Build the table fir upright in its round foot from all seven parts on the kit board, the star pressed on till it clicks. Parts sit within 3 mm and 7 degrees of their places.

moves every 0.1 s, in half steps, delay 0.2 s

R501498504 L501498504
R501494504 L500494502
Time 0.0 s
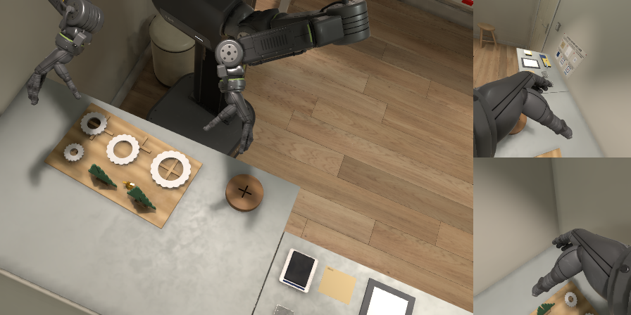C566 R419739387516566427402503481081t513490603i518589604m503590605r489590602l476588586e396726486 L520743367451547427413481545081t513510603i518411604m503411605r489410602l476412586e590706431

R500484502e500486498 L500484502e498484498
R500470502e500472498 L500468502e498468498
R500454502e500456500 L501452504e498452498
R501440504e502446500 L501440504e498446500
R499434504e502444500 L499434504e498444502
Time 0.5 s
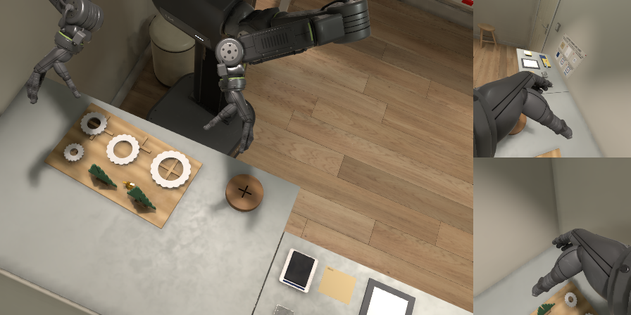C566 R419737387516566427402503481081t513490603i518589604m503590605r489590602l476588586e396724486 L520741367451547427413481545081t513510603i518411604m503411605r489410602l476412586e590703431

R499438504e502446500 L499438504e498446500
R499444504e500450500 L499444504e498448498
R500448502e500450498 L500448502e500448498
R500448502e500450498 L500450502e498448498
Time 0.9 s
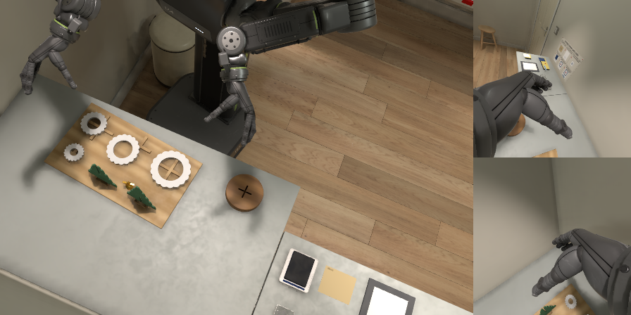C566 R419726387516566427402503481081t513490603i518589604m503590605r489590602l476588586e396714486 L520730367451548427413481545081t513510603i518411604m503411605r489410602l476412586e590694432

R500450502e500450498 L500450502e498448498
R501448504e500450500 L501448504e498448498
R501446504e500448500 L501446504e498448498
R499446504e500448500 L501446504e498448498
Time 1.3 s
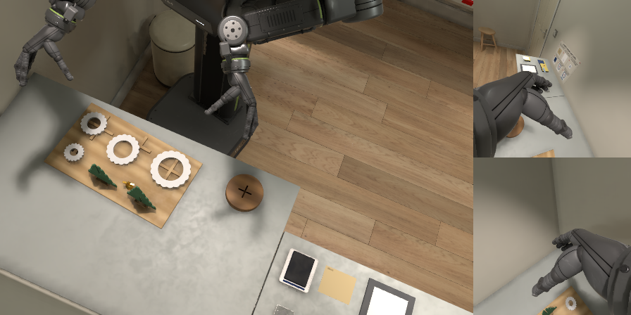C566 R419718387516566427402503481081t513490603i518589604m503590605r489590602l476588586e396705486 L520721367451547427413481545081t513510603i518411604m503411605r489410602l476412586e590685432

R499450504e500450500 L499450504e497448496
R499460504e498456498 L499458504e496450493
R500474502e498468498 L498474502e496464493
L500488502e497480495
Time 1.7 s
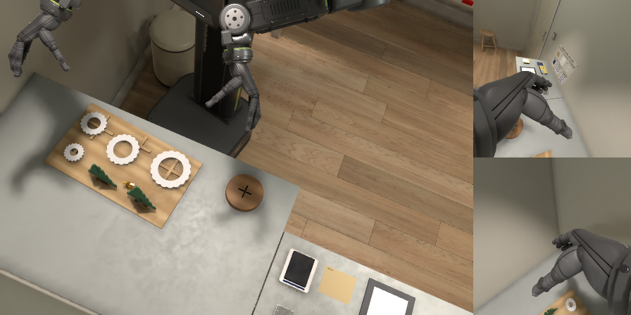C566 R419708387516566427402503481081t513490603i518589604m503590605r489590602l476588586e396696486 L520712367451547427413481545081t513510603i518411604m503411605r489410602l476412586e590676432

hold
hold
hold
B500500502
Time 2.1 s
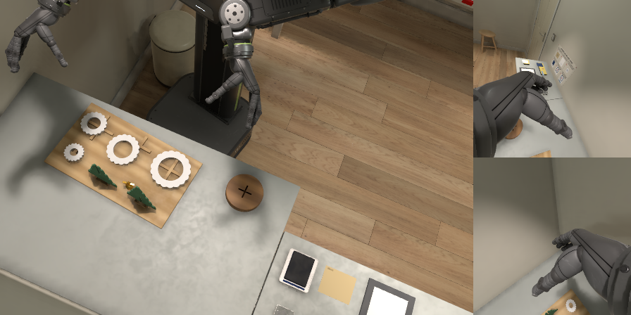C566 R419706387516566427402503481081t513490603i518589604m503590605r489590602l476588586e396692486 L520710367451547427413481545081t513510603i518411604m503411605r489410602l476412586e590672431

B500503511
B501507527
B502512544
R508498499 B502516558
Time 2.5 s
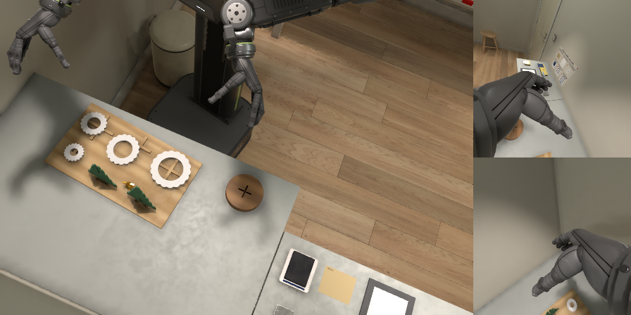C566 R422705385517566427402503479081t513490603i518589604m503590605r489590602l476588586e396692485 L523709368453547426412481544081t513510603i518411604m503411605r489410602l476412586e591672432

B502518566
B502518568
B502517564
B501515554
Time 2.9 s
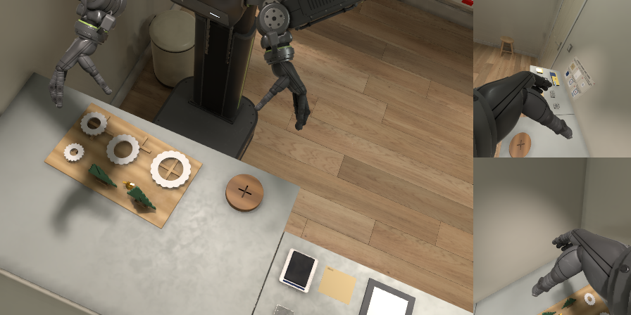C566 R449706367529566431407503463081t513490603i518589604m503590605r489590602l476588586e405692464 L551710367466548419406481528081t513510603i518411604m503411605r489410602l476412586e606672441

B501511540
L493496505 B500506522
hold
hold
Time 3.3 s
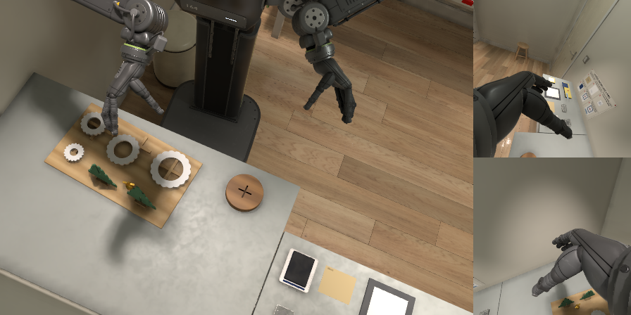C566 R474705357538566436413502450081t513490603i518589604m503590605r489590602l476588586e418692444 L575709371477547415403480515081t513510603i518411604m503411605r489410602l476412586e620672454

hold
hold
hold
hold
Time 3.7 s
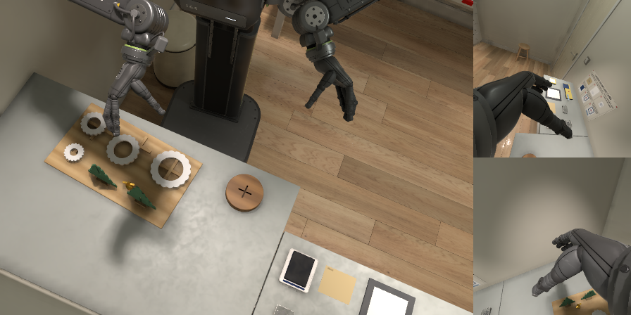C566 R473705357539566436413503450081t513490603i518589604m503590605r489590602l476588586e419692443 L575709372478547415403481514081t513510603i518411604m503411605r489410602l476412586e621672455

hold
hold
hold
hold
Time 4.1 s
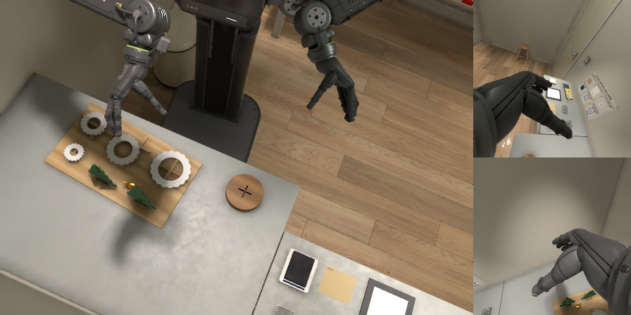C566 R474705357539566436413503450081t513490603i518589604m503590605r489590602l476588586e419692443 L576709371478547415403481514081t513510603i518411604m503411605r489410602l476412586e621672455

Ri501500500r500491501l500498501
Rm501500500r500464495l502480506
Ri502500500m502500500r502447473l505455497
Rr502458456l506449473
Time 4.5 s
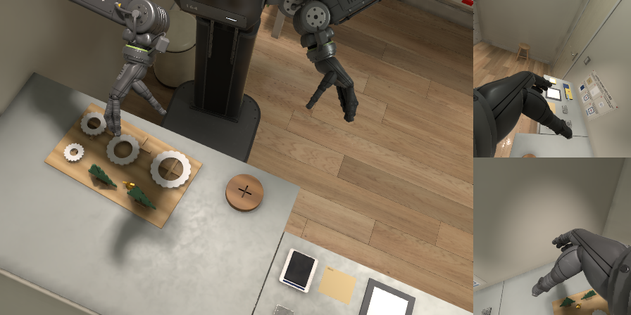C566 R474705357539566436413503450081t513490603i518589604m503590605r489583603l477586587e419692443 L575709371478547415403481514081t513510603i518411604m503411605r489410602l476412586e621672455

Rl503470461
Rl502491469
Rl500500489
Ri500499500r500501496l500500496
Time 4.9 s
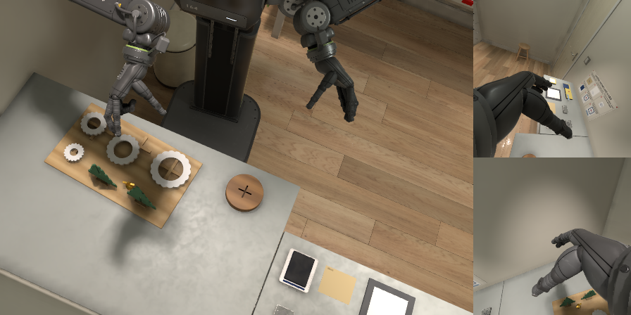C566 R474705357539566436413503450081t513490603i520589604m505590605r491533561l482532558e419692443 L575709371478547415403481514081t513510603i518411604m503411605r489410602l476412586e621672455

R491512505500498500500t500506501i500491501m500494500e491498509
R481534510498496500500t500511501i500486501m500488500e476506517
R464564518498492498500t500512501i500487500m500488500e455530524
R451590524498486498500t500512500i500488500m500488500
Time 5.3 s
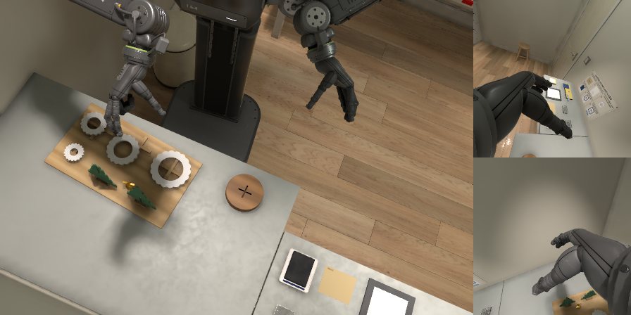C566 R473707357539566436414502449079t513493604i520583605m505586605r491534556l482533551e419692443 L575709371478547415403481514081t513510603i518411604m503411605r489410602l476412586e621672455

R440608527498484498500t500512500i500488500m500488500l501500500
R436616526496482498500t500512500i500488500m500488500
R436620526496482498500t500512500i500488500m500488500e434572556
R436620526496482498500t500511500i500490500m500488500
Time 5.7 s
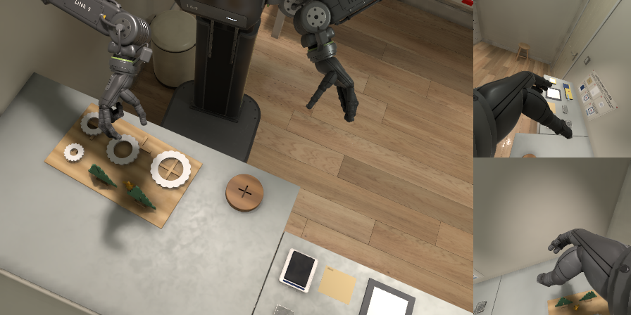C566 R465722361545565438418502443047t513509605i520566605m505570605r491534556l482533550e409700449 L575709371478547415403481515081t513510603i518411604m503411605r489410602l476412586e621672455

R438618528498482498500t500510500i500495500m500490500
R438618528498484498500t500503500i500497500
R438620528498484498500t500504500
R436620526496482498500t500503499i500497499m500498499r500500499e468562560
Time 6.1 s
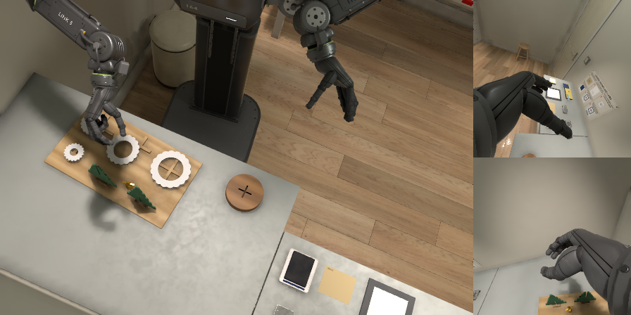C566 R454743365552563442425502434021t513521605i520555605m505556605r491534556l482533550e398712459 L575709371478547415403481515081t513510603i518411604m503411605r489410602l476412586e621672455

R436620526496482498500t501512497i499493498m500494498r500500498l500500498e477554558
R436620526496482498500t500502500i500499500m500499500r500500499l500500499e481546552
R438620528498484498500t500506498i500498499m500497499r500500499
R438620528496484498500t499496501i501504501m500503501r500500501l500500501
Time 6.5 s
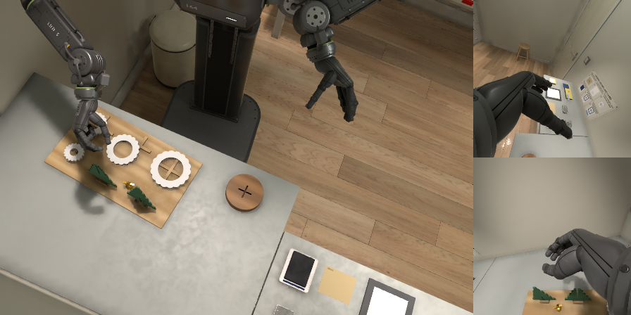C566 R444764369559561447432502427009t513529603i519550604m505551604r491534555l482533549e392724469 L575709371478547415403481515081t513510603i518411604m503411605r489410602l476412586e621672455

R438618526496484498500
R438618526496482498500
R436618526496482499500
R438618526496484499500
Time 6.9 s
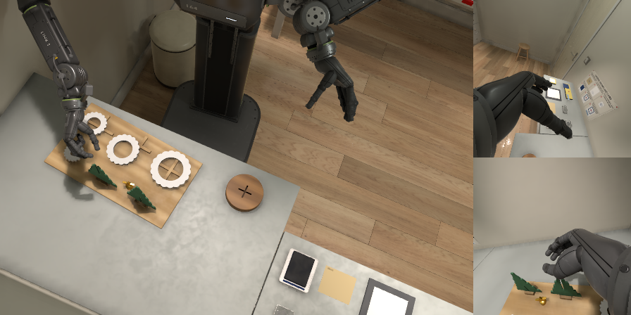C566 R433785373565559452440501420015t512526604i520553605m505553605r491534555l482533550e390733477 L575709371478547415403481515081t513510603i518411604m503411605r489410602l476412586e621672455

R445620523498484500500
R453618520498486498500
R472602511498488498500
R496576501
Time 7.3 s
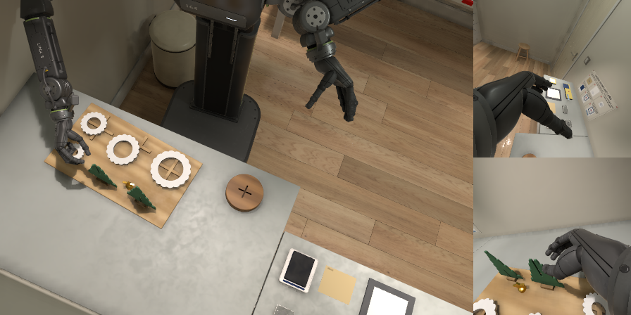C566 R423806378570558459449500414016t512525604i520554605m505554605r491534556l482533550e392745481 L575709372478547415403481515081t513510603i518411604m503411605r489410602l476412586e621672455

R511546495
R513522496500500502500
hold
hold
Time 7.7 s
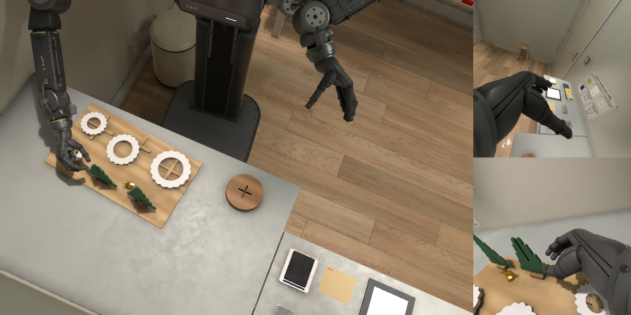C566 R421819378573557461453500412016t512525604i520554605m505554605r491534556l482533550e397756479 L575709371478548415403481514081t513510603i518411604m503411605r489410602l476412586e621672455

hold
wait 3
R502496502
hold
hold
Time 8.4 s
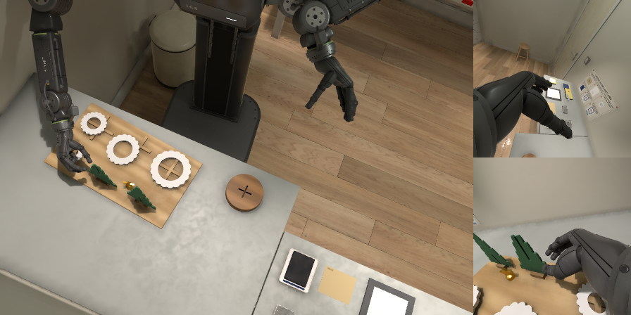C566 R422820378572557461453500412016t512525604i520554605m505554605r491534556l482533550e397757479 L575709371478547415403481514081t513510603i518411604m503411605r489410602l476412586e621672455

hold
R511508495
R524518489
R530524484
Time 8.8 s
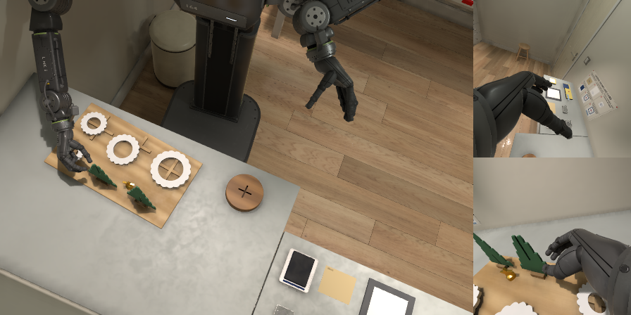C566 R422819378572557461453500412016t512525604i520554605m505554605r491534556l482533550e397757479 L575709371478547415403481514081t513510603i518411604m503411605r489410602l476412586e621672455

R530522486t500502500i500497500m500497500
R521514491t500504500i500495500m500495500
R512508498t500504500i500495500m500495500
Rt500504500i500495500m500495500
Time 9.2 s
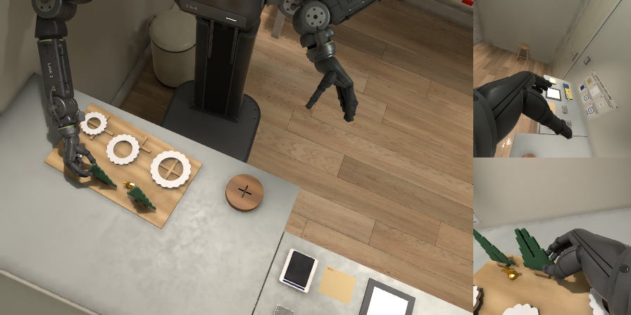C566 R427823375572557461453500412014t512526604i520552605m505552605r491534556l482533550e400760476 L575709371478548415403481514081t513510603i518411604m503411605r489410602l476412586e621672455

Rt500504500i500495500m500495500
Rt500504500i500495500m500495500
Rt500504500i499495500m500495500
Rt501507497i498496498m500496497
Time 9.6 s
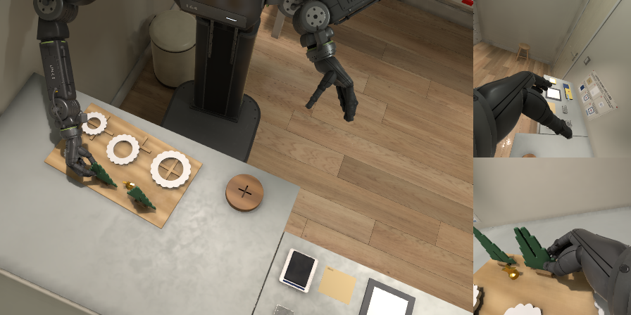C566 R428824375572557461453500412003t512531604i521546606m505546606r491534556l482533550e400761475 L575709372478547415403481514081t513510603i518411604m503411605r489410602l476412586e621672455

Rt503523489i497490494m499489493r500500498l500500498
Rt506535478i496484490m498483488l501500498
R500494502t506536476i496482490m498482488r500500497
R502476502t506535477l501501498
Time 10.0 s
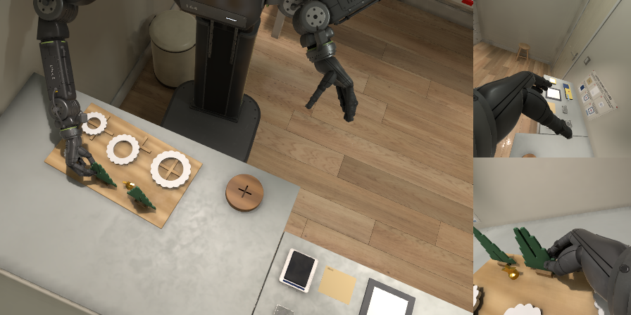C566 R428824375572557461453500412000t513533604i520544605m506544605r491534555l482533549e400761475 L575709371478547415403481514081t513510603i518411604m503411605r489410602l476412586e621672455

R506458503m498481488r500500498
R528444500i496481490r500500498l500500498
R553442499r500500498l500500498
R585442497498500500500
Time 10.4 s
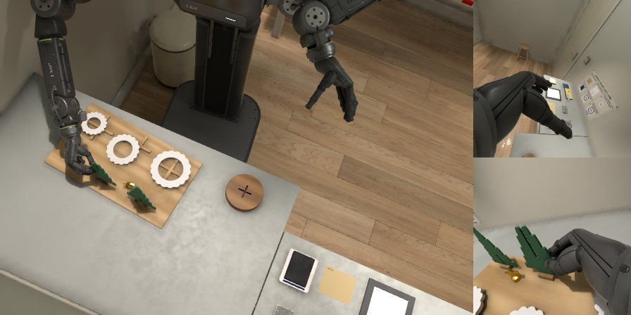C566 R428820374572558461453500412000t512534603i519544605m505544605r492534552l482534547e399759476 L575709371478547415403481514081t513510603i518411604m503411605r489410602l476412586e621672455

R605444495t505534478r500500498l500501498
R622454495e509502475
R628462494498498500500
R632474493m498481487r500501498l500501499
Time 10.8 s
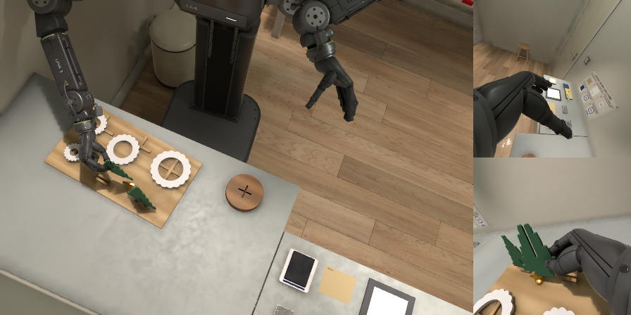C566 R442810374572557460452499412000t512534603i520544605m505544605r492534550l482534544e397756476 L575709371478547415403481514081t513510603i518411604m503411605r489410602l476412586e621672455

R632484495
R632492495498498500500
R632496494e555540447
R632496493
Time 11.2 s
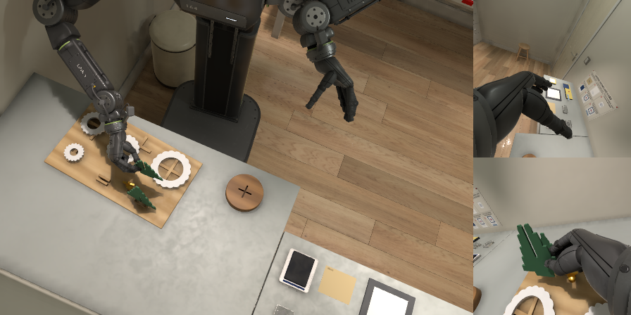C566 R465806372572557461453499412000t512534603i520544605m505544605r492535548l482535543e402759469 L575709371478547415403481514081t513510603i518411604m503411605r489410602l476412586e621672455

R634498495r500501499
R634500495500498500500e575542445
R634500495498498502500e584538444
R632502494e589536447
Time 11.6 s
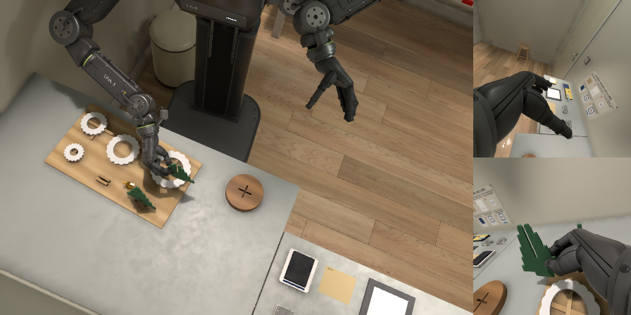C566 R488806371572557461453498412000t512534603i520544605m505544605r492535547l482535543e412767460 L575709371478547415403481514081t513510603i518411604m503411605r489410602l476412586e621672455

R632506494e597536452
R630514494e604536459
R628520496e609532465
R622530495498500500500e612530476
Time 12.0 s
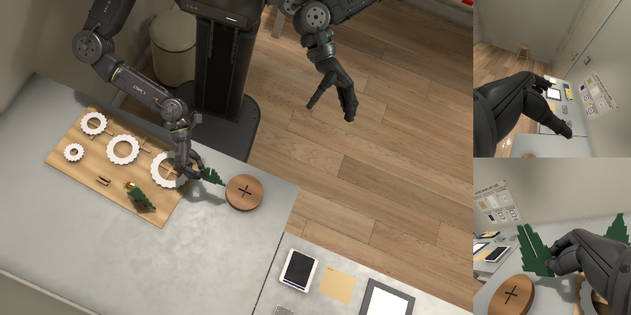C566 R512807369572557461454497411000t512534603i520544605m505544605r492535547l482535543e427773451 L575709371478548415403481514081t513510603i518411604m503411605r489410602l476412586e621672455

R609538496e607526483
R581542498
R550536500
R522526503t505533479r500501500
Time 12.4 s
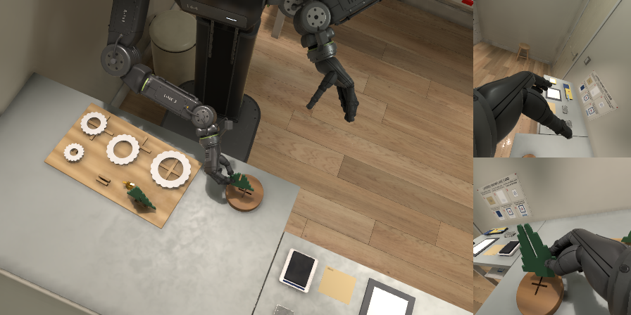C566 R533812367572557461454496411000t512534603i520544605m505545605r492535547l482535543e446779446 L576709371478547415403481514081t513510603i518411604m503411605r489410602l476412586e621672455

R508514503
R502506502
hold
hold
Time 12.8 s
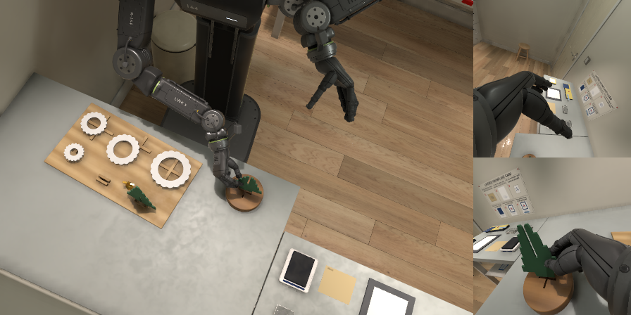C566 R537817367572557460454496411000t512534603i520544605m505544605r492536547l482535543e454781446 L575709371478547415403481514081t513510603i518411604m503411605r489410602l476412586e620672455

hold
hold
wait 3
R496500503
Rm498480486
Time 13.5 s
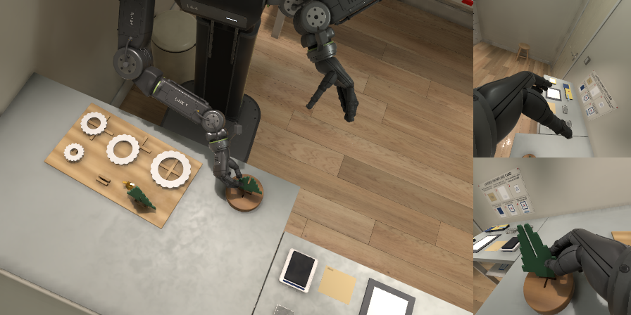C566 R538817367572557460454496411000t512534603i520544605m505544605r492536547l482535543e455781446 L575709371478547415403481514081t513510603i518411604m503411605r489410602l476412586e621672455

hold
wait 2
R499500504498502502500
R499504506496508501500
R499508506492512503500
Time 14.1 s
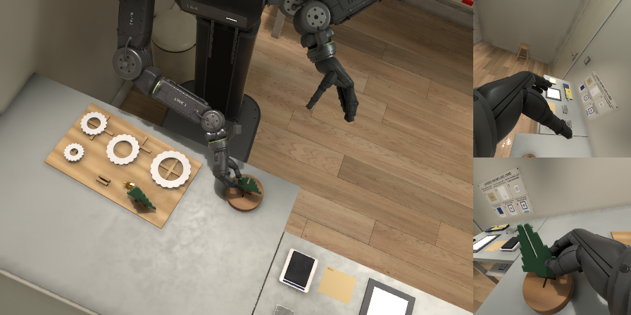C566 R537817368572557460454496411000t512534603i520544605m505544605r492536547l482535543e454781446 L575709371478547415403481514081t513510603i518411604m503411605r489410602l476412586e621672455

R501510506490514501500
R501512506492512501500
R499510506
R499510504
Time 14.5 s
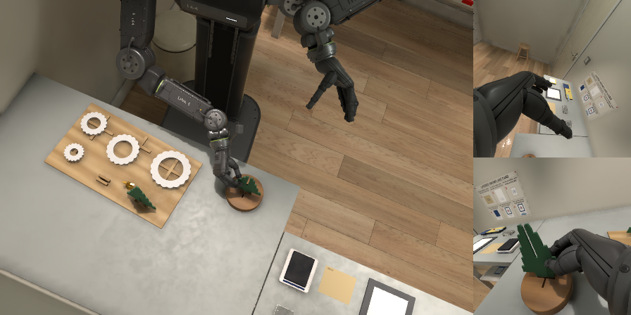C566 R537819368569556454449493414000t512534603i520544605m505544605r492536547l482535543e457784448 L575709371478547415403481514081t513510603i518411604m503411605r489410602l476412586e621672455

R498510502
R500512502
R498512504
R498512504
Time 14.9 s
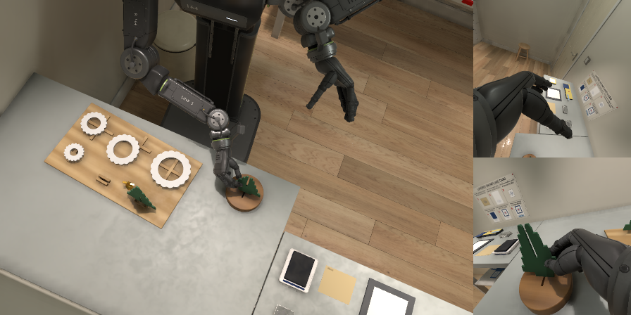C566 R537821368567555451447491416000t512534603i520544605m505544605r492536547l482535543e459785450 L575709371478547415403481514081t513510603i518411604m503411605r489410602l476412586e621672455

R498510504t504532480
R498508502
R498504502
hold
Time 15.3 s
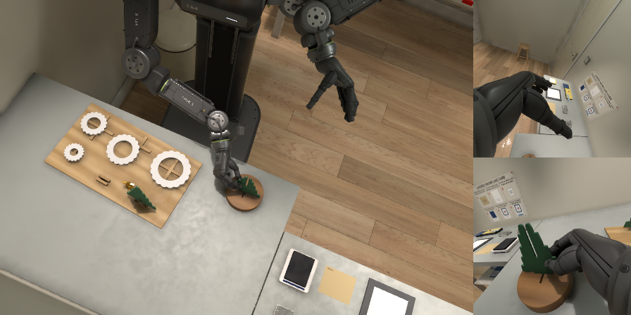C566 R537823368568555451447491416000t512534603i520544605m505544605r492536547l482535543e460786451 L575709371478547415403481514081t513510603i518411604m503411605r489410602l476412586e621672455

hold
Rt503526487i497486493m499484490
R498498504t501509497i499495498m500494497
Rt500499500i502500500m500501500
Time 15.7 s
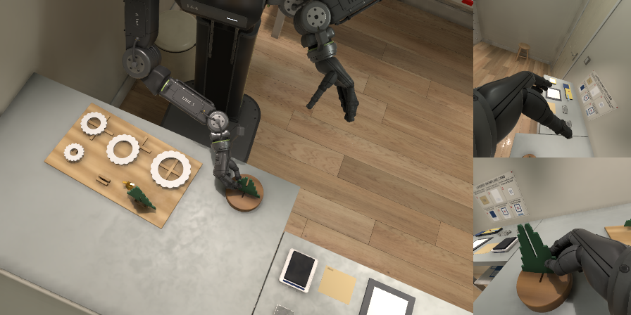C566 R537824368568555451447491416000t512534603i519544605m505544605r492536547l482535543e460786451 L576709371478547415403481514081t513510603i518411604m503411605r489410602l476412586e621672455

Rt500499500i502501500
R498498502t500499500i501502500m500501500
Rt500499499i500502499m500502499
Rt500495500i500506500m500506500r500499501l500499501
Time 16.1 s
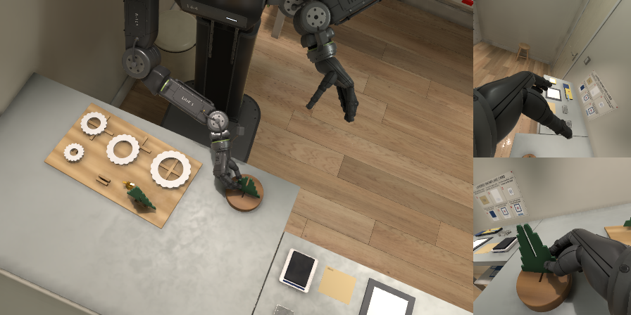C566 R537824368568555451447491416002t512532604i519546605m505547606r492536547l482535543e460786451 L575709371478547415403481514081t513510603i518411604m503411605r489410602l476412586e620672455

Rt500494500i500505500l500500502
Rt500496501m500504500r500498505l500499504
Rr500499503l500499502
R498496504r500498503l501498503
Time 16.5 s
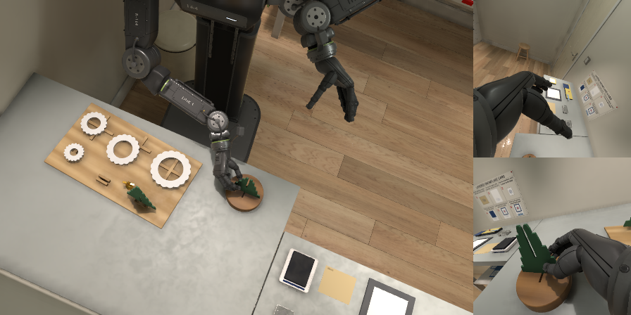C566 R537823368567555451447491416012t512527604i520552605m505552606r492535548l482535544e460786451 L575709371478547415403481514081t513510603i518411604m503411605r489410602l476412586e621672455

R486486512r500500504l501499503e478496499
R471474523e455496504
R453458534e434496510
R444448543r500500501l500500501e421496516
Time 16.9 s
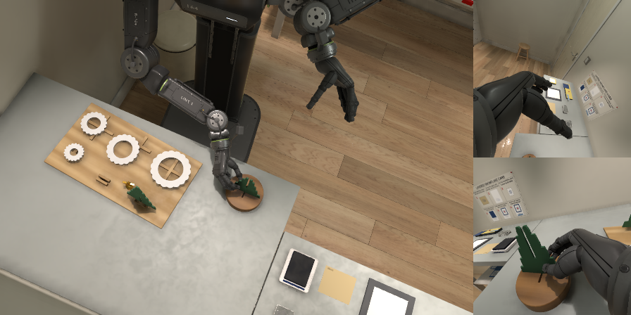C566 R536822369567555451447491416014t512526604i520552605m505553605r492534553l482533549e459786451 L576709371478547415403481514081t513510603i518411604m503411605r489410602l476412586e621672455

R440436547e417490518
R440432547
R449440538
R462456529
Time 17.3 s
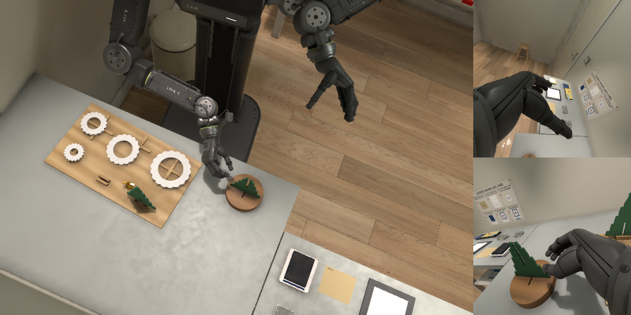C566 R527813376567556451446491416014t512526604i520552605m505553605r492534555l482533550e446785453 L575709371478547415403481515081t513510603i518411604m503411605r489410602l476412586e621672455

R480474516
hold
R498496504
hold
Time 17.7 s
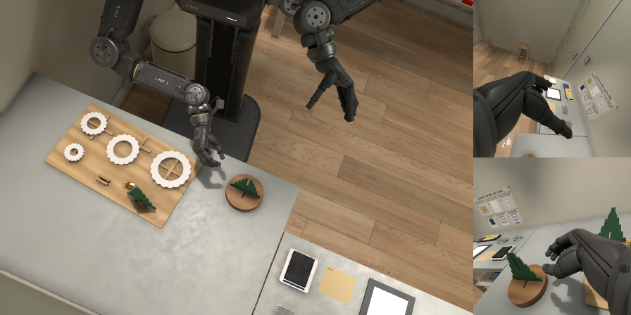C566 R521806380567555451447491416014t512526604i520552605m505553605r492534555l482533550e437783456 L575709371478547415403481514081t513510603i518411604m503411605r489410602l476412586e621672455

R498498504
hold
R496496501500500498500
R490494501503504494500e499506510
R478492501505508491500e499516526
R460490501510514485500e498528548
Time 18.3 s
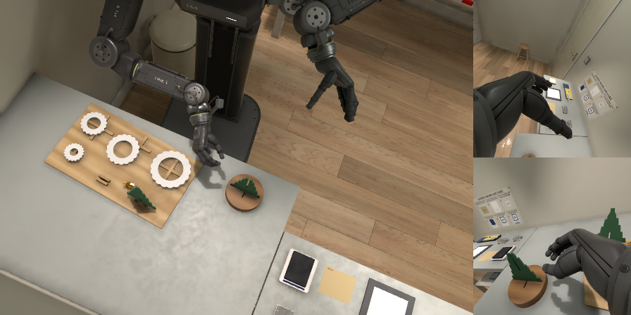C566 R520806381568555451447491416014t512526604i520552605m505553605r492534555l482533550e436783456 L575709371478547415403481514081t513510603i518411604m503411605r489410602l476412586e621672455

R435488502512520481500e497536568
R409490503513526477500e497542588
R378496507513530477500e497542606
R349502515513534479500e497540621
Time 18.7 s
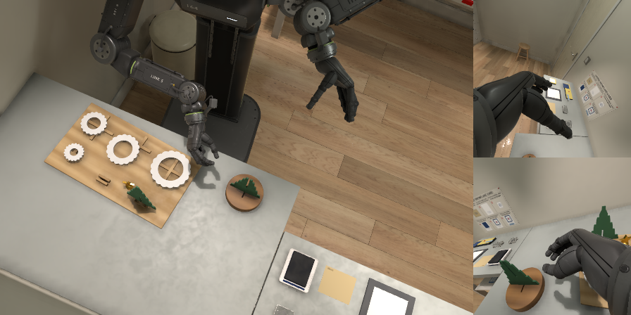C566 R514804380568553449441500420014t512526604i520552605m505553605r492534555l482533550e436787463 L575709371478547415403481514081t513510603i518411604m503411605r489410602l476412586e621672455

R321510530514538486500e497532635
R298516547513540492500e496522643
R284520567510542499500e497508649
R280516585509540509500e495494649
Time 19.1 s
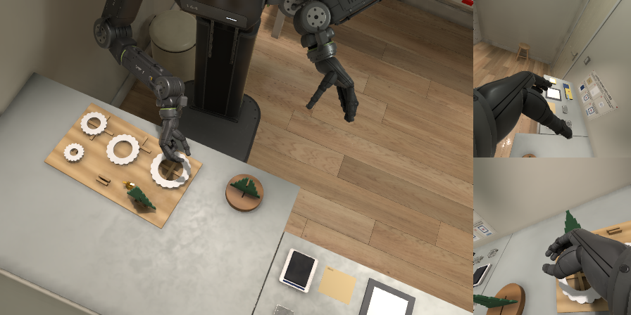C566 R490804382564549441428515433014t512526604i520552605m505553605r492534555l482533550e434793483 L575709371478547415403481515081t513510603i518411604m503411605r489410602l476412586e621672455

R288510600508536517500e498482643
R305500608509532521500e498472631
R327490607509526525500e497466617
R356482599509520527500e498464598
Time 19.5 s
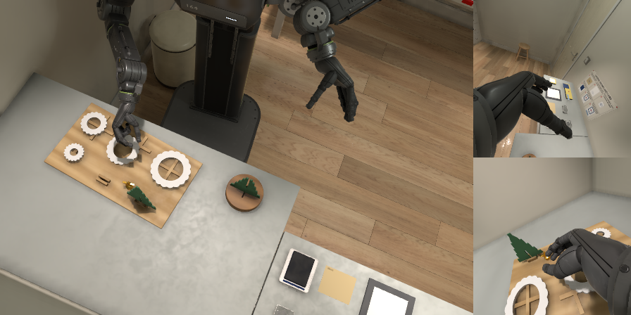C566 R453807395549555432414516452014t512526604i520552605m505553605r492534555l482533550e432793508 L575709371478547415403481515081t513510603i518411604m503411605r489410602l476412586e621672454

R387478584507516525500e500468579
R417478566505512521500e501474559
R446484544504508515500e501482538
R473490523e504492519
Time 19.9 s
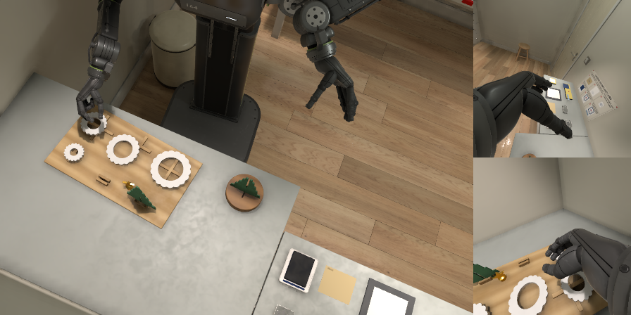C566 R425805412532564430407506463014t512526604i520552605m505553605r492534555l482533550e431786526 L575709372478547415403481515081t513510603i518411604m503411605r489410602l476412586e621672454

hold
hold
R500500502
hold
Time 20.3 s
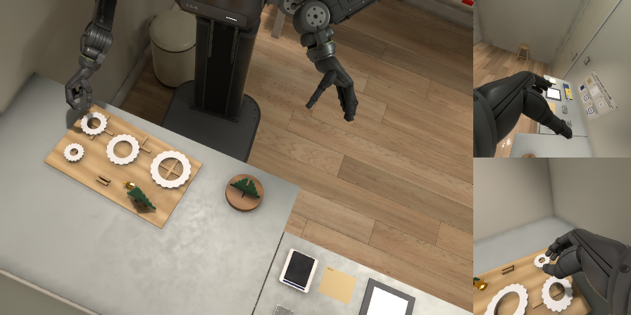C566 R418803418525567430406500466014t512526604i520552605m505553605r492534555l482533550e431784531 L575709372478547415403481514081t513510603i518411604m503411605r489410602l476412586e621672454

hold
hold
Li501500500r500511501l500503502
Lm501500500r500539494l501520506
Li502500500m502500500r501551474l505547495
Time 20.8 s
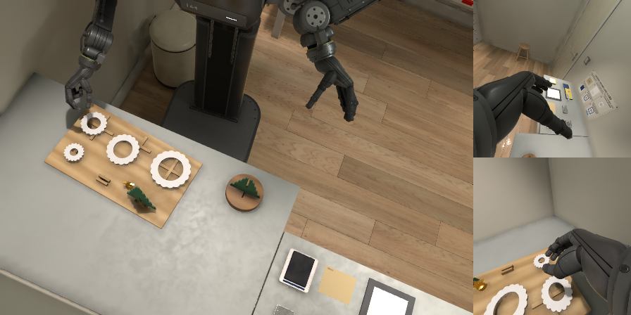C566 R418803418525567430406500467014t512526604i520552605m505553605r492534555l482533550e431784531 L575709372478547415403481514081t513510603i518411604m503411605r489410602l476412586e621672454

Lr502539459l506550470
Lr502517462l504530461
Lr500503479l501507471
Lr500500493
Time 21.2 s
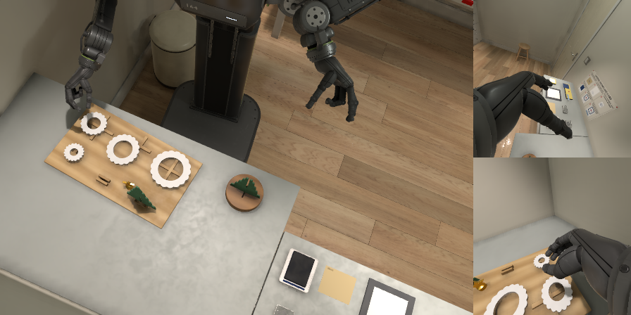C566 R418803418525567430406500467014t512526604i520552605m505553605r492534555l482533550e431784531 L575709371478547415403481514081t513510603i520411604m505411605r491465569l482466570e621672454

Lr500500498
L500502502502500502500
L502508502505500509500l500500499
L502522500511498524500
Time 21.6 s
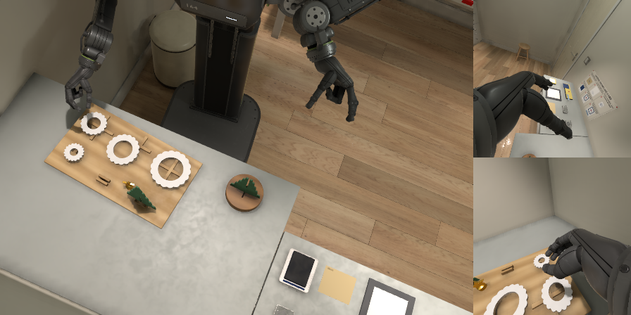C566 R418803418525567430406500467014t512526604i520552605m505553605r492534555l482533550e431784531 L575709372478547415403481514081t513511603i520411604m505411605r491466556l482467551e621672454

L500536498517498540500e527532495
L492550497525498558500e535544494
L482558500533498577500e543560493
L466560502538500596500e550582486
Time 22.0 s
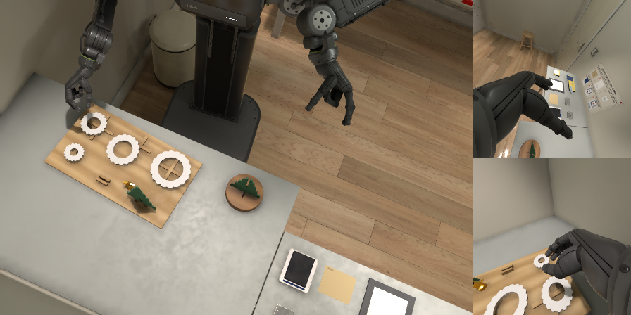C566 R418803418525567430406500467014t512526604i520552605m505553605r492534555l482533550e431784531 L575714371471549418407465512081t513511603i520411604m505411605r491466556l482467550e623675454

L446554499544500612500e553600477
L426538497548500629500e550614470
L410514491550498645500e543630461
L404482480554496660500e534644454
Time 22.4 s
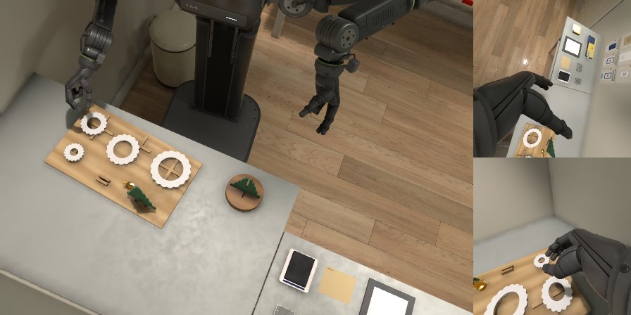C566 R418803418525567430406500467014t512526604i520552605m505553605r492534555l482533550e431784531 L567724371444542429442418497081t513511603i520411604m505411605r491466556l482467550e631687452

L406450464559492671500e519658442
L420428444568488678500e499664429
L442420416578486679500e474666418
L462430388593484675500e451660411
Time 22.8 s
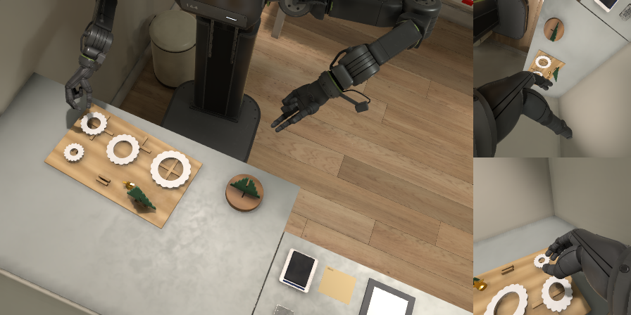C566 R418803418525567430406500467014t512526604i520552605m505553605r492534555l482533550e431784531 L551719367425499433533412465081t513511603i520411604m505411605r491466556l482467550e638710444

L467460363606484667500e424654404
L455506349622488653500e400642401
L422556349636494634500e375628402
L376600367647506613500e357608405
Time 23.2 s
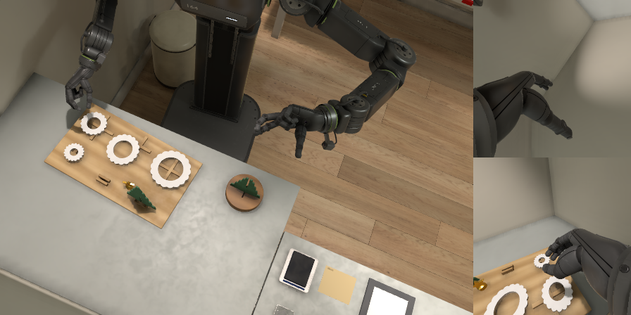C566 R418803418525567430406500467014t512526604i520552605m505553605r492534555l482533550e431784531 L544708347450475417584510447081t513511603i520411604m505411605r491466556l482467550e631738429

L323630403652520592500e344588414
L287646449652530570500e340564425
L279650492651536549500e350542441
L305652524645538532500e376524458
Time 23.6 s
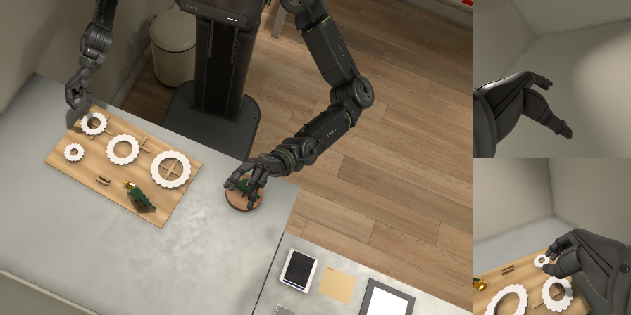C566 R418803417525567430406500467014t512526604i520552605m505553605r492534555l482533550e431784531 L522726324449521417547588493081t513511603i520411604m505411605r491466556l482467550e608757412

L354650540637534517500e409510470
L410646543628526508500e440500480
L454632543619520501500e464494485
L483614542605516499500e479490489
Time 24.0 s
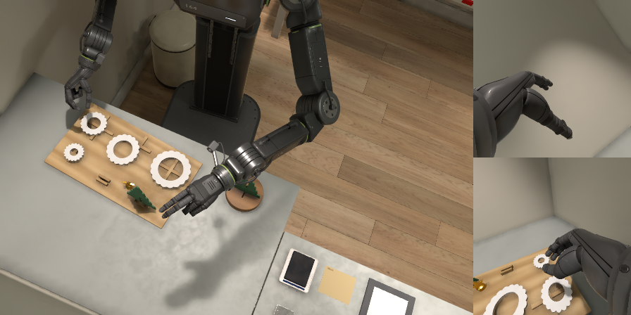C566 R418803418525567430406500467014t512526604i520552605m505553605r492534555l482533550e431784532 L489754328428561468536573558081t513511603i520411604m505411605r491466556l482467550e586762404

L497590542591514499500e487490492
L503568541577512500500e491492493
L505548537563510500500e491494495
L504532529546508500500e493494495
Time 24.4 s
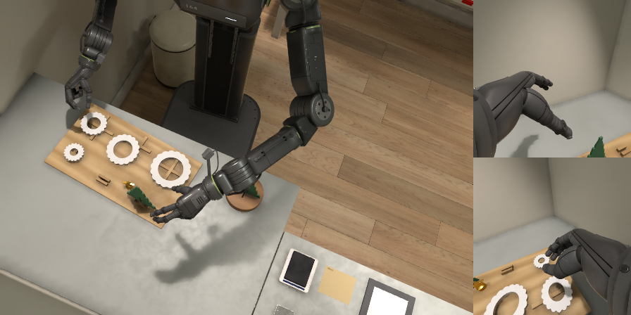C566 R418803418525567430406500467014t512526604i520552605m505553605r492534555l482533550e431784532 L485774337427566517543526586081t513511603i520411604m505411605r491466556l482467550e581761402

L503518521532506500500
L502510512518502500500
hold
L501500504
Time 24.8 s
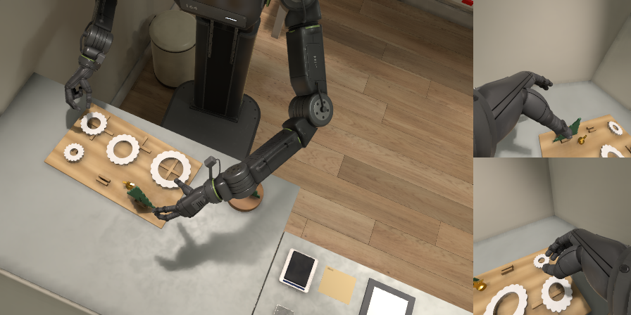C566 R418803418525567430406500467014t512526604i520552605m505553605r492534555l482533550e431784532 L486780342428558538547502588081t513511603i520411604m505411605r491466556l482467550e580761401

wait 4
L502498502
L501496504
hold
hold
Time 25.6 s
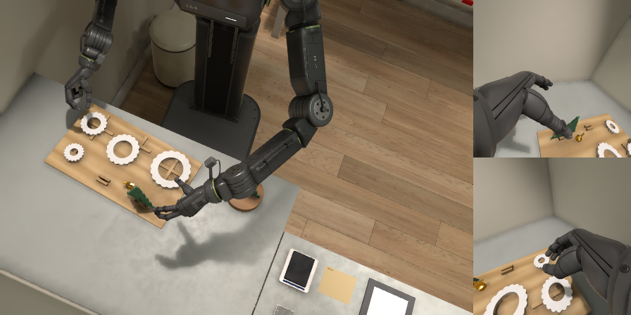C566 R418803418525567430406500467014t512526604i520552605m505553605r492534555l482533550e431784532 L486780343428557539547500588081t513511603i520411604m505411605r491466556l482467550e580761401

L502498502
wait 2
L500508502t500495501i500508501m500505500
L499520504t500490501i500513501m500511500
L495532505t500489501i500513500m500512500
L493542507t500488500i500511500m500512500
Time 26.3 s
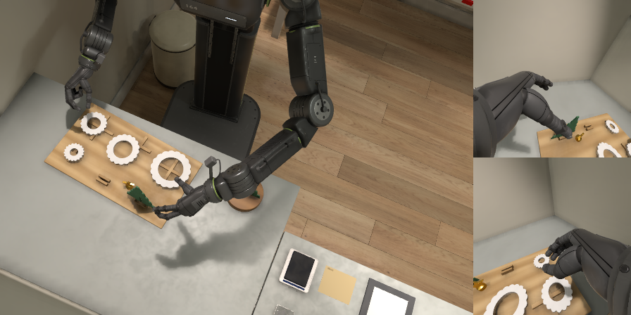C566 R418803418525567430406500467014t512526604i520552605m505553605r492534555l482533550e431784532 L486780343428557538547500588081t513509604i520414605m505412605r491466556l482467550e580761401

L491552507t500488500i500512500m500512500
L491560509t500488500i500512500m500512500
L491564509t500488500i500512500m500512500
L491568509t500489500i500512500m500512500
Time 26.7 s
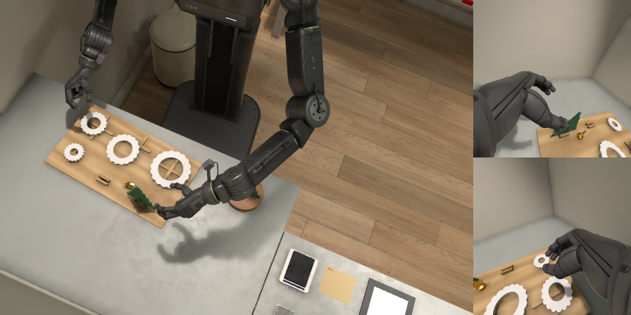C566 R418803418525567430406500467014t512526604i520552605m505553605r492534555l482533550e431784532 L485787343428557539547500588053t513494605i520431605m505428605r491466556l482467550e578764403

L491568509t500490500i500505500m500511500
L491570509t500492500i500504500m500505500
L489568509t500496500m500503500
L487568508500500498500t500498499m500502499
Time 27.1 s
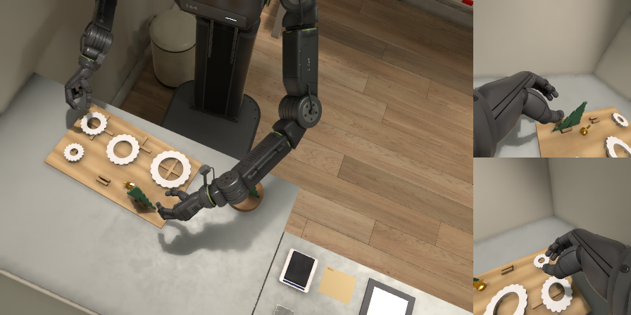C566 R418803418525567430406500467014t512526604i520552605m505553605r492534555l482533550e431784532 L483799345428557539547500588024t513480605i520444605m505443605r491466556l482467550e574769405

L482562512t501491497i499506498m500506498r500500498l501500499
L480558514t500498500i500502500m500501500r500500499l501500500
L480548516t500493498i500503499m500503499r500500499l500500499
L480538514t499503501i500497501m500498501r500500501l500500501
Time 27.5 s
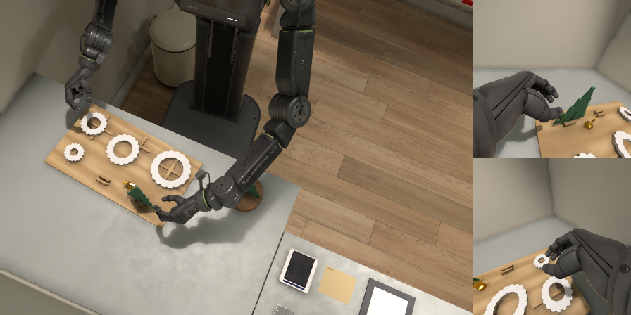C566 R418803418525567430406500467014t512526604i520552605m505553605r492534555l482533550e431784532 L480811346428557539547500588014t513474604i520447605m505447604r491466555l482467550e567773408

L482524512m500498501
L485514510
L493508507
hold
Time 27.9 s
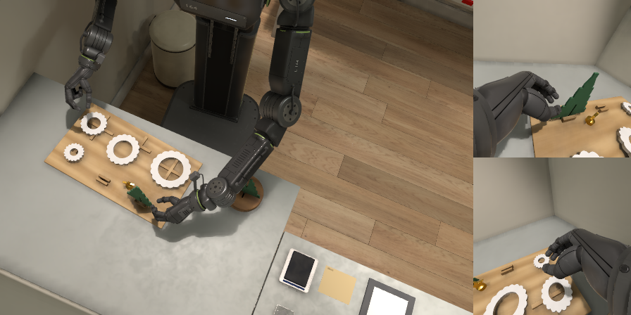C566 R418803418525567430406500467014t512526604i520552605m505553605r492534555l482533550e431784532 L477818348428557539547500588013t512473604i520447605m505447605r492466555l482467550e561775410

L500500502
hold
hold
hold
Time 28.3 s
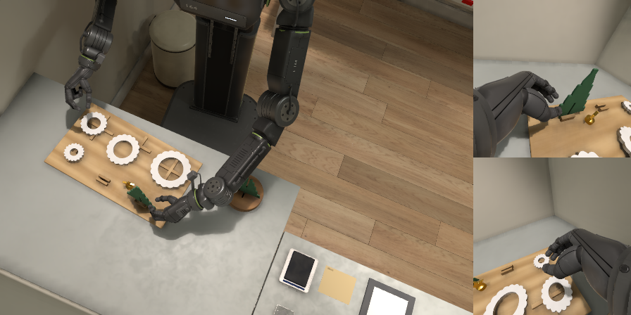C566 R418803418525567430406500467014t512526604i520552605m505553605r492534555l482533550e431784532 L475820349428558539547500588016t512475604i519446606m505447605r491466556l482467550e560775410

L491508509
L478518513
L471524519500500502500
L471520519t500498501i500503500m500503500
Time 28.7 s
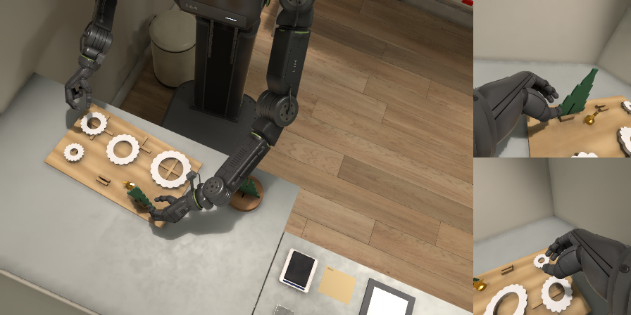C566 R418803418525567430406500467014t512526604i520552605m505553605r492534555l482533550e431784532 L474820349428558539547500588016t512475604i519446606m505447605r491466556l482467550e560775410

L480514514t500496501i500506500m500505500
Lt500495500m500505500
L498502504t500494500i500506500m500506500
Lt500494500i500506500m500506500
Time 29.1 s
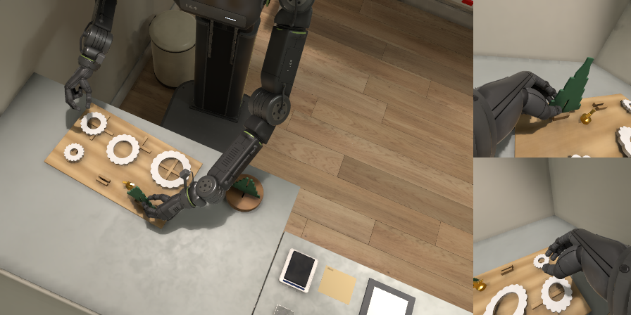C566 R418803418525567430406500467014t512526604i520552605m505553605r492534555l482533550e431784532 L470824352428557539547500588010t512472605i520450606m505450606r491466556l482467550e555776412

Lt500494500i500506500m500506500
Lt501492497i499505498m500504498l500500499
Lt503476488i497511494m499510493r500500498l500500498
Lt506463477i496517490m498516488l501500498
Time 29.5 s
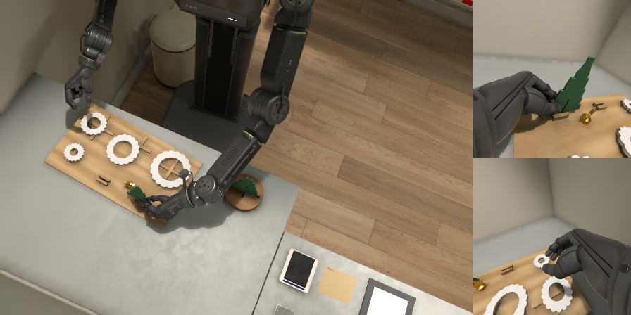C566 R418803418525567430406500467014t512526604i520552605m505553605r492534555l482533550e431784532 L469824352428557539547500588001t512469606i520455606m506455607r491466556l482467550e554776412

Lt507461473i496519488m498518487r500500497l501500498
L502494502t507462475i496521489m498519488l501500498
L504476501r500500498e521494491
L508458501500498500500r500500498l500500498
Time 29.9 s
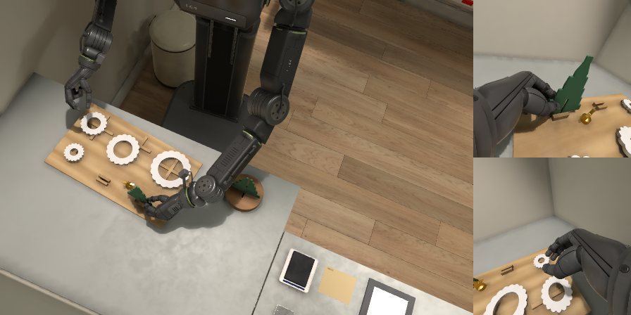C566 R418803418525567430406500467014t512526604i520552605m505553605r492534555l482533550e431784532 L469824352428557539547500588000t512465604i519455605m505455605r492466553l482467548e554776412

L526448505498488500500i495521488r500500498
L547450514500476498500
L564458522500464500500r500500498l500499498
L571464531500460502500
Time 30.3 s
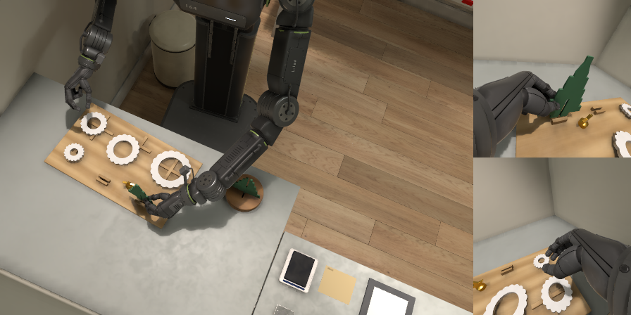C566 R418803418525567430406500467014t512526604i520552605m505553605r492534555l482533550e431784532 L471818351427558535544500590000t512466604i520456606m505455605r492466551l482467546e560776410

L570466533499458504500
L569466531499456504500i494520489r500499498l500499499
L569466525500454502500
L572470519500452502500
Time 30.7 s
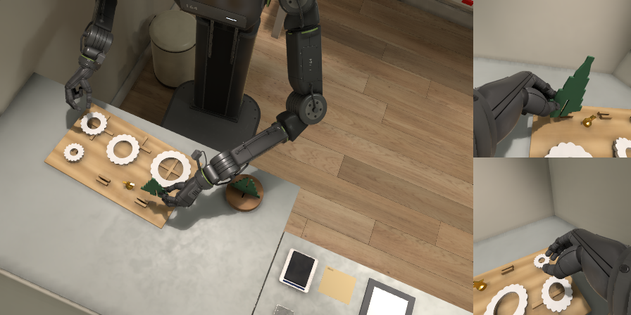C566 R418803418525567430406500467014t512526604i520552605m505553605r492534555l482533550e431784532 L483812356421558517521501598000t512466604i520456605m505455605r492466549l482466544e581777414

L574472519500452500500
L574474519498452500500
L572474521498452500500
L570474521498452500500i494520489r500499499l500499499
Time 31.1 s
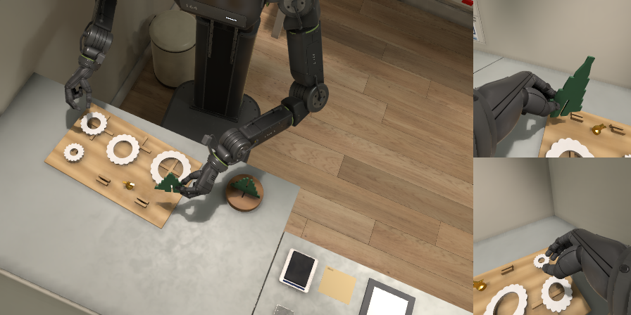C566 R418803418525567430406500467014t512526604i520552605m505553605r492534555l482533550e431784531 L495806359419558494494501600000t512466604i520456605m505455605r492466548l482465543e587788430

L570474521500452500500
L572476521500452500500
L572476521500452500500
L572476521500452500500
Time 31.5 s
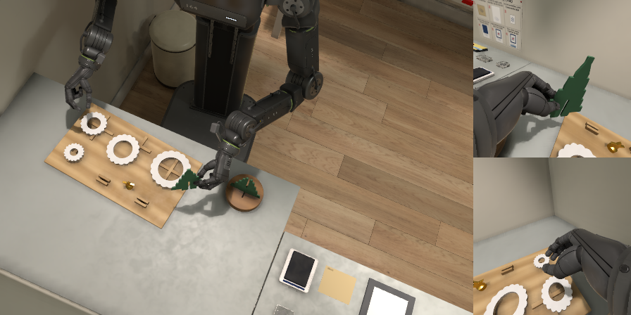C566 R418803418525567430406500467014t512526604i520552605m505553605r492534555l482533550e431784531 L507801362424558471467503594000t512466604i520456605m505455605r492465547l482464543e586795446

L572474521500452500500
L574476523500452500500e471512555
L574476523500452500500e479508542
L572476523500452500500e477506535
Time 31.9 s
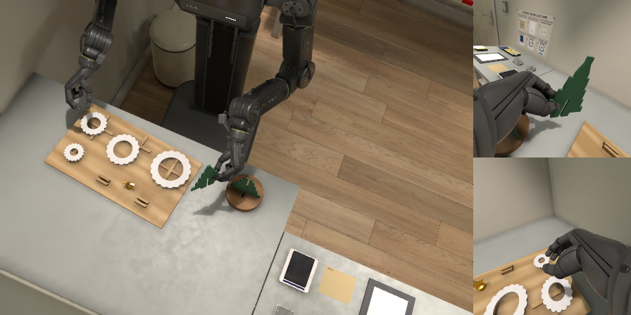C566 R418803418525567430406500467014t512526604i520552605m505553605r492534555l482533550e431784531 L520796365434557451442503582000t512466604i520456605m505455605r492465547l481464542e582799458

L572476521502452500500e470506532
L572476521502452498500e462506531
L572480521502452498500e460504527
L568484521500454498500e463504524
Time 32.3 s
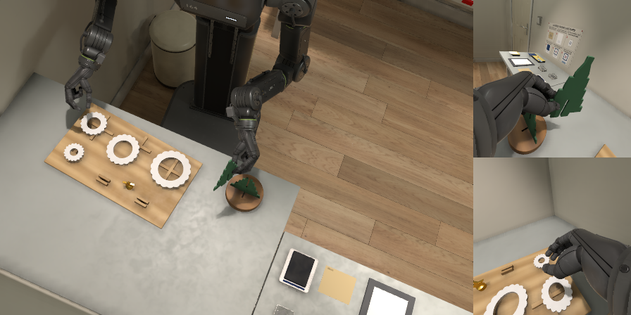C566 R418803418525567430406500467014t512526604i520552605m505553605r492534555l482533550e431784531 L532791368450556435422504563000t512466604i520456605m505455605r492465547l481464542e579800465

L554496517500462500500e469502520
L539508513502472500500e480502518
L523514507502482500500
L514512504
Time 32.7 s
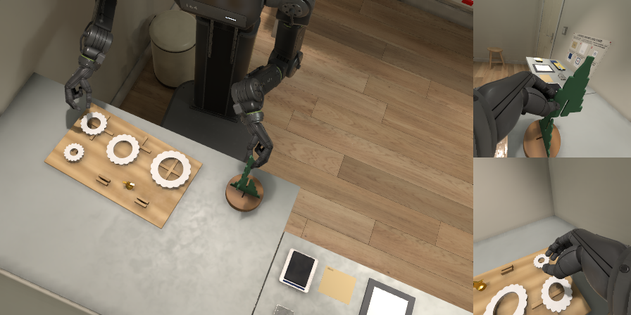C566 R418803418525567430406500467014t512526604i520552605m505553605r492534555l482533550e431784531 L544788371467556424409504542000t512466604i520456605m505455605r492465547l481464542e573800470

hold
hold
hold
hold
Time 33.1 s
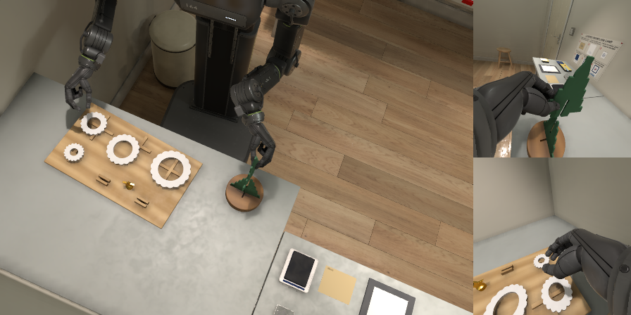C566 R418803418525567430406500467014t512526604i520552605m505553605r492534555l482533550e431784531 L546790371472557422407504537000t512466604i520456605m505455605r492465547l481464542e572800471

L502500500500498500500
hold
L502502502502496502500
L501508504503490504500e471500508
L501518504503488506500e464500514
L499526504
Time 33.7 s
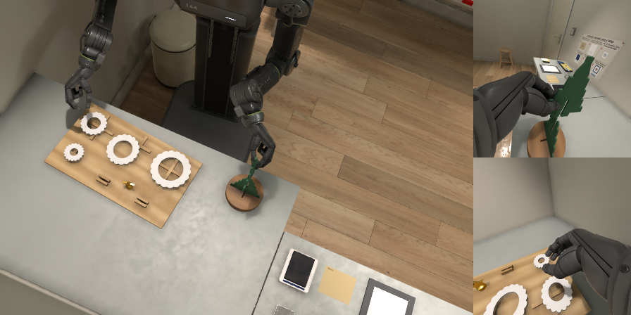C566 R418803418525567430406500467014t512526604i520552605m505553605r492534555l482533550e431784531 L546790371473557422407504536000t512466604i520456605m505455605r492465547l481464542e571801471

L500538502i494521488r499499500
L502552502
L504564501
L504568502
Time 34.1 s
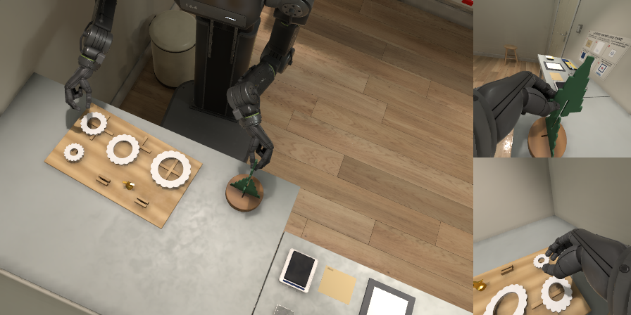C566 R418803418525567430406500467014t512526604i520552605m505553605r492534555l482533550e431784531 L546794371475557422405501531000t512466604i520456605m505455605r492464547l481464542e567801474

L502562502e512498514
L502548502e511498507
L502532502
L502518500
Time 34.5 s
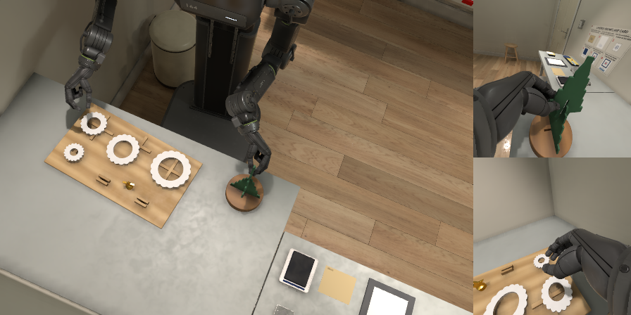C566 R418803418525567430406500467014t512526604i520552605m505553605r492534555l482533550e431784531 L546805371475557422405501531000t512466604i520456605m505455605r491464547l481464542e569800478

hold
hold
hold
L502518502
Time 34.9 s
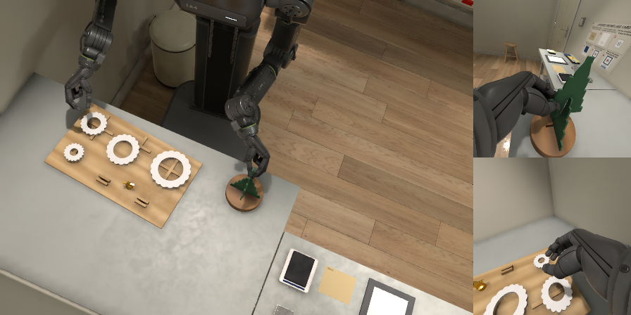C566 R418803418525567430406500467014t512526604i520552605m505553605r492534555l482533550e431784531 L546810371475557422405501531000t512466604i520456605m505455605r491464547l481464542e570800478

L502538502e517500496
L502552502502498500500e528500489
L502554502e526500487
L502544502
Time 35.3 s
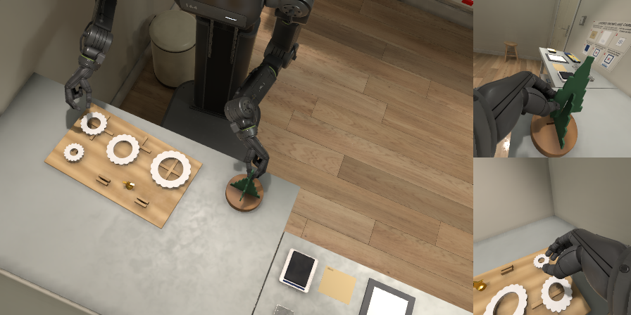C566 R418803418525567430406500467014t512526604i520552605m505553605r492534555l482533550e431784531 L546814372475557422405501531000t512466604i520456605m505455605r491464547l481464542e570800478

L502536502
L502526502e508500497
L502522502e515498492
L502514500e520498486
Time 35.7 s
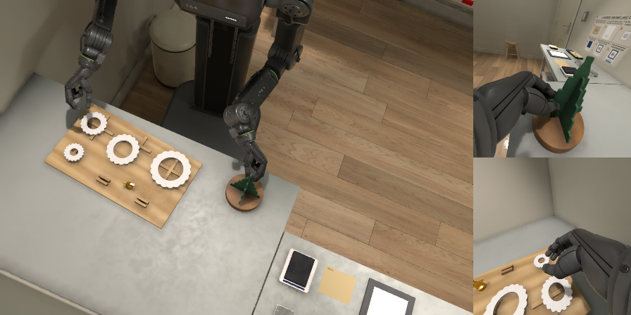C566 R418803418525567430406500467014t512526604i520552605m505553605r492534555l482533550e431784531 L546821372476558422405500530000t512466604i520456605m505455605r491464547l481464542e573800477

L502508500e520498486
hold
hold
hold
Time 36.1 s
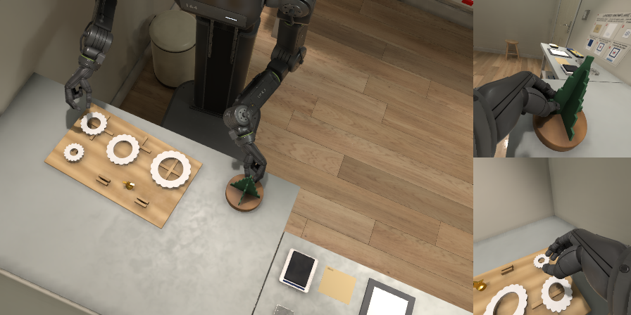C566 R418803418525567430406500467014t512526604i520552605m505553605r492534555l482533550e431784531 L546824372476558422405500530000t512466604i520456605m505455605r491464547l481464542e576800475

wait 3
L502502500
hold
hold
Lt505470484i495517491m499515491
Lt502489496i498506497m500506497
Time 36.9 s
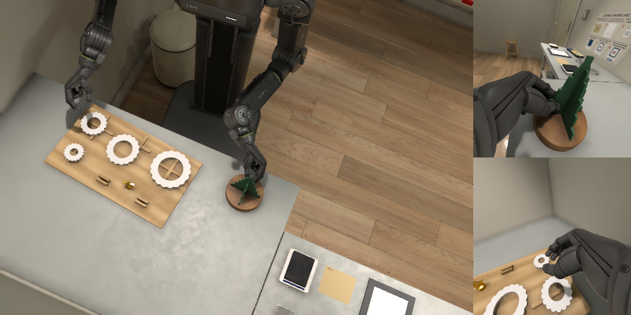C566 R418803418525567430406500467014t512526604i520552605m505553605r492534555l482533550e431784531 L546824372476558422405500530000t512466604i520456605m505455605r491464547l481464542e577800474

L500504500t500501500i500499500m500499500
R502498500 Lt500501500i500499500
Lt500501500i500498500m500498500
Lt500502500i500498500m500498500
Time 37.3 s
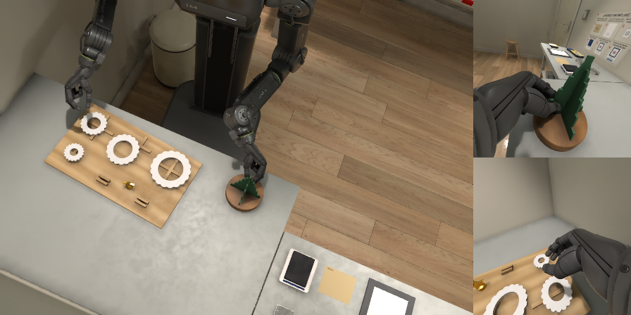C566 R418803418525567430406500467014t512526604i520552605m505553605r492534555l482533550e431784531 L546824372476558422405500530001t513468605i520455606m505454606r491464547l481464542e577800474

Lt500505500i500494500m500495500r500501501l500501501
L502498500t500506500i500494500m500494500l501503502
Lt500504500m500496500r500501505l501503504
Lr500501504l501501504
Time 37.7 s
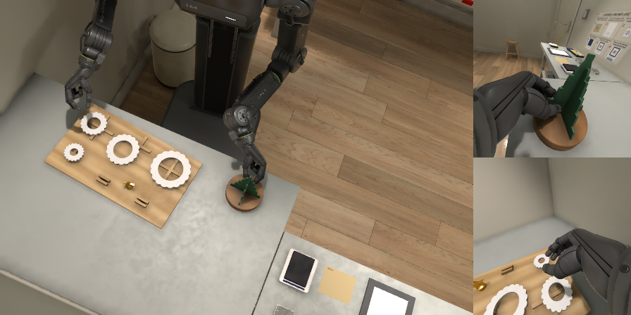C566 R418803418525567430406500467014t512526604i520552605m505553605r492534555l482533550e431784531 L546825371476558422405500530009t513471605i520450606m505450606r491465547l481465543e577800474

L503496504l500500503
L506488517r501501503
L512476534l500500501
L516464550r500501502l500500501
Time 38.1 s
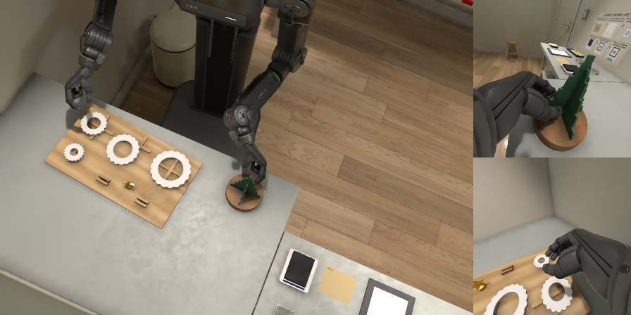C566 R418803418525567430406500467014t512526604i520552605m505553605r492534555l482533550e431784531 L546824372476558422405500530014t513474605i520447606m505447606r491466552l482467547e577800474

L521458559r500500502l500500501
L517460555l500500501e527486544
L515470542l501500501
L507482523l501500501
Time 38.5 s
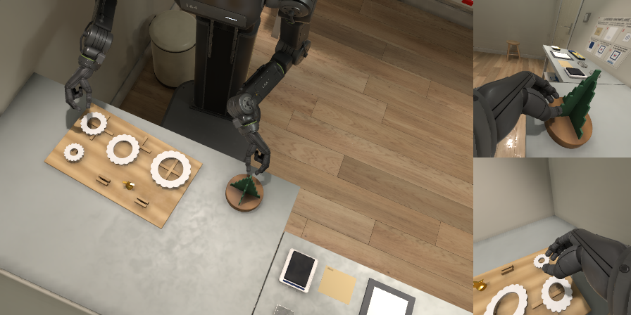C566 R418803418525567430406500467014t512526604i520552605m505553605r492534555l482533550e431784531 L549818380476558422405500530015t513474605i520447606m505447606r492467555l482467548e580798481

hold
Ll500500501
L502500500
hold
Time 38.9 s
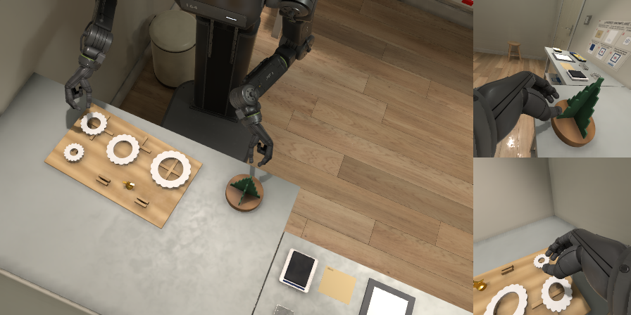C566 R418803418525567430406500467014t512526604i520552605m505553605r492534555l482533550e431784531 L550815384476558422405500530015t513474605i520447606m505447606r492466555l482467550e583797485

hold
Lt500505501i500494501m500504497
Lt500516502i498481502m499513486
Lt500528500i496472500m499515472
Lt500530498i493472497m500512467
Lt500521497i495482496m501503477
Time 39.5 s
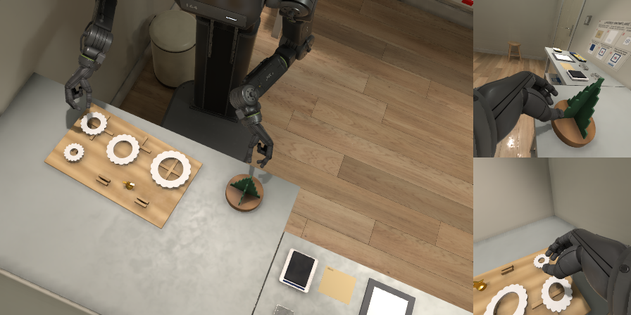C566 R418803418525567430406500467014t512526604i520552605m505553605r492534555l482533550e431784531 L550815384476558422405500530026t513484606i519434608m505457596r492466555l482467550e583797485

Li496492498m501501488
hold
Lm500500496
L498500502500502500500t500498501i500502501m500499497
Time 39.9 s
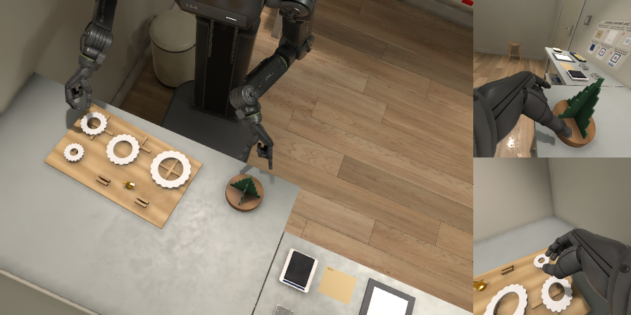C566 R418803418525567430406500467014t512526604i520552605m505553605r492534555l482533550e431784531 L550815384476558422405500530059t512510603i513412604m505464566r492466555l482467550e583797485

L483502504502512500500t500492501i500508501
L467504506504522501500t500488501i500513501
L451506508504532501500t500489500i500513500
L438508508506540499500t500493500i500512500
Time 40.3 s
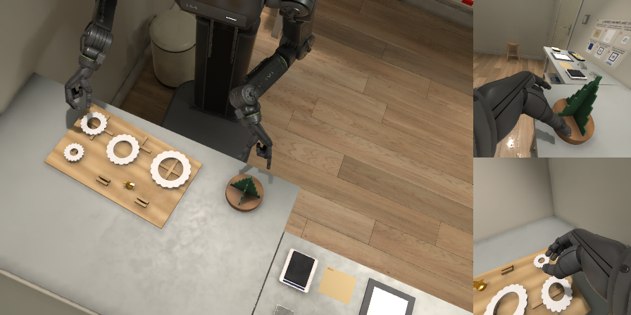C566 R418803418525567430406500467014t512526604i520552605m505553605r492534555l482533550e431784531 L548815384473558423406500533053t512506604i513418605m505463563r492466555l482467550e583797485

L434508510506544499500t500496498i500513500e531498478
L433508508508544499500t500496498i500506500e532498470
L433508504508544499500t500491500i500505500
L432508499508546499500t500499500i500502500
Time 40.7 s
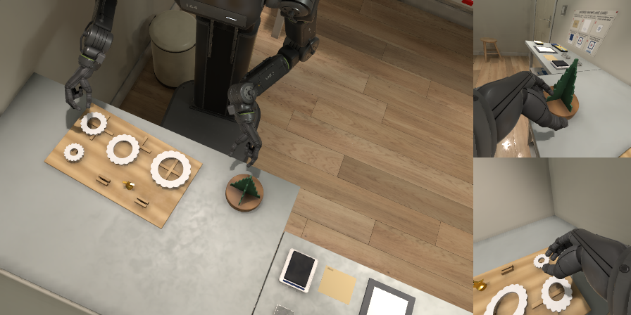C566 R418803418525567430406500467014t512526604i520552605m505553605r492534555l482533550e431784531 L537817386457561433416500554034t513495604i513434605m505463563r492466555l482467550e586796484

L430508495508546499500t500488500i501514498m500500498r500500499l500500499
L431508491508546499500t500498500i500501500m500500499r499500500l501500500
L431506487508546501500t500496500m500500501l501500500e517500430
L432506481508546501500t500498500m500500501l500500501e514496419
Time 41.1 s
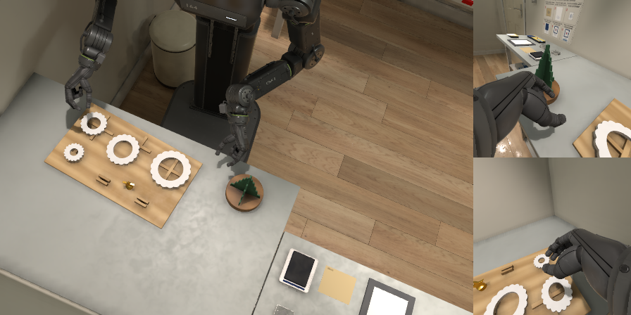C566 R418803418525567430406500467014t512526604i520552605m505553605r492534555l482533550e431784531 L524819386442564450433497574021t513487605i513443604m505463561r492466555l482467550e590796477

L431508475508546499500e509494410
L429508469508546499500e502492405
L428508463508546499500e497488399
L429506459510544499500e491484392
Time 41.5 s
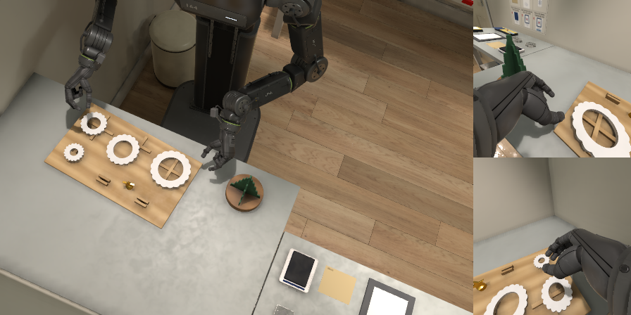C566 R418803418525567430406500467014t512526604i520552605m505553605r492534555l482533550e431784531 L511820384432567470454494589021t513484605i513438605m505463562r491467555l482467550e592796464

L429506455508544499500
L430506451508544499500
L430510451508546499500
L435516454508542499500
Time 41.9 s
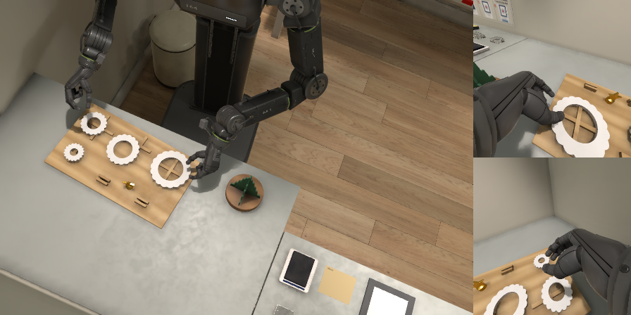C566 R418803418525567430406500467014t512526604i520552605m505553605r492534555l482533550e431784531 L498822377427568492479489597021t513484605i513438605m505463562r491467555l482467551e590794447

L452522464506532499500
L471524476504520501500
L487518488
L496510498500504500500
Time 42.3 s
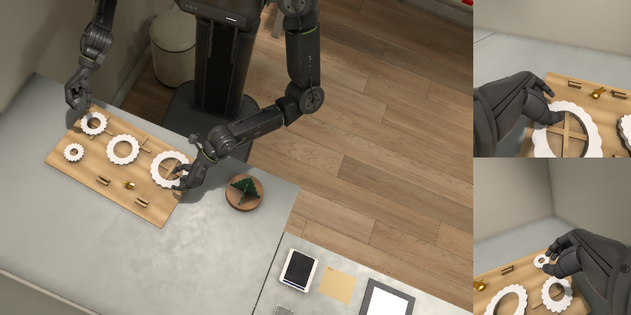C566 R418803417525567430406500467014t512526604i520552605m505553605r492534555l482533550e431784531 L488826370428569511502485599021t513484605i513438605m505463562r491467555l482467551e584789430

L500502500
hold
hold
hold
L500510502
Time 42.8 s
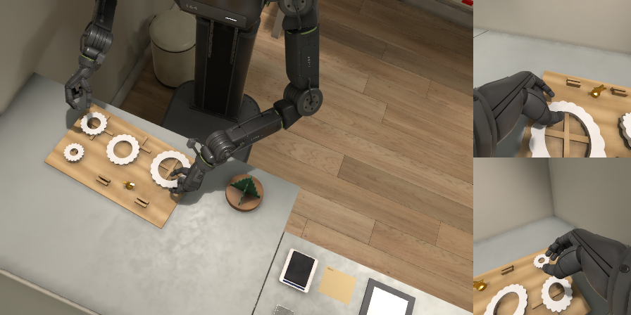C566 R418803418525567430406500467014t512526604i520552605m505553605r492534555l482533550e431784531 L486828369429569514505485599021t513484605i513438605m505463562r491467555l482467551e582788427

L500522502
L502528502
L502526502t500497500i500502500
L502518502t500495500i500505500
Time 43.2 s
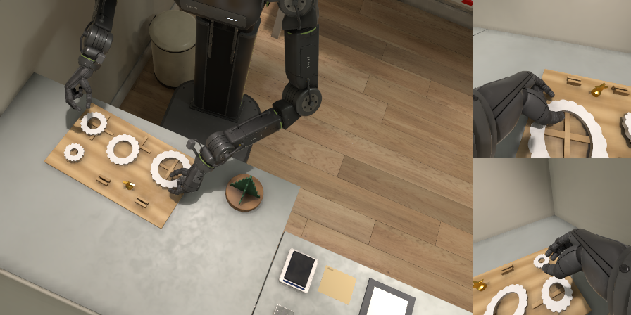C566 R418803418525567430406500467014t512526604i520552605m505553605r492534555l482533550e431784531 L486830369429569514504485599021t513484605i513438605m505463562r491467555l482467551e582788427

L502510502t500495500
Lt500495500i500505500
Lt500496500i500505500
Lt500496500i500505500
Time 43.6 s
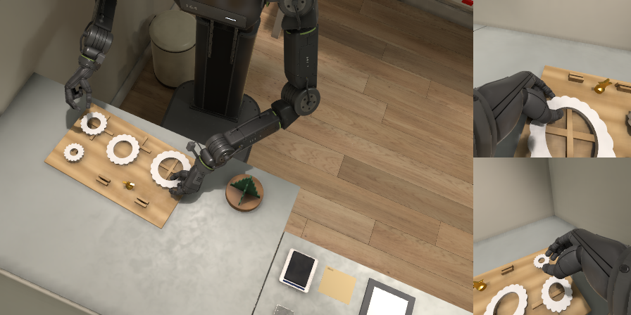C566 R418803418525567430406500467014t512526604i520552605m505553605r492534555l482533550e431784531 L486833369428569514504485599014t513479605i513442605m505464562r491467555l482467551e581789428

Lt500499500i500501500
Lt500493498i501507498m500500499r500500499l500500499
Lt501486495i502514495m500500497r501500497l501500498
Lt502482494i503517494
Lm500500497l501500498
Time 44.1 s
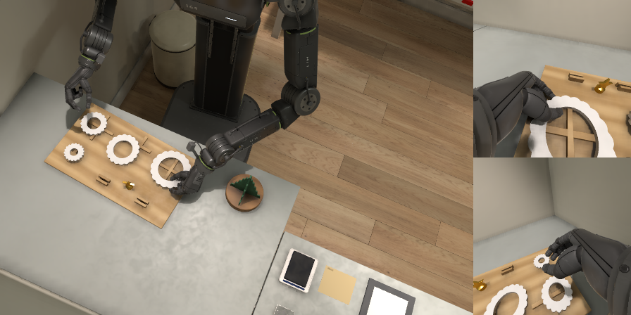C566 R418803418525567430406500467014t512526604i520552605m505553605r492534555l482533550e431784531 L486833369429569514504485599011t513477605i513444605m505463562r491467555l482467550e581789428

Lm500500497r500500498l501500498
Li502517494r500500498
Li501517494m500500497r500500498l500500498
L500498502
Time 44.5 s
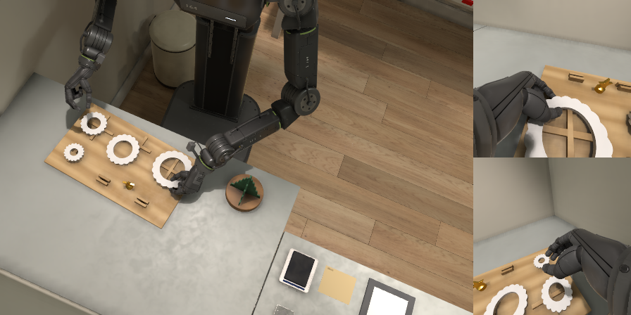C566 R418803418525567430406500467014t512526604i520552605m505553605r492534555l482533550e431784531 L486833369429569514504485599009t513475604i514446605m505463558r492467552l483467548e581789428

Lm500500498r500500498l500500498
Lm500500498r500500498
hold
hold
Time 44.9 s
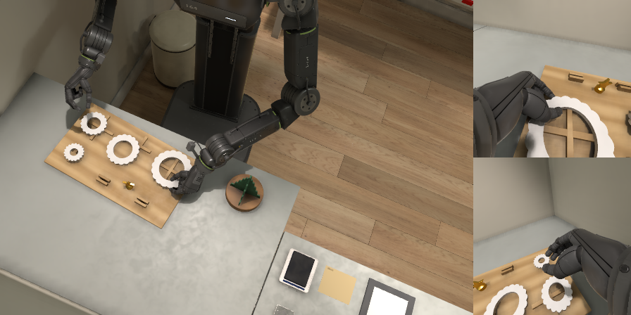C566 R418803418525567430406500467014t512526604i520552605m505553605r492534555l482533550e431784531 L486833369429569514504485599009t513476604i513446605m505463555r492467550l482467546e581789428

L508476499m500499499r499499499l500499499
L519454496
L544430489500502500500e553468479
L569420482e574454473
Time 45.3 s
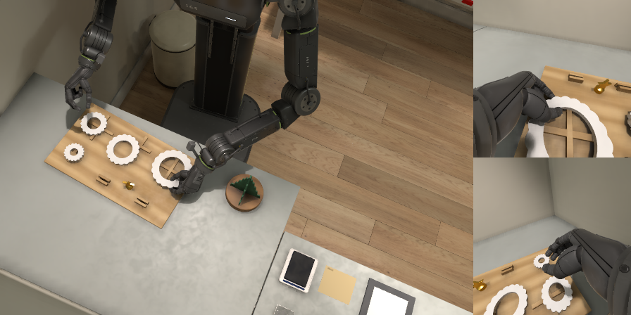C566 R418803418525567430406500467014t512526604i520552605m505553605r492534555l482533550e431784531 L487831369429569514504485599009t513476604i513446605m505463553r492466548l482467544e581789428

L588412475502504500500
L596408472
L600406472500504502500
L600406474500506502500r500499499l500499499
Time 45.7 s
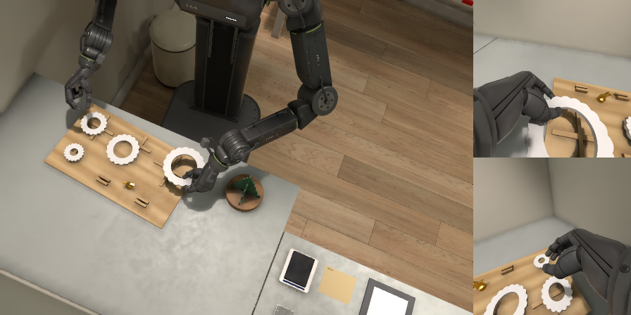C566 R418803418525567430406500467014t512526604i520552605m505553605r492534555l482533550e431784531 L498818366429569515505485599009t513476604i513446605m506462553r492466548l482466544e592782425

L600406474
L600408472500506500500
L607414469
L611428468500504500500
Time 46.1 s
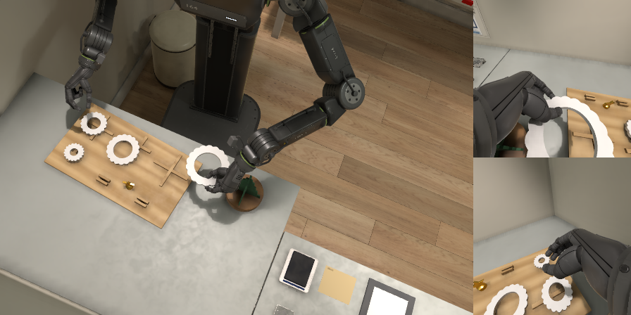C566 R418803418525567430406500467014t512526604i520552605m505553605r492534555l482533550e431784531 L515802361429569516508485599009t513476604i513446605m506462553r492465547l482465543e608770422

L615460466502504500500r500499500
L613492468500504500500
L588518477500504500500
L556528485
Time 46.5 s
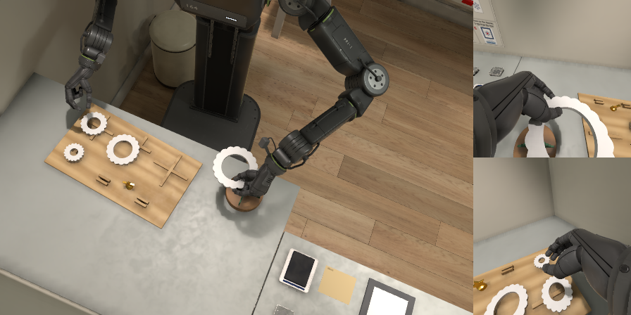C566 R418803418525567430406500467014t512526604i520552605m505553605r492534555l482533550e431784531 L534791355430569518510485598009t513476604i513446605m506462553r492465547l482465543e620756424

L527524493
L510514499
L504506502
hold
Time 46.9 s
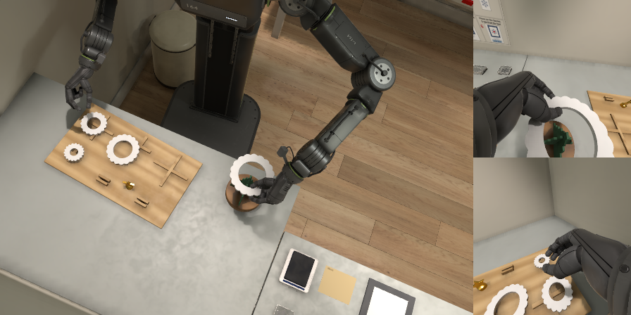C566 R418803418525567430406500467014t512526604i520552605m505553605r492534555l482533550e431784531 L544796352430569519511485598009t513476604i513446605m506462553r492464547l482465543e624753426

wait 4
L498498502
hold
hold
hold
L498520504498500504500
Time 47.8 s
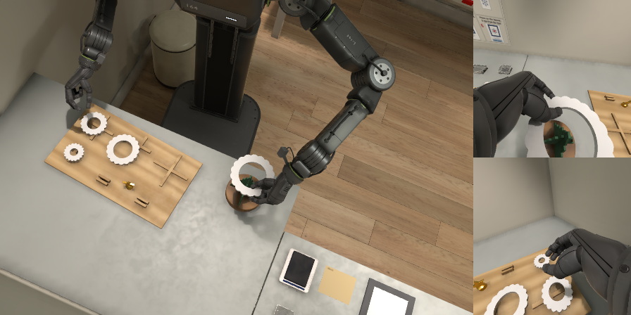C566 R418803418525567430406500467014t512526604i520552605m505553605r492534555l482533550e431784531 L544796352430569519511485598009t513476604i513446605m506462553r492464547l482465543e623754427

L498542504495498505500
L498566504495496505500
L498576504
L498584504498498502500e480536501
L499584504
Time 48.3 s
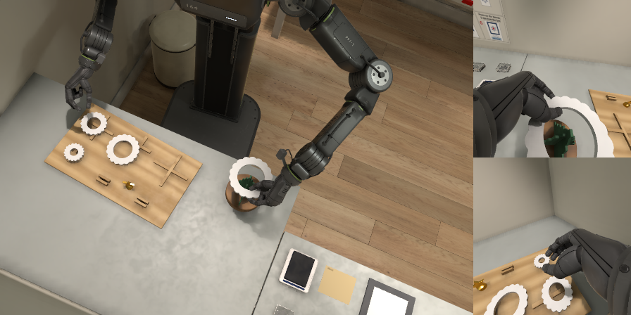C566 R418803418525567430406500467014t512526604i520552605m505553605r492534555l482533550e431784531 L544802352428567517511487599009t513476604i513446605m506462553r492464547l482465543e623757427

L500578502
L500568502
L500556502
L502542502
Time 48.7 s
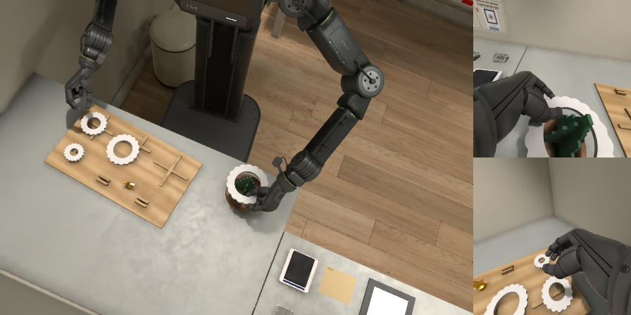C566 R418803418525567430406500467014t512526604i520552605m505553605r492534555l482533550e431784531 L544817353427567516510488599009t513476604i513446605m506462553r492464547l482465543e619763428

L500528502
L500514502
hold
hold
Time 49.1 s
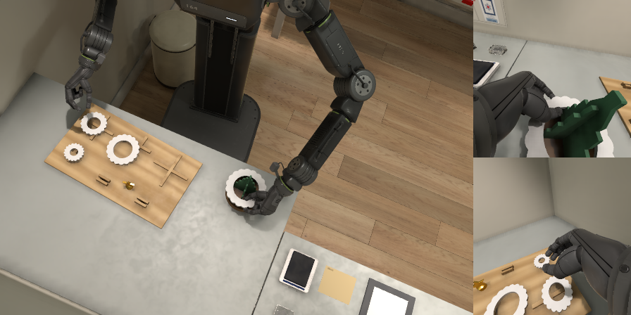C566 R418803418525567430406500467014t512526604i520552605m505553605r492534555l482533550e431784531 L544825353427567516510488599009t513476604i513446605m506462553r492464547l482465543e615768428

hold
L500500502t501491498i501508498
Lt499500500i500501500
L500500500t500501500i500499500
Lt500501500i500499500
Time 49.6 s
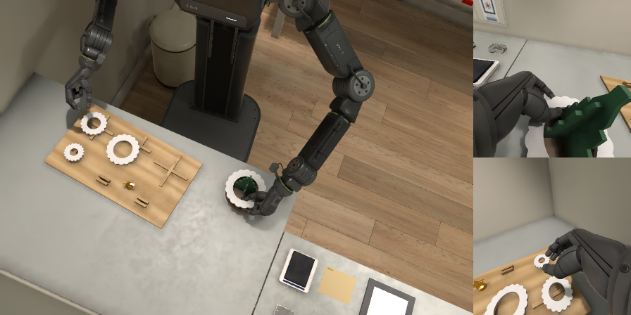C566 R418803418525567430406500467014t512526604i520552605m505553605r492534555l482533550e431784531 L544826353427567516510488599009t513476604i513445605m506462553r492464547l482465543e615769428

Lt500501500i500499500
L500500500t500501500
hold
hold
hold
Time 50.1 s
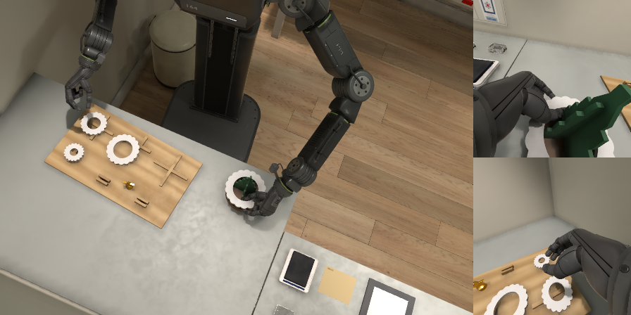C566 R418803418525567430406500467014t512526604i520552605m505553605r492534555l482533550e431784531 L544826352427567516510488599013t512478604i512443605m506462553r492464547l482465543e615769428

L500476498
L497454494t500501500i500499500
L486426482t500504500i500496500m500501503r500501502l500501502
L469412478m500500505r500501505l500501503
L440410492500500498500i500497500m500500505r500500504l501502503
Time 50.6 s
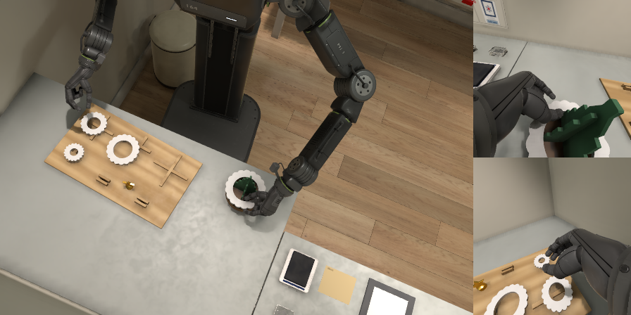C566 R418803418525567430406500467014t512526604i520552605m505553605r492534555l482533550e431784531 L543822351427567516510488599014t512479604i512443605m506462553r492464547l482465543e615767428

L415420515501498496500m500500505r500500502l501501504
L394436539502498496500m500501504r500500502
L385450550502498496500
L380470553m500500502r500500502l500500502
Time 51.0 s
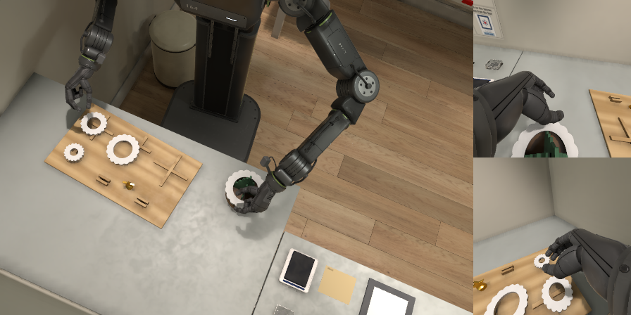C566 R418803417525567430406500467014t512526604i520552605m505553605r492534555l482533550e431784531 L533808351429568516509487599019t512482604i512439605m506463560r492465552l482467548e615763424

L380488553502498496500r500500502
L380508553
L380522553502498496500
L380532553502498496500r500501501e407556498
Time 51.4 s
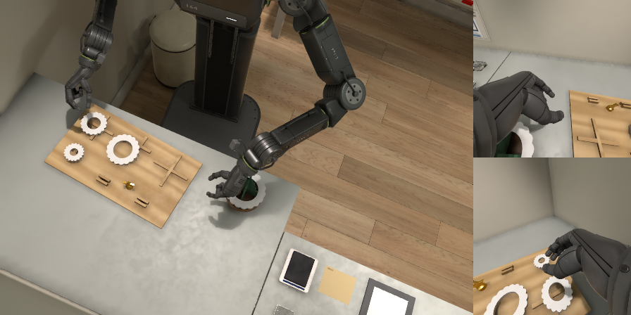C566 R418803418525567430406500467014t512526604i520552605m505553605r492534555l482533550e431784531 L512803360430569516508485599019t512482604i512439605m506464562r492465554l482467550e608769421

L382536554e403552502
L383538552501498496500e401548506
L385540552501498496500e396546511
L383540552501498496500e393540515
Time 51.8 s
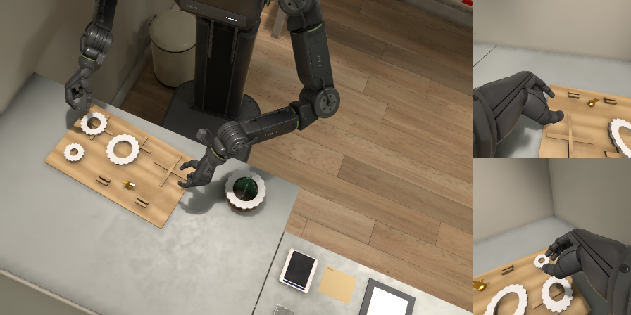C566 R418803418525567430406500467014t512526604i520552605m505553605r492534555l482533550e431784531 L491809368431571516507484598019t512483604i512439605m506463562r492466555l482467550e592779420

L382538554502496496500e391532518
L384538554502496496500e389526520
L387540552e390518524
L391542551501498496500e392512527
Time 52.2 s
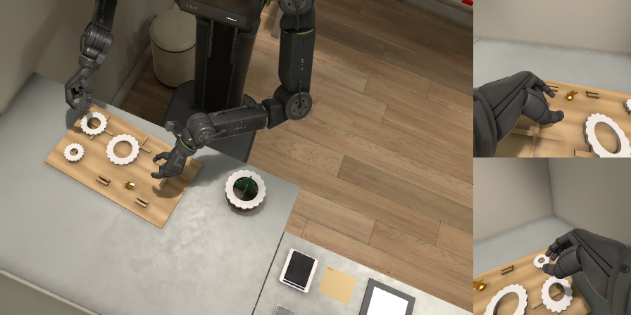C566 R418803418525567430406500467014t512526604i520552605m505553605r492534555l482533550e431784531 L471816377433572516505482598019t512483604i512439605m506463562r492466555l482467550e574786422

L399544546501498496500e398506527
L425544535
L455540523
L483528510
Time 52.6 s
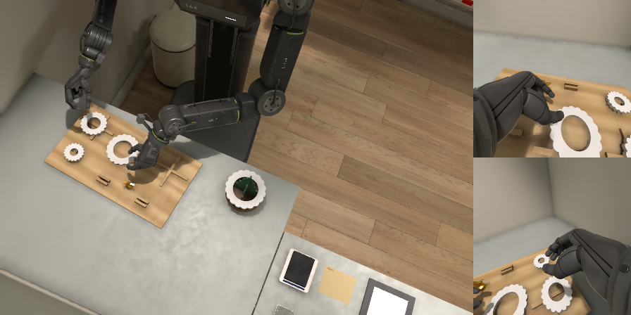C566 R418803418525567430406500467014t512526604i520552605m505553605r492534555l482533550e431784531 L451824386434574516503481598019t512483604i512439605m506463562r492466555l482467550e555788427

L496516503500500500500
hold
hold
L502498502
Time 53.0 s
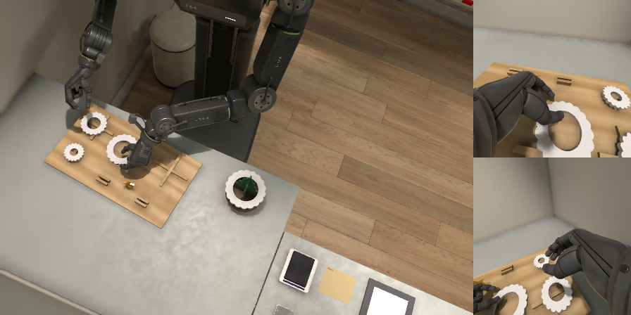C566 R418803418525567430406500467014t512526604i520552605m505553605r492534555l482533550e431784531 L447828387434574516503481598019t512483604i512439605m506463562r492466555l482467550e548789429

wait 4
L504500501
L506500501
hold
L504498501
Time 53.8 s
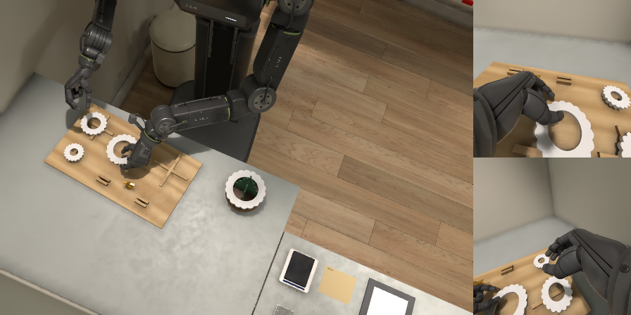C566 R418803418525567430406500467014t512526604i520552605m505553605r492534555l482533550e431784531 L447829387434574516503481598019t512483604i512439605m506463562r492466555l482467550e548789429

hold
hold
L502508500
L502520502
L502526502
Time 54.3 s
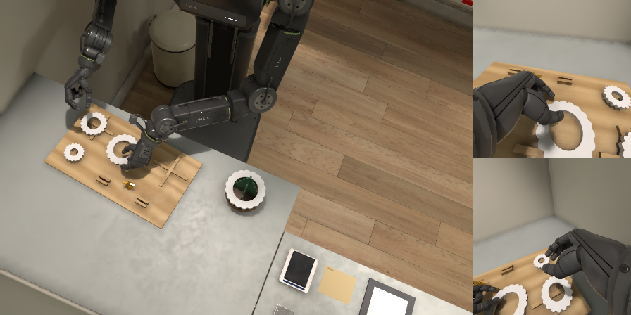C566 R418803418525567430406500467014t512526604i520552605m505553605r492534555l482533550e431784531 L448829387434574516503481598019t512483604i512439605m506463562r492466555l482467550e548789429

L502526502t500497500i500503500
L502516500t500495500i500505500
L502510500i500505500
Lt500496500i500505500
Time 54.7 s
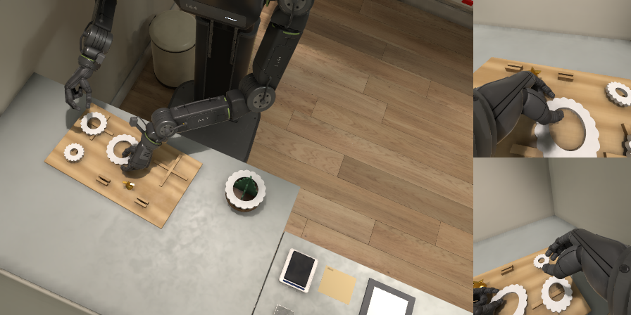C566 R418803418525567430406500467014t512526604i520552605m505553605r492534555l482533550e431784531 L447833387434574516503481598017t512481604i512440605m506463562r492466555l482467550e548789430

Lt500496500i500505500
Lt500496500i500505500
Lt500498499i500503499
Lt501492498i501509497m500500499r500500499l500500499
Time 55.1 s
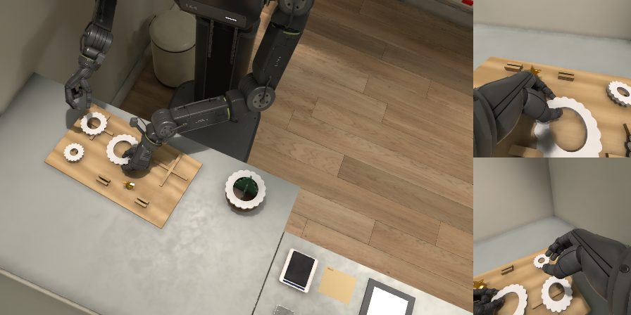C566 R418803418525567430406500467014t512526604i520552605m505553605r492534555l482533550e431784531 L447834387434574516503482598010t512477605i513445606m506463562r492466555l482467550e547789431

Lt501485495i502515494m500500497r500500497l500500498
Lt502483494i503516494l501500498
L504496501t502485496i502513496m500500497r500500498l501500498
L510480499t501491498i501508498m500500497r500500498l501500498
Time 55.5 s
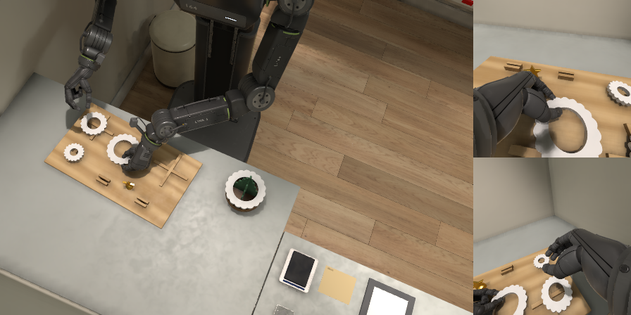C566 R418803418525567430406500467014t512526604i520552605m505553605r492534555l482533550e431784531 L447834387434574516503481598008t512476604i513448605m506463560r492466554l482467549e547789431

L523462493t501494499i500506499r500500498l500500498
L552450484500502502500i501507498m500500497r500500498l500500498e555498477
L582450474t501492498i501508498r500500498l500500498e584496470
L605450467499504504500t501490497i501510497m500500498r500500498
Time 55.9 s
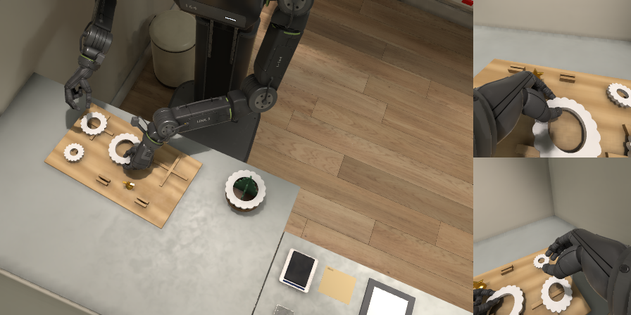C566 R418803418525567430406500467014t512526604i520552605m505553605r492534555l482533550e431784531 L449830387435574516503481598008t512476604i513446605m506463557r492466551l483467546e549789430

L616450462499504504500t502488496i502511496m500500498r500499498l500499498
L618448462499506504500t502487496i502513496
L618448462499506504500t502485496i502515495m500499498
L618448462499506504500t502484495i502517494r499499499l500499499e614462476
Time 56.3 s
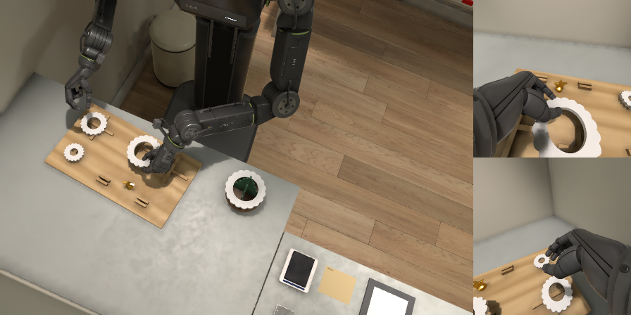C566 R418803418525567430406500467014t512526604i520552605m505553605r492534555l482533550e431784531 L467822381434573517505482598008t512475604i513447605m506463554r492466549l482467544e565789426

L618448460499504504500e614452478
L620448461499504504500
L620448461499506504500i503516494r500499499
L620450463499506504500
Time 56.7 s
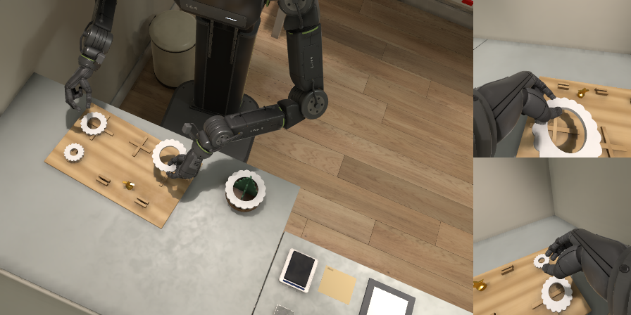C566 R418803418525567430406500467014t512526604i520552605m505553605r492534555l482533550e431784531 L487813374433572518508483598008t512475604i513447605m506462553r491465548l482465543e585783422

L620450463499506504500
L620450463499504504500
L620452461499504506500
L620454461499504506500
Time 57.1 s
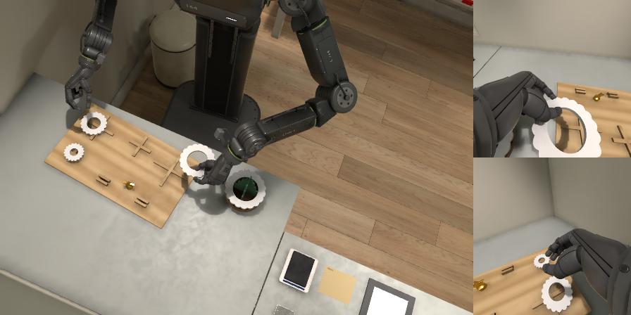C566 R418803418525567430406500467014t512526604i520552605m505553605r492534555l482533550e431784531 L508804367432570520511483598008t512475604i513447605m506462553r492464547l482465543e603773421

L620458459499504504500
L618466460499506504500t502486496i502514495
L611474464t502488496i501512496
L588490473t501494498i500506498
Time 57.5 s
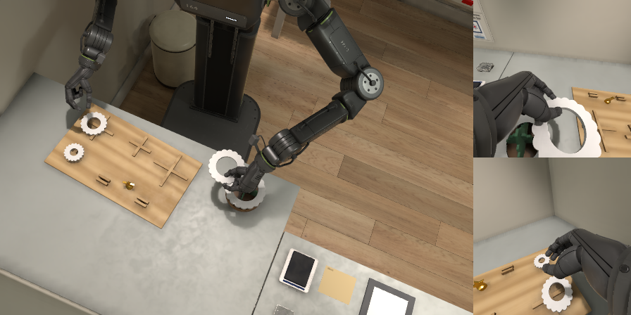C566 R418803418525567430406500467014t512526604i520552605m505553605r492534555l482533550e431784531 L528797360430569521514484598008t512475604i513447605m506462553r492464547l482465543e618760423

L561504483500502502500t502493498i501507498
L531510492t501493498i501507498
L515506496
hold
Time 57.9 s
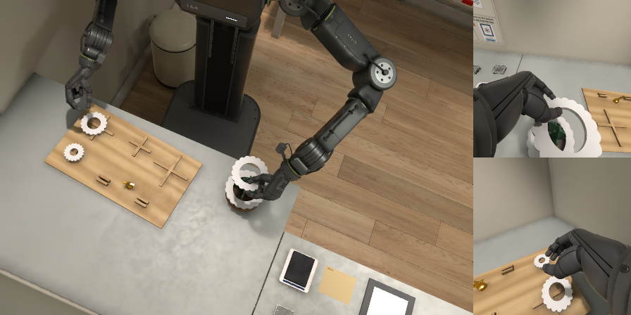C566 R418803418525567430406500467014t512526604i520552605m505553605r492534555l482533550e431784531 L543796355430567522516485597009t513476604i513447605m506462553r492464547l482465543e624753426

Lm500500501
hold
Lr500500501l500500501
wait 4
L498498504
hold
hold
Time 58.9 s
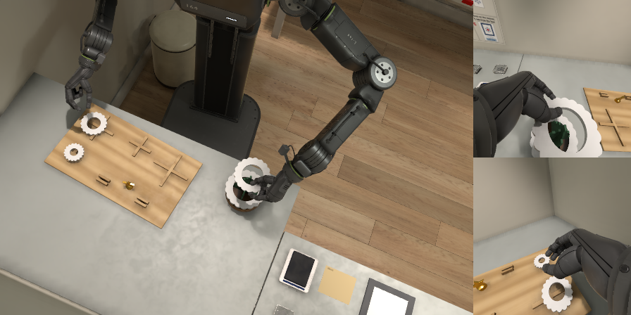C566 R418803418525567430406500467014t512526604i520552605m505553605r492534555l482533550e431784531 L544796355430567522516485597009t513476604i513447605m506462553r492464548l482465544e624753427

hold
L500522502496498503500
L498544502491496509500
L498570504491496509500e489532509
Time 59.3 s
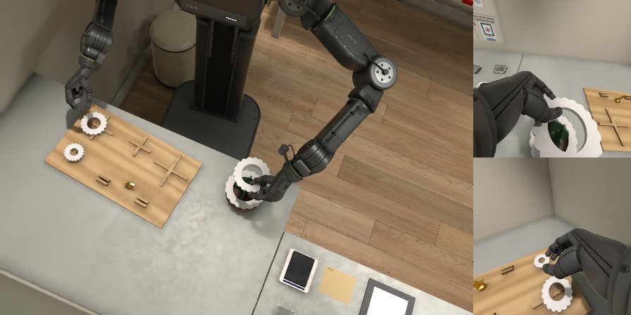C566 R418803418525567430406500467014t512526604i520552605m505553605r492534555l482533550e431784531 L544796355430567522516485597009t513476604i513447605m506462553r492464548l482465544e624753427

L498580504493498507500t500491498i501509497r500500499
L500580502496498503500t501489498i502511497l500500499
L500570502t501488497i502512496
L500558502t502486496i503514496m500500499
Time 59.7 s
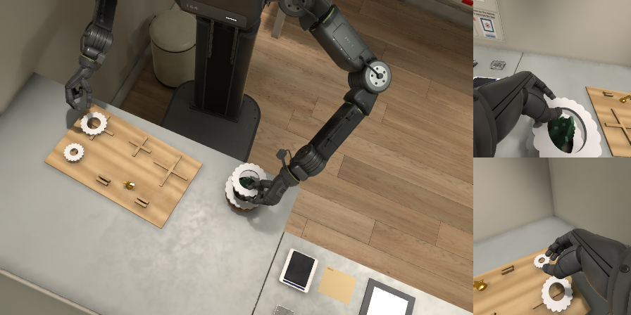C566 R418803418525567430406500467014t512526604i520552605m505553605r492534555l482533550e431784531 L543808355426565518516490598009t512476604i513447605m506462553r492464548l482465543e623757428

L500544502t502484495i503516495
L500530502i502517494
Lr500499500
L500504502t502486496i501514495
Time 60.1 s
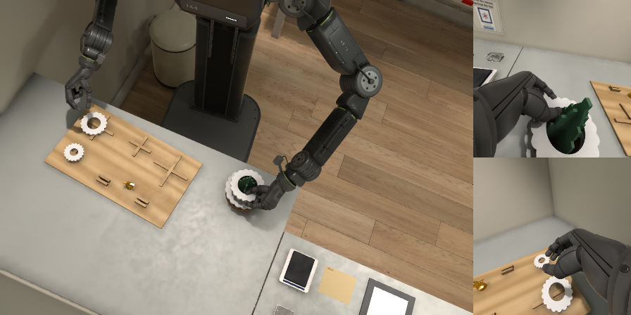C566 R418803418525567430406500467014t512526604i520552605m505553605r492534555l482533550e431784531 L543818355426564517515491598008t512475604i514447605m506462552r492464547l481465543e619764429

Lt502492498i502508498
L500500502t502493498i501506498
Lm500500501
Lt501493498
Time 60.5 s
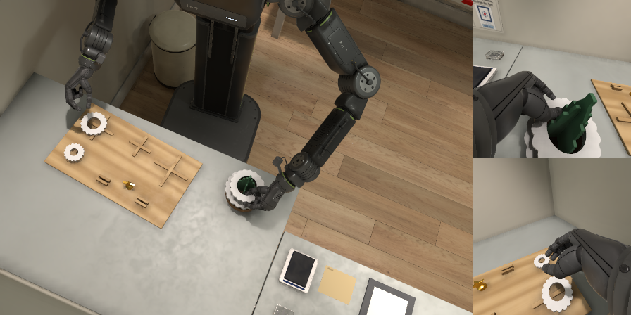C566 R418803418525567430406500467014t512526604i520552605m505553605r492534555l482533550e431784531 L543819355426565517515491598008t512475604i513447605m506462552r492464547l481465543e618765429

Lt501495499i501506499
Lt500498500i500502500m500500499
L500500502t500501500i500499500
Lt500501500
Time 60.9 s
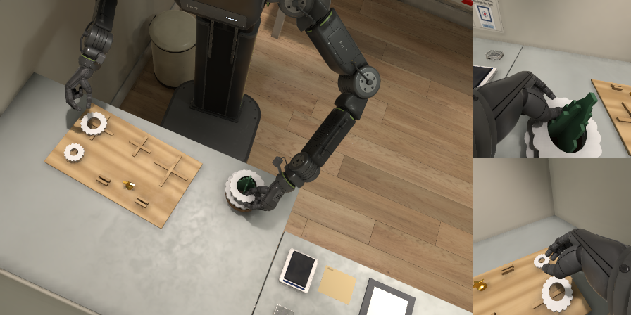C566 R418803418525567430406500467014t512526604i520552605m505553605r492534555l482533550e431784531 L543819355426565517515491598009t513476604i513446606m506462553r492464547l481465543e618765429

L500500500t500502500i500498500
L500500500t500502500
hold
hold
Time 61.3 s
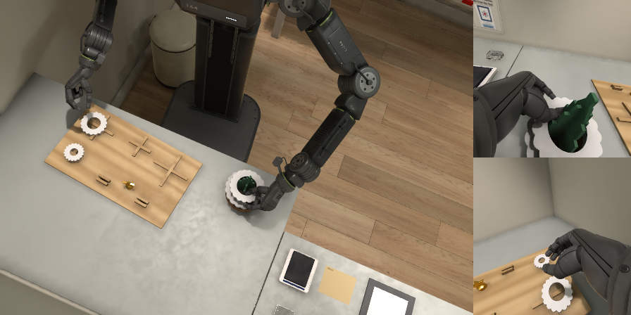C566 R418803418525567430406500467014t512526604i520552605m505553605r492534555l482533550e431784531 L543820355426565517515491598012t512477604i513444606m506462552r492464547l481465543e618765429

hold
L506478501
L516456498
L543436491i500499500m500500502r500501501l500500501
L571430483m500501505r500500503
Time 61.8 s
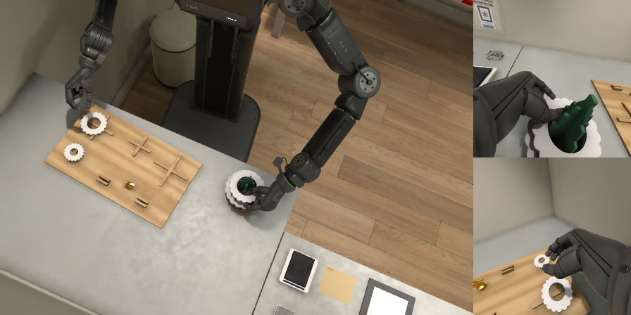C566 R418803418525567430406500467014t512526604i520552605m505553605r492534555l482533550e431784531 L544818355426565517515491598013t512478604i513444606m506462552r492464547l481465543e618765429

L594432472m499500506r500501504l500501503
L606440461m499500505l501502504
L610450456m500500502r500503504l501501505
L605460453m500500502r500501504l500500503
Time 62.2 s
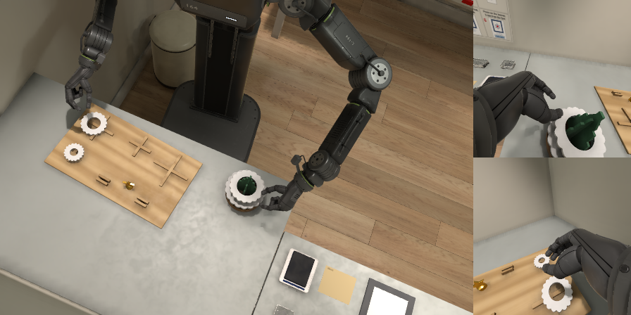C566 R418803418525567430406500467014t512526604i520552605m505553605r492534555l482533550e431784531 L556807351426565517515491599013t512478604i513443606m505463557r492464550l481466545e624758431

L586470460m500500502r500501503l500500502
L564478470
L536486484m500500502r500500501
Ll501500501
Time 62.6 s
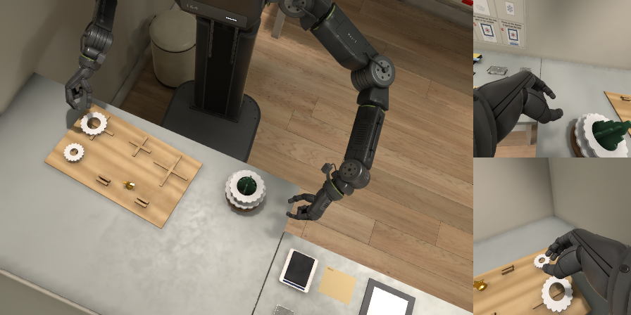C566 R418803418525567430406500467014t512526604i520552605m505553605r492534555l482533550e431784531 L573800343425564517515491598013t512479604i513442606m505463560r492466555l482467549e625756430

hold
L500498502m500500501
hold
Ri500501500
Rt500496501i500506502m500497498
Rt500485503i499518503m499488488
Rt500473501i498528500m499485474
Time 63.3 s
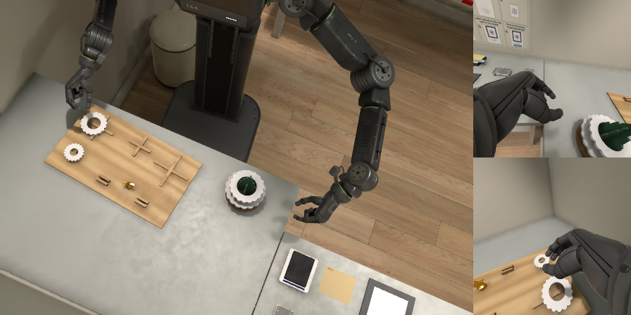C566 R418803418525567430406500467014t512526604i520552605m505553605r492534555l482533550e431784531 L577799341426565517515491598013t512479604i513442606m505463562r492466555l482467550e624756429

Rt500470498i495528497m500488465
Rt501478496i495519496m501496472
Ri495509497
Rm500501495
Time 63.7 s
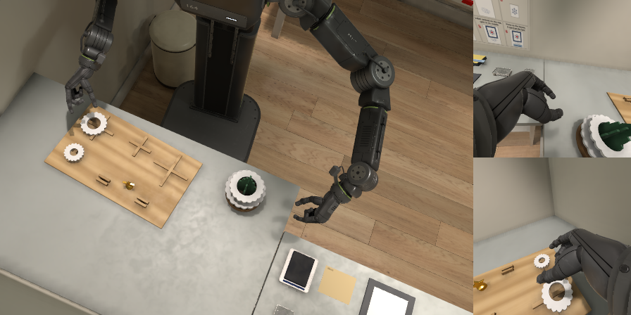C566 R418803418525567430406500467045t512501606i517580606m504537578r492534555l482533550e431784531 L577799341426565517515491598013t512479604i513442606m505463562r492466555l482467550e624756429

hold
Rm500500499
hold
hold
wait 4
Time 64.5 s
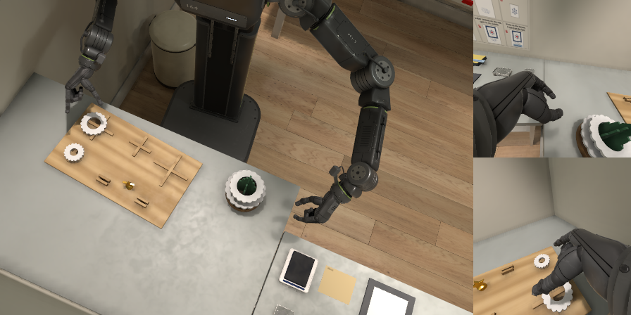C566 R418803418525567430406500467060t513490603i512588604m505537562r492534555l482533550e431784531 L577799341426565517515491598013t512479604i513442606m505463562r492466555l482467550e624756429

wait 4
R500502502
R501516504502506500500
R505536507506512503500
R507560509512522503500
R511578511516528504500e575542477
R511588511518530504500e578540474 Le500494498
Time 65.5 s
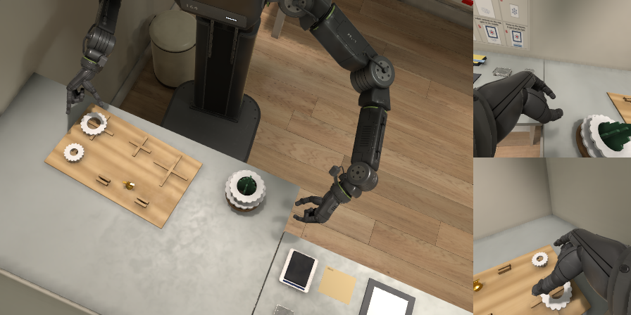C566 R418807418521569430404500471060t513490603i512588604m505537562r492534555l482533550e434786531 L577799341426565517515491598013t512479604i513442606m505463562r492466555l482467550e624756429

R511588509516526504500
R509574507512518503500
R505554505508512501500
R501532504504506501500
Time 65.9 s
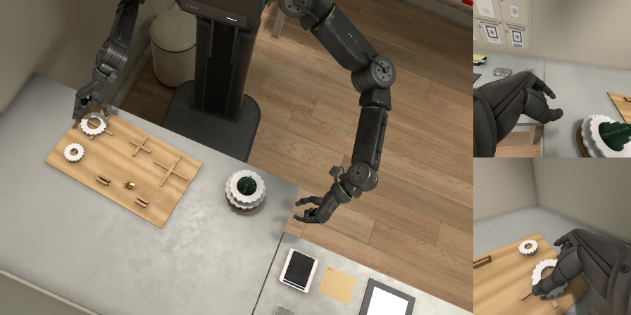C566 R420822420508575435401500487060t513490603i512588604m505537562r492534555l482533550e447792527 L577799341426565517515491598013t512479604i513442606m505463562r492466555l482467550e624755429

R499516504
hold
hold
hold
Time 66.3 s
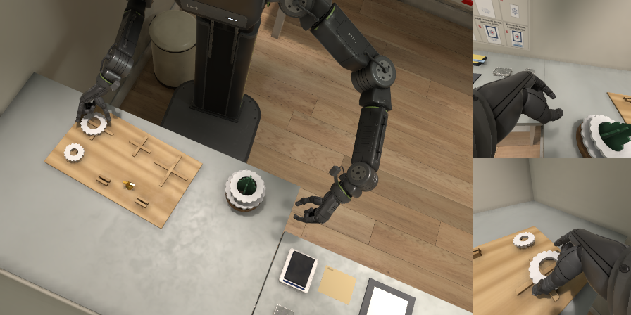C566 R420827420506577437400500491060t513490603i512588604m505537562r492534555l482533550e452794525 L577799341426565517515491598013t512479604i513442606m505463562r492466555l482467550e625755429

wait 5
R500512502
R500522502
R500528502
R498526504t499508502i500497501
R498518504t499511501i500495501
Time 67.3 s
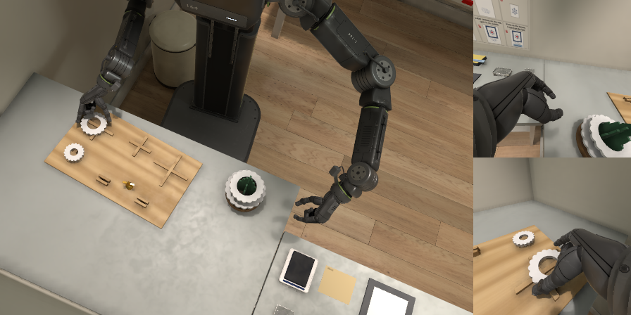C566 R420829420506577437400500490060t513490603i512588604m505537562r492534555l482533550e453794525 L577799341426565517515491598013t512479604i513442606m505463562r492466555l482467550e624755429

R498510504t500509501i500495501
Rt500505501
R498504502t499512502i500489502m500500498r500500499l500500499
Rt499520502i500482503m500500497r500500497l500500498
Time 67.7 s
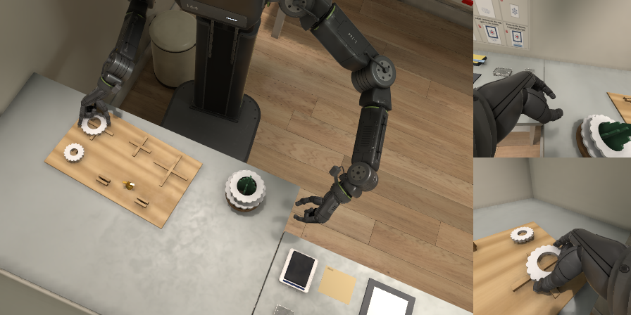C566 R420832420506577436400500491054t513495604i513586605m505537562r492534555l482533550e454795525 L577799341426565517515491598013t512479604i513442606m505463562r492466555l482467550e624755429

Rt499523502i500481503l501500498
Rm500500497r500500498l501500498
Rr500500498l501500498
Rm500500497r500500498l500500498
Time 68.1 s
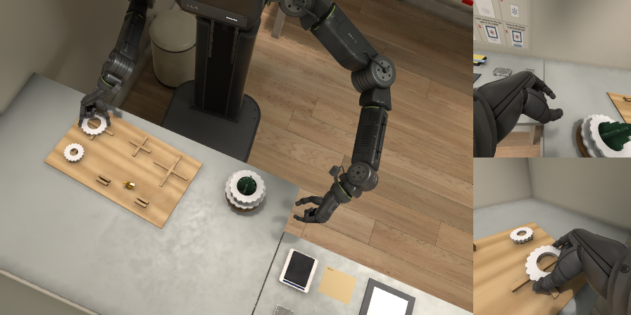C566 R420832420505577436400499491053t514494604i514583606m505537559r492534552l482533548e454795525 L577799341426565517515491598013t512479604i513442606m505463562r492466555l482467550e624755429

R502502500
R508488497500496498500m500500497r499500498l500500498e488498500
R519472492500492498500e484498502
R545462479500482500500e480498497
R572462469500472500500t500515500i500490500m500501498r500501498l500501499
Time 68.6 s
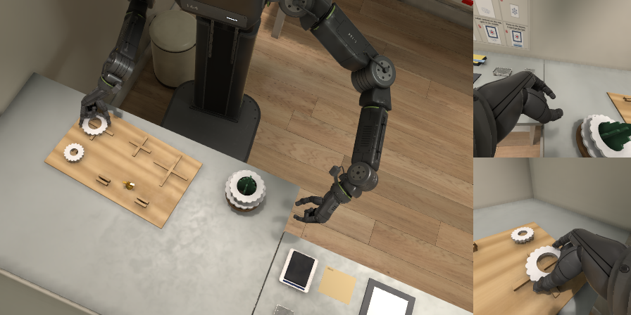C566 R421831420506577437401500490052t513495604i513582606m505537555r492534550l482533545e454795525 L577799341426565517515491598013t512479604i513442606m505463562r492466555l482467550e624755429

R594464457500462500500t500514498i500488498
R603464453498456500500t500507499i500484498m500500508r500500507l500500506
R590470459500460498500t500506499i501483497m500499509e475504475
R556480475t500504500e480502481
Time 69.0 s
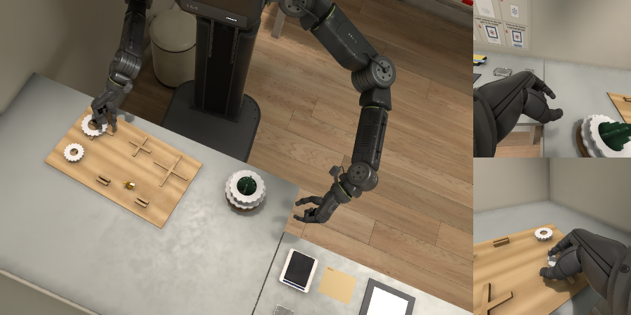C566 R434825414516577439404499473012t513521605i514555608m505538553r492534548l482534544e451795524 L577799341426565517515491598013t512479604i513442606m505463562r492466555l482467550e625755429

R523492493i500496499e487500492
Rt500505500
R499498504498498500500t500506500
Rt500506500
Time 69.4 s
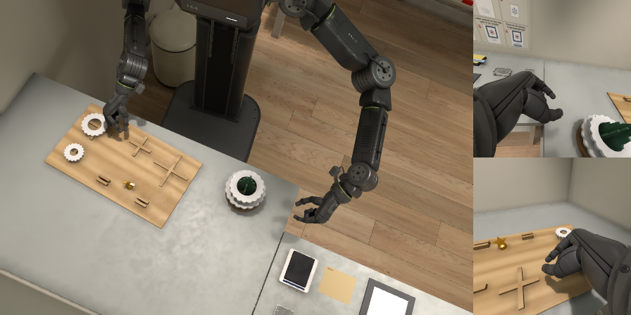C566 R444822410525577442408500460001t513526605i514542605m505537562r492534555l482533550e448795520 L577799341426565517515491598013t512479604i513442606m505463562r492466555l482467550e625755429

Rt500506500
Rt500506500
Rt500503500
R494500503t499488502i498513503
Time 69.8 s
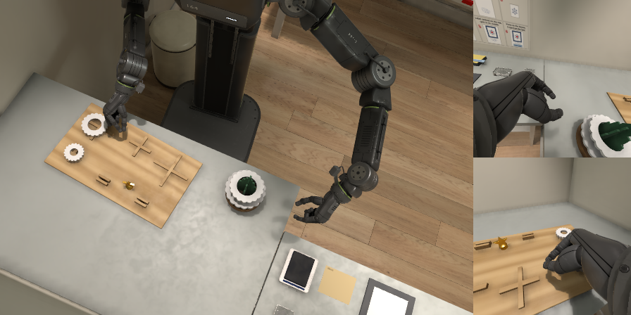C566 R444822410526577442409500460000t513532605i514542605m505537562r492534555l482533550e448795521 L577799341426565517515491598013t512479604i513442606m505463562r492466555l482467550e625755429

R489500507t500468500i498534501
R485500508500502500500t500459497i499543498
R483500510i500533496
R481500510500504500500
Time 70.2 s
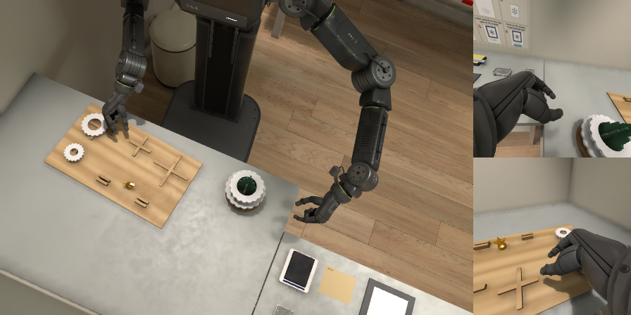C566 R443822410526577442409500460025t513513607i512563608m505537562r492534555l482533550e448795521 L577799341426565517515491598013t512479604i513442606m505463562r492466555l482467550e625755429

R476500511
R472502513500504500500
R470502514t500499500
R468502516500504500500
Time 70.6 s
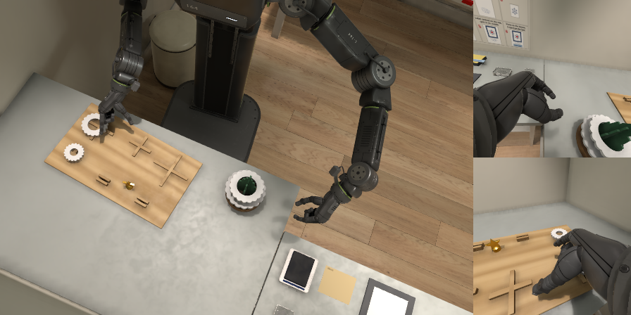C566 R439822411524577441408500461059t513490603i512587604m505537562r492534555l482533550e447794522 L577799341426565517515491598013t512479604i513442606m505463562r492466555l482467550e625755429

R466500516500504500500
R464502516500504500500
R464502516500504500500
R464502518500504500500e478488511
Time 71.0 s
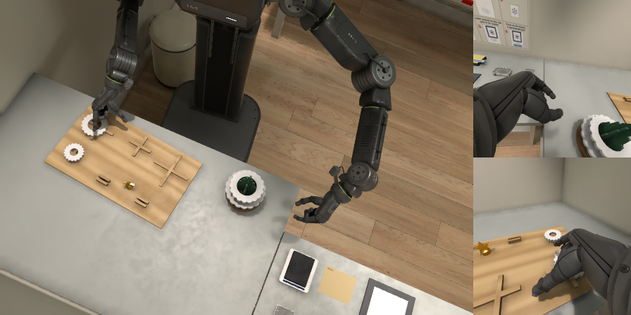C566 R434822414523577441407500463060t513489603i512587604m505537562r492534555l482533550e444793524 L577799341426565517515491598013t512479604i513442606m505463562r492466555l482467550e625755429

R464502518500504500500e480488512
R466504516500504500500e483490510
R468506514500504500500e487492508
R470508512500504500500e491492507
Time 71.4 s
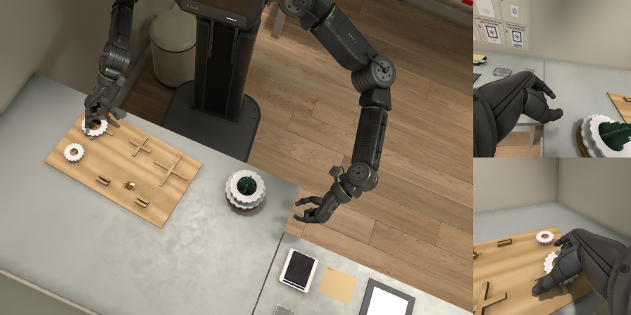C566 R427823416522577440406500465060t513489603i512587604m505537562r492534555l482533550e441791527 L577799341426565517515491598013t512479604i513442606m505463562r492466555l482467550e625755429

R474510513500504500500e493494507
R479512509
R485512508
R489512507500502500500
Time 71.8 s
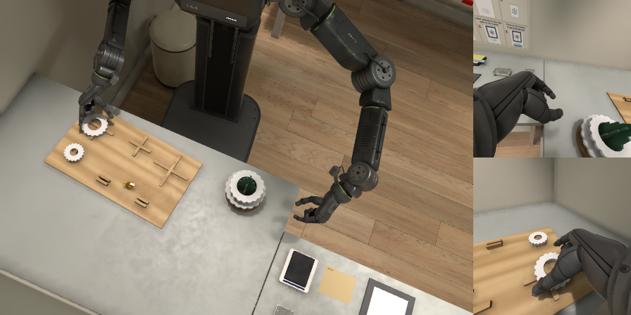C566 R423824418521577440405500467060t513489603i512587604m505537562r492534555l482533550e439789528 L577799341426565517515491598013t512479604i513442606m505463562r492466555l482467550e624755429

R493512505
R496512503
hold
R498504502
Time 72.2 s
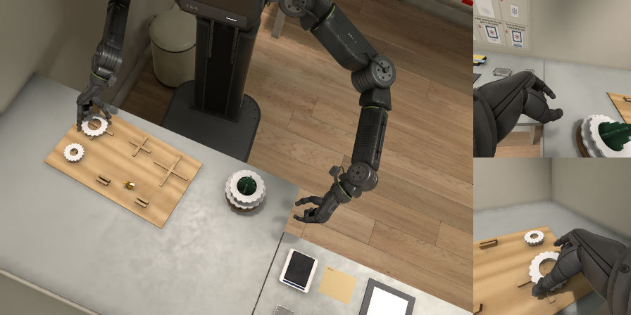C566 R421827419520577440405500468060t513489603i512587604m505537562r492534555l482533550e439789529 L577799341426565517515491598013t512479604i513442606m505463562r492466555l482467550e625755429

R500502502
hold
hold
hold
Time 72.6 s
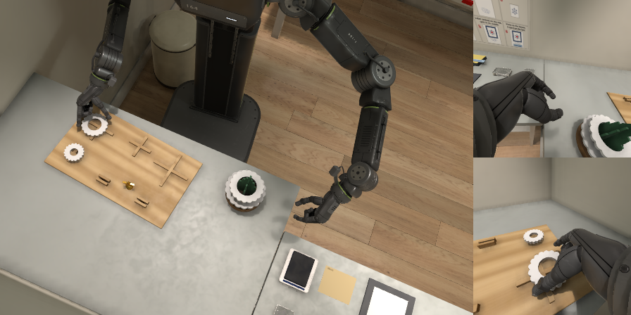C566 R421828419520577440405500468060t513489603i512587604m505537562r492534555l482533550e439789528 L577799341426565517515491598013t512479604i513442606m505463562r492466555l482467550e625755429

R500510502
R500520502
R500528502
R499526504t500502501i500497501
R499518504t500505501i500495501
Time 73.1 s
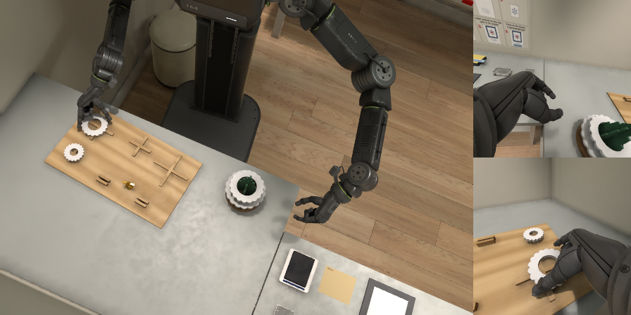C566 R421830419520577440405500468060t513489603i512587604m505537562r492534555l482533550e440790528 L577799341426565517515491598013t512479604i513442606m505463562r492466555l482467550e625755429

R498510504t500504501i500495501
R498504502t500503501i500499500
Rt500511502i500494501m500500499r500500499l500500499
Rt500519503i500487502m500500497r500500497l500500498
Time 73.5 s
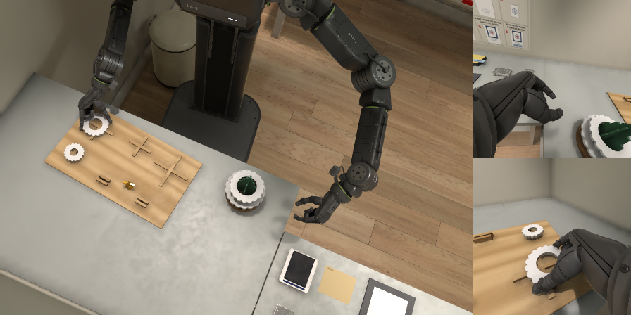C566 R421833419520577440405500468057t513491604i513584605m505537562r492534555l482533550e441790528 L577799341426565517515491598013t512479604i513442606m505463562r492466555l482467550e625755429

R500502502500500500500t500523503i500482502l501500498
Rt499523503m500500497r500500498l501500498
Rm500500497r500500498l501501498
Rt499522503i499484502r500500498
R500500502500500500500t500522503m500500497r500500498l500500498
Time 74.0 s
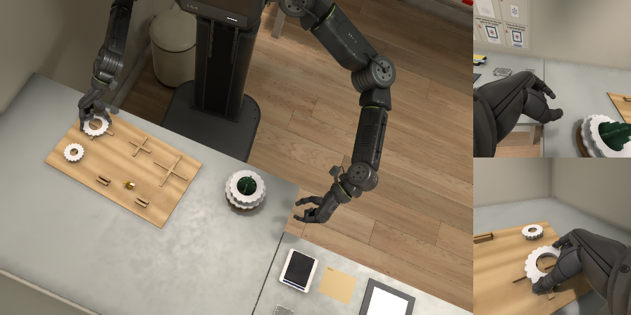C566 R421832419520577439405499468054t513492604i514582606m505537558r492534552l482533547e442790528 L577799341426565517515491598013t512479604i513442606m505463562r492466555l482467550e624755429

hold
Rm500500498r500500498l500500498
Rm500500498r500500498
R500500502
Rm500501498r500501498l500501498
R500500502500500500500
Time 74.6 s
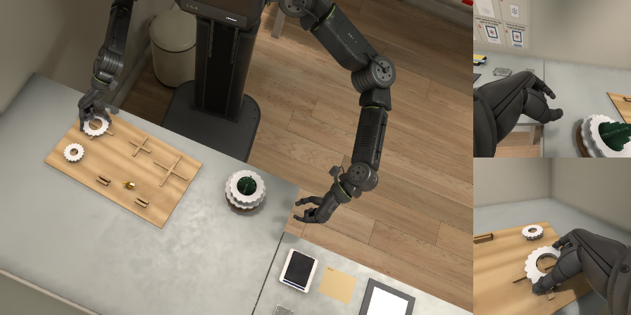C566 R421832419519577439405499468054t513492604i513581606m505537554r492534549l482534545e442790528 L577799341426565517515491598013t512479604i513442606m505463562r492466555l482467550e624755429

hold
hold
Ri500485502r500501500
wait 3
Rt500512503i499492502
Rt500501500i500499500
Rt500499500i500501500
Ri500502499
Rt499500500i500503499
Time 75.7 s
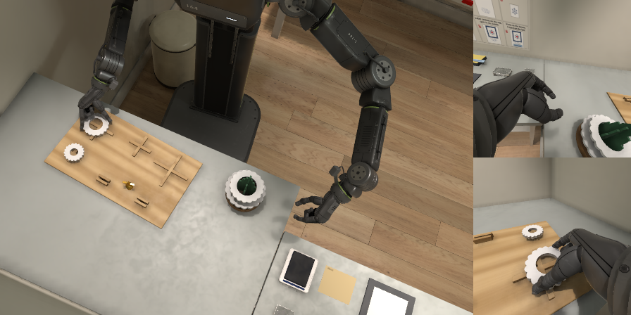C566 R421832419519577439405499468057t514490603i513581606m505538552r492535547l482535543e442790528 L577799341426565517515491598013t512479604i513442606m505463562r492466555l482467550e625755429

R498498502t500499500i500503499
Ri500504499
hold
hold
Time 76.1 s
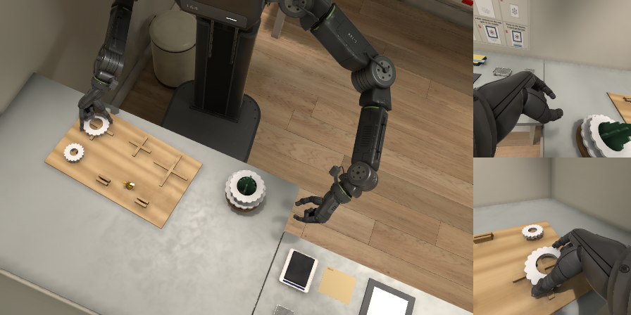C566 R421832419519577439405499468059t513488603i513582606m505538552r492535547l482535543e442790528 L577799341426565517515491598013t512479604i513442606m505463562r492466555l482467550e625755429

Rm500499502r500500501l500500501
Ri500501499m500499504r500499503l500498502
Rt499501500i500502499m500499506l500498504
Ri500503499m500499506r500498503l500500503
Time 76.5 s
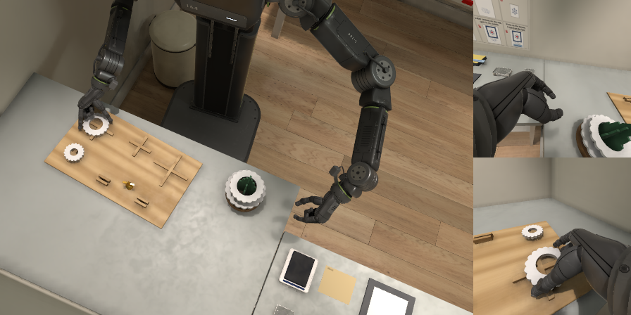C566 R420832419519577439405499468061t514488603i513586605m505537554r492535548l482535543e442790528 L577799341426565517515491598013t512479604i513442606m505463562r492466555l482467550e625755429

Rm500500505r500499504l501500502
Rr500500504l501500501
Rl500500501
Rm500500501l500500501
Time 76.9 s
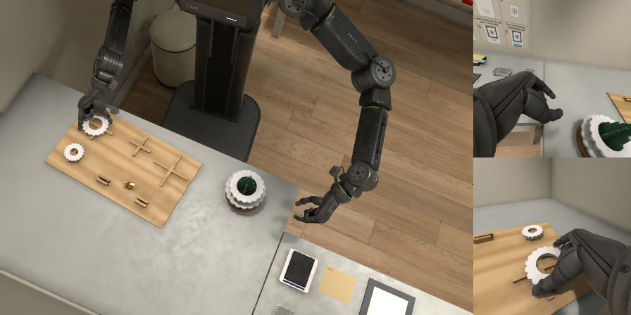C566 R420832419519577439405499468060t513489603i513587604m505536561r492533553l482533547e442790528 L577799341426565517515491598013t512479604i513442606m505463562r492466555l482467550e625755429

Rr500500501l500500501
Rm500500501l500499502
Rl500500501
Rl500500501
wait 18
R500500502
R502504502502500500500
R504510502506500499500
R504510501508500499500
R504506501508500501500
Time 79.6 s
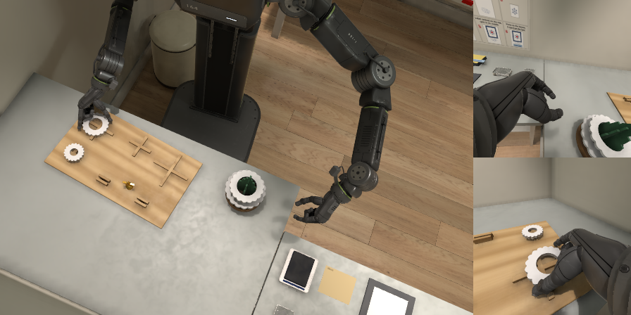C566 R421832419519577440405499468061t513489603i513588604m505536562r492534555l482533549e442790528 L577799341426565517515491598013t512479604i513442606m505463562r492466555l482467550e625755429

R502504502
Rr499500501
hold
Ri499501500
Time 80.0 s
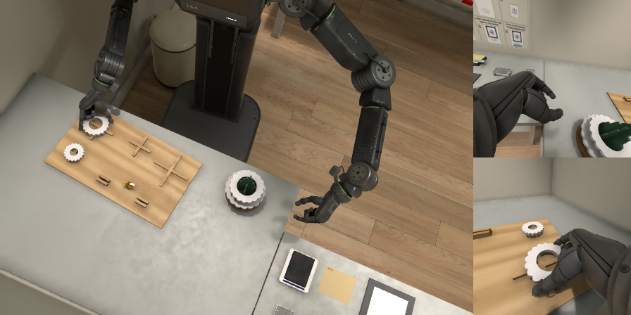C566 R421834419519580443405500468061t513489603i513588604m505536562r492534555l482533549e441791527 L577799341426565517515491598013t512479604i513442606m505463562r492466555l482467550e625755429

hold
hold
hold
Rr501500500
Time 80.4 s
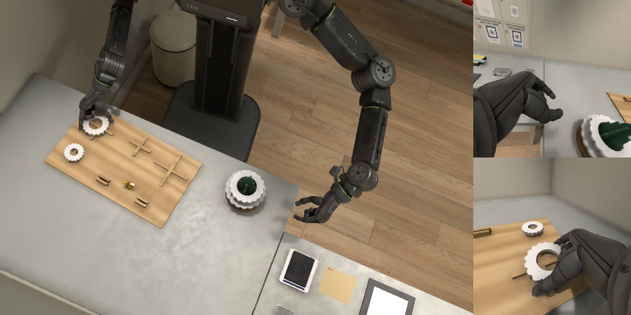C566 R421834419519580443405500468061t513489603i513589604m505536562r491534556l482533550e441791527 L577799341426565517515491598013t512479604i513442606m505463562r492466555l482467550e624755429

hold
hold
hold
hold
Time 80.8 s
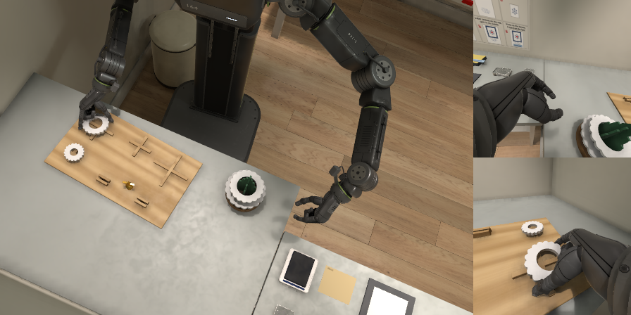C566 R421834419519580443405500468061t512489603i512589604m505536562r492534555l482533550e441791527 L577799341426565517515491598013t512479604i513442606m505463562r492466555l482467550e624755429

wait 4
Rr499500501
hold
hold
hold
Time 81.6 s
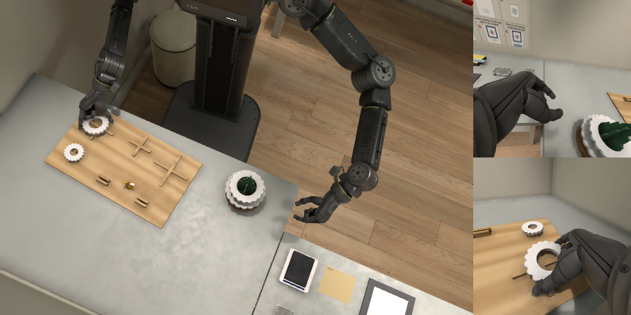C566 R421834419519580443405500468061t512489603i512589604m505536562r492534556l482533550e441791527 L577799341426565517515491598013t512479604i513442606m505463562r492466555l482467550e624755429

hold
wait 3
Rr501501500
hold
hold
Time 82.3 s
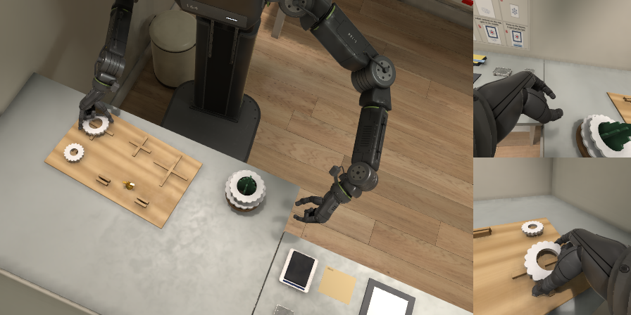C566 R421834419519580443405500468061t513489603i512589604m505536562r491534556l482533550e442791527 L577799341426565517515491598013t512479604i513442606m505463562r492466555l482467550e624755429

hold
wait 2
R500498502r500499500
R500496502
Rr499499500
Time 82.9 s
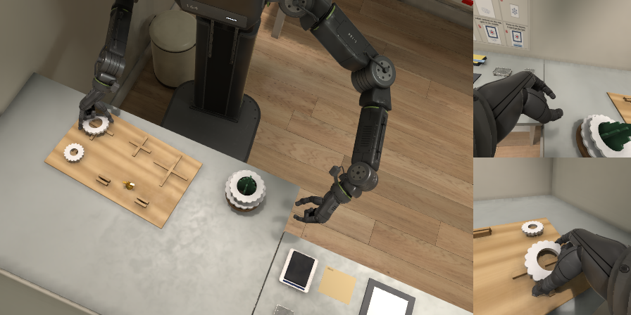C566 R421834419519580443405500468061t513489603i512590603m505536562r492534556l482533550e441791527 L577799341426565517515491598013t512479604i513442606m505463562r492466555l482467550e624755429

R500496502
R500498502
hold
hold
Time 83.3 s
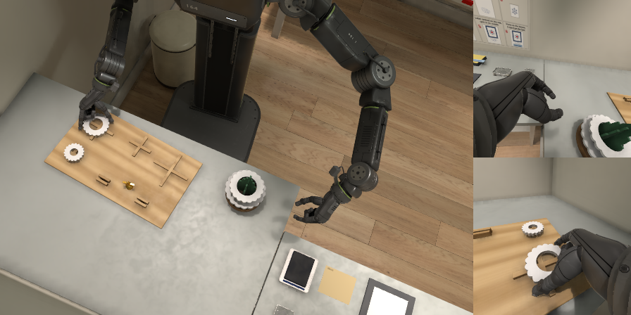C566 R421833419519580443405500468061t513489603i512590603m505536562r491533556l482533550e441791527 L577799341426565517515491598013t512479604i513442606m505463562r492466555l482467550e625755429

hold
hold
R500500502
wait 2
R500500502
Rt500511502i500490502
hold
Rt500507501i500493501
Rt500509502i500491502m500500499r500501499
Rt500516502i501484503m500500497r500500498l501500498
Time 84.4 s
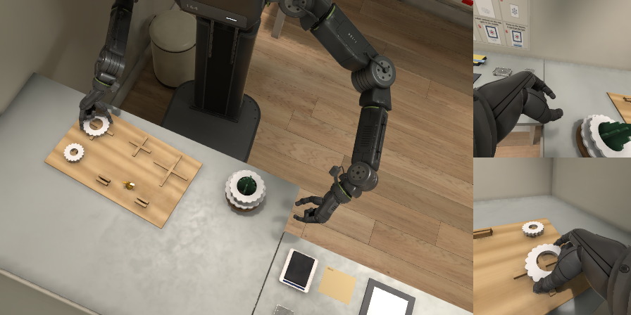C566 R422833419519580443405500468055t513493604i512585604m505536562r491533556l482533550e442791527 L577799341426565517515491598013t512479604i513442606m505463562r492466555l482467550e625755429

Rt500522502i501478503r500500497
Rm500500497
Rm500500497r500500498l501500498
Rt501522502r500500498
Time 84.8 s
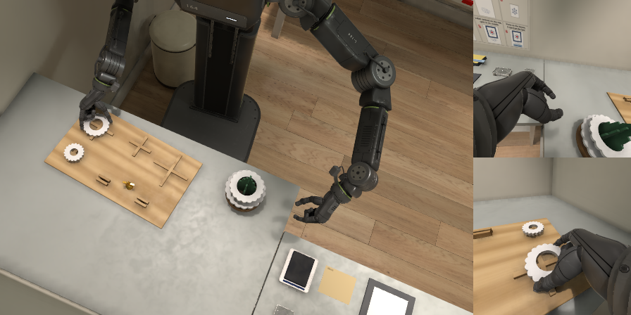C566 R422833419519580443405500468053t512494604i513584605m505537560r491533554l482533548e442791527 L577799341426565517515491598013t512479604i513442606m505463562r492466555l482467550e625755429

Rm500500497r500500498l500500498
hold
Rm500500498r500500498l500500498
R504490501500498500500m500500498r500501498
R510474497500496500500
R530462488500488500500
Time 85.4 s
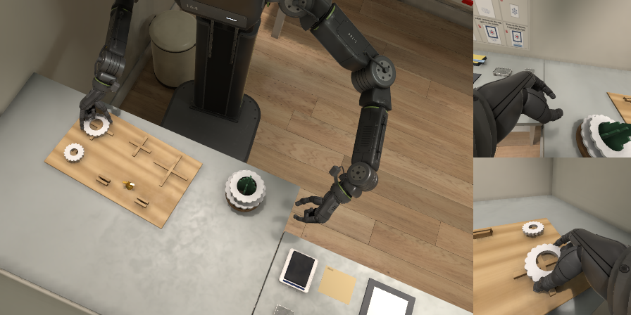C566 R422833419519580443405500468053t513494604i512584605m505537555r492533551l482533545e442791527 L577799341426565517515491598013t512479604i513442606m505463562r492466555l482467550e625755429

R558460473500480500500m500501499r500501498l500501499
R583464462500472500500e481506471
R601466454500466500500
R607466453500462498500
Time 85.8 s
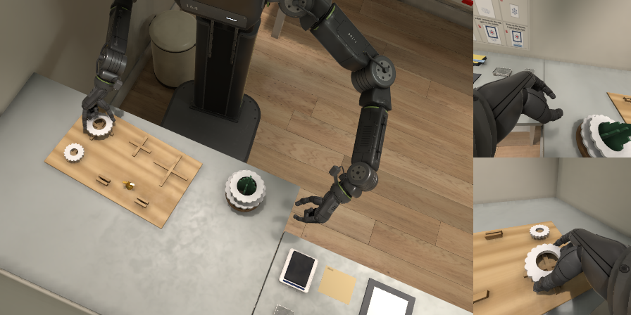C566 R426828417522580445407500463053t513494604i512584605m505537553r492534549l482533544e440791526 L577799341426565517515491598013t512479604i513442606m505463562r492466555l482467550e625755429

R609466451500462498500
R611464452500462498500
R611464452500462498500e499516431
R611464450500462498500e499514425
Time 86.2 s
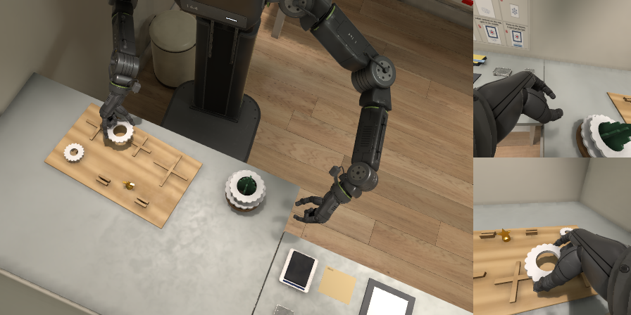C566 R445822409533581451417500445054t513494604i512584605m505538553r492535548l482534543e438793519 L577799341426565517515491598013t512479604i513442606m505463562r492466555l482467550e625755429

R611464450498462498500e502512420
R611466450498462498500
R611464450500462498500
R609464449500460500500
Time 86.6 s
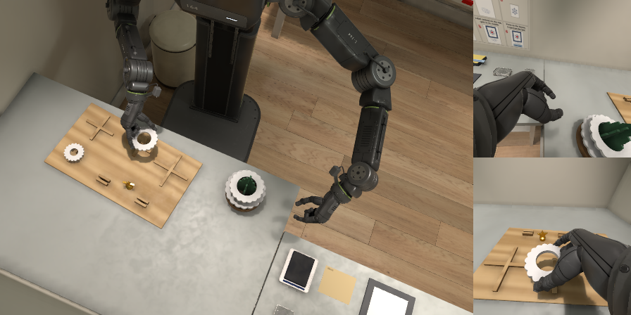C566 R465817400543581459431501428054t513494604i512584605m505538553r492535548l482534543e439796506 L577799341426565517515491598013t512479604i513442606m505463562r492466555l482467550e625755429

R611462450500460500500
R611464450498460498500
R611464450500462498500
R611464450500462498500e518480391
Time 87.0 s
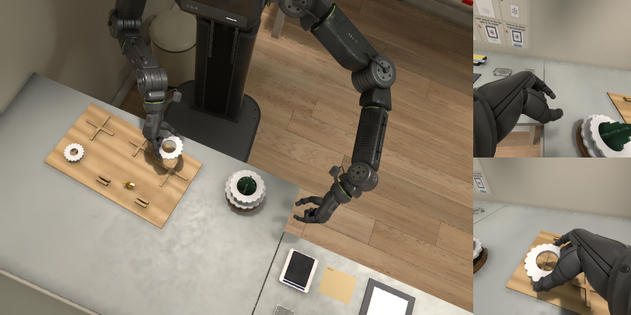C566 R484811391551581470449501414054t513494604i512584605m505538553r492535548l482534543e443798491 L577799341426565517515491598013t512479604i513442606m505463562r492466555l482467550e625755429

R613462450500462498500e497462377
R611462450498462498500e494450374
R609464449500462498500
R609464449500462498500
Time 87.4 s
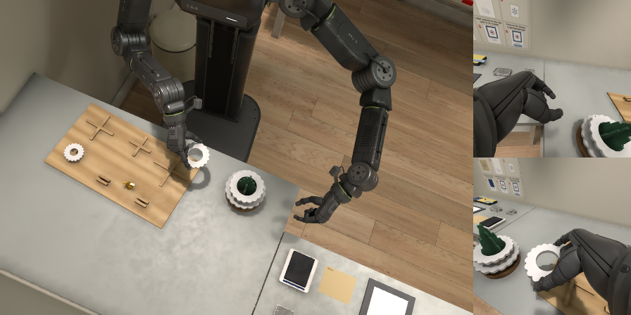C566 R504805382557581483470501405054t513494604i512584605m505538553r492535548l482534543e446795472 L577799341426565517515491598013t512479604i513442606m505463562r492466555l482467550e625755429

R611462450500462498500
R609464451498462500500e560444407
R605468453498464500500e548430405
R588480461498472498500e533426415
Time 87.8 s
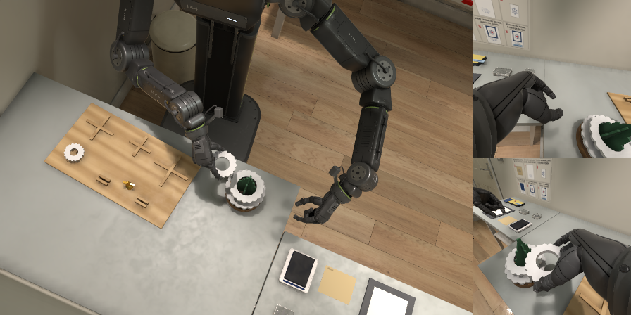C566 R524799374560580497492502400054t513494604i512584605m505538553r492535548l482534543e452787454 L577799341426565517515491598013t512479604i513442606m505463562r492466555l482467550e625755429

R562494472500480498500e518436436
R535504482e509454459
R515506492500494500500e501470474
Re498482486
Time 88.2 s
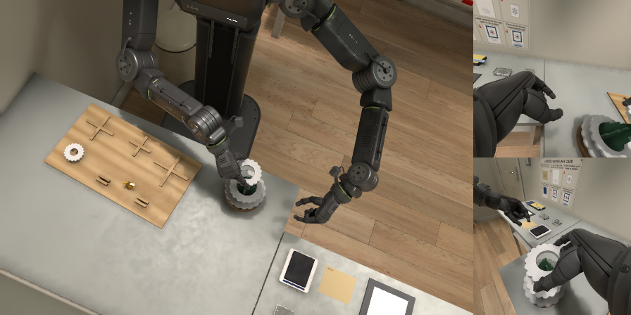C566 R540796367559580508511501401054t513494604i512584605m505538553r492535548l482534543e458775439 L577799341426565517515491598013t512479604i513442606m505463562r492466555l482467550e625755429

hold
hold
hold
hold
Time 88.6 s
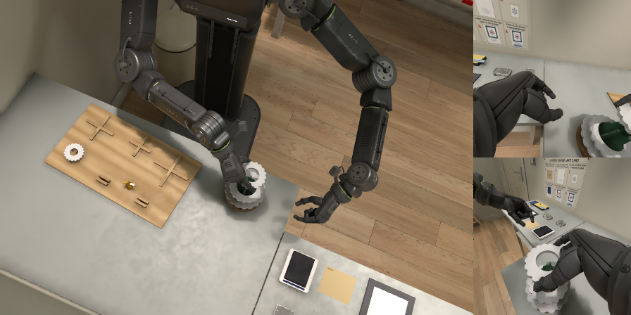C566 R543797365559580509514501401054t513494604i512584605m505538553r492535548l482534543e458771436 L577799341426565517515491598013t512479604i513442606m505463562r492466555l482467550e625755429

hold
R498496502
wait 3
R498514504e498496498
R498532504498500498500e492494497
R496550501e491492495
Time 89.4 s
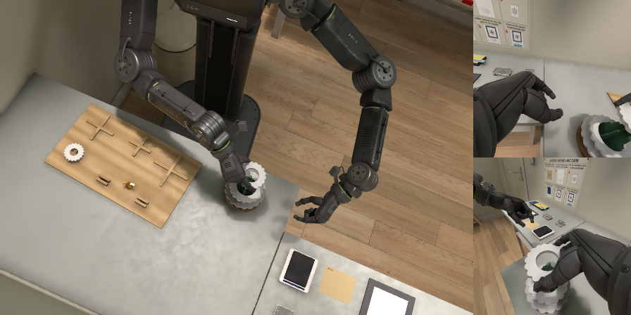C566 R542797365559580509514501401054t513494604i512584605m505538553r492535548l482534543e458771436 L577799341426565517515491598013t512479604i513442606m505463562r492466555l482467550e625755429

R496554501e495492495
R498552502e499490494
R498546504e501490492
R499540504e503490492
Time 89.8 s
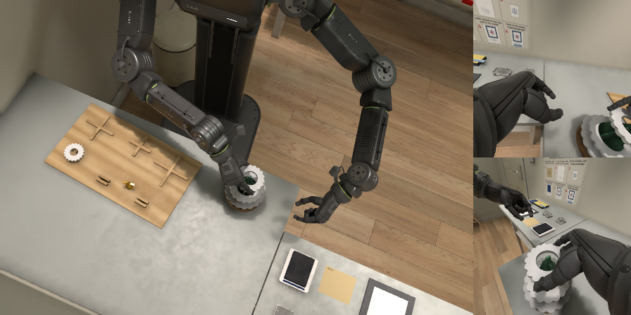C566 R542804365560580509514501401054t513494604i512584605m505538553r492535548l482534543e456770435 L577799341426565517515491598013t512479604i513442606m505463562r492466555l482467550e625755429

R498532504e503492492
R500520502e505492493
R498510502e503490492
Re503492494
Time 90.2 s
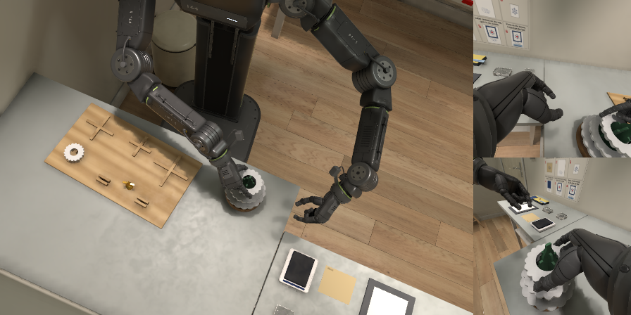C566 R542812365560580509514501401054t513494604i512584605m505538553r492535548l482534543e456769434 L577799341426565517515491598013t512479604i513442606m505463562r492466555l482467550e625755429

hold
hold
R499500504t501516502i501484502r500501500l500501500e502494496
Rt500505501i500495501e501492494
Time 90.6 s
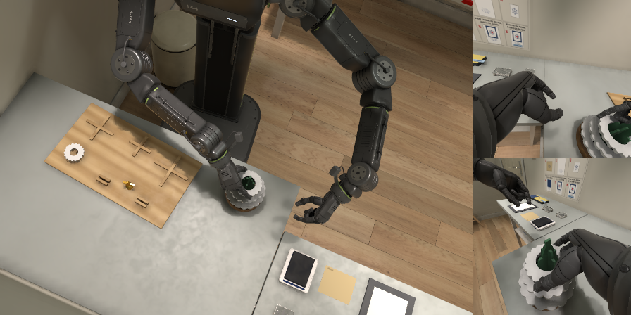C566 R542813365560580509514501401054t513494604i512584605m505538553r492535548l482534543e456768434 L577799341426565517515491598013t512479604i513442606m505463562r492466555l482467550e625755429

Rt500499500i500501500r500499500l500499500
Rt500499500i500501500r500499500l500499500
Rt500499500i500501500
Rt500499500i500501500
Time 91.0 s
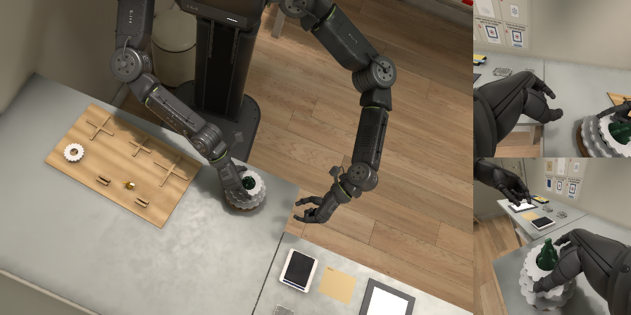C566 R542813365560580509514500401056t513493604i513586605m505538553r492535548l482535543e456767433 L577799341426565517515491598013t512479604i513442606m505463562r492466555l482467550e625755429

Rt500496499i500503499m500500501r500500501l501500501
Rt500497499m500499505r500499503l501500503
Rt500499500m500500505r500499505
Rm500500505l500499504
R498492502i500499500m500500505r500499502l500499503
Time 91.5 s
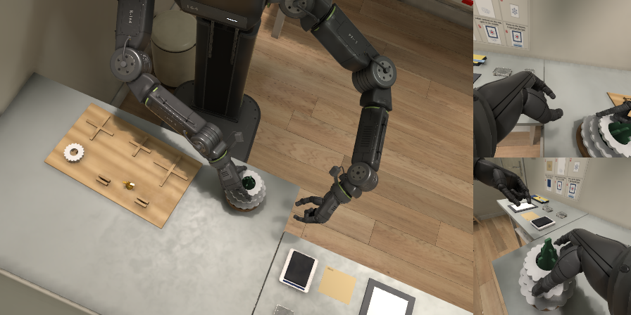C566 R542813365560580509514501401062t513489603i513589604m505537555r492534549l482534544e456767433 L577799341426565517515491598013t512479604i513442606m505463562r492466555l482467550e625755429

R498472502r500500502l500499503
R489454505500504500500t500504501i500497501r500501503l500500502
R462450513498512500500t500505502i500495501m500500501
R427462521498520498500i500496500e427510523
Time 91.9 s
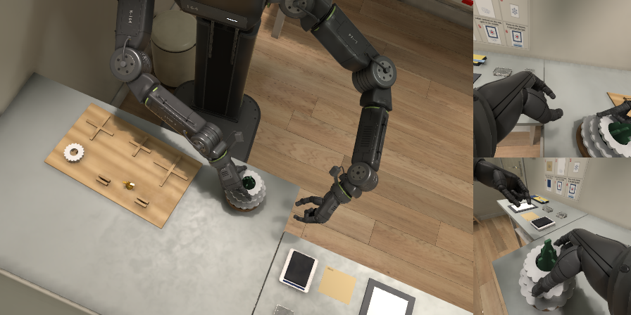C566 R542812365560580509514501401060t513489603i513586605m505537561r492533553l482533548e455766433 L577799341426565517515491598013t512479604i513442606m505463562r492466555l482467550e625755429

R396484529499530496500t500504501i500501500e410524545
R377502533499534496500t500508502i500498501m500500499r500500499
R371516534497538496500t500502500i500503499m500499500r500499500
R369520534497538496500t500503500i500499500m500499500r500500499
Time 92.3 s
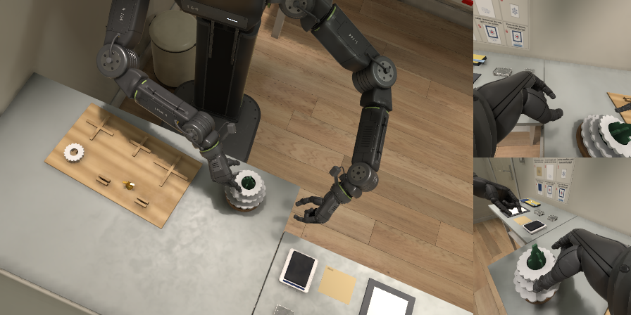C566 R532805367561579502503500400051t513494605i513579607m505537562r492534556l482533550e444768436 L577799341426564517515491598013t512479604i513442606m505463562r492466555l482467550e625755429

R368522536497540496500t500496499i500505499m500500501r500500501e425534585
R368520536499540496500t500499500i500501500
R368522536499540496500t500507501i500492501m500501499r500500499l501500499
R369522534499540496500t500516502i500483502m500500497r500500497l501500498
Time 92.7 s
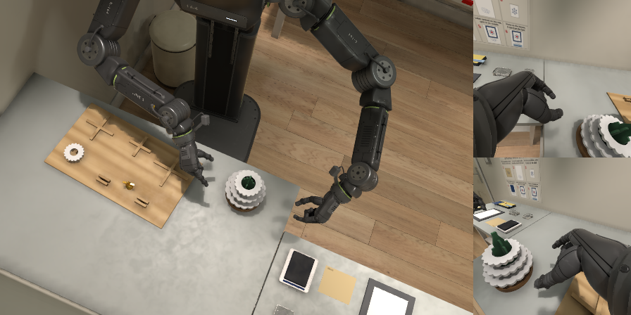C566 R510808372561578486480498402048t513498605i513582606m505536562r492534555l482533550e429775451 L577799341426565517515491598013t512479604i513442606m505463562r492466555l482467550e625755429

R369522534497540496500t500517501i500483501e447510586
R371520534497540496500t500492498i500509498m500500501r500500501l500500501e451504585
R371520534497540496500t500494499i500507499m500500501r500500501e455500581
R371522534497540496500t500488498i500513498m500500502r500500502e462496580
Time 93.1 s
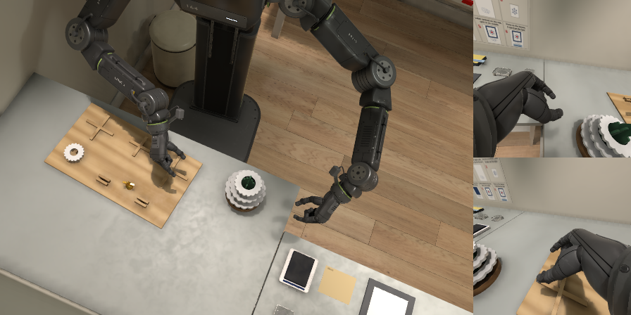C566 R487811377558576471457498410030t513510607i513568608m505537560r492534553l482533548e419778466 L577799341426565517515491598013t512479604i513442606m505463562r492466555l482467550e625755429

R369522534496540498500l500500501e466492576
R369522534496540498500e469488571
R369520534498540498500
R371520534499540496500
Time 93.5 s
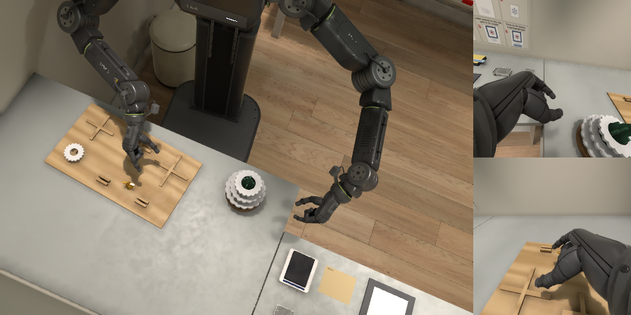C566 R464815382551574456437497422047t513499605i513580606m505536562r492534555l482533550e411777480 L577799341426565517515491598013t512479604i513442606m505463562r492466555l482467550e625755429

R371520532497540496500
R371522532497540496500e482484550
R371522532496540498500e485482542
R373522532498540498500e485482536
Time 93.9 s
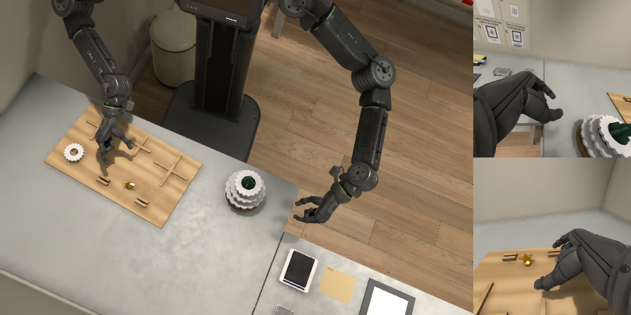C566 R442818387541572444421498439049t513497604i513582605m505536562r492534555l482533550e406774492 L577799341426565517515491598013t512479604i513442606m505463562r492466555l482467550e625755429

R379524531498538498500e492488531
R394528527498534498500e497496524
R423532520498524498500
R454532512498516500500
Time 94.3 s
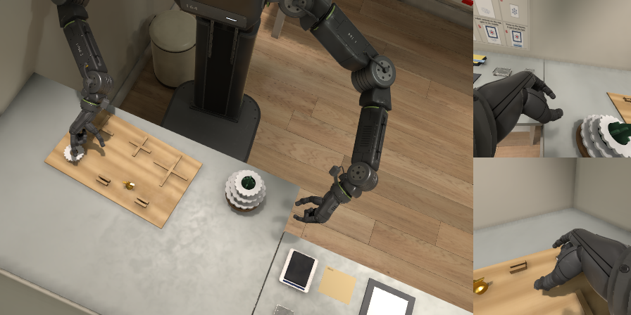C566 R419822392529570435409499459049t513497604i513582605m505536562r492534555l482533550e404771499 L577799341426565517515491598013t512479604i513442606m505463562r492466555l482467550e625755429

R479524507
hold
R498504502
hold
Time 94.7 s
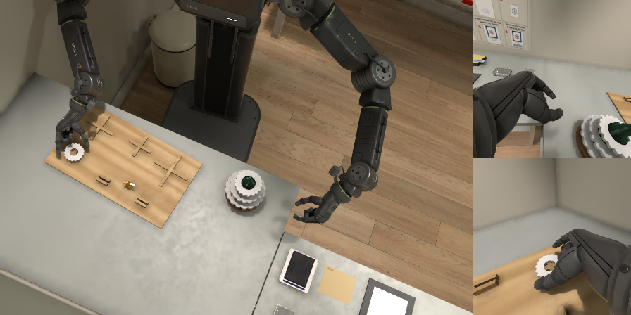C566 R408827394521569431405500470049t513497604i513582605m505536562r492534555l482533550e405772501 L577799341426565517515491598013t512479604i513442606m505463562r492466555l482467550e625755429

hold
hold
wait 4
R502510502
R502522500500500498500
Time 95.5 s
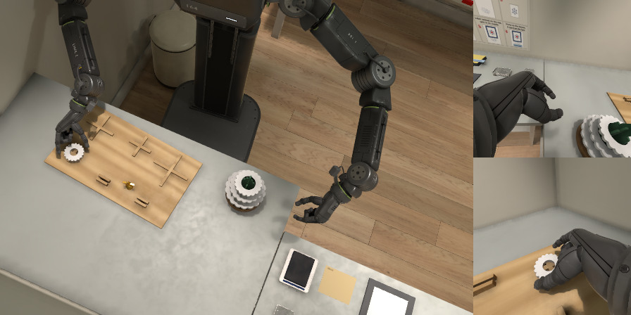C566 R408828394521569431405499470049t513497604i513582605m505536562r492534555l482533550e405773501 L577799341426565517515491598013t512479604i513442606m505463562r492466555l482467550e625755429

R502530500
R500528500
hold
R499508504
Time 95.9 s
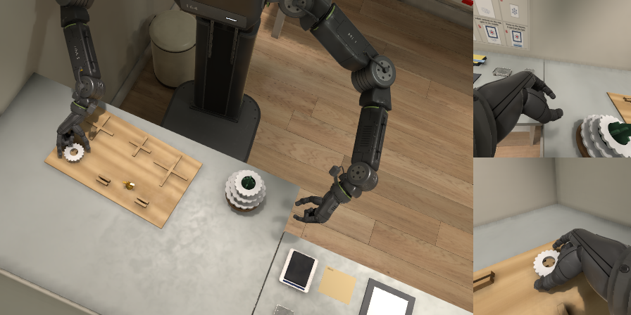C566 R408832394522569431405500470049t513497604i513582605m505536562r492534555l482533550e406774500 L577799341426565517515491598013t512479604i513442606m505463562r492466555l482467550e625755429

hold
hold
hold
Rt500505500i500495500
hold
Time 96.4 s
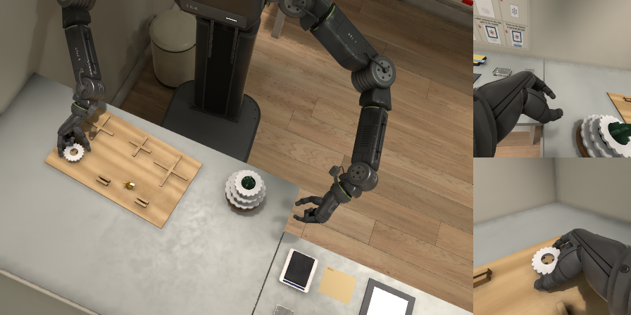C566 R408833394522569431405500470047t513499605i513580606m505536562r492534555l482533550e407776500 L577799341426565517515491598013t512479604i513442606m505463562r492466555l482467550e625755429

Rt500505500i500496500
Rt500504500i500496500
Rt500504500i500496500
Rt500504500i500496500
hold
Rt500510500i500490500m500500498r500500498l500500498
Rt501517499i501483499m500500497
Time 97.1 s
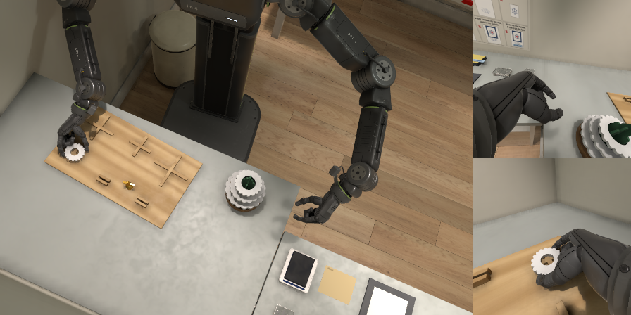C566 R408833394522569431405500470038t513505604i513575605m505536562r492534555l482533550e407776500 L577799341426565517515491598013t512479604i513442606m505463562r492466555l482467550e625755429

Rt501518499i501482499r500500497l501500498
Rt501520498i502481498m500500497l501501498
Rr500500498
Rm500500497r500500498l500500498
Rr500500498l500500498
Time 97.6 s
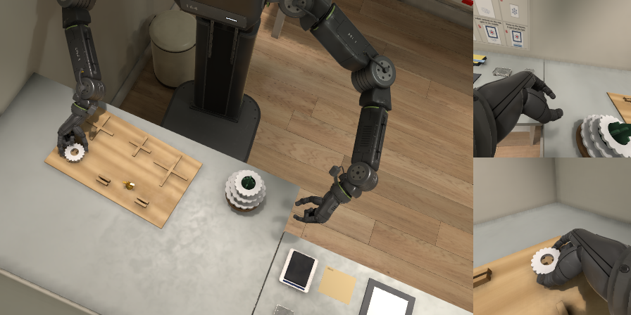C566 R408833394522569431405500470036t513506605i513573605m505537558r492534552l483533547e407776500 L577799341426565517515491598013t512479604i513442606m505463562r492466555l482467550e625755429

hold
Rm500500498r500500498l500500498
R504490501500498500500
R512472498500496500500
R535460492500492500500m500501498r500501499l500501499
R566458486500484500500e492492487
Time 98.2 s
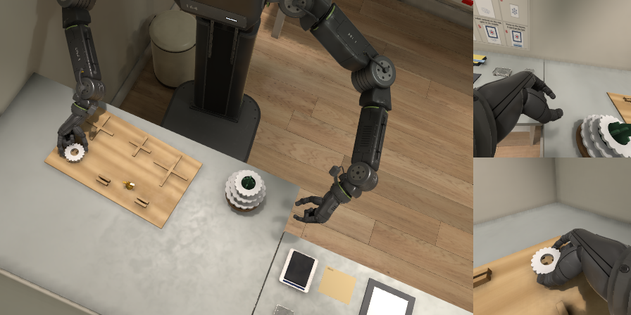C566 R409833394522569431405500470036t513506605i513573605m505537555r492533549l482533544e407776500 L577799341426565517515491598013t512479604i513442606m505463562r492466555l482467550e625755429

R595464480500476500500e499500480
R612466476500470500500t502519498r499501499l500501499e506506472
R618466475500468500500e510512469
R622464475500468500500e513514463
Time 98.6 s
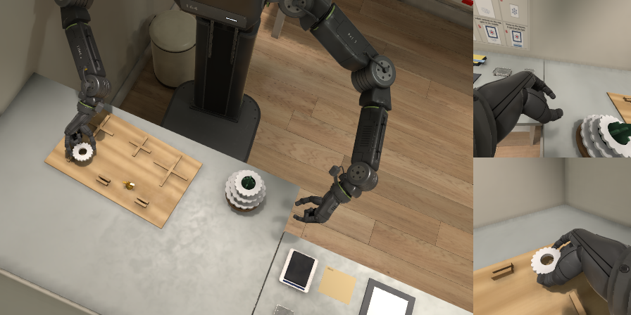C566 R418827392527570433407500463037t513506605i513573605m505538553r492534548l482534543e406774498 L577799341426565517515491598013t512479604i513442606m505463562r492466555l482467550e625755429

R622464475500468500500e515514460
R622464475498468498500e518514454
R620466475498468498500
R620466475500466498500
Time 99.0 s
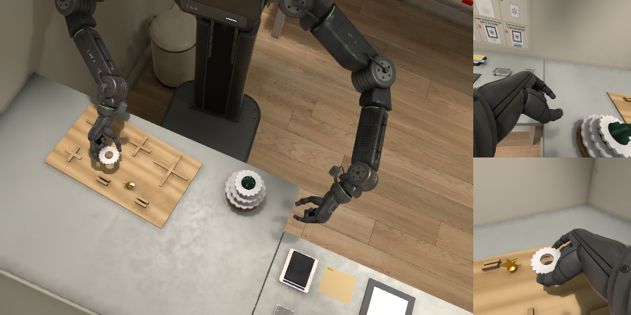C566 R440821387538570440416500446037t513506605i513573605m505538553r491535547l482535543e408777492 L577799341426565517515491598013t512479604i513442606m505463562r492466555l482467550e625755429

R620464475500466500500
R622464473500466500500e531510433
R622464475500468498500e533508430
R620464475500468498500e538504426
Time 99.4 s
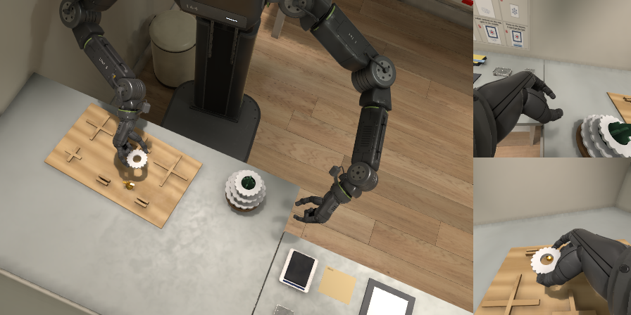C566 R461815383550570448428500431037t513506605i513573605m505538553r491535547l482535543e413780484 L577799341426565517515491598013t512479604i513442606m505463562r492466555l482467550e625755429

R620464475500468498500e542502425
R620464473500468500500e546500423
R620464473500468500500e550496422
R620464473500468500500e554492420
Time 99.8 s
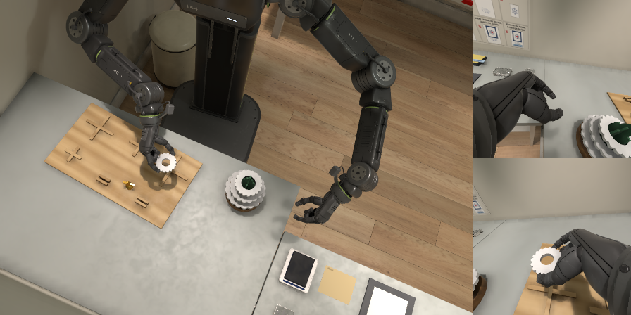C566 R483809378559570459442500418037t513506605i513573605m505538553r491535547l482535543e419781471 L577799341426565517515491598013t512479604i513442606m505463562r492466555l482467550e625755429

R620464475500468500500e558486421
R620464475500470500500e562480421
R620464475500470498500e566474422
R622464473500468498500
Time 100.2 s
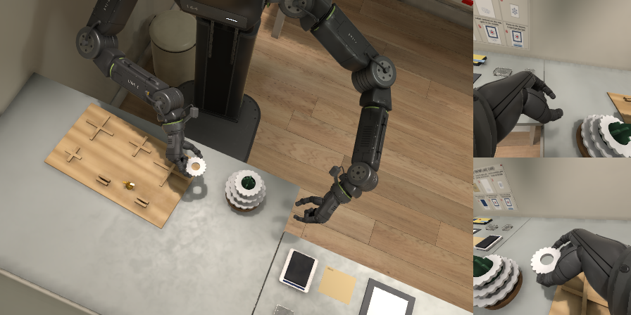C566 R505803374565570471459500409037t513506605i513573605m505538553r491535547l482535543e429780458 L577799341426565517515491598013t512479604i513442606m505463562r492466555l482467550e625755429

R618466475500468498500
R614470474500470500500
R595482480500476500500
R570496485500482500500
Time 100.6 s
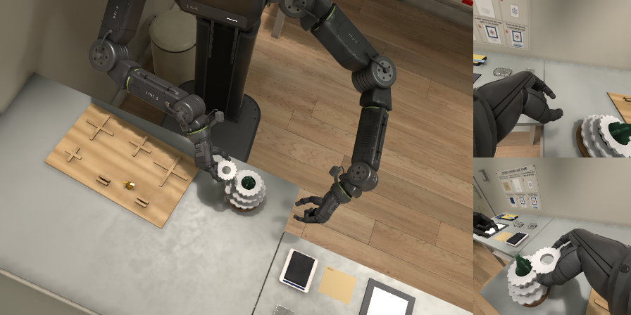C566 R527797369570570484477501403037t513506605i513573605m505538553r491535547l482535543e441775444 L577799341426565517515491598013t512479604i513442606m505463562r492466555l482467550e625755429

R539506493e533486480
R519506496
R504502501498498498500
R500500502
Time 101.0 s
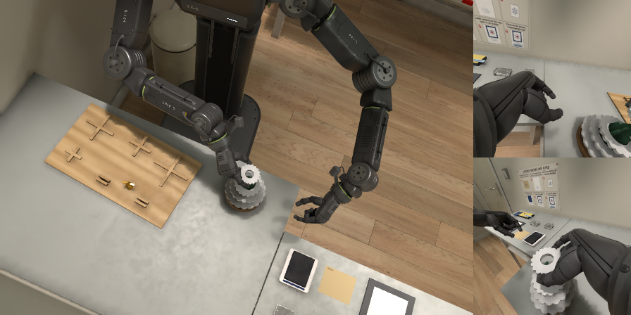C566 R541796366571570493490501401037t513506605i513573605m505538553r491535547l482535543e451771437 L577799341426565517515491598013t512479604i513442606m505463562r492466555l482467550e625755429

R498500502
hold
hold
hold
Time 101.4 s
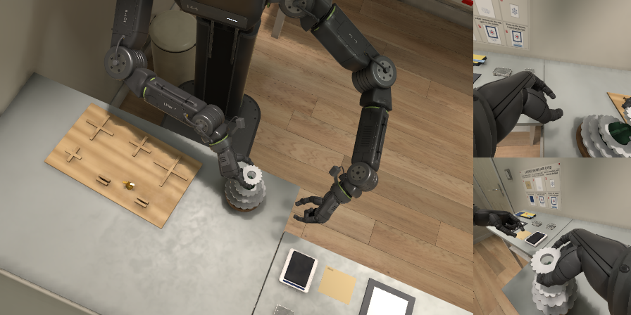C566 R542797366572569494491500400037t513506605i513573605m505538553r491535547l482535543e451771437 L577799341426565517515491598013t512479604i513442606m505463562r492466555l482467550e625755429

hold
hold
R498498504
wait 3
R496512503502500500500
R496526501
R496538501
R498540502
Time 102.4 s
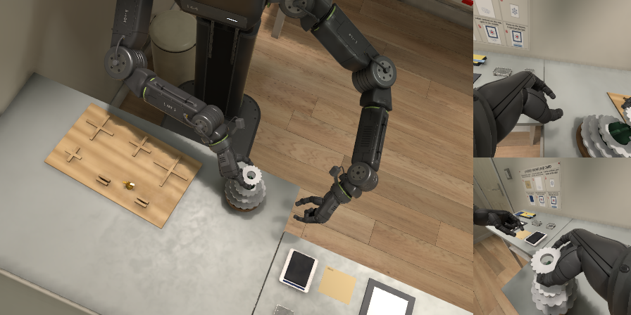C566 R542798366572569494491501400037t513506605i513573605m505538553r491535547l482535543e451771437 L577799341426565517515491598013t512479604i513442606m505463562r492466555l482467550e625755429

R498536504
R499530504
R499520504
hold
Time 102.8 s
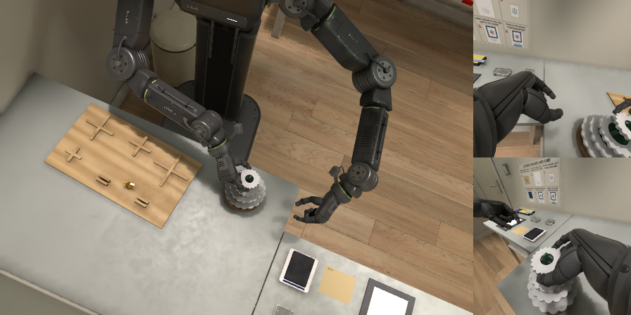C566 R541805366572569494491501400037t513506605i513573605m505538553r491535547l482535543e452773439 L577799341426565517515491598013t512479604i513442606m505463562r492466555l482467550e625755429

hold
R498500502
hold
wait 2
Rt500514499i500485499r500501500
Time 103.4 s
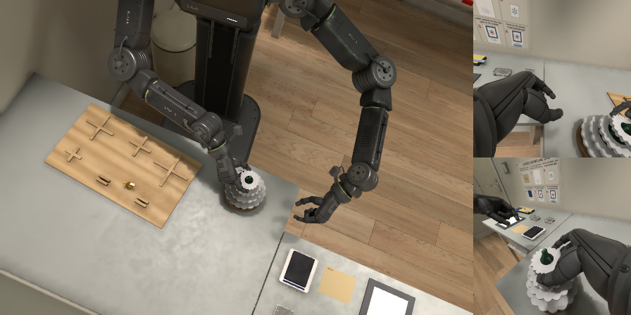C566 R541807366572569494491501400037t513506605i513573605m505538553r491535547l482535543e453775440 L577799341426565517515491598013t512479604i513442606m505463562r492466555l482467550e625755429

R499500504t500505500i500495500
Rt500499500i500501500r500499500
Rt500499500i501501500r500499500
Rt500498500i500501500
Rt500498500i500502500
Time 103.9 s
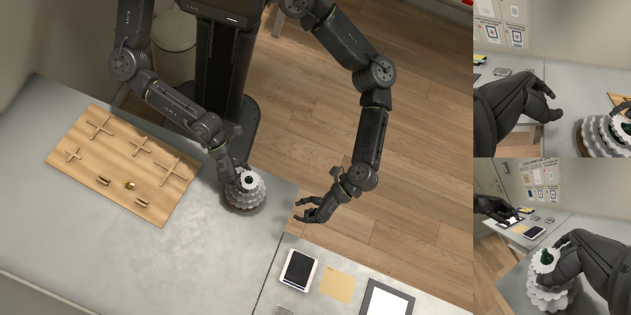C566 R541807366572569494491501400039t513505605i513575605m505538553r491535547l482535542e453775440 L577799341426565517515491598013t512479604i513442606m505463562r492466555l482467550e625755429

Rt500495500i500505500m500500501r500500501l500500501
Rt500495500m500499505l500499503
Rm500500505r500499505l501497504
R498494502t500499500m500500505r500499504l500499503
R498478502m500500505
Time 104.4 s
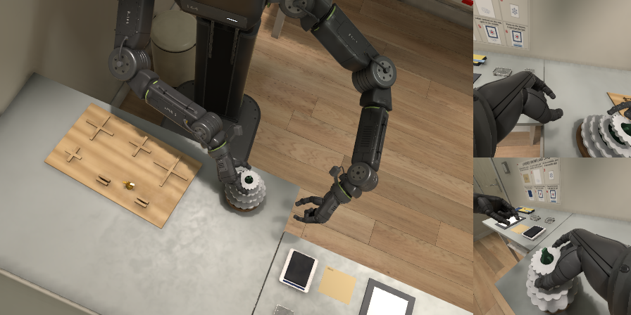C566 R542807366572569494491501400047t513499604i513580605m505537556r492535549l482534544e453775440 L577799341426565517515491598013t512479604i513442606m505463562r492466555l482467550e625755429

R494460503500502500500t499503500i499496500r500500504l500500504e489484489
R471454506500508502500t499509500i499490500m500500503
R442460509500514502500t500512500i500487500
R410486513500520500500t500511500i500487500
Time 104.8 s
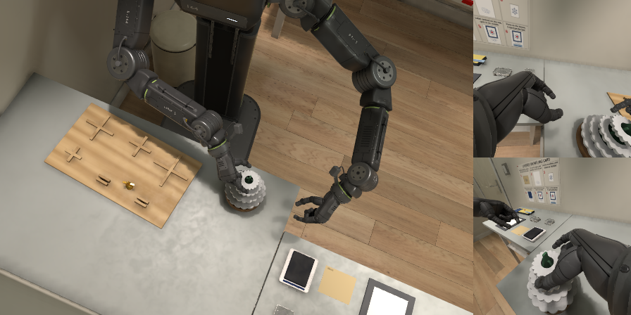C566 R541803366572569494490501401045t513500605i512578605m505537562r492534554l482533549e452774439 L577799341426565517515491598013t512479604i513442606m505463562r492466555l482467550e625755429

R391510514500526500500t500510500i500494500
R379528515500530500500t500507500i500495500e430526556
R377532517500530500500t500501500i501495500m500500499
R377534517500530500500i500498500m500499500
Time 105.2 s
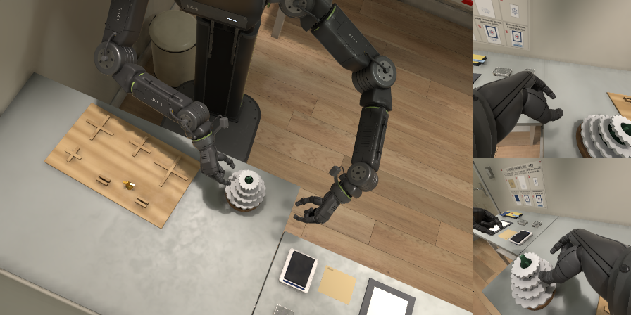C566 R526801367570570485477501403025t513514605i512565605m505537563r492534555l482533550e443775443 L577799341426565517515491598013t512479604i513442606m505463562r492466555l482467550e625755429

R377534517500530500500t500500499
R377534515500530502500t500508499i500493499m500500499r500500499l501500499e446514562
R375534514500530502500t500502500i500500501m500501500r500500501l501500500e448508560
R377534515500530502500t500504500i500497500r500501500e452504558
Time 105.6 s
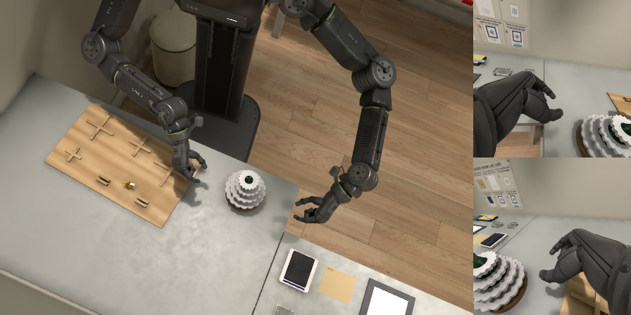C566 R504807369566570472460501408022t513515604i513562605m505536562r492534555l482533550e432780454 L577799341426565517515491598013t512479604i513442606m505463562r492466555l482467550e625755429

R377534515500532500500t500498500i500503500m500500501r500500501e458504559
R379534515500532500500e462502558
R377532515500530502500
R377532515500530502500
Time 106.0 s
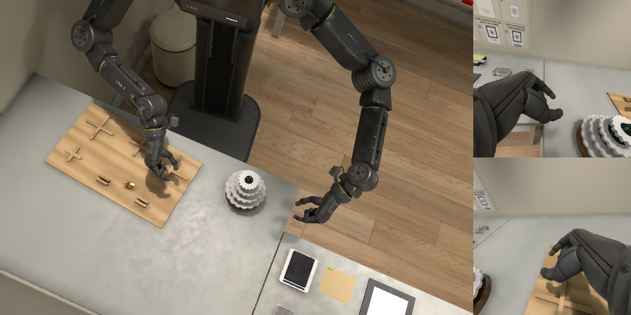C566 R483813371559570461444501417018t513518604i513560605m505537562r492534556l483533550e423781465 L577799341426565517515491598013t512479604i513442606m505463562r492466555l482467550e625755429

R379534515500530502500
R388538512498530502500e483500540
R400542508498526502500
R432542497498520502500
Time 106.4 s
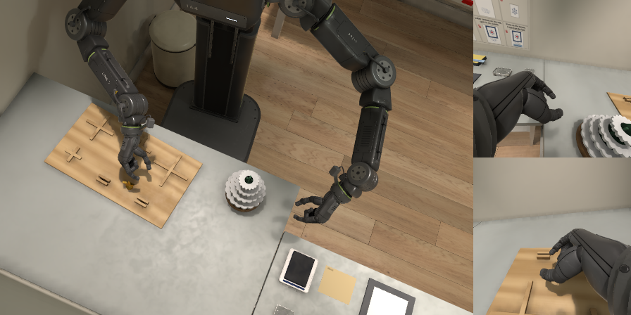C566 R461819373551571451430501429020t513517604i513562605m505537563r492534556l483533550e417781475 L577799341426565517515491598013t512479604i513442606m505463562r492466555l482467550e625755429

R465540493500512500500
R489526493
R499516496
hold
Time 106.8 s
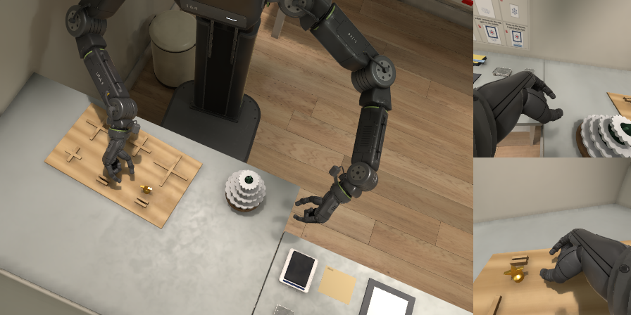C566 R450826372545571445423500436020t513517604i513562605m505537563r492534556l483533550e417782479 L577799341426565517515491598013t512479604i513442606m505463562r492466555l482467550e625755429

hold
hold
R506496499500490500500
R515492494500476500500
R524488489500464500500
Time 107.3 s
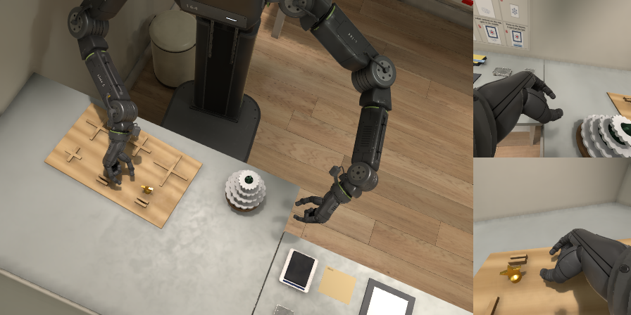C566 R450828371545571445422500437020t513517604i513562605m505537563r492534556l483533550e418782478 L577799341426565517515491598013t512479604i513442606m505463562r492466555l482467550e625755429

R526486485498458500500
R528486485498458500500
R528486485498456500500
R530486486500456500500
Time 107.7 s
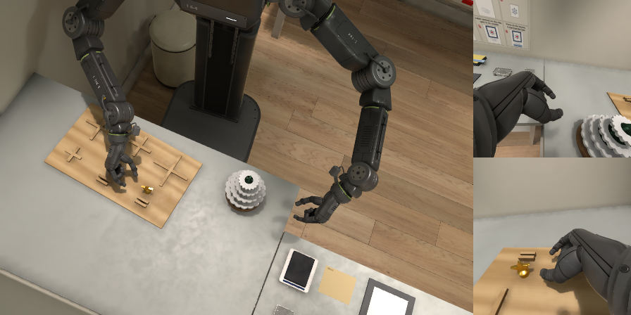C566 R454826370553571454435500424020t513517604i513562605m505537563r492534556l483533550e415779475 L577799341426565517515491598013t512479604i513442606m505463562r492466555l482467550e625755429

R528486485500456500500
R524488487500462500500
R517488490500470500500
R509492495500480500500
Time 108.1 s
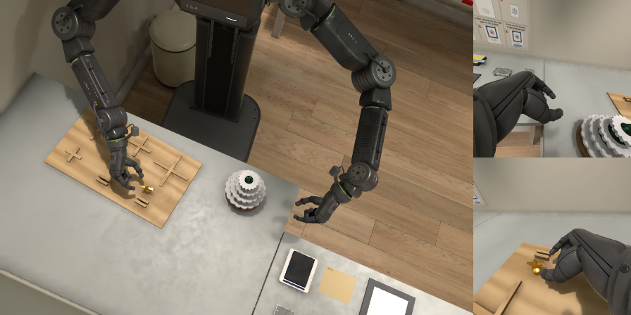C566 R460824367563571469456499410020t513517604i513562605m505537563r492534556l483533550e411770466 L577799341426565517515491598013t512479604i513442606m505463562r492466555l482467550e625755429

R504494499
hold
hold
hold
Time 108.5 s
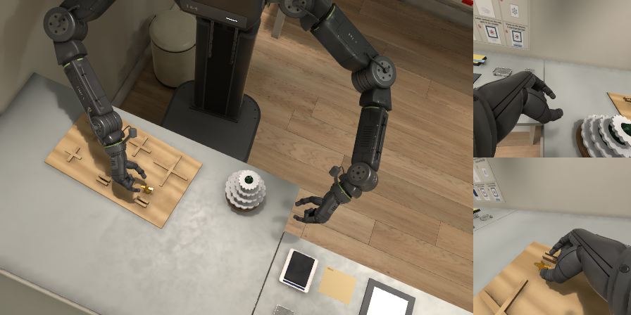C566 R463823366567571478470499405020t513517604i513562605m505537563r492534556l483533550e409762459 L577799341426565517515491598013t512479604i513442606m505463562r492466555l482467550e625755429

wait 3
R500498502
hold
hold
R508512499
R517526496500498500500
R521532495
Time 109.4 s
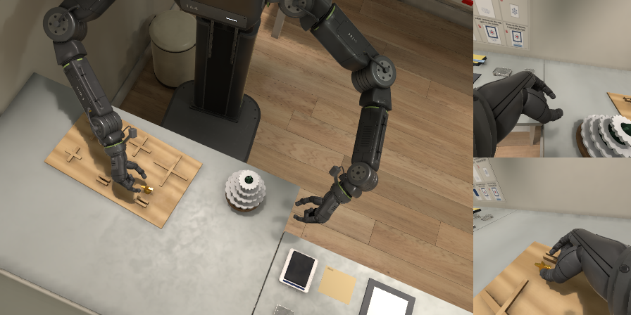C566 R463823366567571478470499405020t513517604i513562605m505537563r492534556l483533550e409762459 L577799341426565517515491598013t512479604i513442606m505463562r492466555l482467550e625755429

R519528496
R512520500
Rt500502500i500498500
R502504502t500504500i500496500
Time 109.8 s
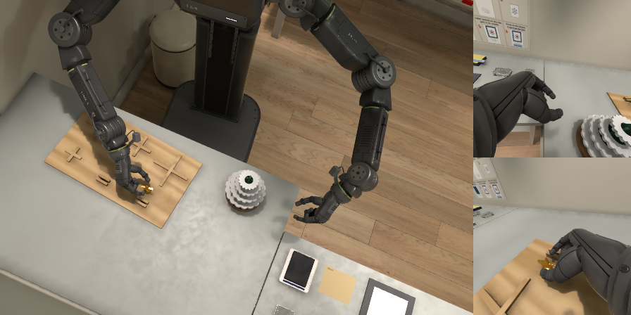C566 R466828365568571479471499404020t513517604i513562605m505537563r492534556l483533550e413765456 L577799341426565517515491598013t512479604i513442606m505463562r492466555l482467550e625755429

R500502502i500496500
Rt500504500i500496500
R500500502i500496500
Rt500503500i500496500
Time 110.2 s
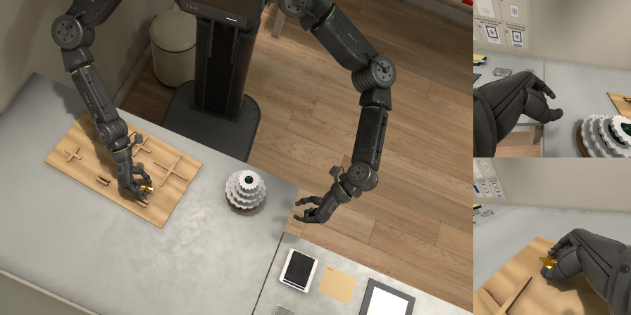C566 R467829364567571479471499404015t513520604i513559605m505536563r492534556l483533550e414766456 L577799341426565517515491598013t512479604i513442606m505463562r492466555l482467550e625755429

Rt500503500i500496500
Rt500503500i500496500
Rt500503500i500495500
Rt500503500i500495500
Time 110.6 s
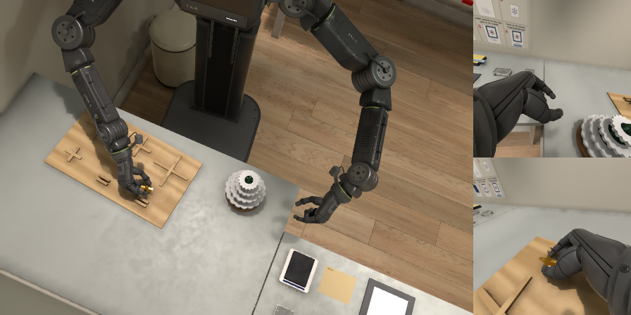C566 R467830364567571479471499404010t513523604i513554605m505536563r492534556l483533550e414766456 L577799341426565517515491598013t512479604i513442606m505463562r492466555l482467550e625755429

Rt500503500i501495500
Rt500503500i501495500
Rt500503500i501495500
Rt499503500i500495499
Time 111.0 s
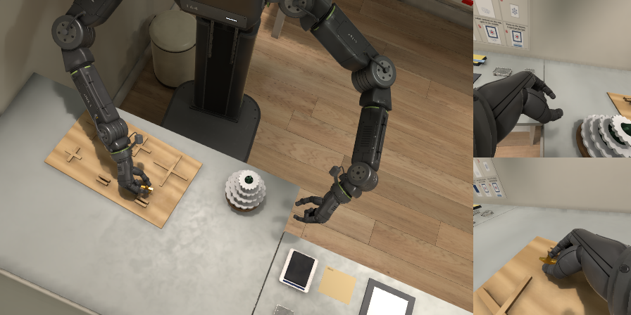C566 R467830364567571479471499404003t513527604i513548605m505536563r492534556l483533550e414766456 L577799341426565517515491598013t512479604i513442606m505463562r492466555l482467550e625755429

Rt499504500
Rt500504499i500495498r500500499
Rt501510496i502489496m500500498r500500498l500500498
Rt502516493i503483492m500500497r500500497
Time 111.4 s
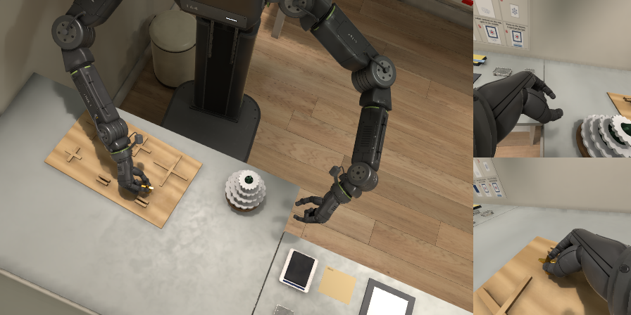C566 R467830364567571479471499404000t512529605i514544605m505536563r492534556l483533550e414766456 L577799341426565517515491598013t512479604i513442606m505463562r492466555l482467550e625755429

Rt502516493i503483492l500500498
Rt502516494i503483492m500500497r500500498l500500498
Rr500500498
R502496502t503516494m500500497r500500498l501500498
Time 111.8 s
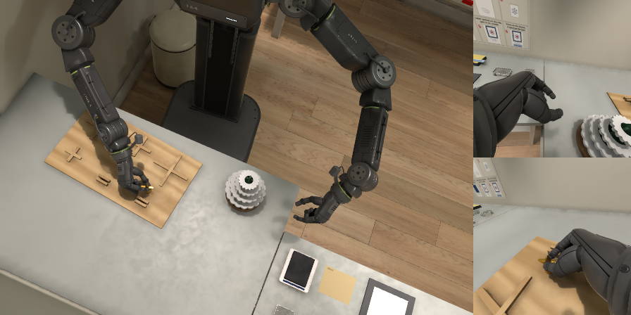C566 R467830364567571479471499404000t512530604i515543605m505537560r492534553l482533548e414766456 L577799341426565517515491598013t512479604i513442606m505463562r492466555l482467550e625755429

R506480503r500500498
R516462502
R542448501500496500500m500500498r500500498l500500498e495486489
R570444503500494500500e506490481
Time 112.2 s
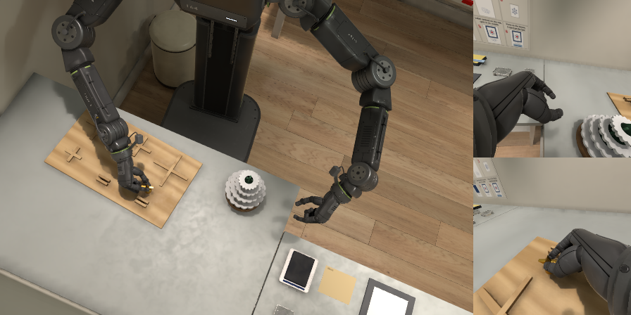C566 R467829364567571479471499404000t512530604i514543605m505537557r492533551l483533546e414766456 L577799341426565517515491598013t512479604i513442606m505463562r492466555l482467550e625755429

R595442502500492500500
R605440501500492500500i503484493m500501498r500501498l500501499
R609438502500490500500
R611438502500490498500
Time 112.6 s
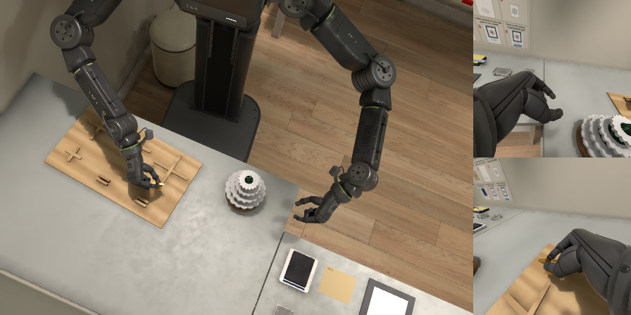C566 R477820364568571481473499404000t512530604i514543605m505537555r492533549l482533544e414765454 L577799341426565517515491598013t512479604i513442606m505463562r492466555l482467550e625755429

R609436502500490498500e542492453
R609438502500490498500e544488451
R608438504500490500500t504517494m500500499r499501499l500501499e551486450
R608438504500490500500e557486449
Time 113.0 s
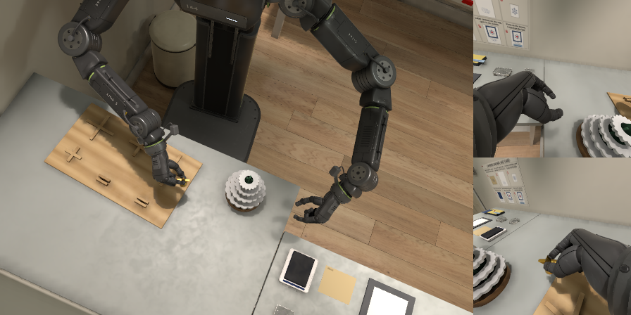C566 R497809364569571485479500402000t512530604i514543605m505538553r492534548l482534543e421765448 L577799341426565517515491598013t512479604i513442606m505463562r492466555l482467550e625755429

R608436504500490500500e561484449
R609438502500490500500e567482450
R605442501500492500500e571480452
R598450502500492500500e570480458
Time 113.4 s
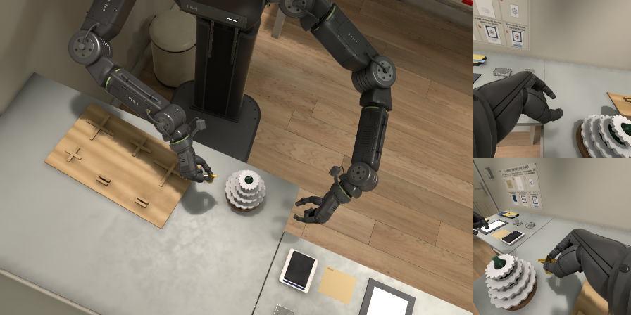C566 R516799364570571489484500401000t513530604i514543605m505538552r491535547l482535543e430762440 L577799341426565517515491598013t512479604i513442606m505463562r492466555l482467550e625755429

R576468504e558488469
R552488503498496500500
R528500504
R514500504
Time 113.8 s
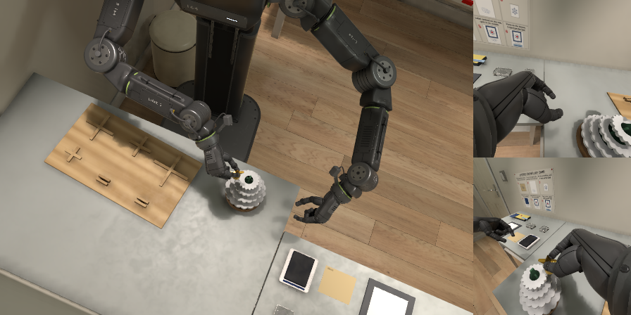C566 R534790364570571493489500401000t513530604i514543605m505538552r491535547l482535543e441759432 L577799341426565517515491598013t512479604i513442606m505463562r492466555l482467550e625755429

R504500502
hold
hold
hold
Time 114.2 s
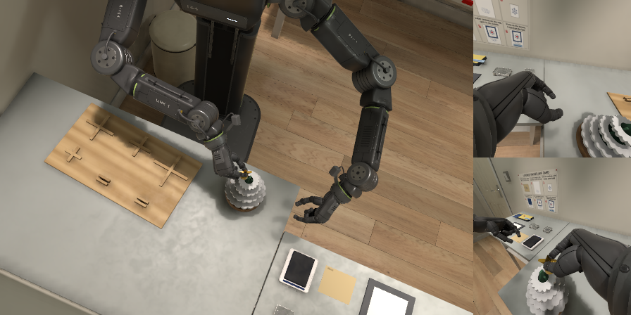C566 R537790364570571493490500401000t513530604i514543605m505538552r491535547l482535543e444760431 L577799341426565517515491598013t512479604i513442606m505463562r492466555l482467550e625755429

R499498504
R503500504
R507500505502500500500
R510502503
R510502503
R512502503
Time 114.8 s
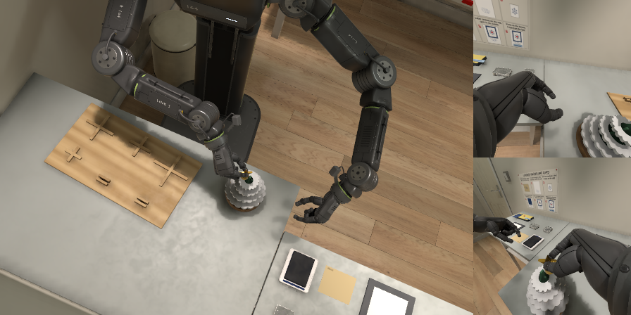C566 R538791364570571493490500401000t513530604i514543605m505538552r491535547l482535543e445760431 L577799341426565517515491598013t512479604i513442606m505463562r492466555l482467550e625755429

R510502503
R510502503502500498500
R510502503
R509502505
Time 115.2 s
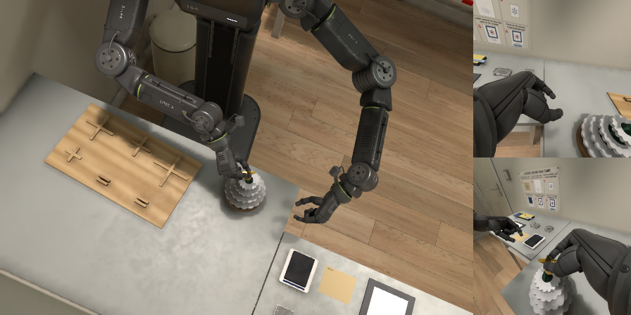C566 R540791364570571493490501400000t513530604i514543605m505538552r491535547l482535543e447760431 L577799341426565517515491598013t512479604i513442606m505463562r492466555l482467550e625755429

R509504505
R505506505
R502510502
R498510502
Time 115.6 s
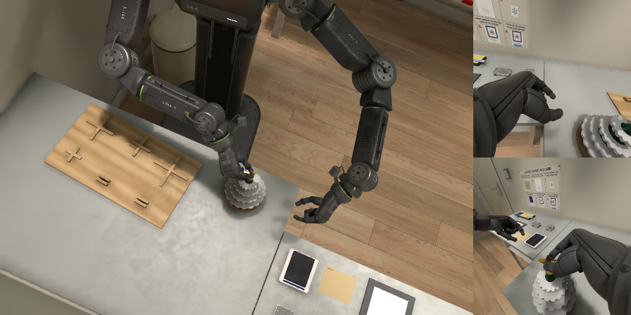C566 R542792365571571494490502401000t513530604i514543605m505538552r491535547l482535543e449761431 L577799341426565517515491598013t512479604i513442606m505463562r492466555l482467550e625755429

R498512502
R498512504
R499510504
R499506504
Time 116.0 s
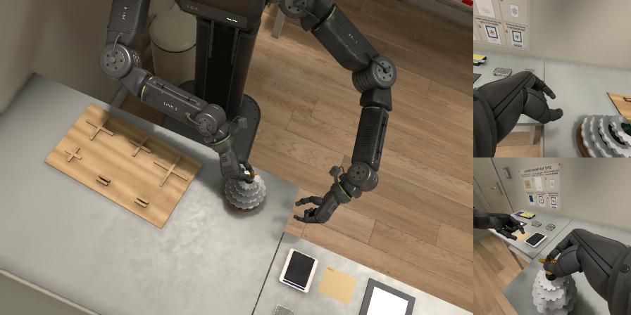C566 R542794365571571494490502401000t513530604i514543605m505538552r491535547l482535543e449762431 L577799341426565517515491598013t512479604i513442606m505463562r492466555l482467550e625755429

hold
hold
R498502502t503513496i502488495r500501500
Rt501504499i501496499
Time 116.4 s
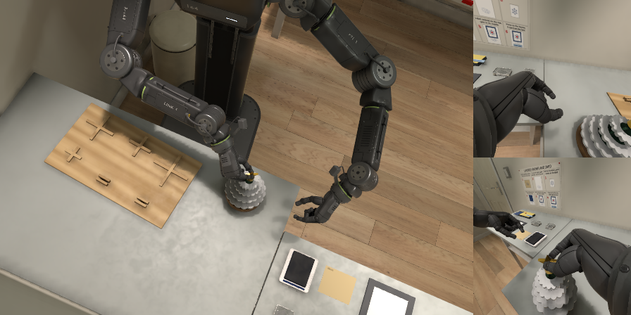C566 R543795365571570494490502401000t513530604i514543605m505538552r491535547l482535543e450763432 L577799341426565517515491598013t512479604i513442606m505463562r492466555l482467550e625755429

R498500502t500499500i500501500r500499500
Ri500501500r500499500
Rt499498500i499502500
Ri499503500
Rt500495500i499510500m500500502r500500501l500499501
Rt500492500i499516499m500499505r500500503
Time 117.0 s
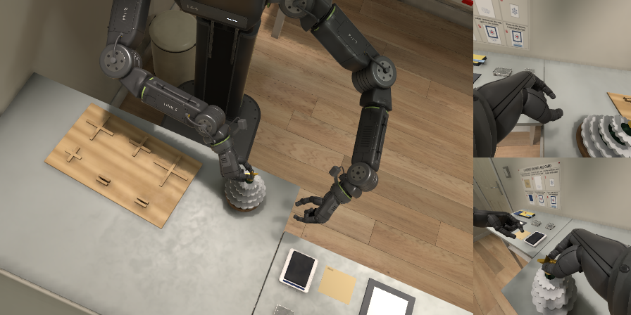C566 R542795365571571494490502401001t513527604i514543606m505538552r491535547l482535543e450763432 L577799341426565517515491598013t512479604i513442606m505463562r492466555l482467550e625755429

Rt500494500i499512498m500498506r500501504l500499503
Rt499499500i499505499m500500503r500499505
R496494503t500503500m500500502r500499503l501499505
R483482504i500499501m500500502r500500502
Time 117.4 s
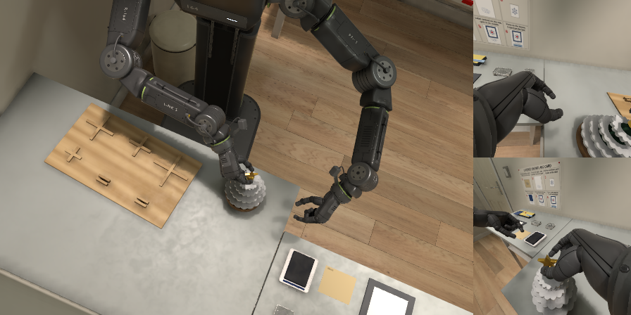C566 R542795365571571494490502401014t513520604i513557604m505536558r492535550l482534545e450763432 L577799341426565517515491598013t512479604i513442606m505463562r492466555l482467550e625755429

R465464506m500500502r500500502l500500503e466476496
R447448507m500500502
R434434508m500500502r500500502l500500501
R429428507500498500500
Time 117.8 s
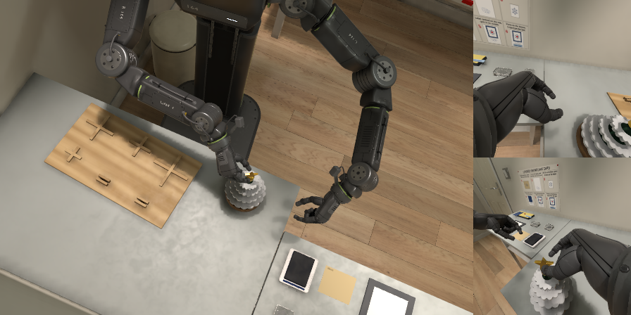C566 R539792365571571494490502401011t513523604i513556605m505536560r492534554l482533549e447762432 L577799341426565517515491598013t512479604i513442606m505463562r492466555l482467550e625755429

R431430507m500500502r500500501
R443442507
R459458507
R475474505
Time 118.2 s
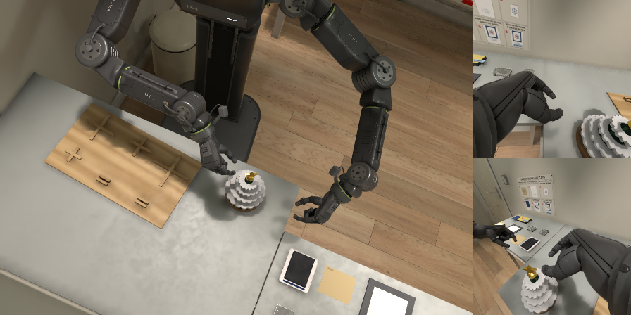C566 R527780366570571494490501400010t513523604i513556605m506536562r492534555l482533550e436755432 L577799341426565517515491598013t512479604i513442606m505463562r492466555l482467550e625755429

hold
Re496490498
R498498502
hold
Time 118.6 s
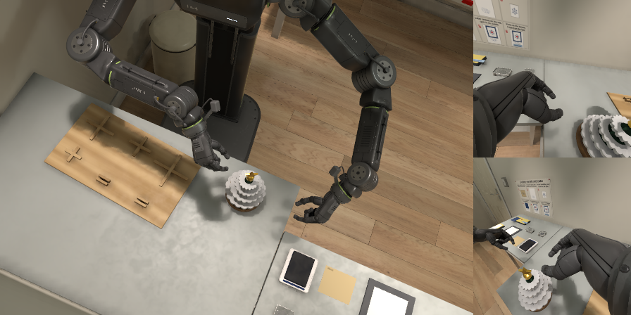C566 R523776366570571494491502400010t513523604i513556605m506536562r492534555l482533550e431752433 L577799341426565517515491598013t512479604i513442606m505463562r492466555l482467550e625755429

hold
R498498504
hold
hold
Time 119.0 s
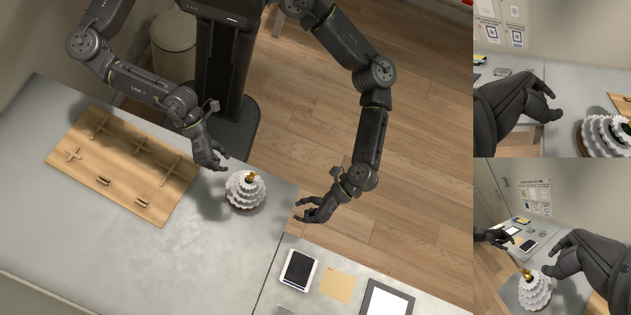C566 R523776366570571494491502400010t513523604i513556605m506536562r492534555l482533550e430751433 L577799341426565517515491598013t512479604i513442606m505463562r492466555l482467550e625755429

hold
hold
hold
hold
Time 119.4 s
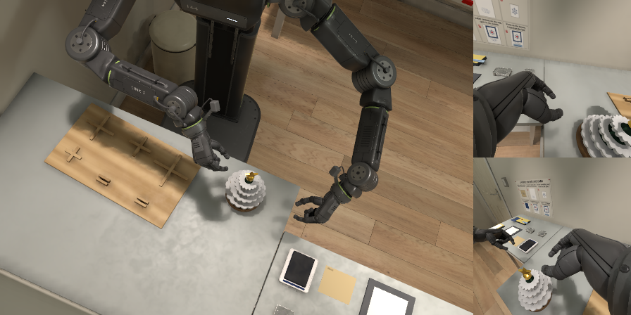C566 R523776366570571495491502400010t513523604i513556605m506536562r492534555l482533550e430751433 L577799341426565517515491598013t512479604i513442606m505463562r492466555l482467550e625755429

hold
hold
hold
hold
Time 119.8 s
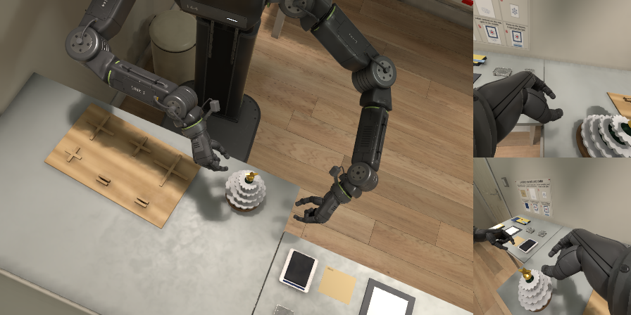C566 R523776366570571495491502400010t513523604i513556605m506536562r492534555l482533550e430751433 L577799341426565517515491598013t512479604i513442606m505463562r492466555l482467550e625755429

done
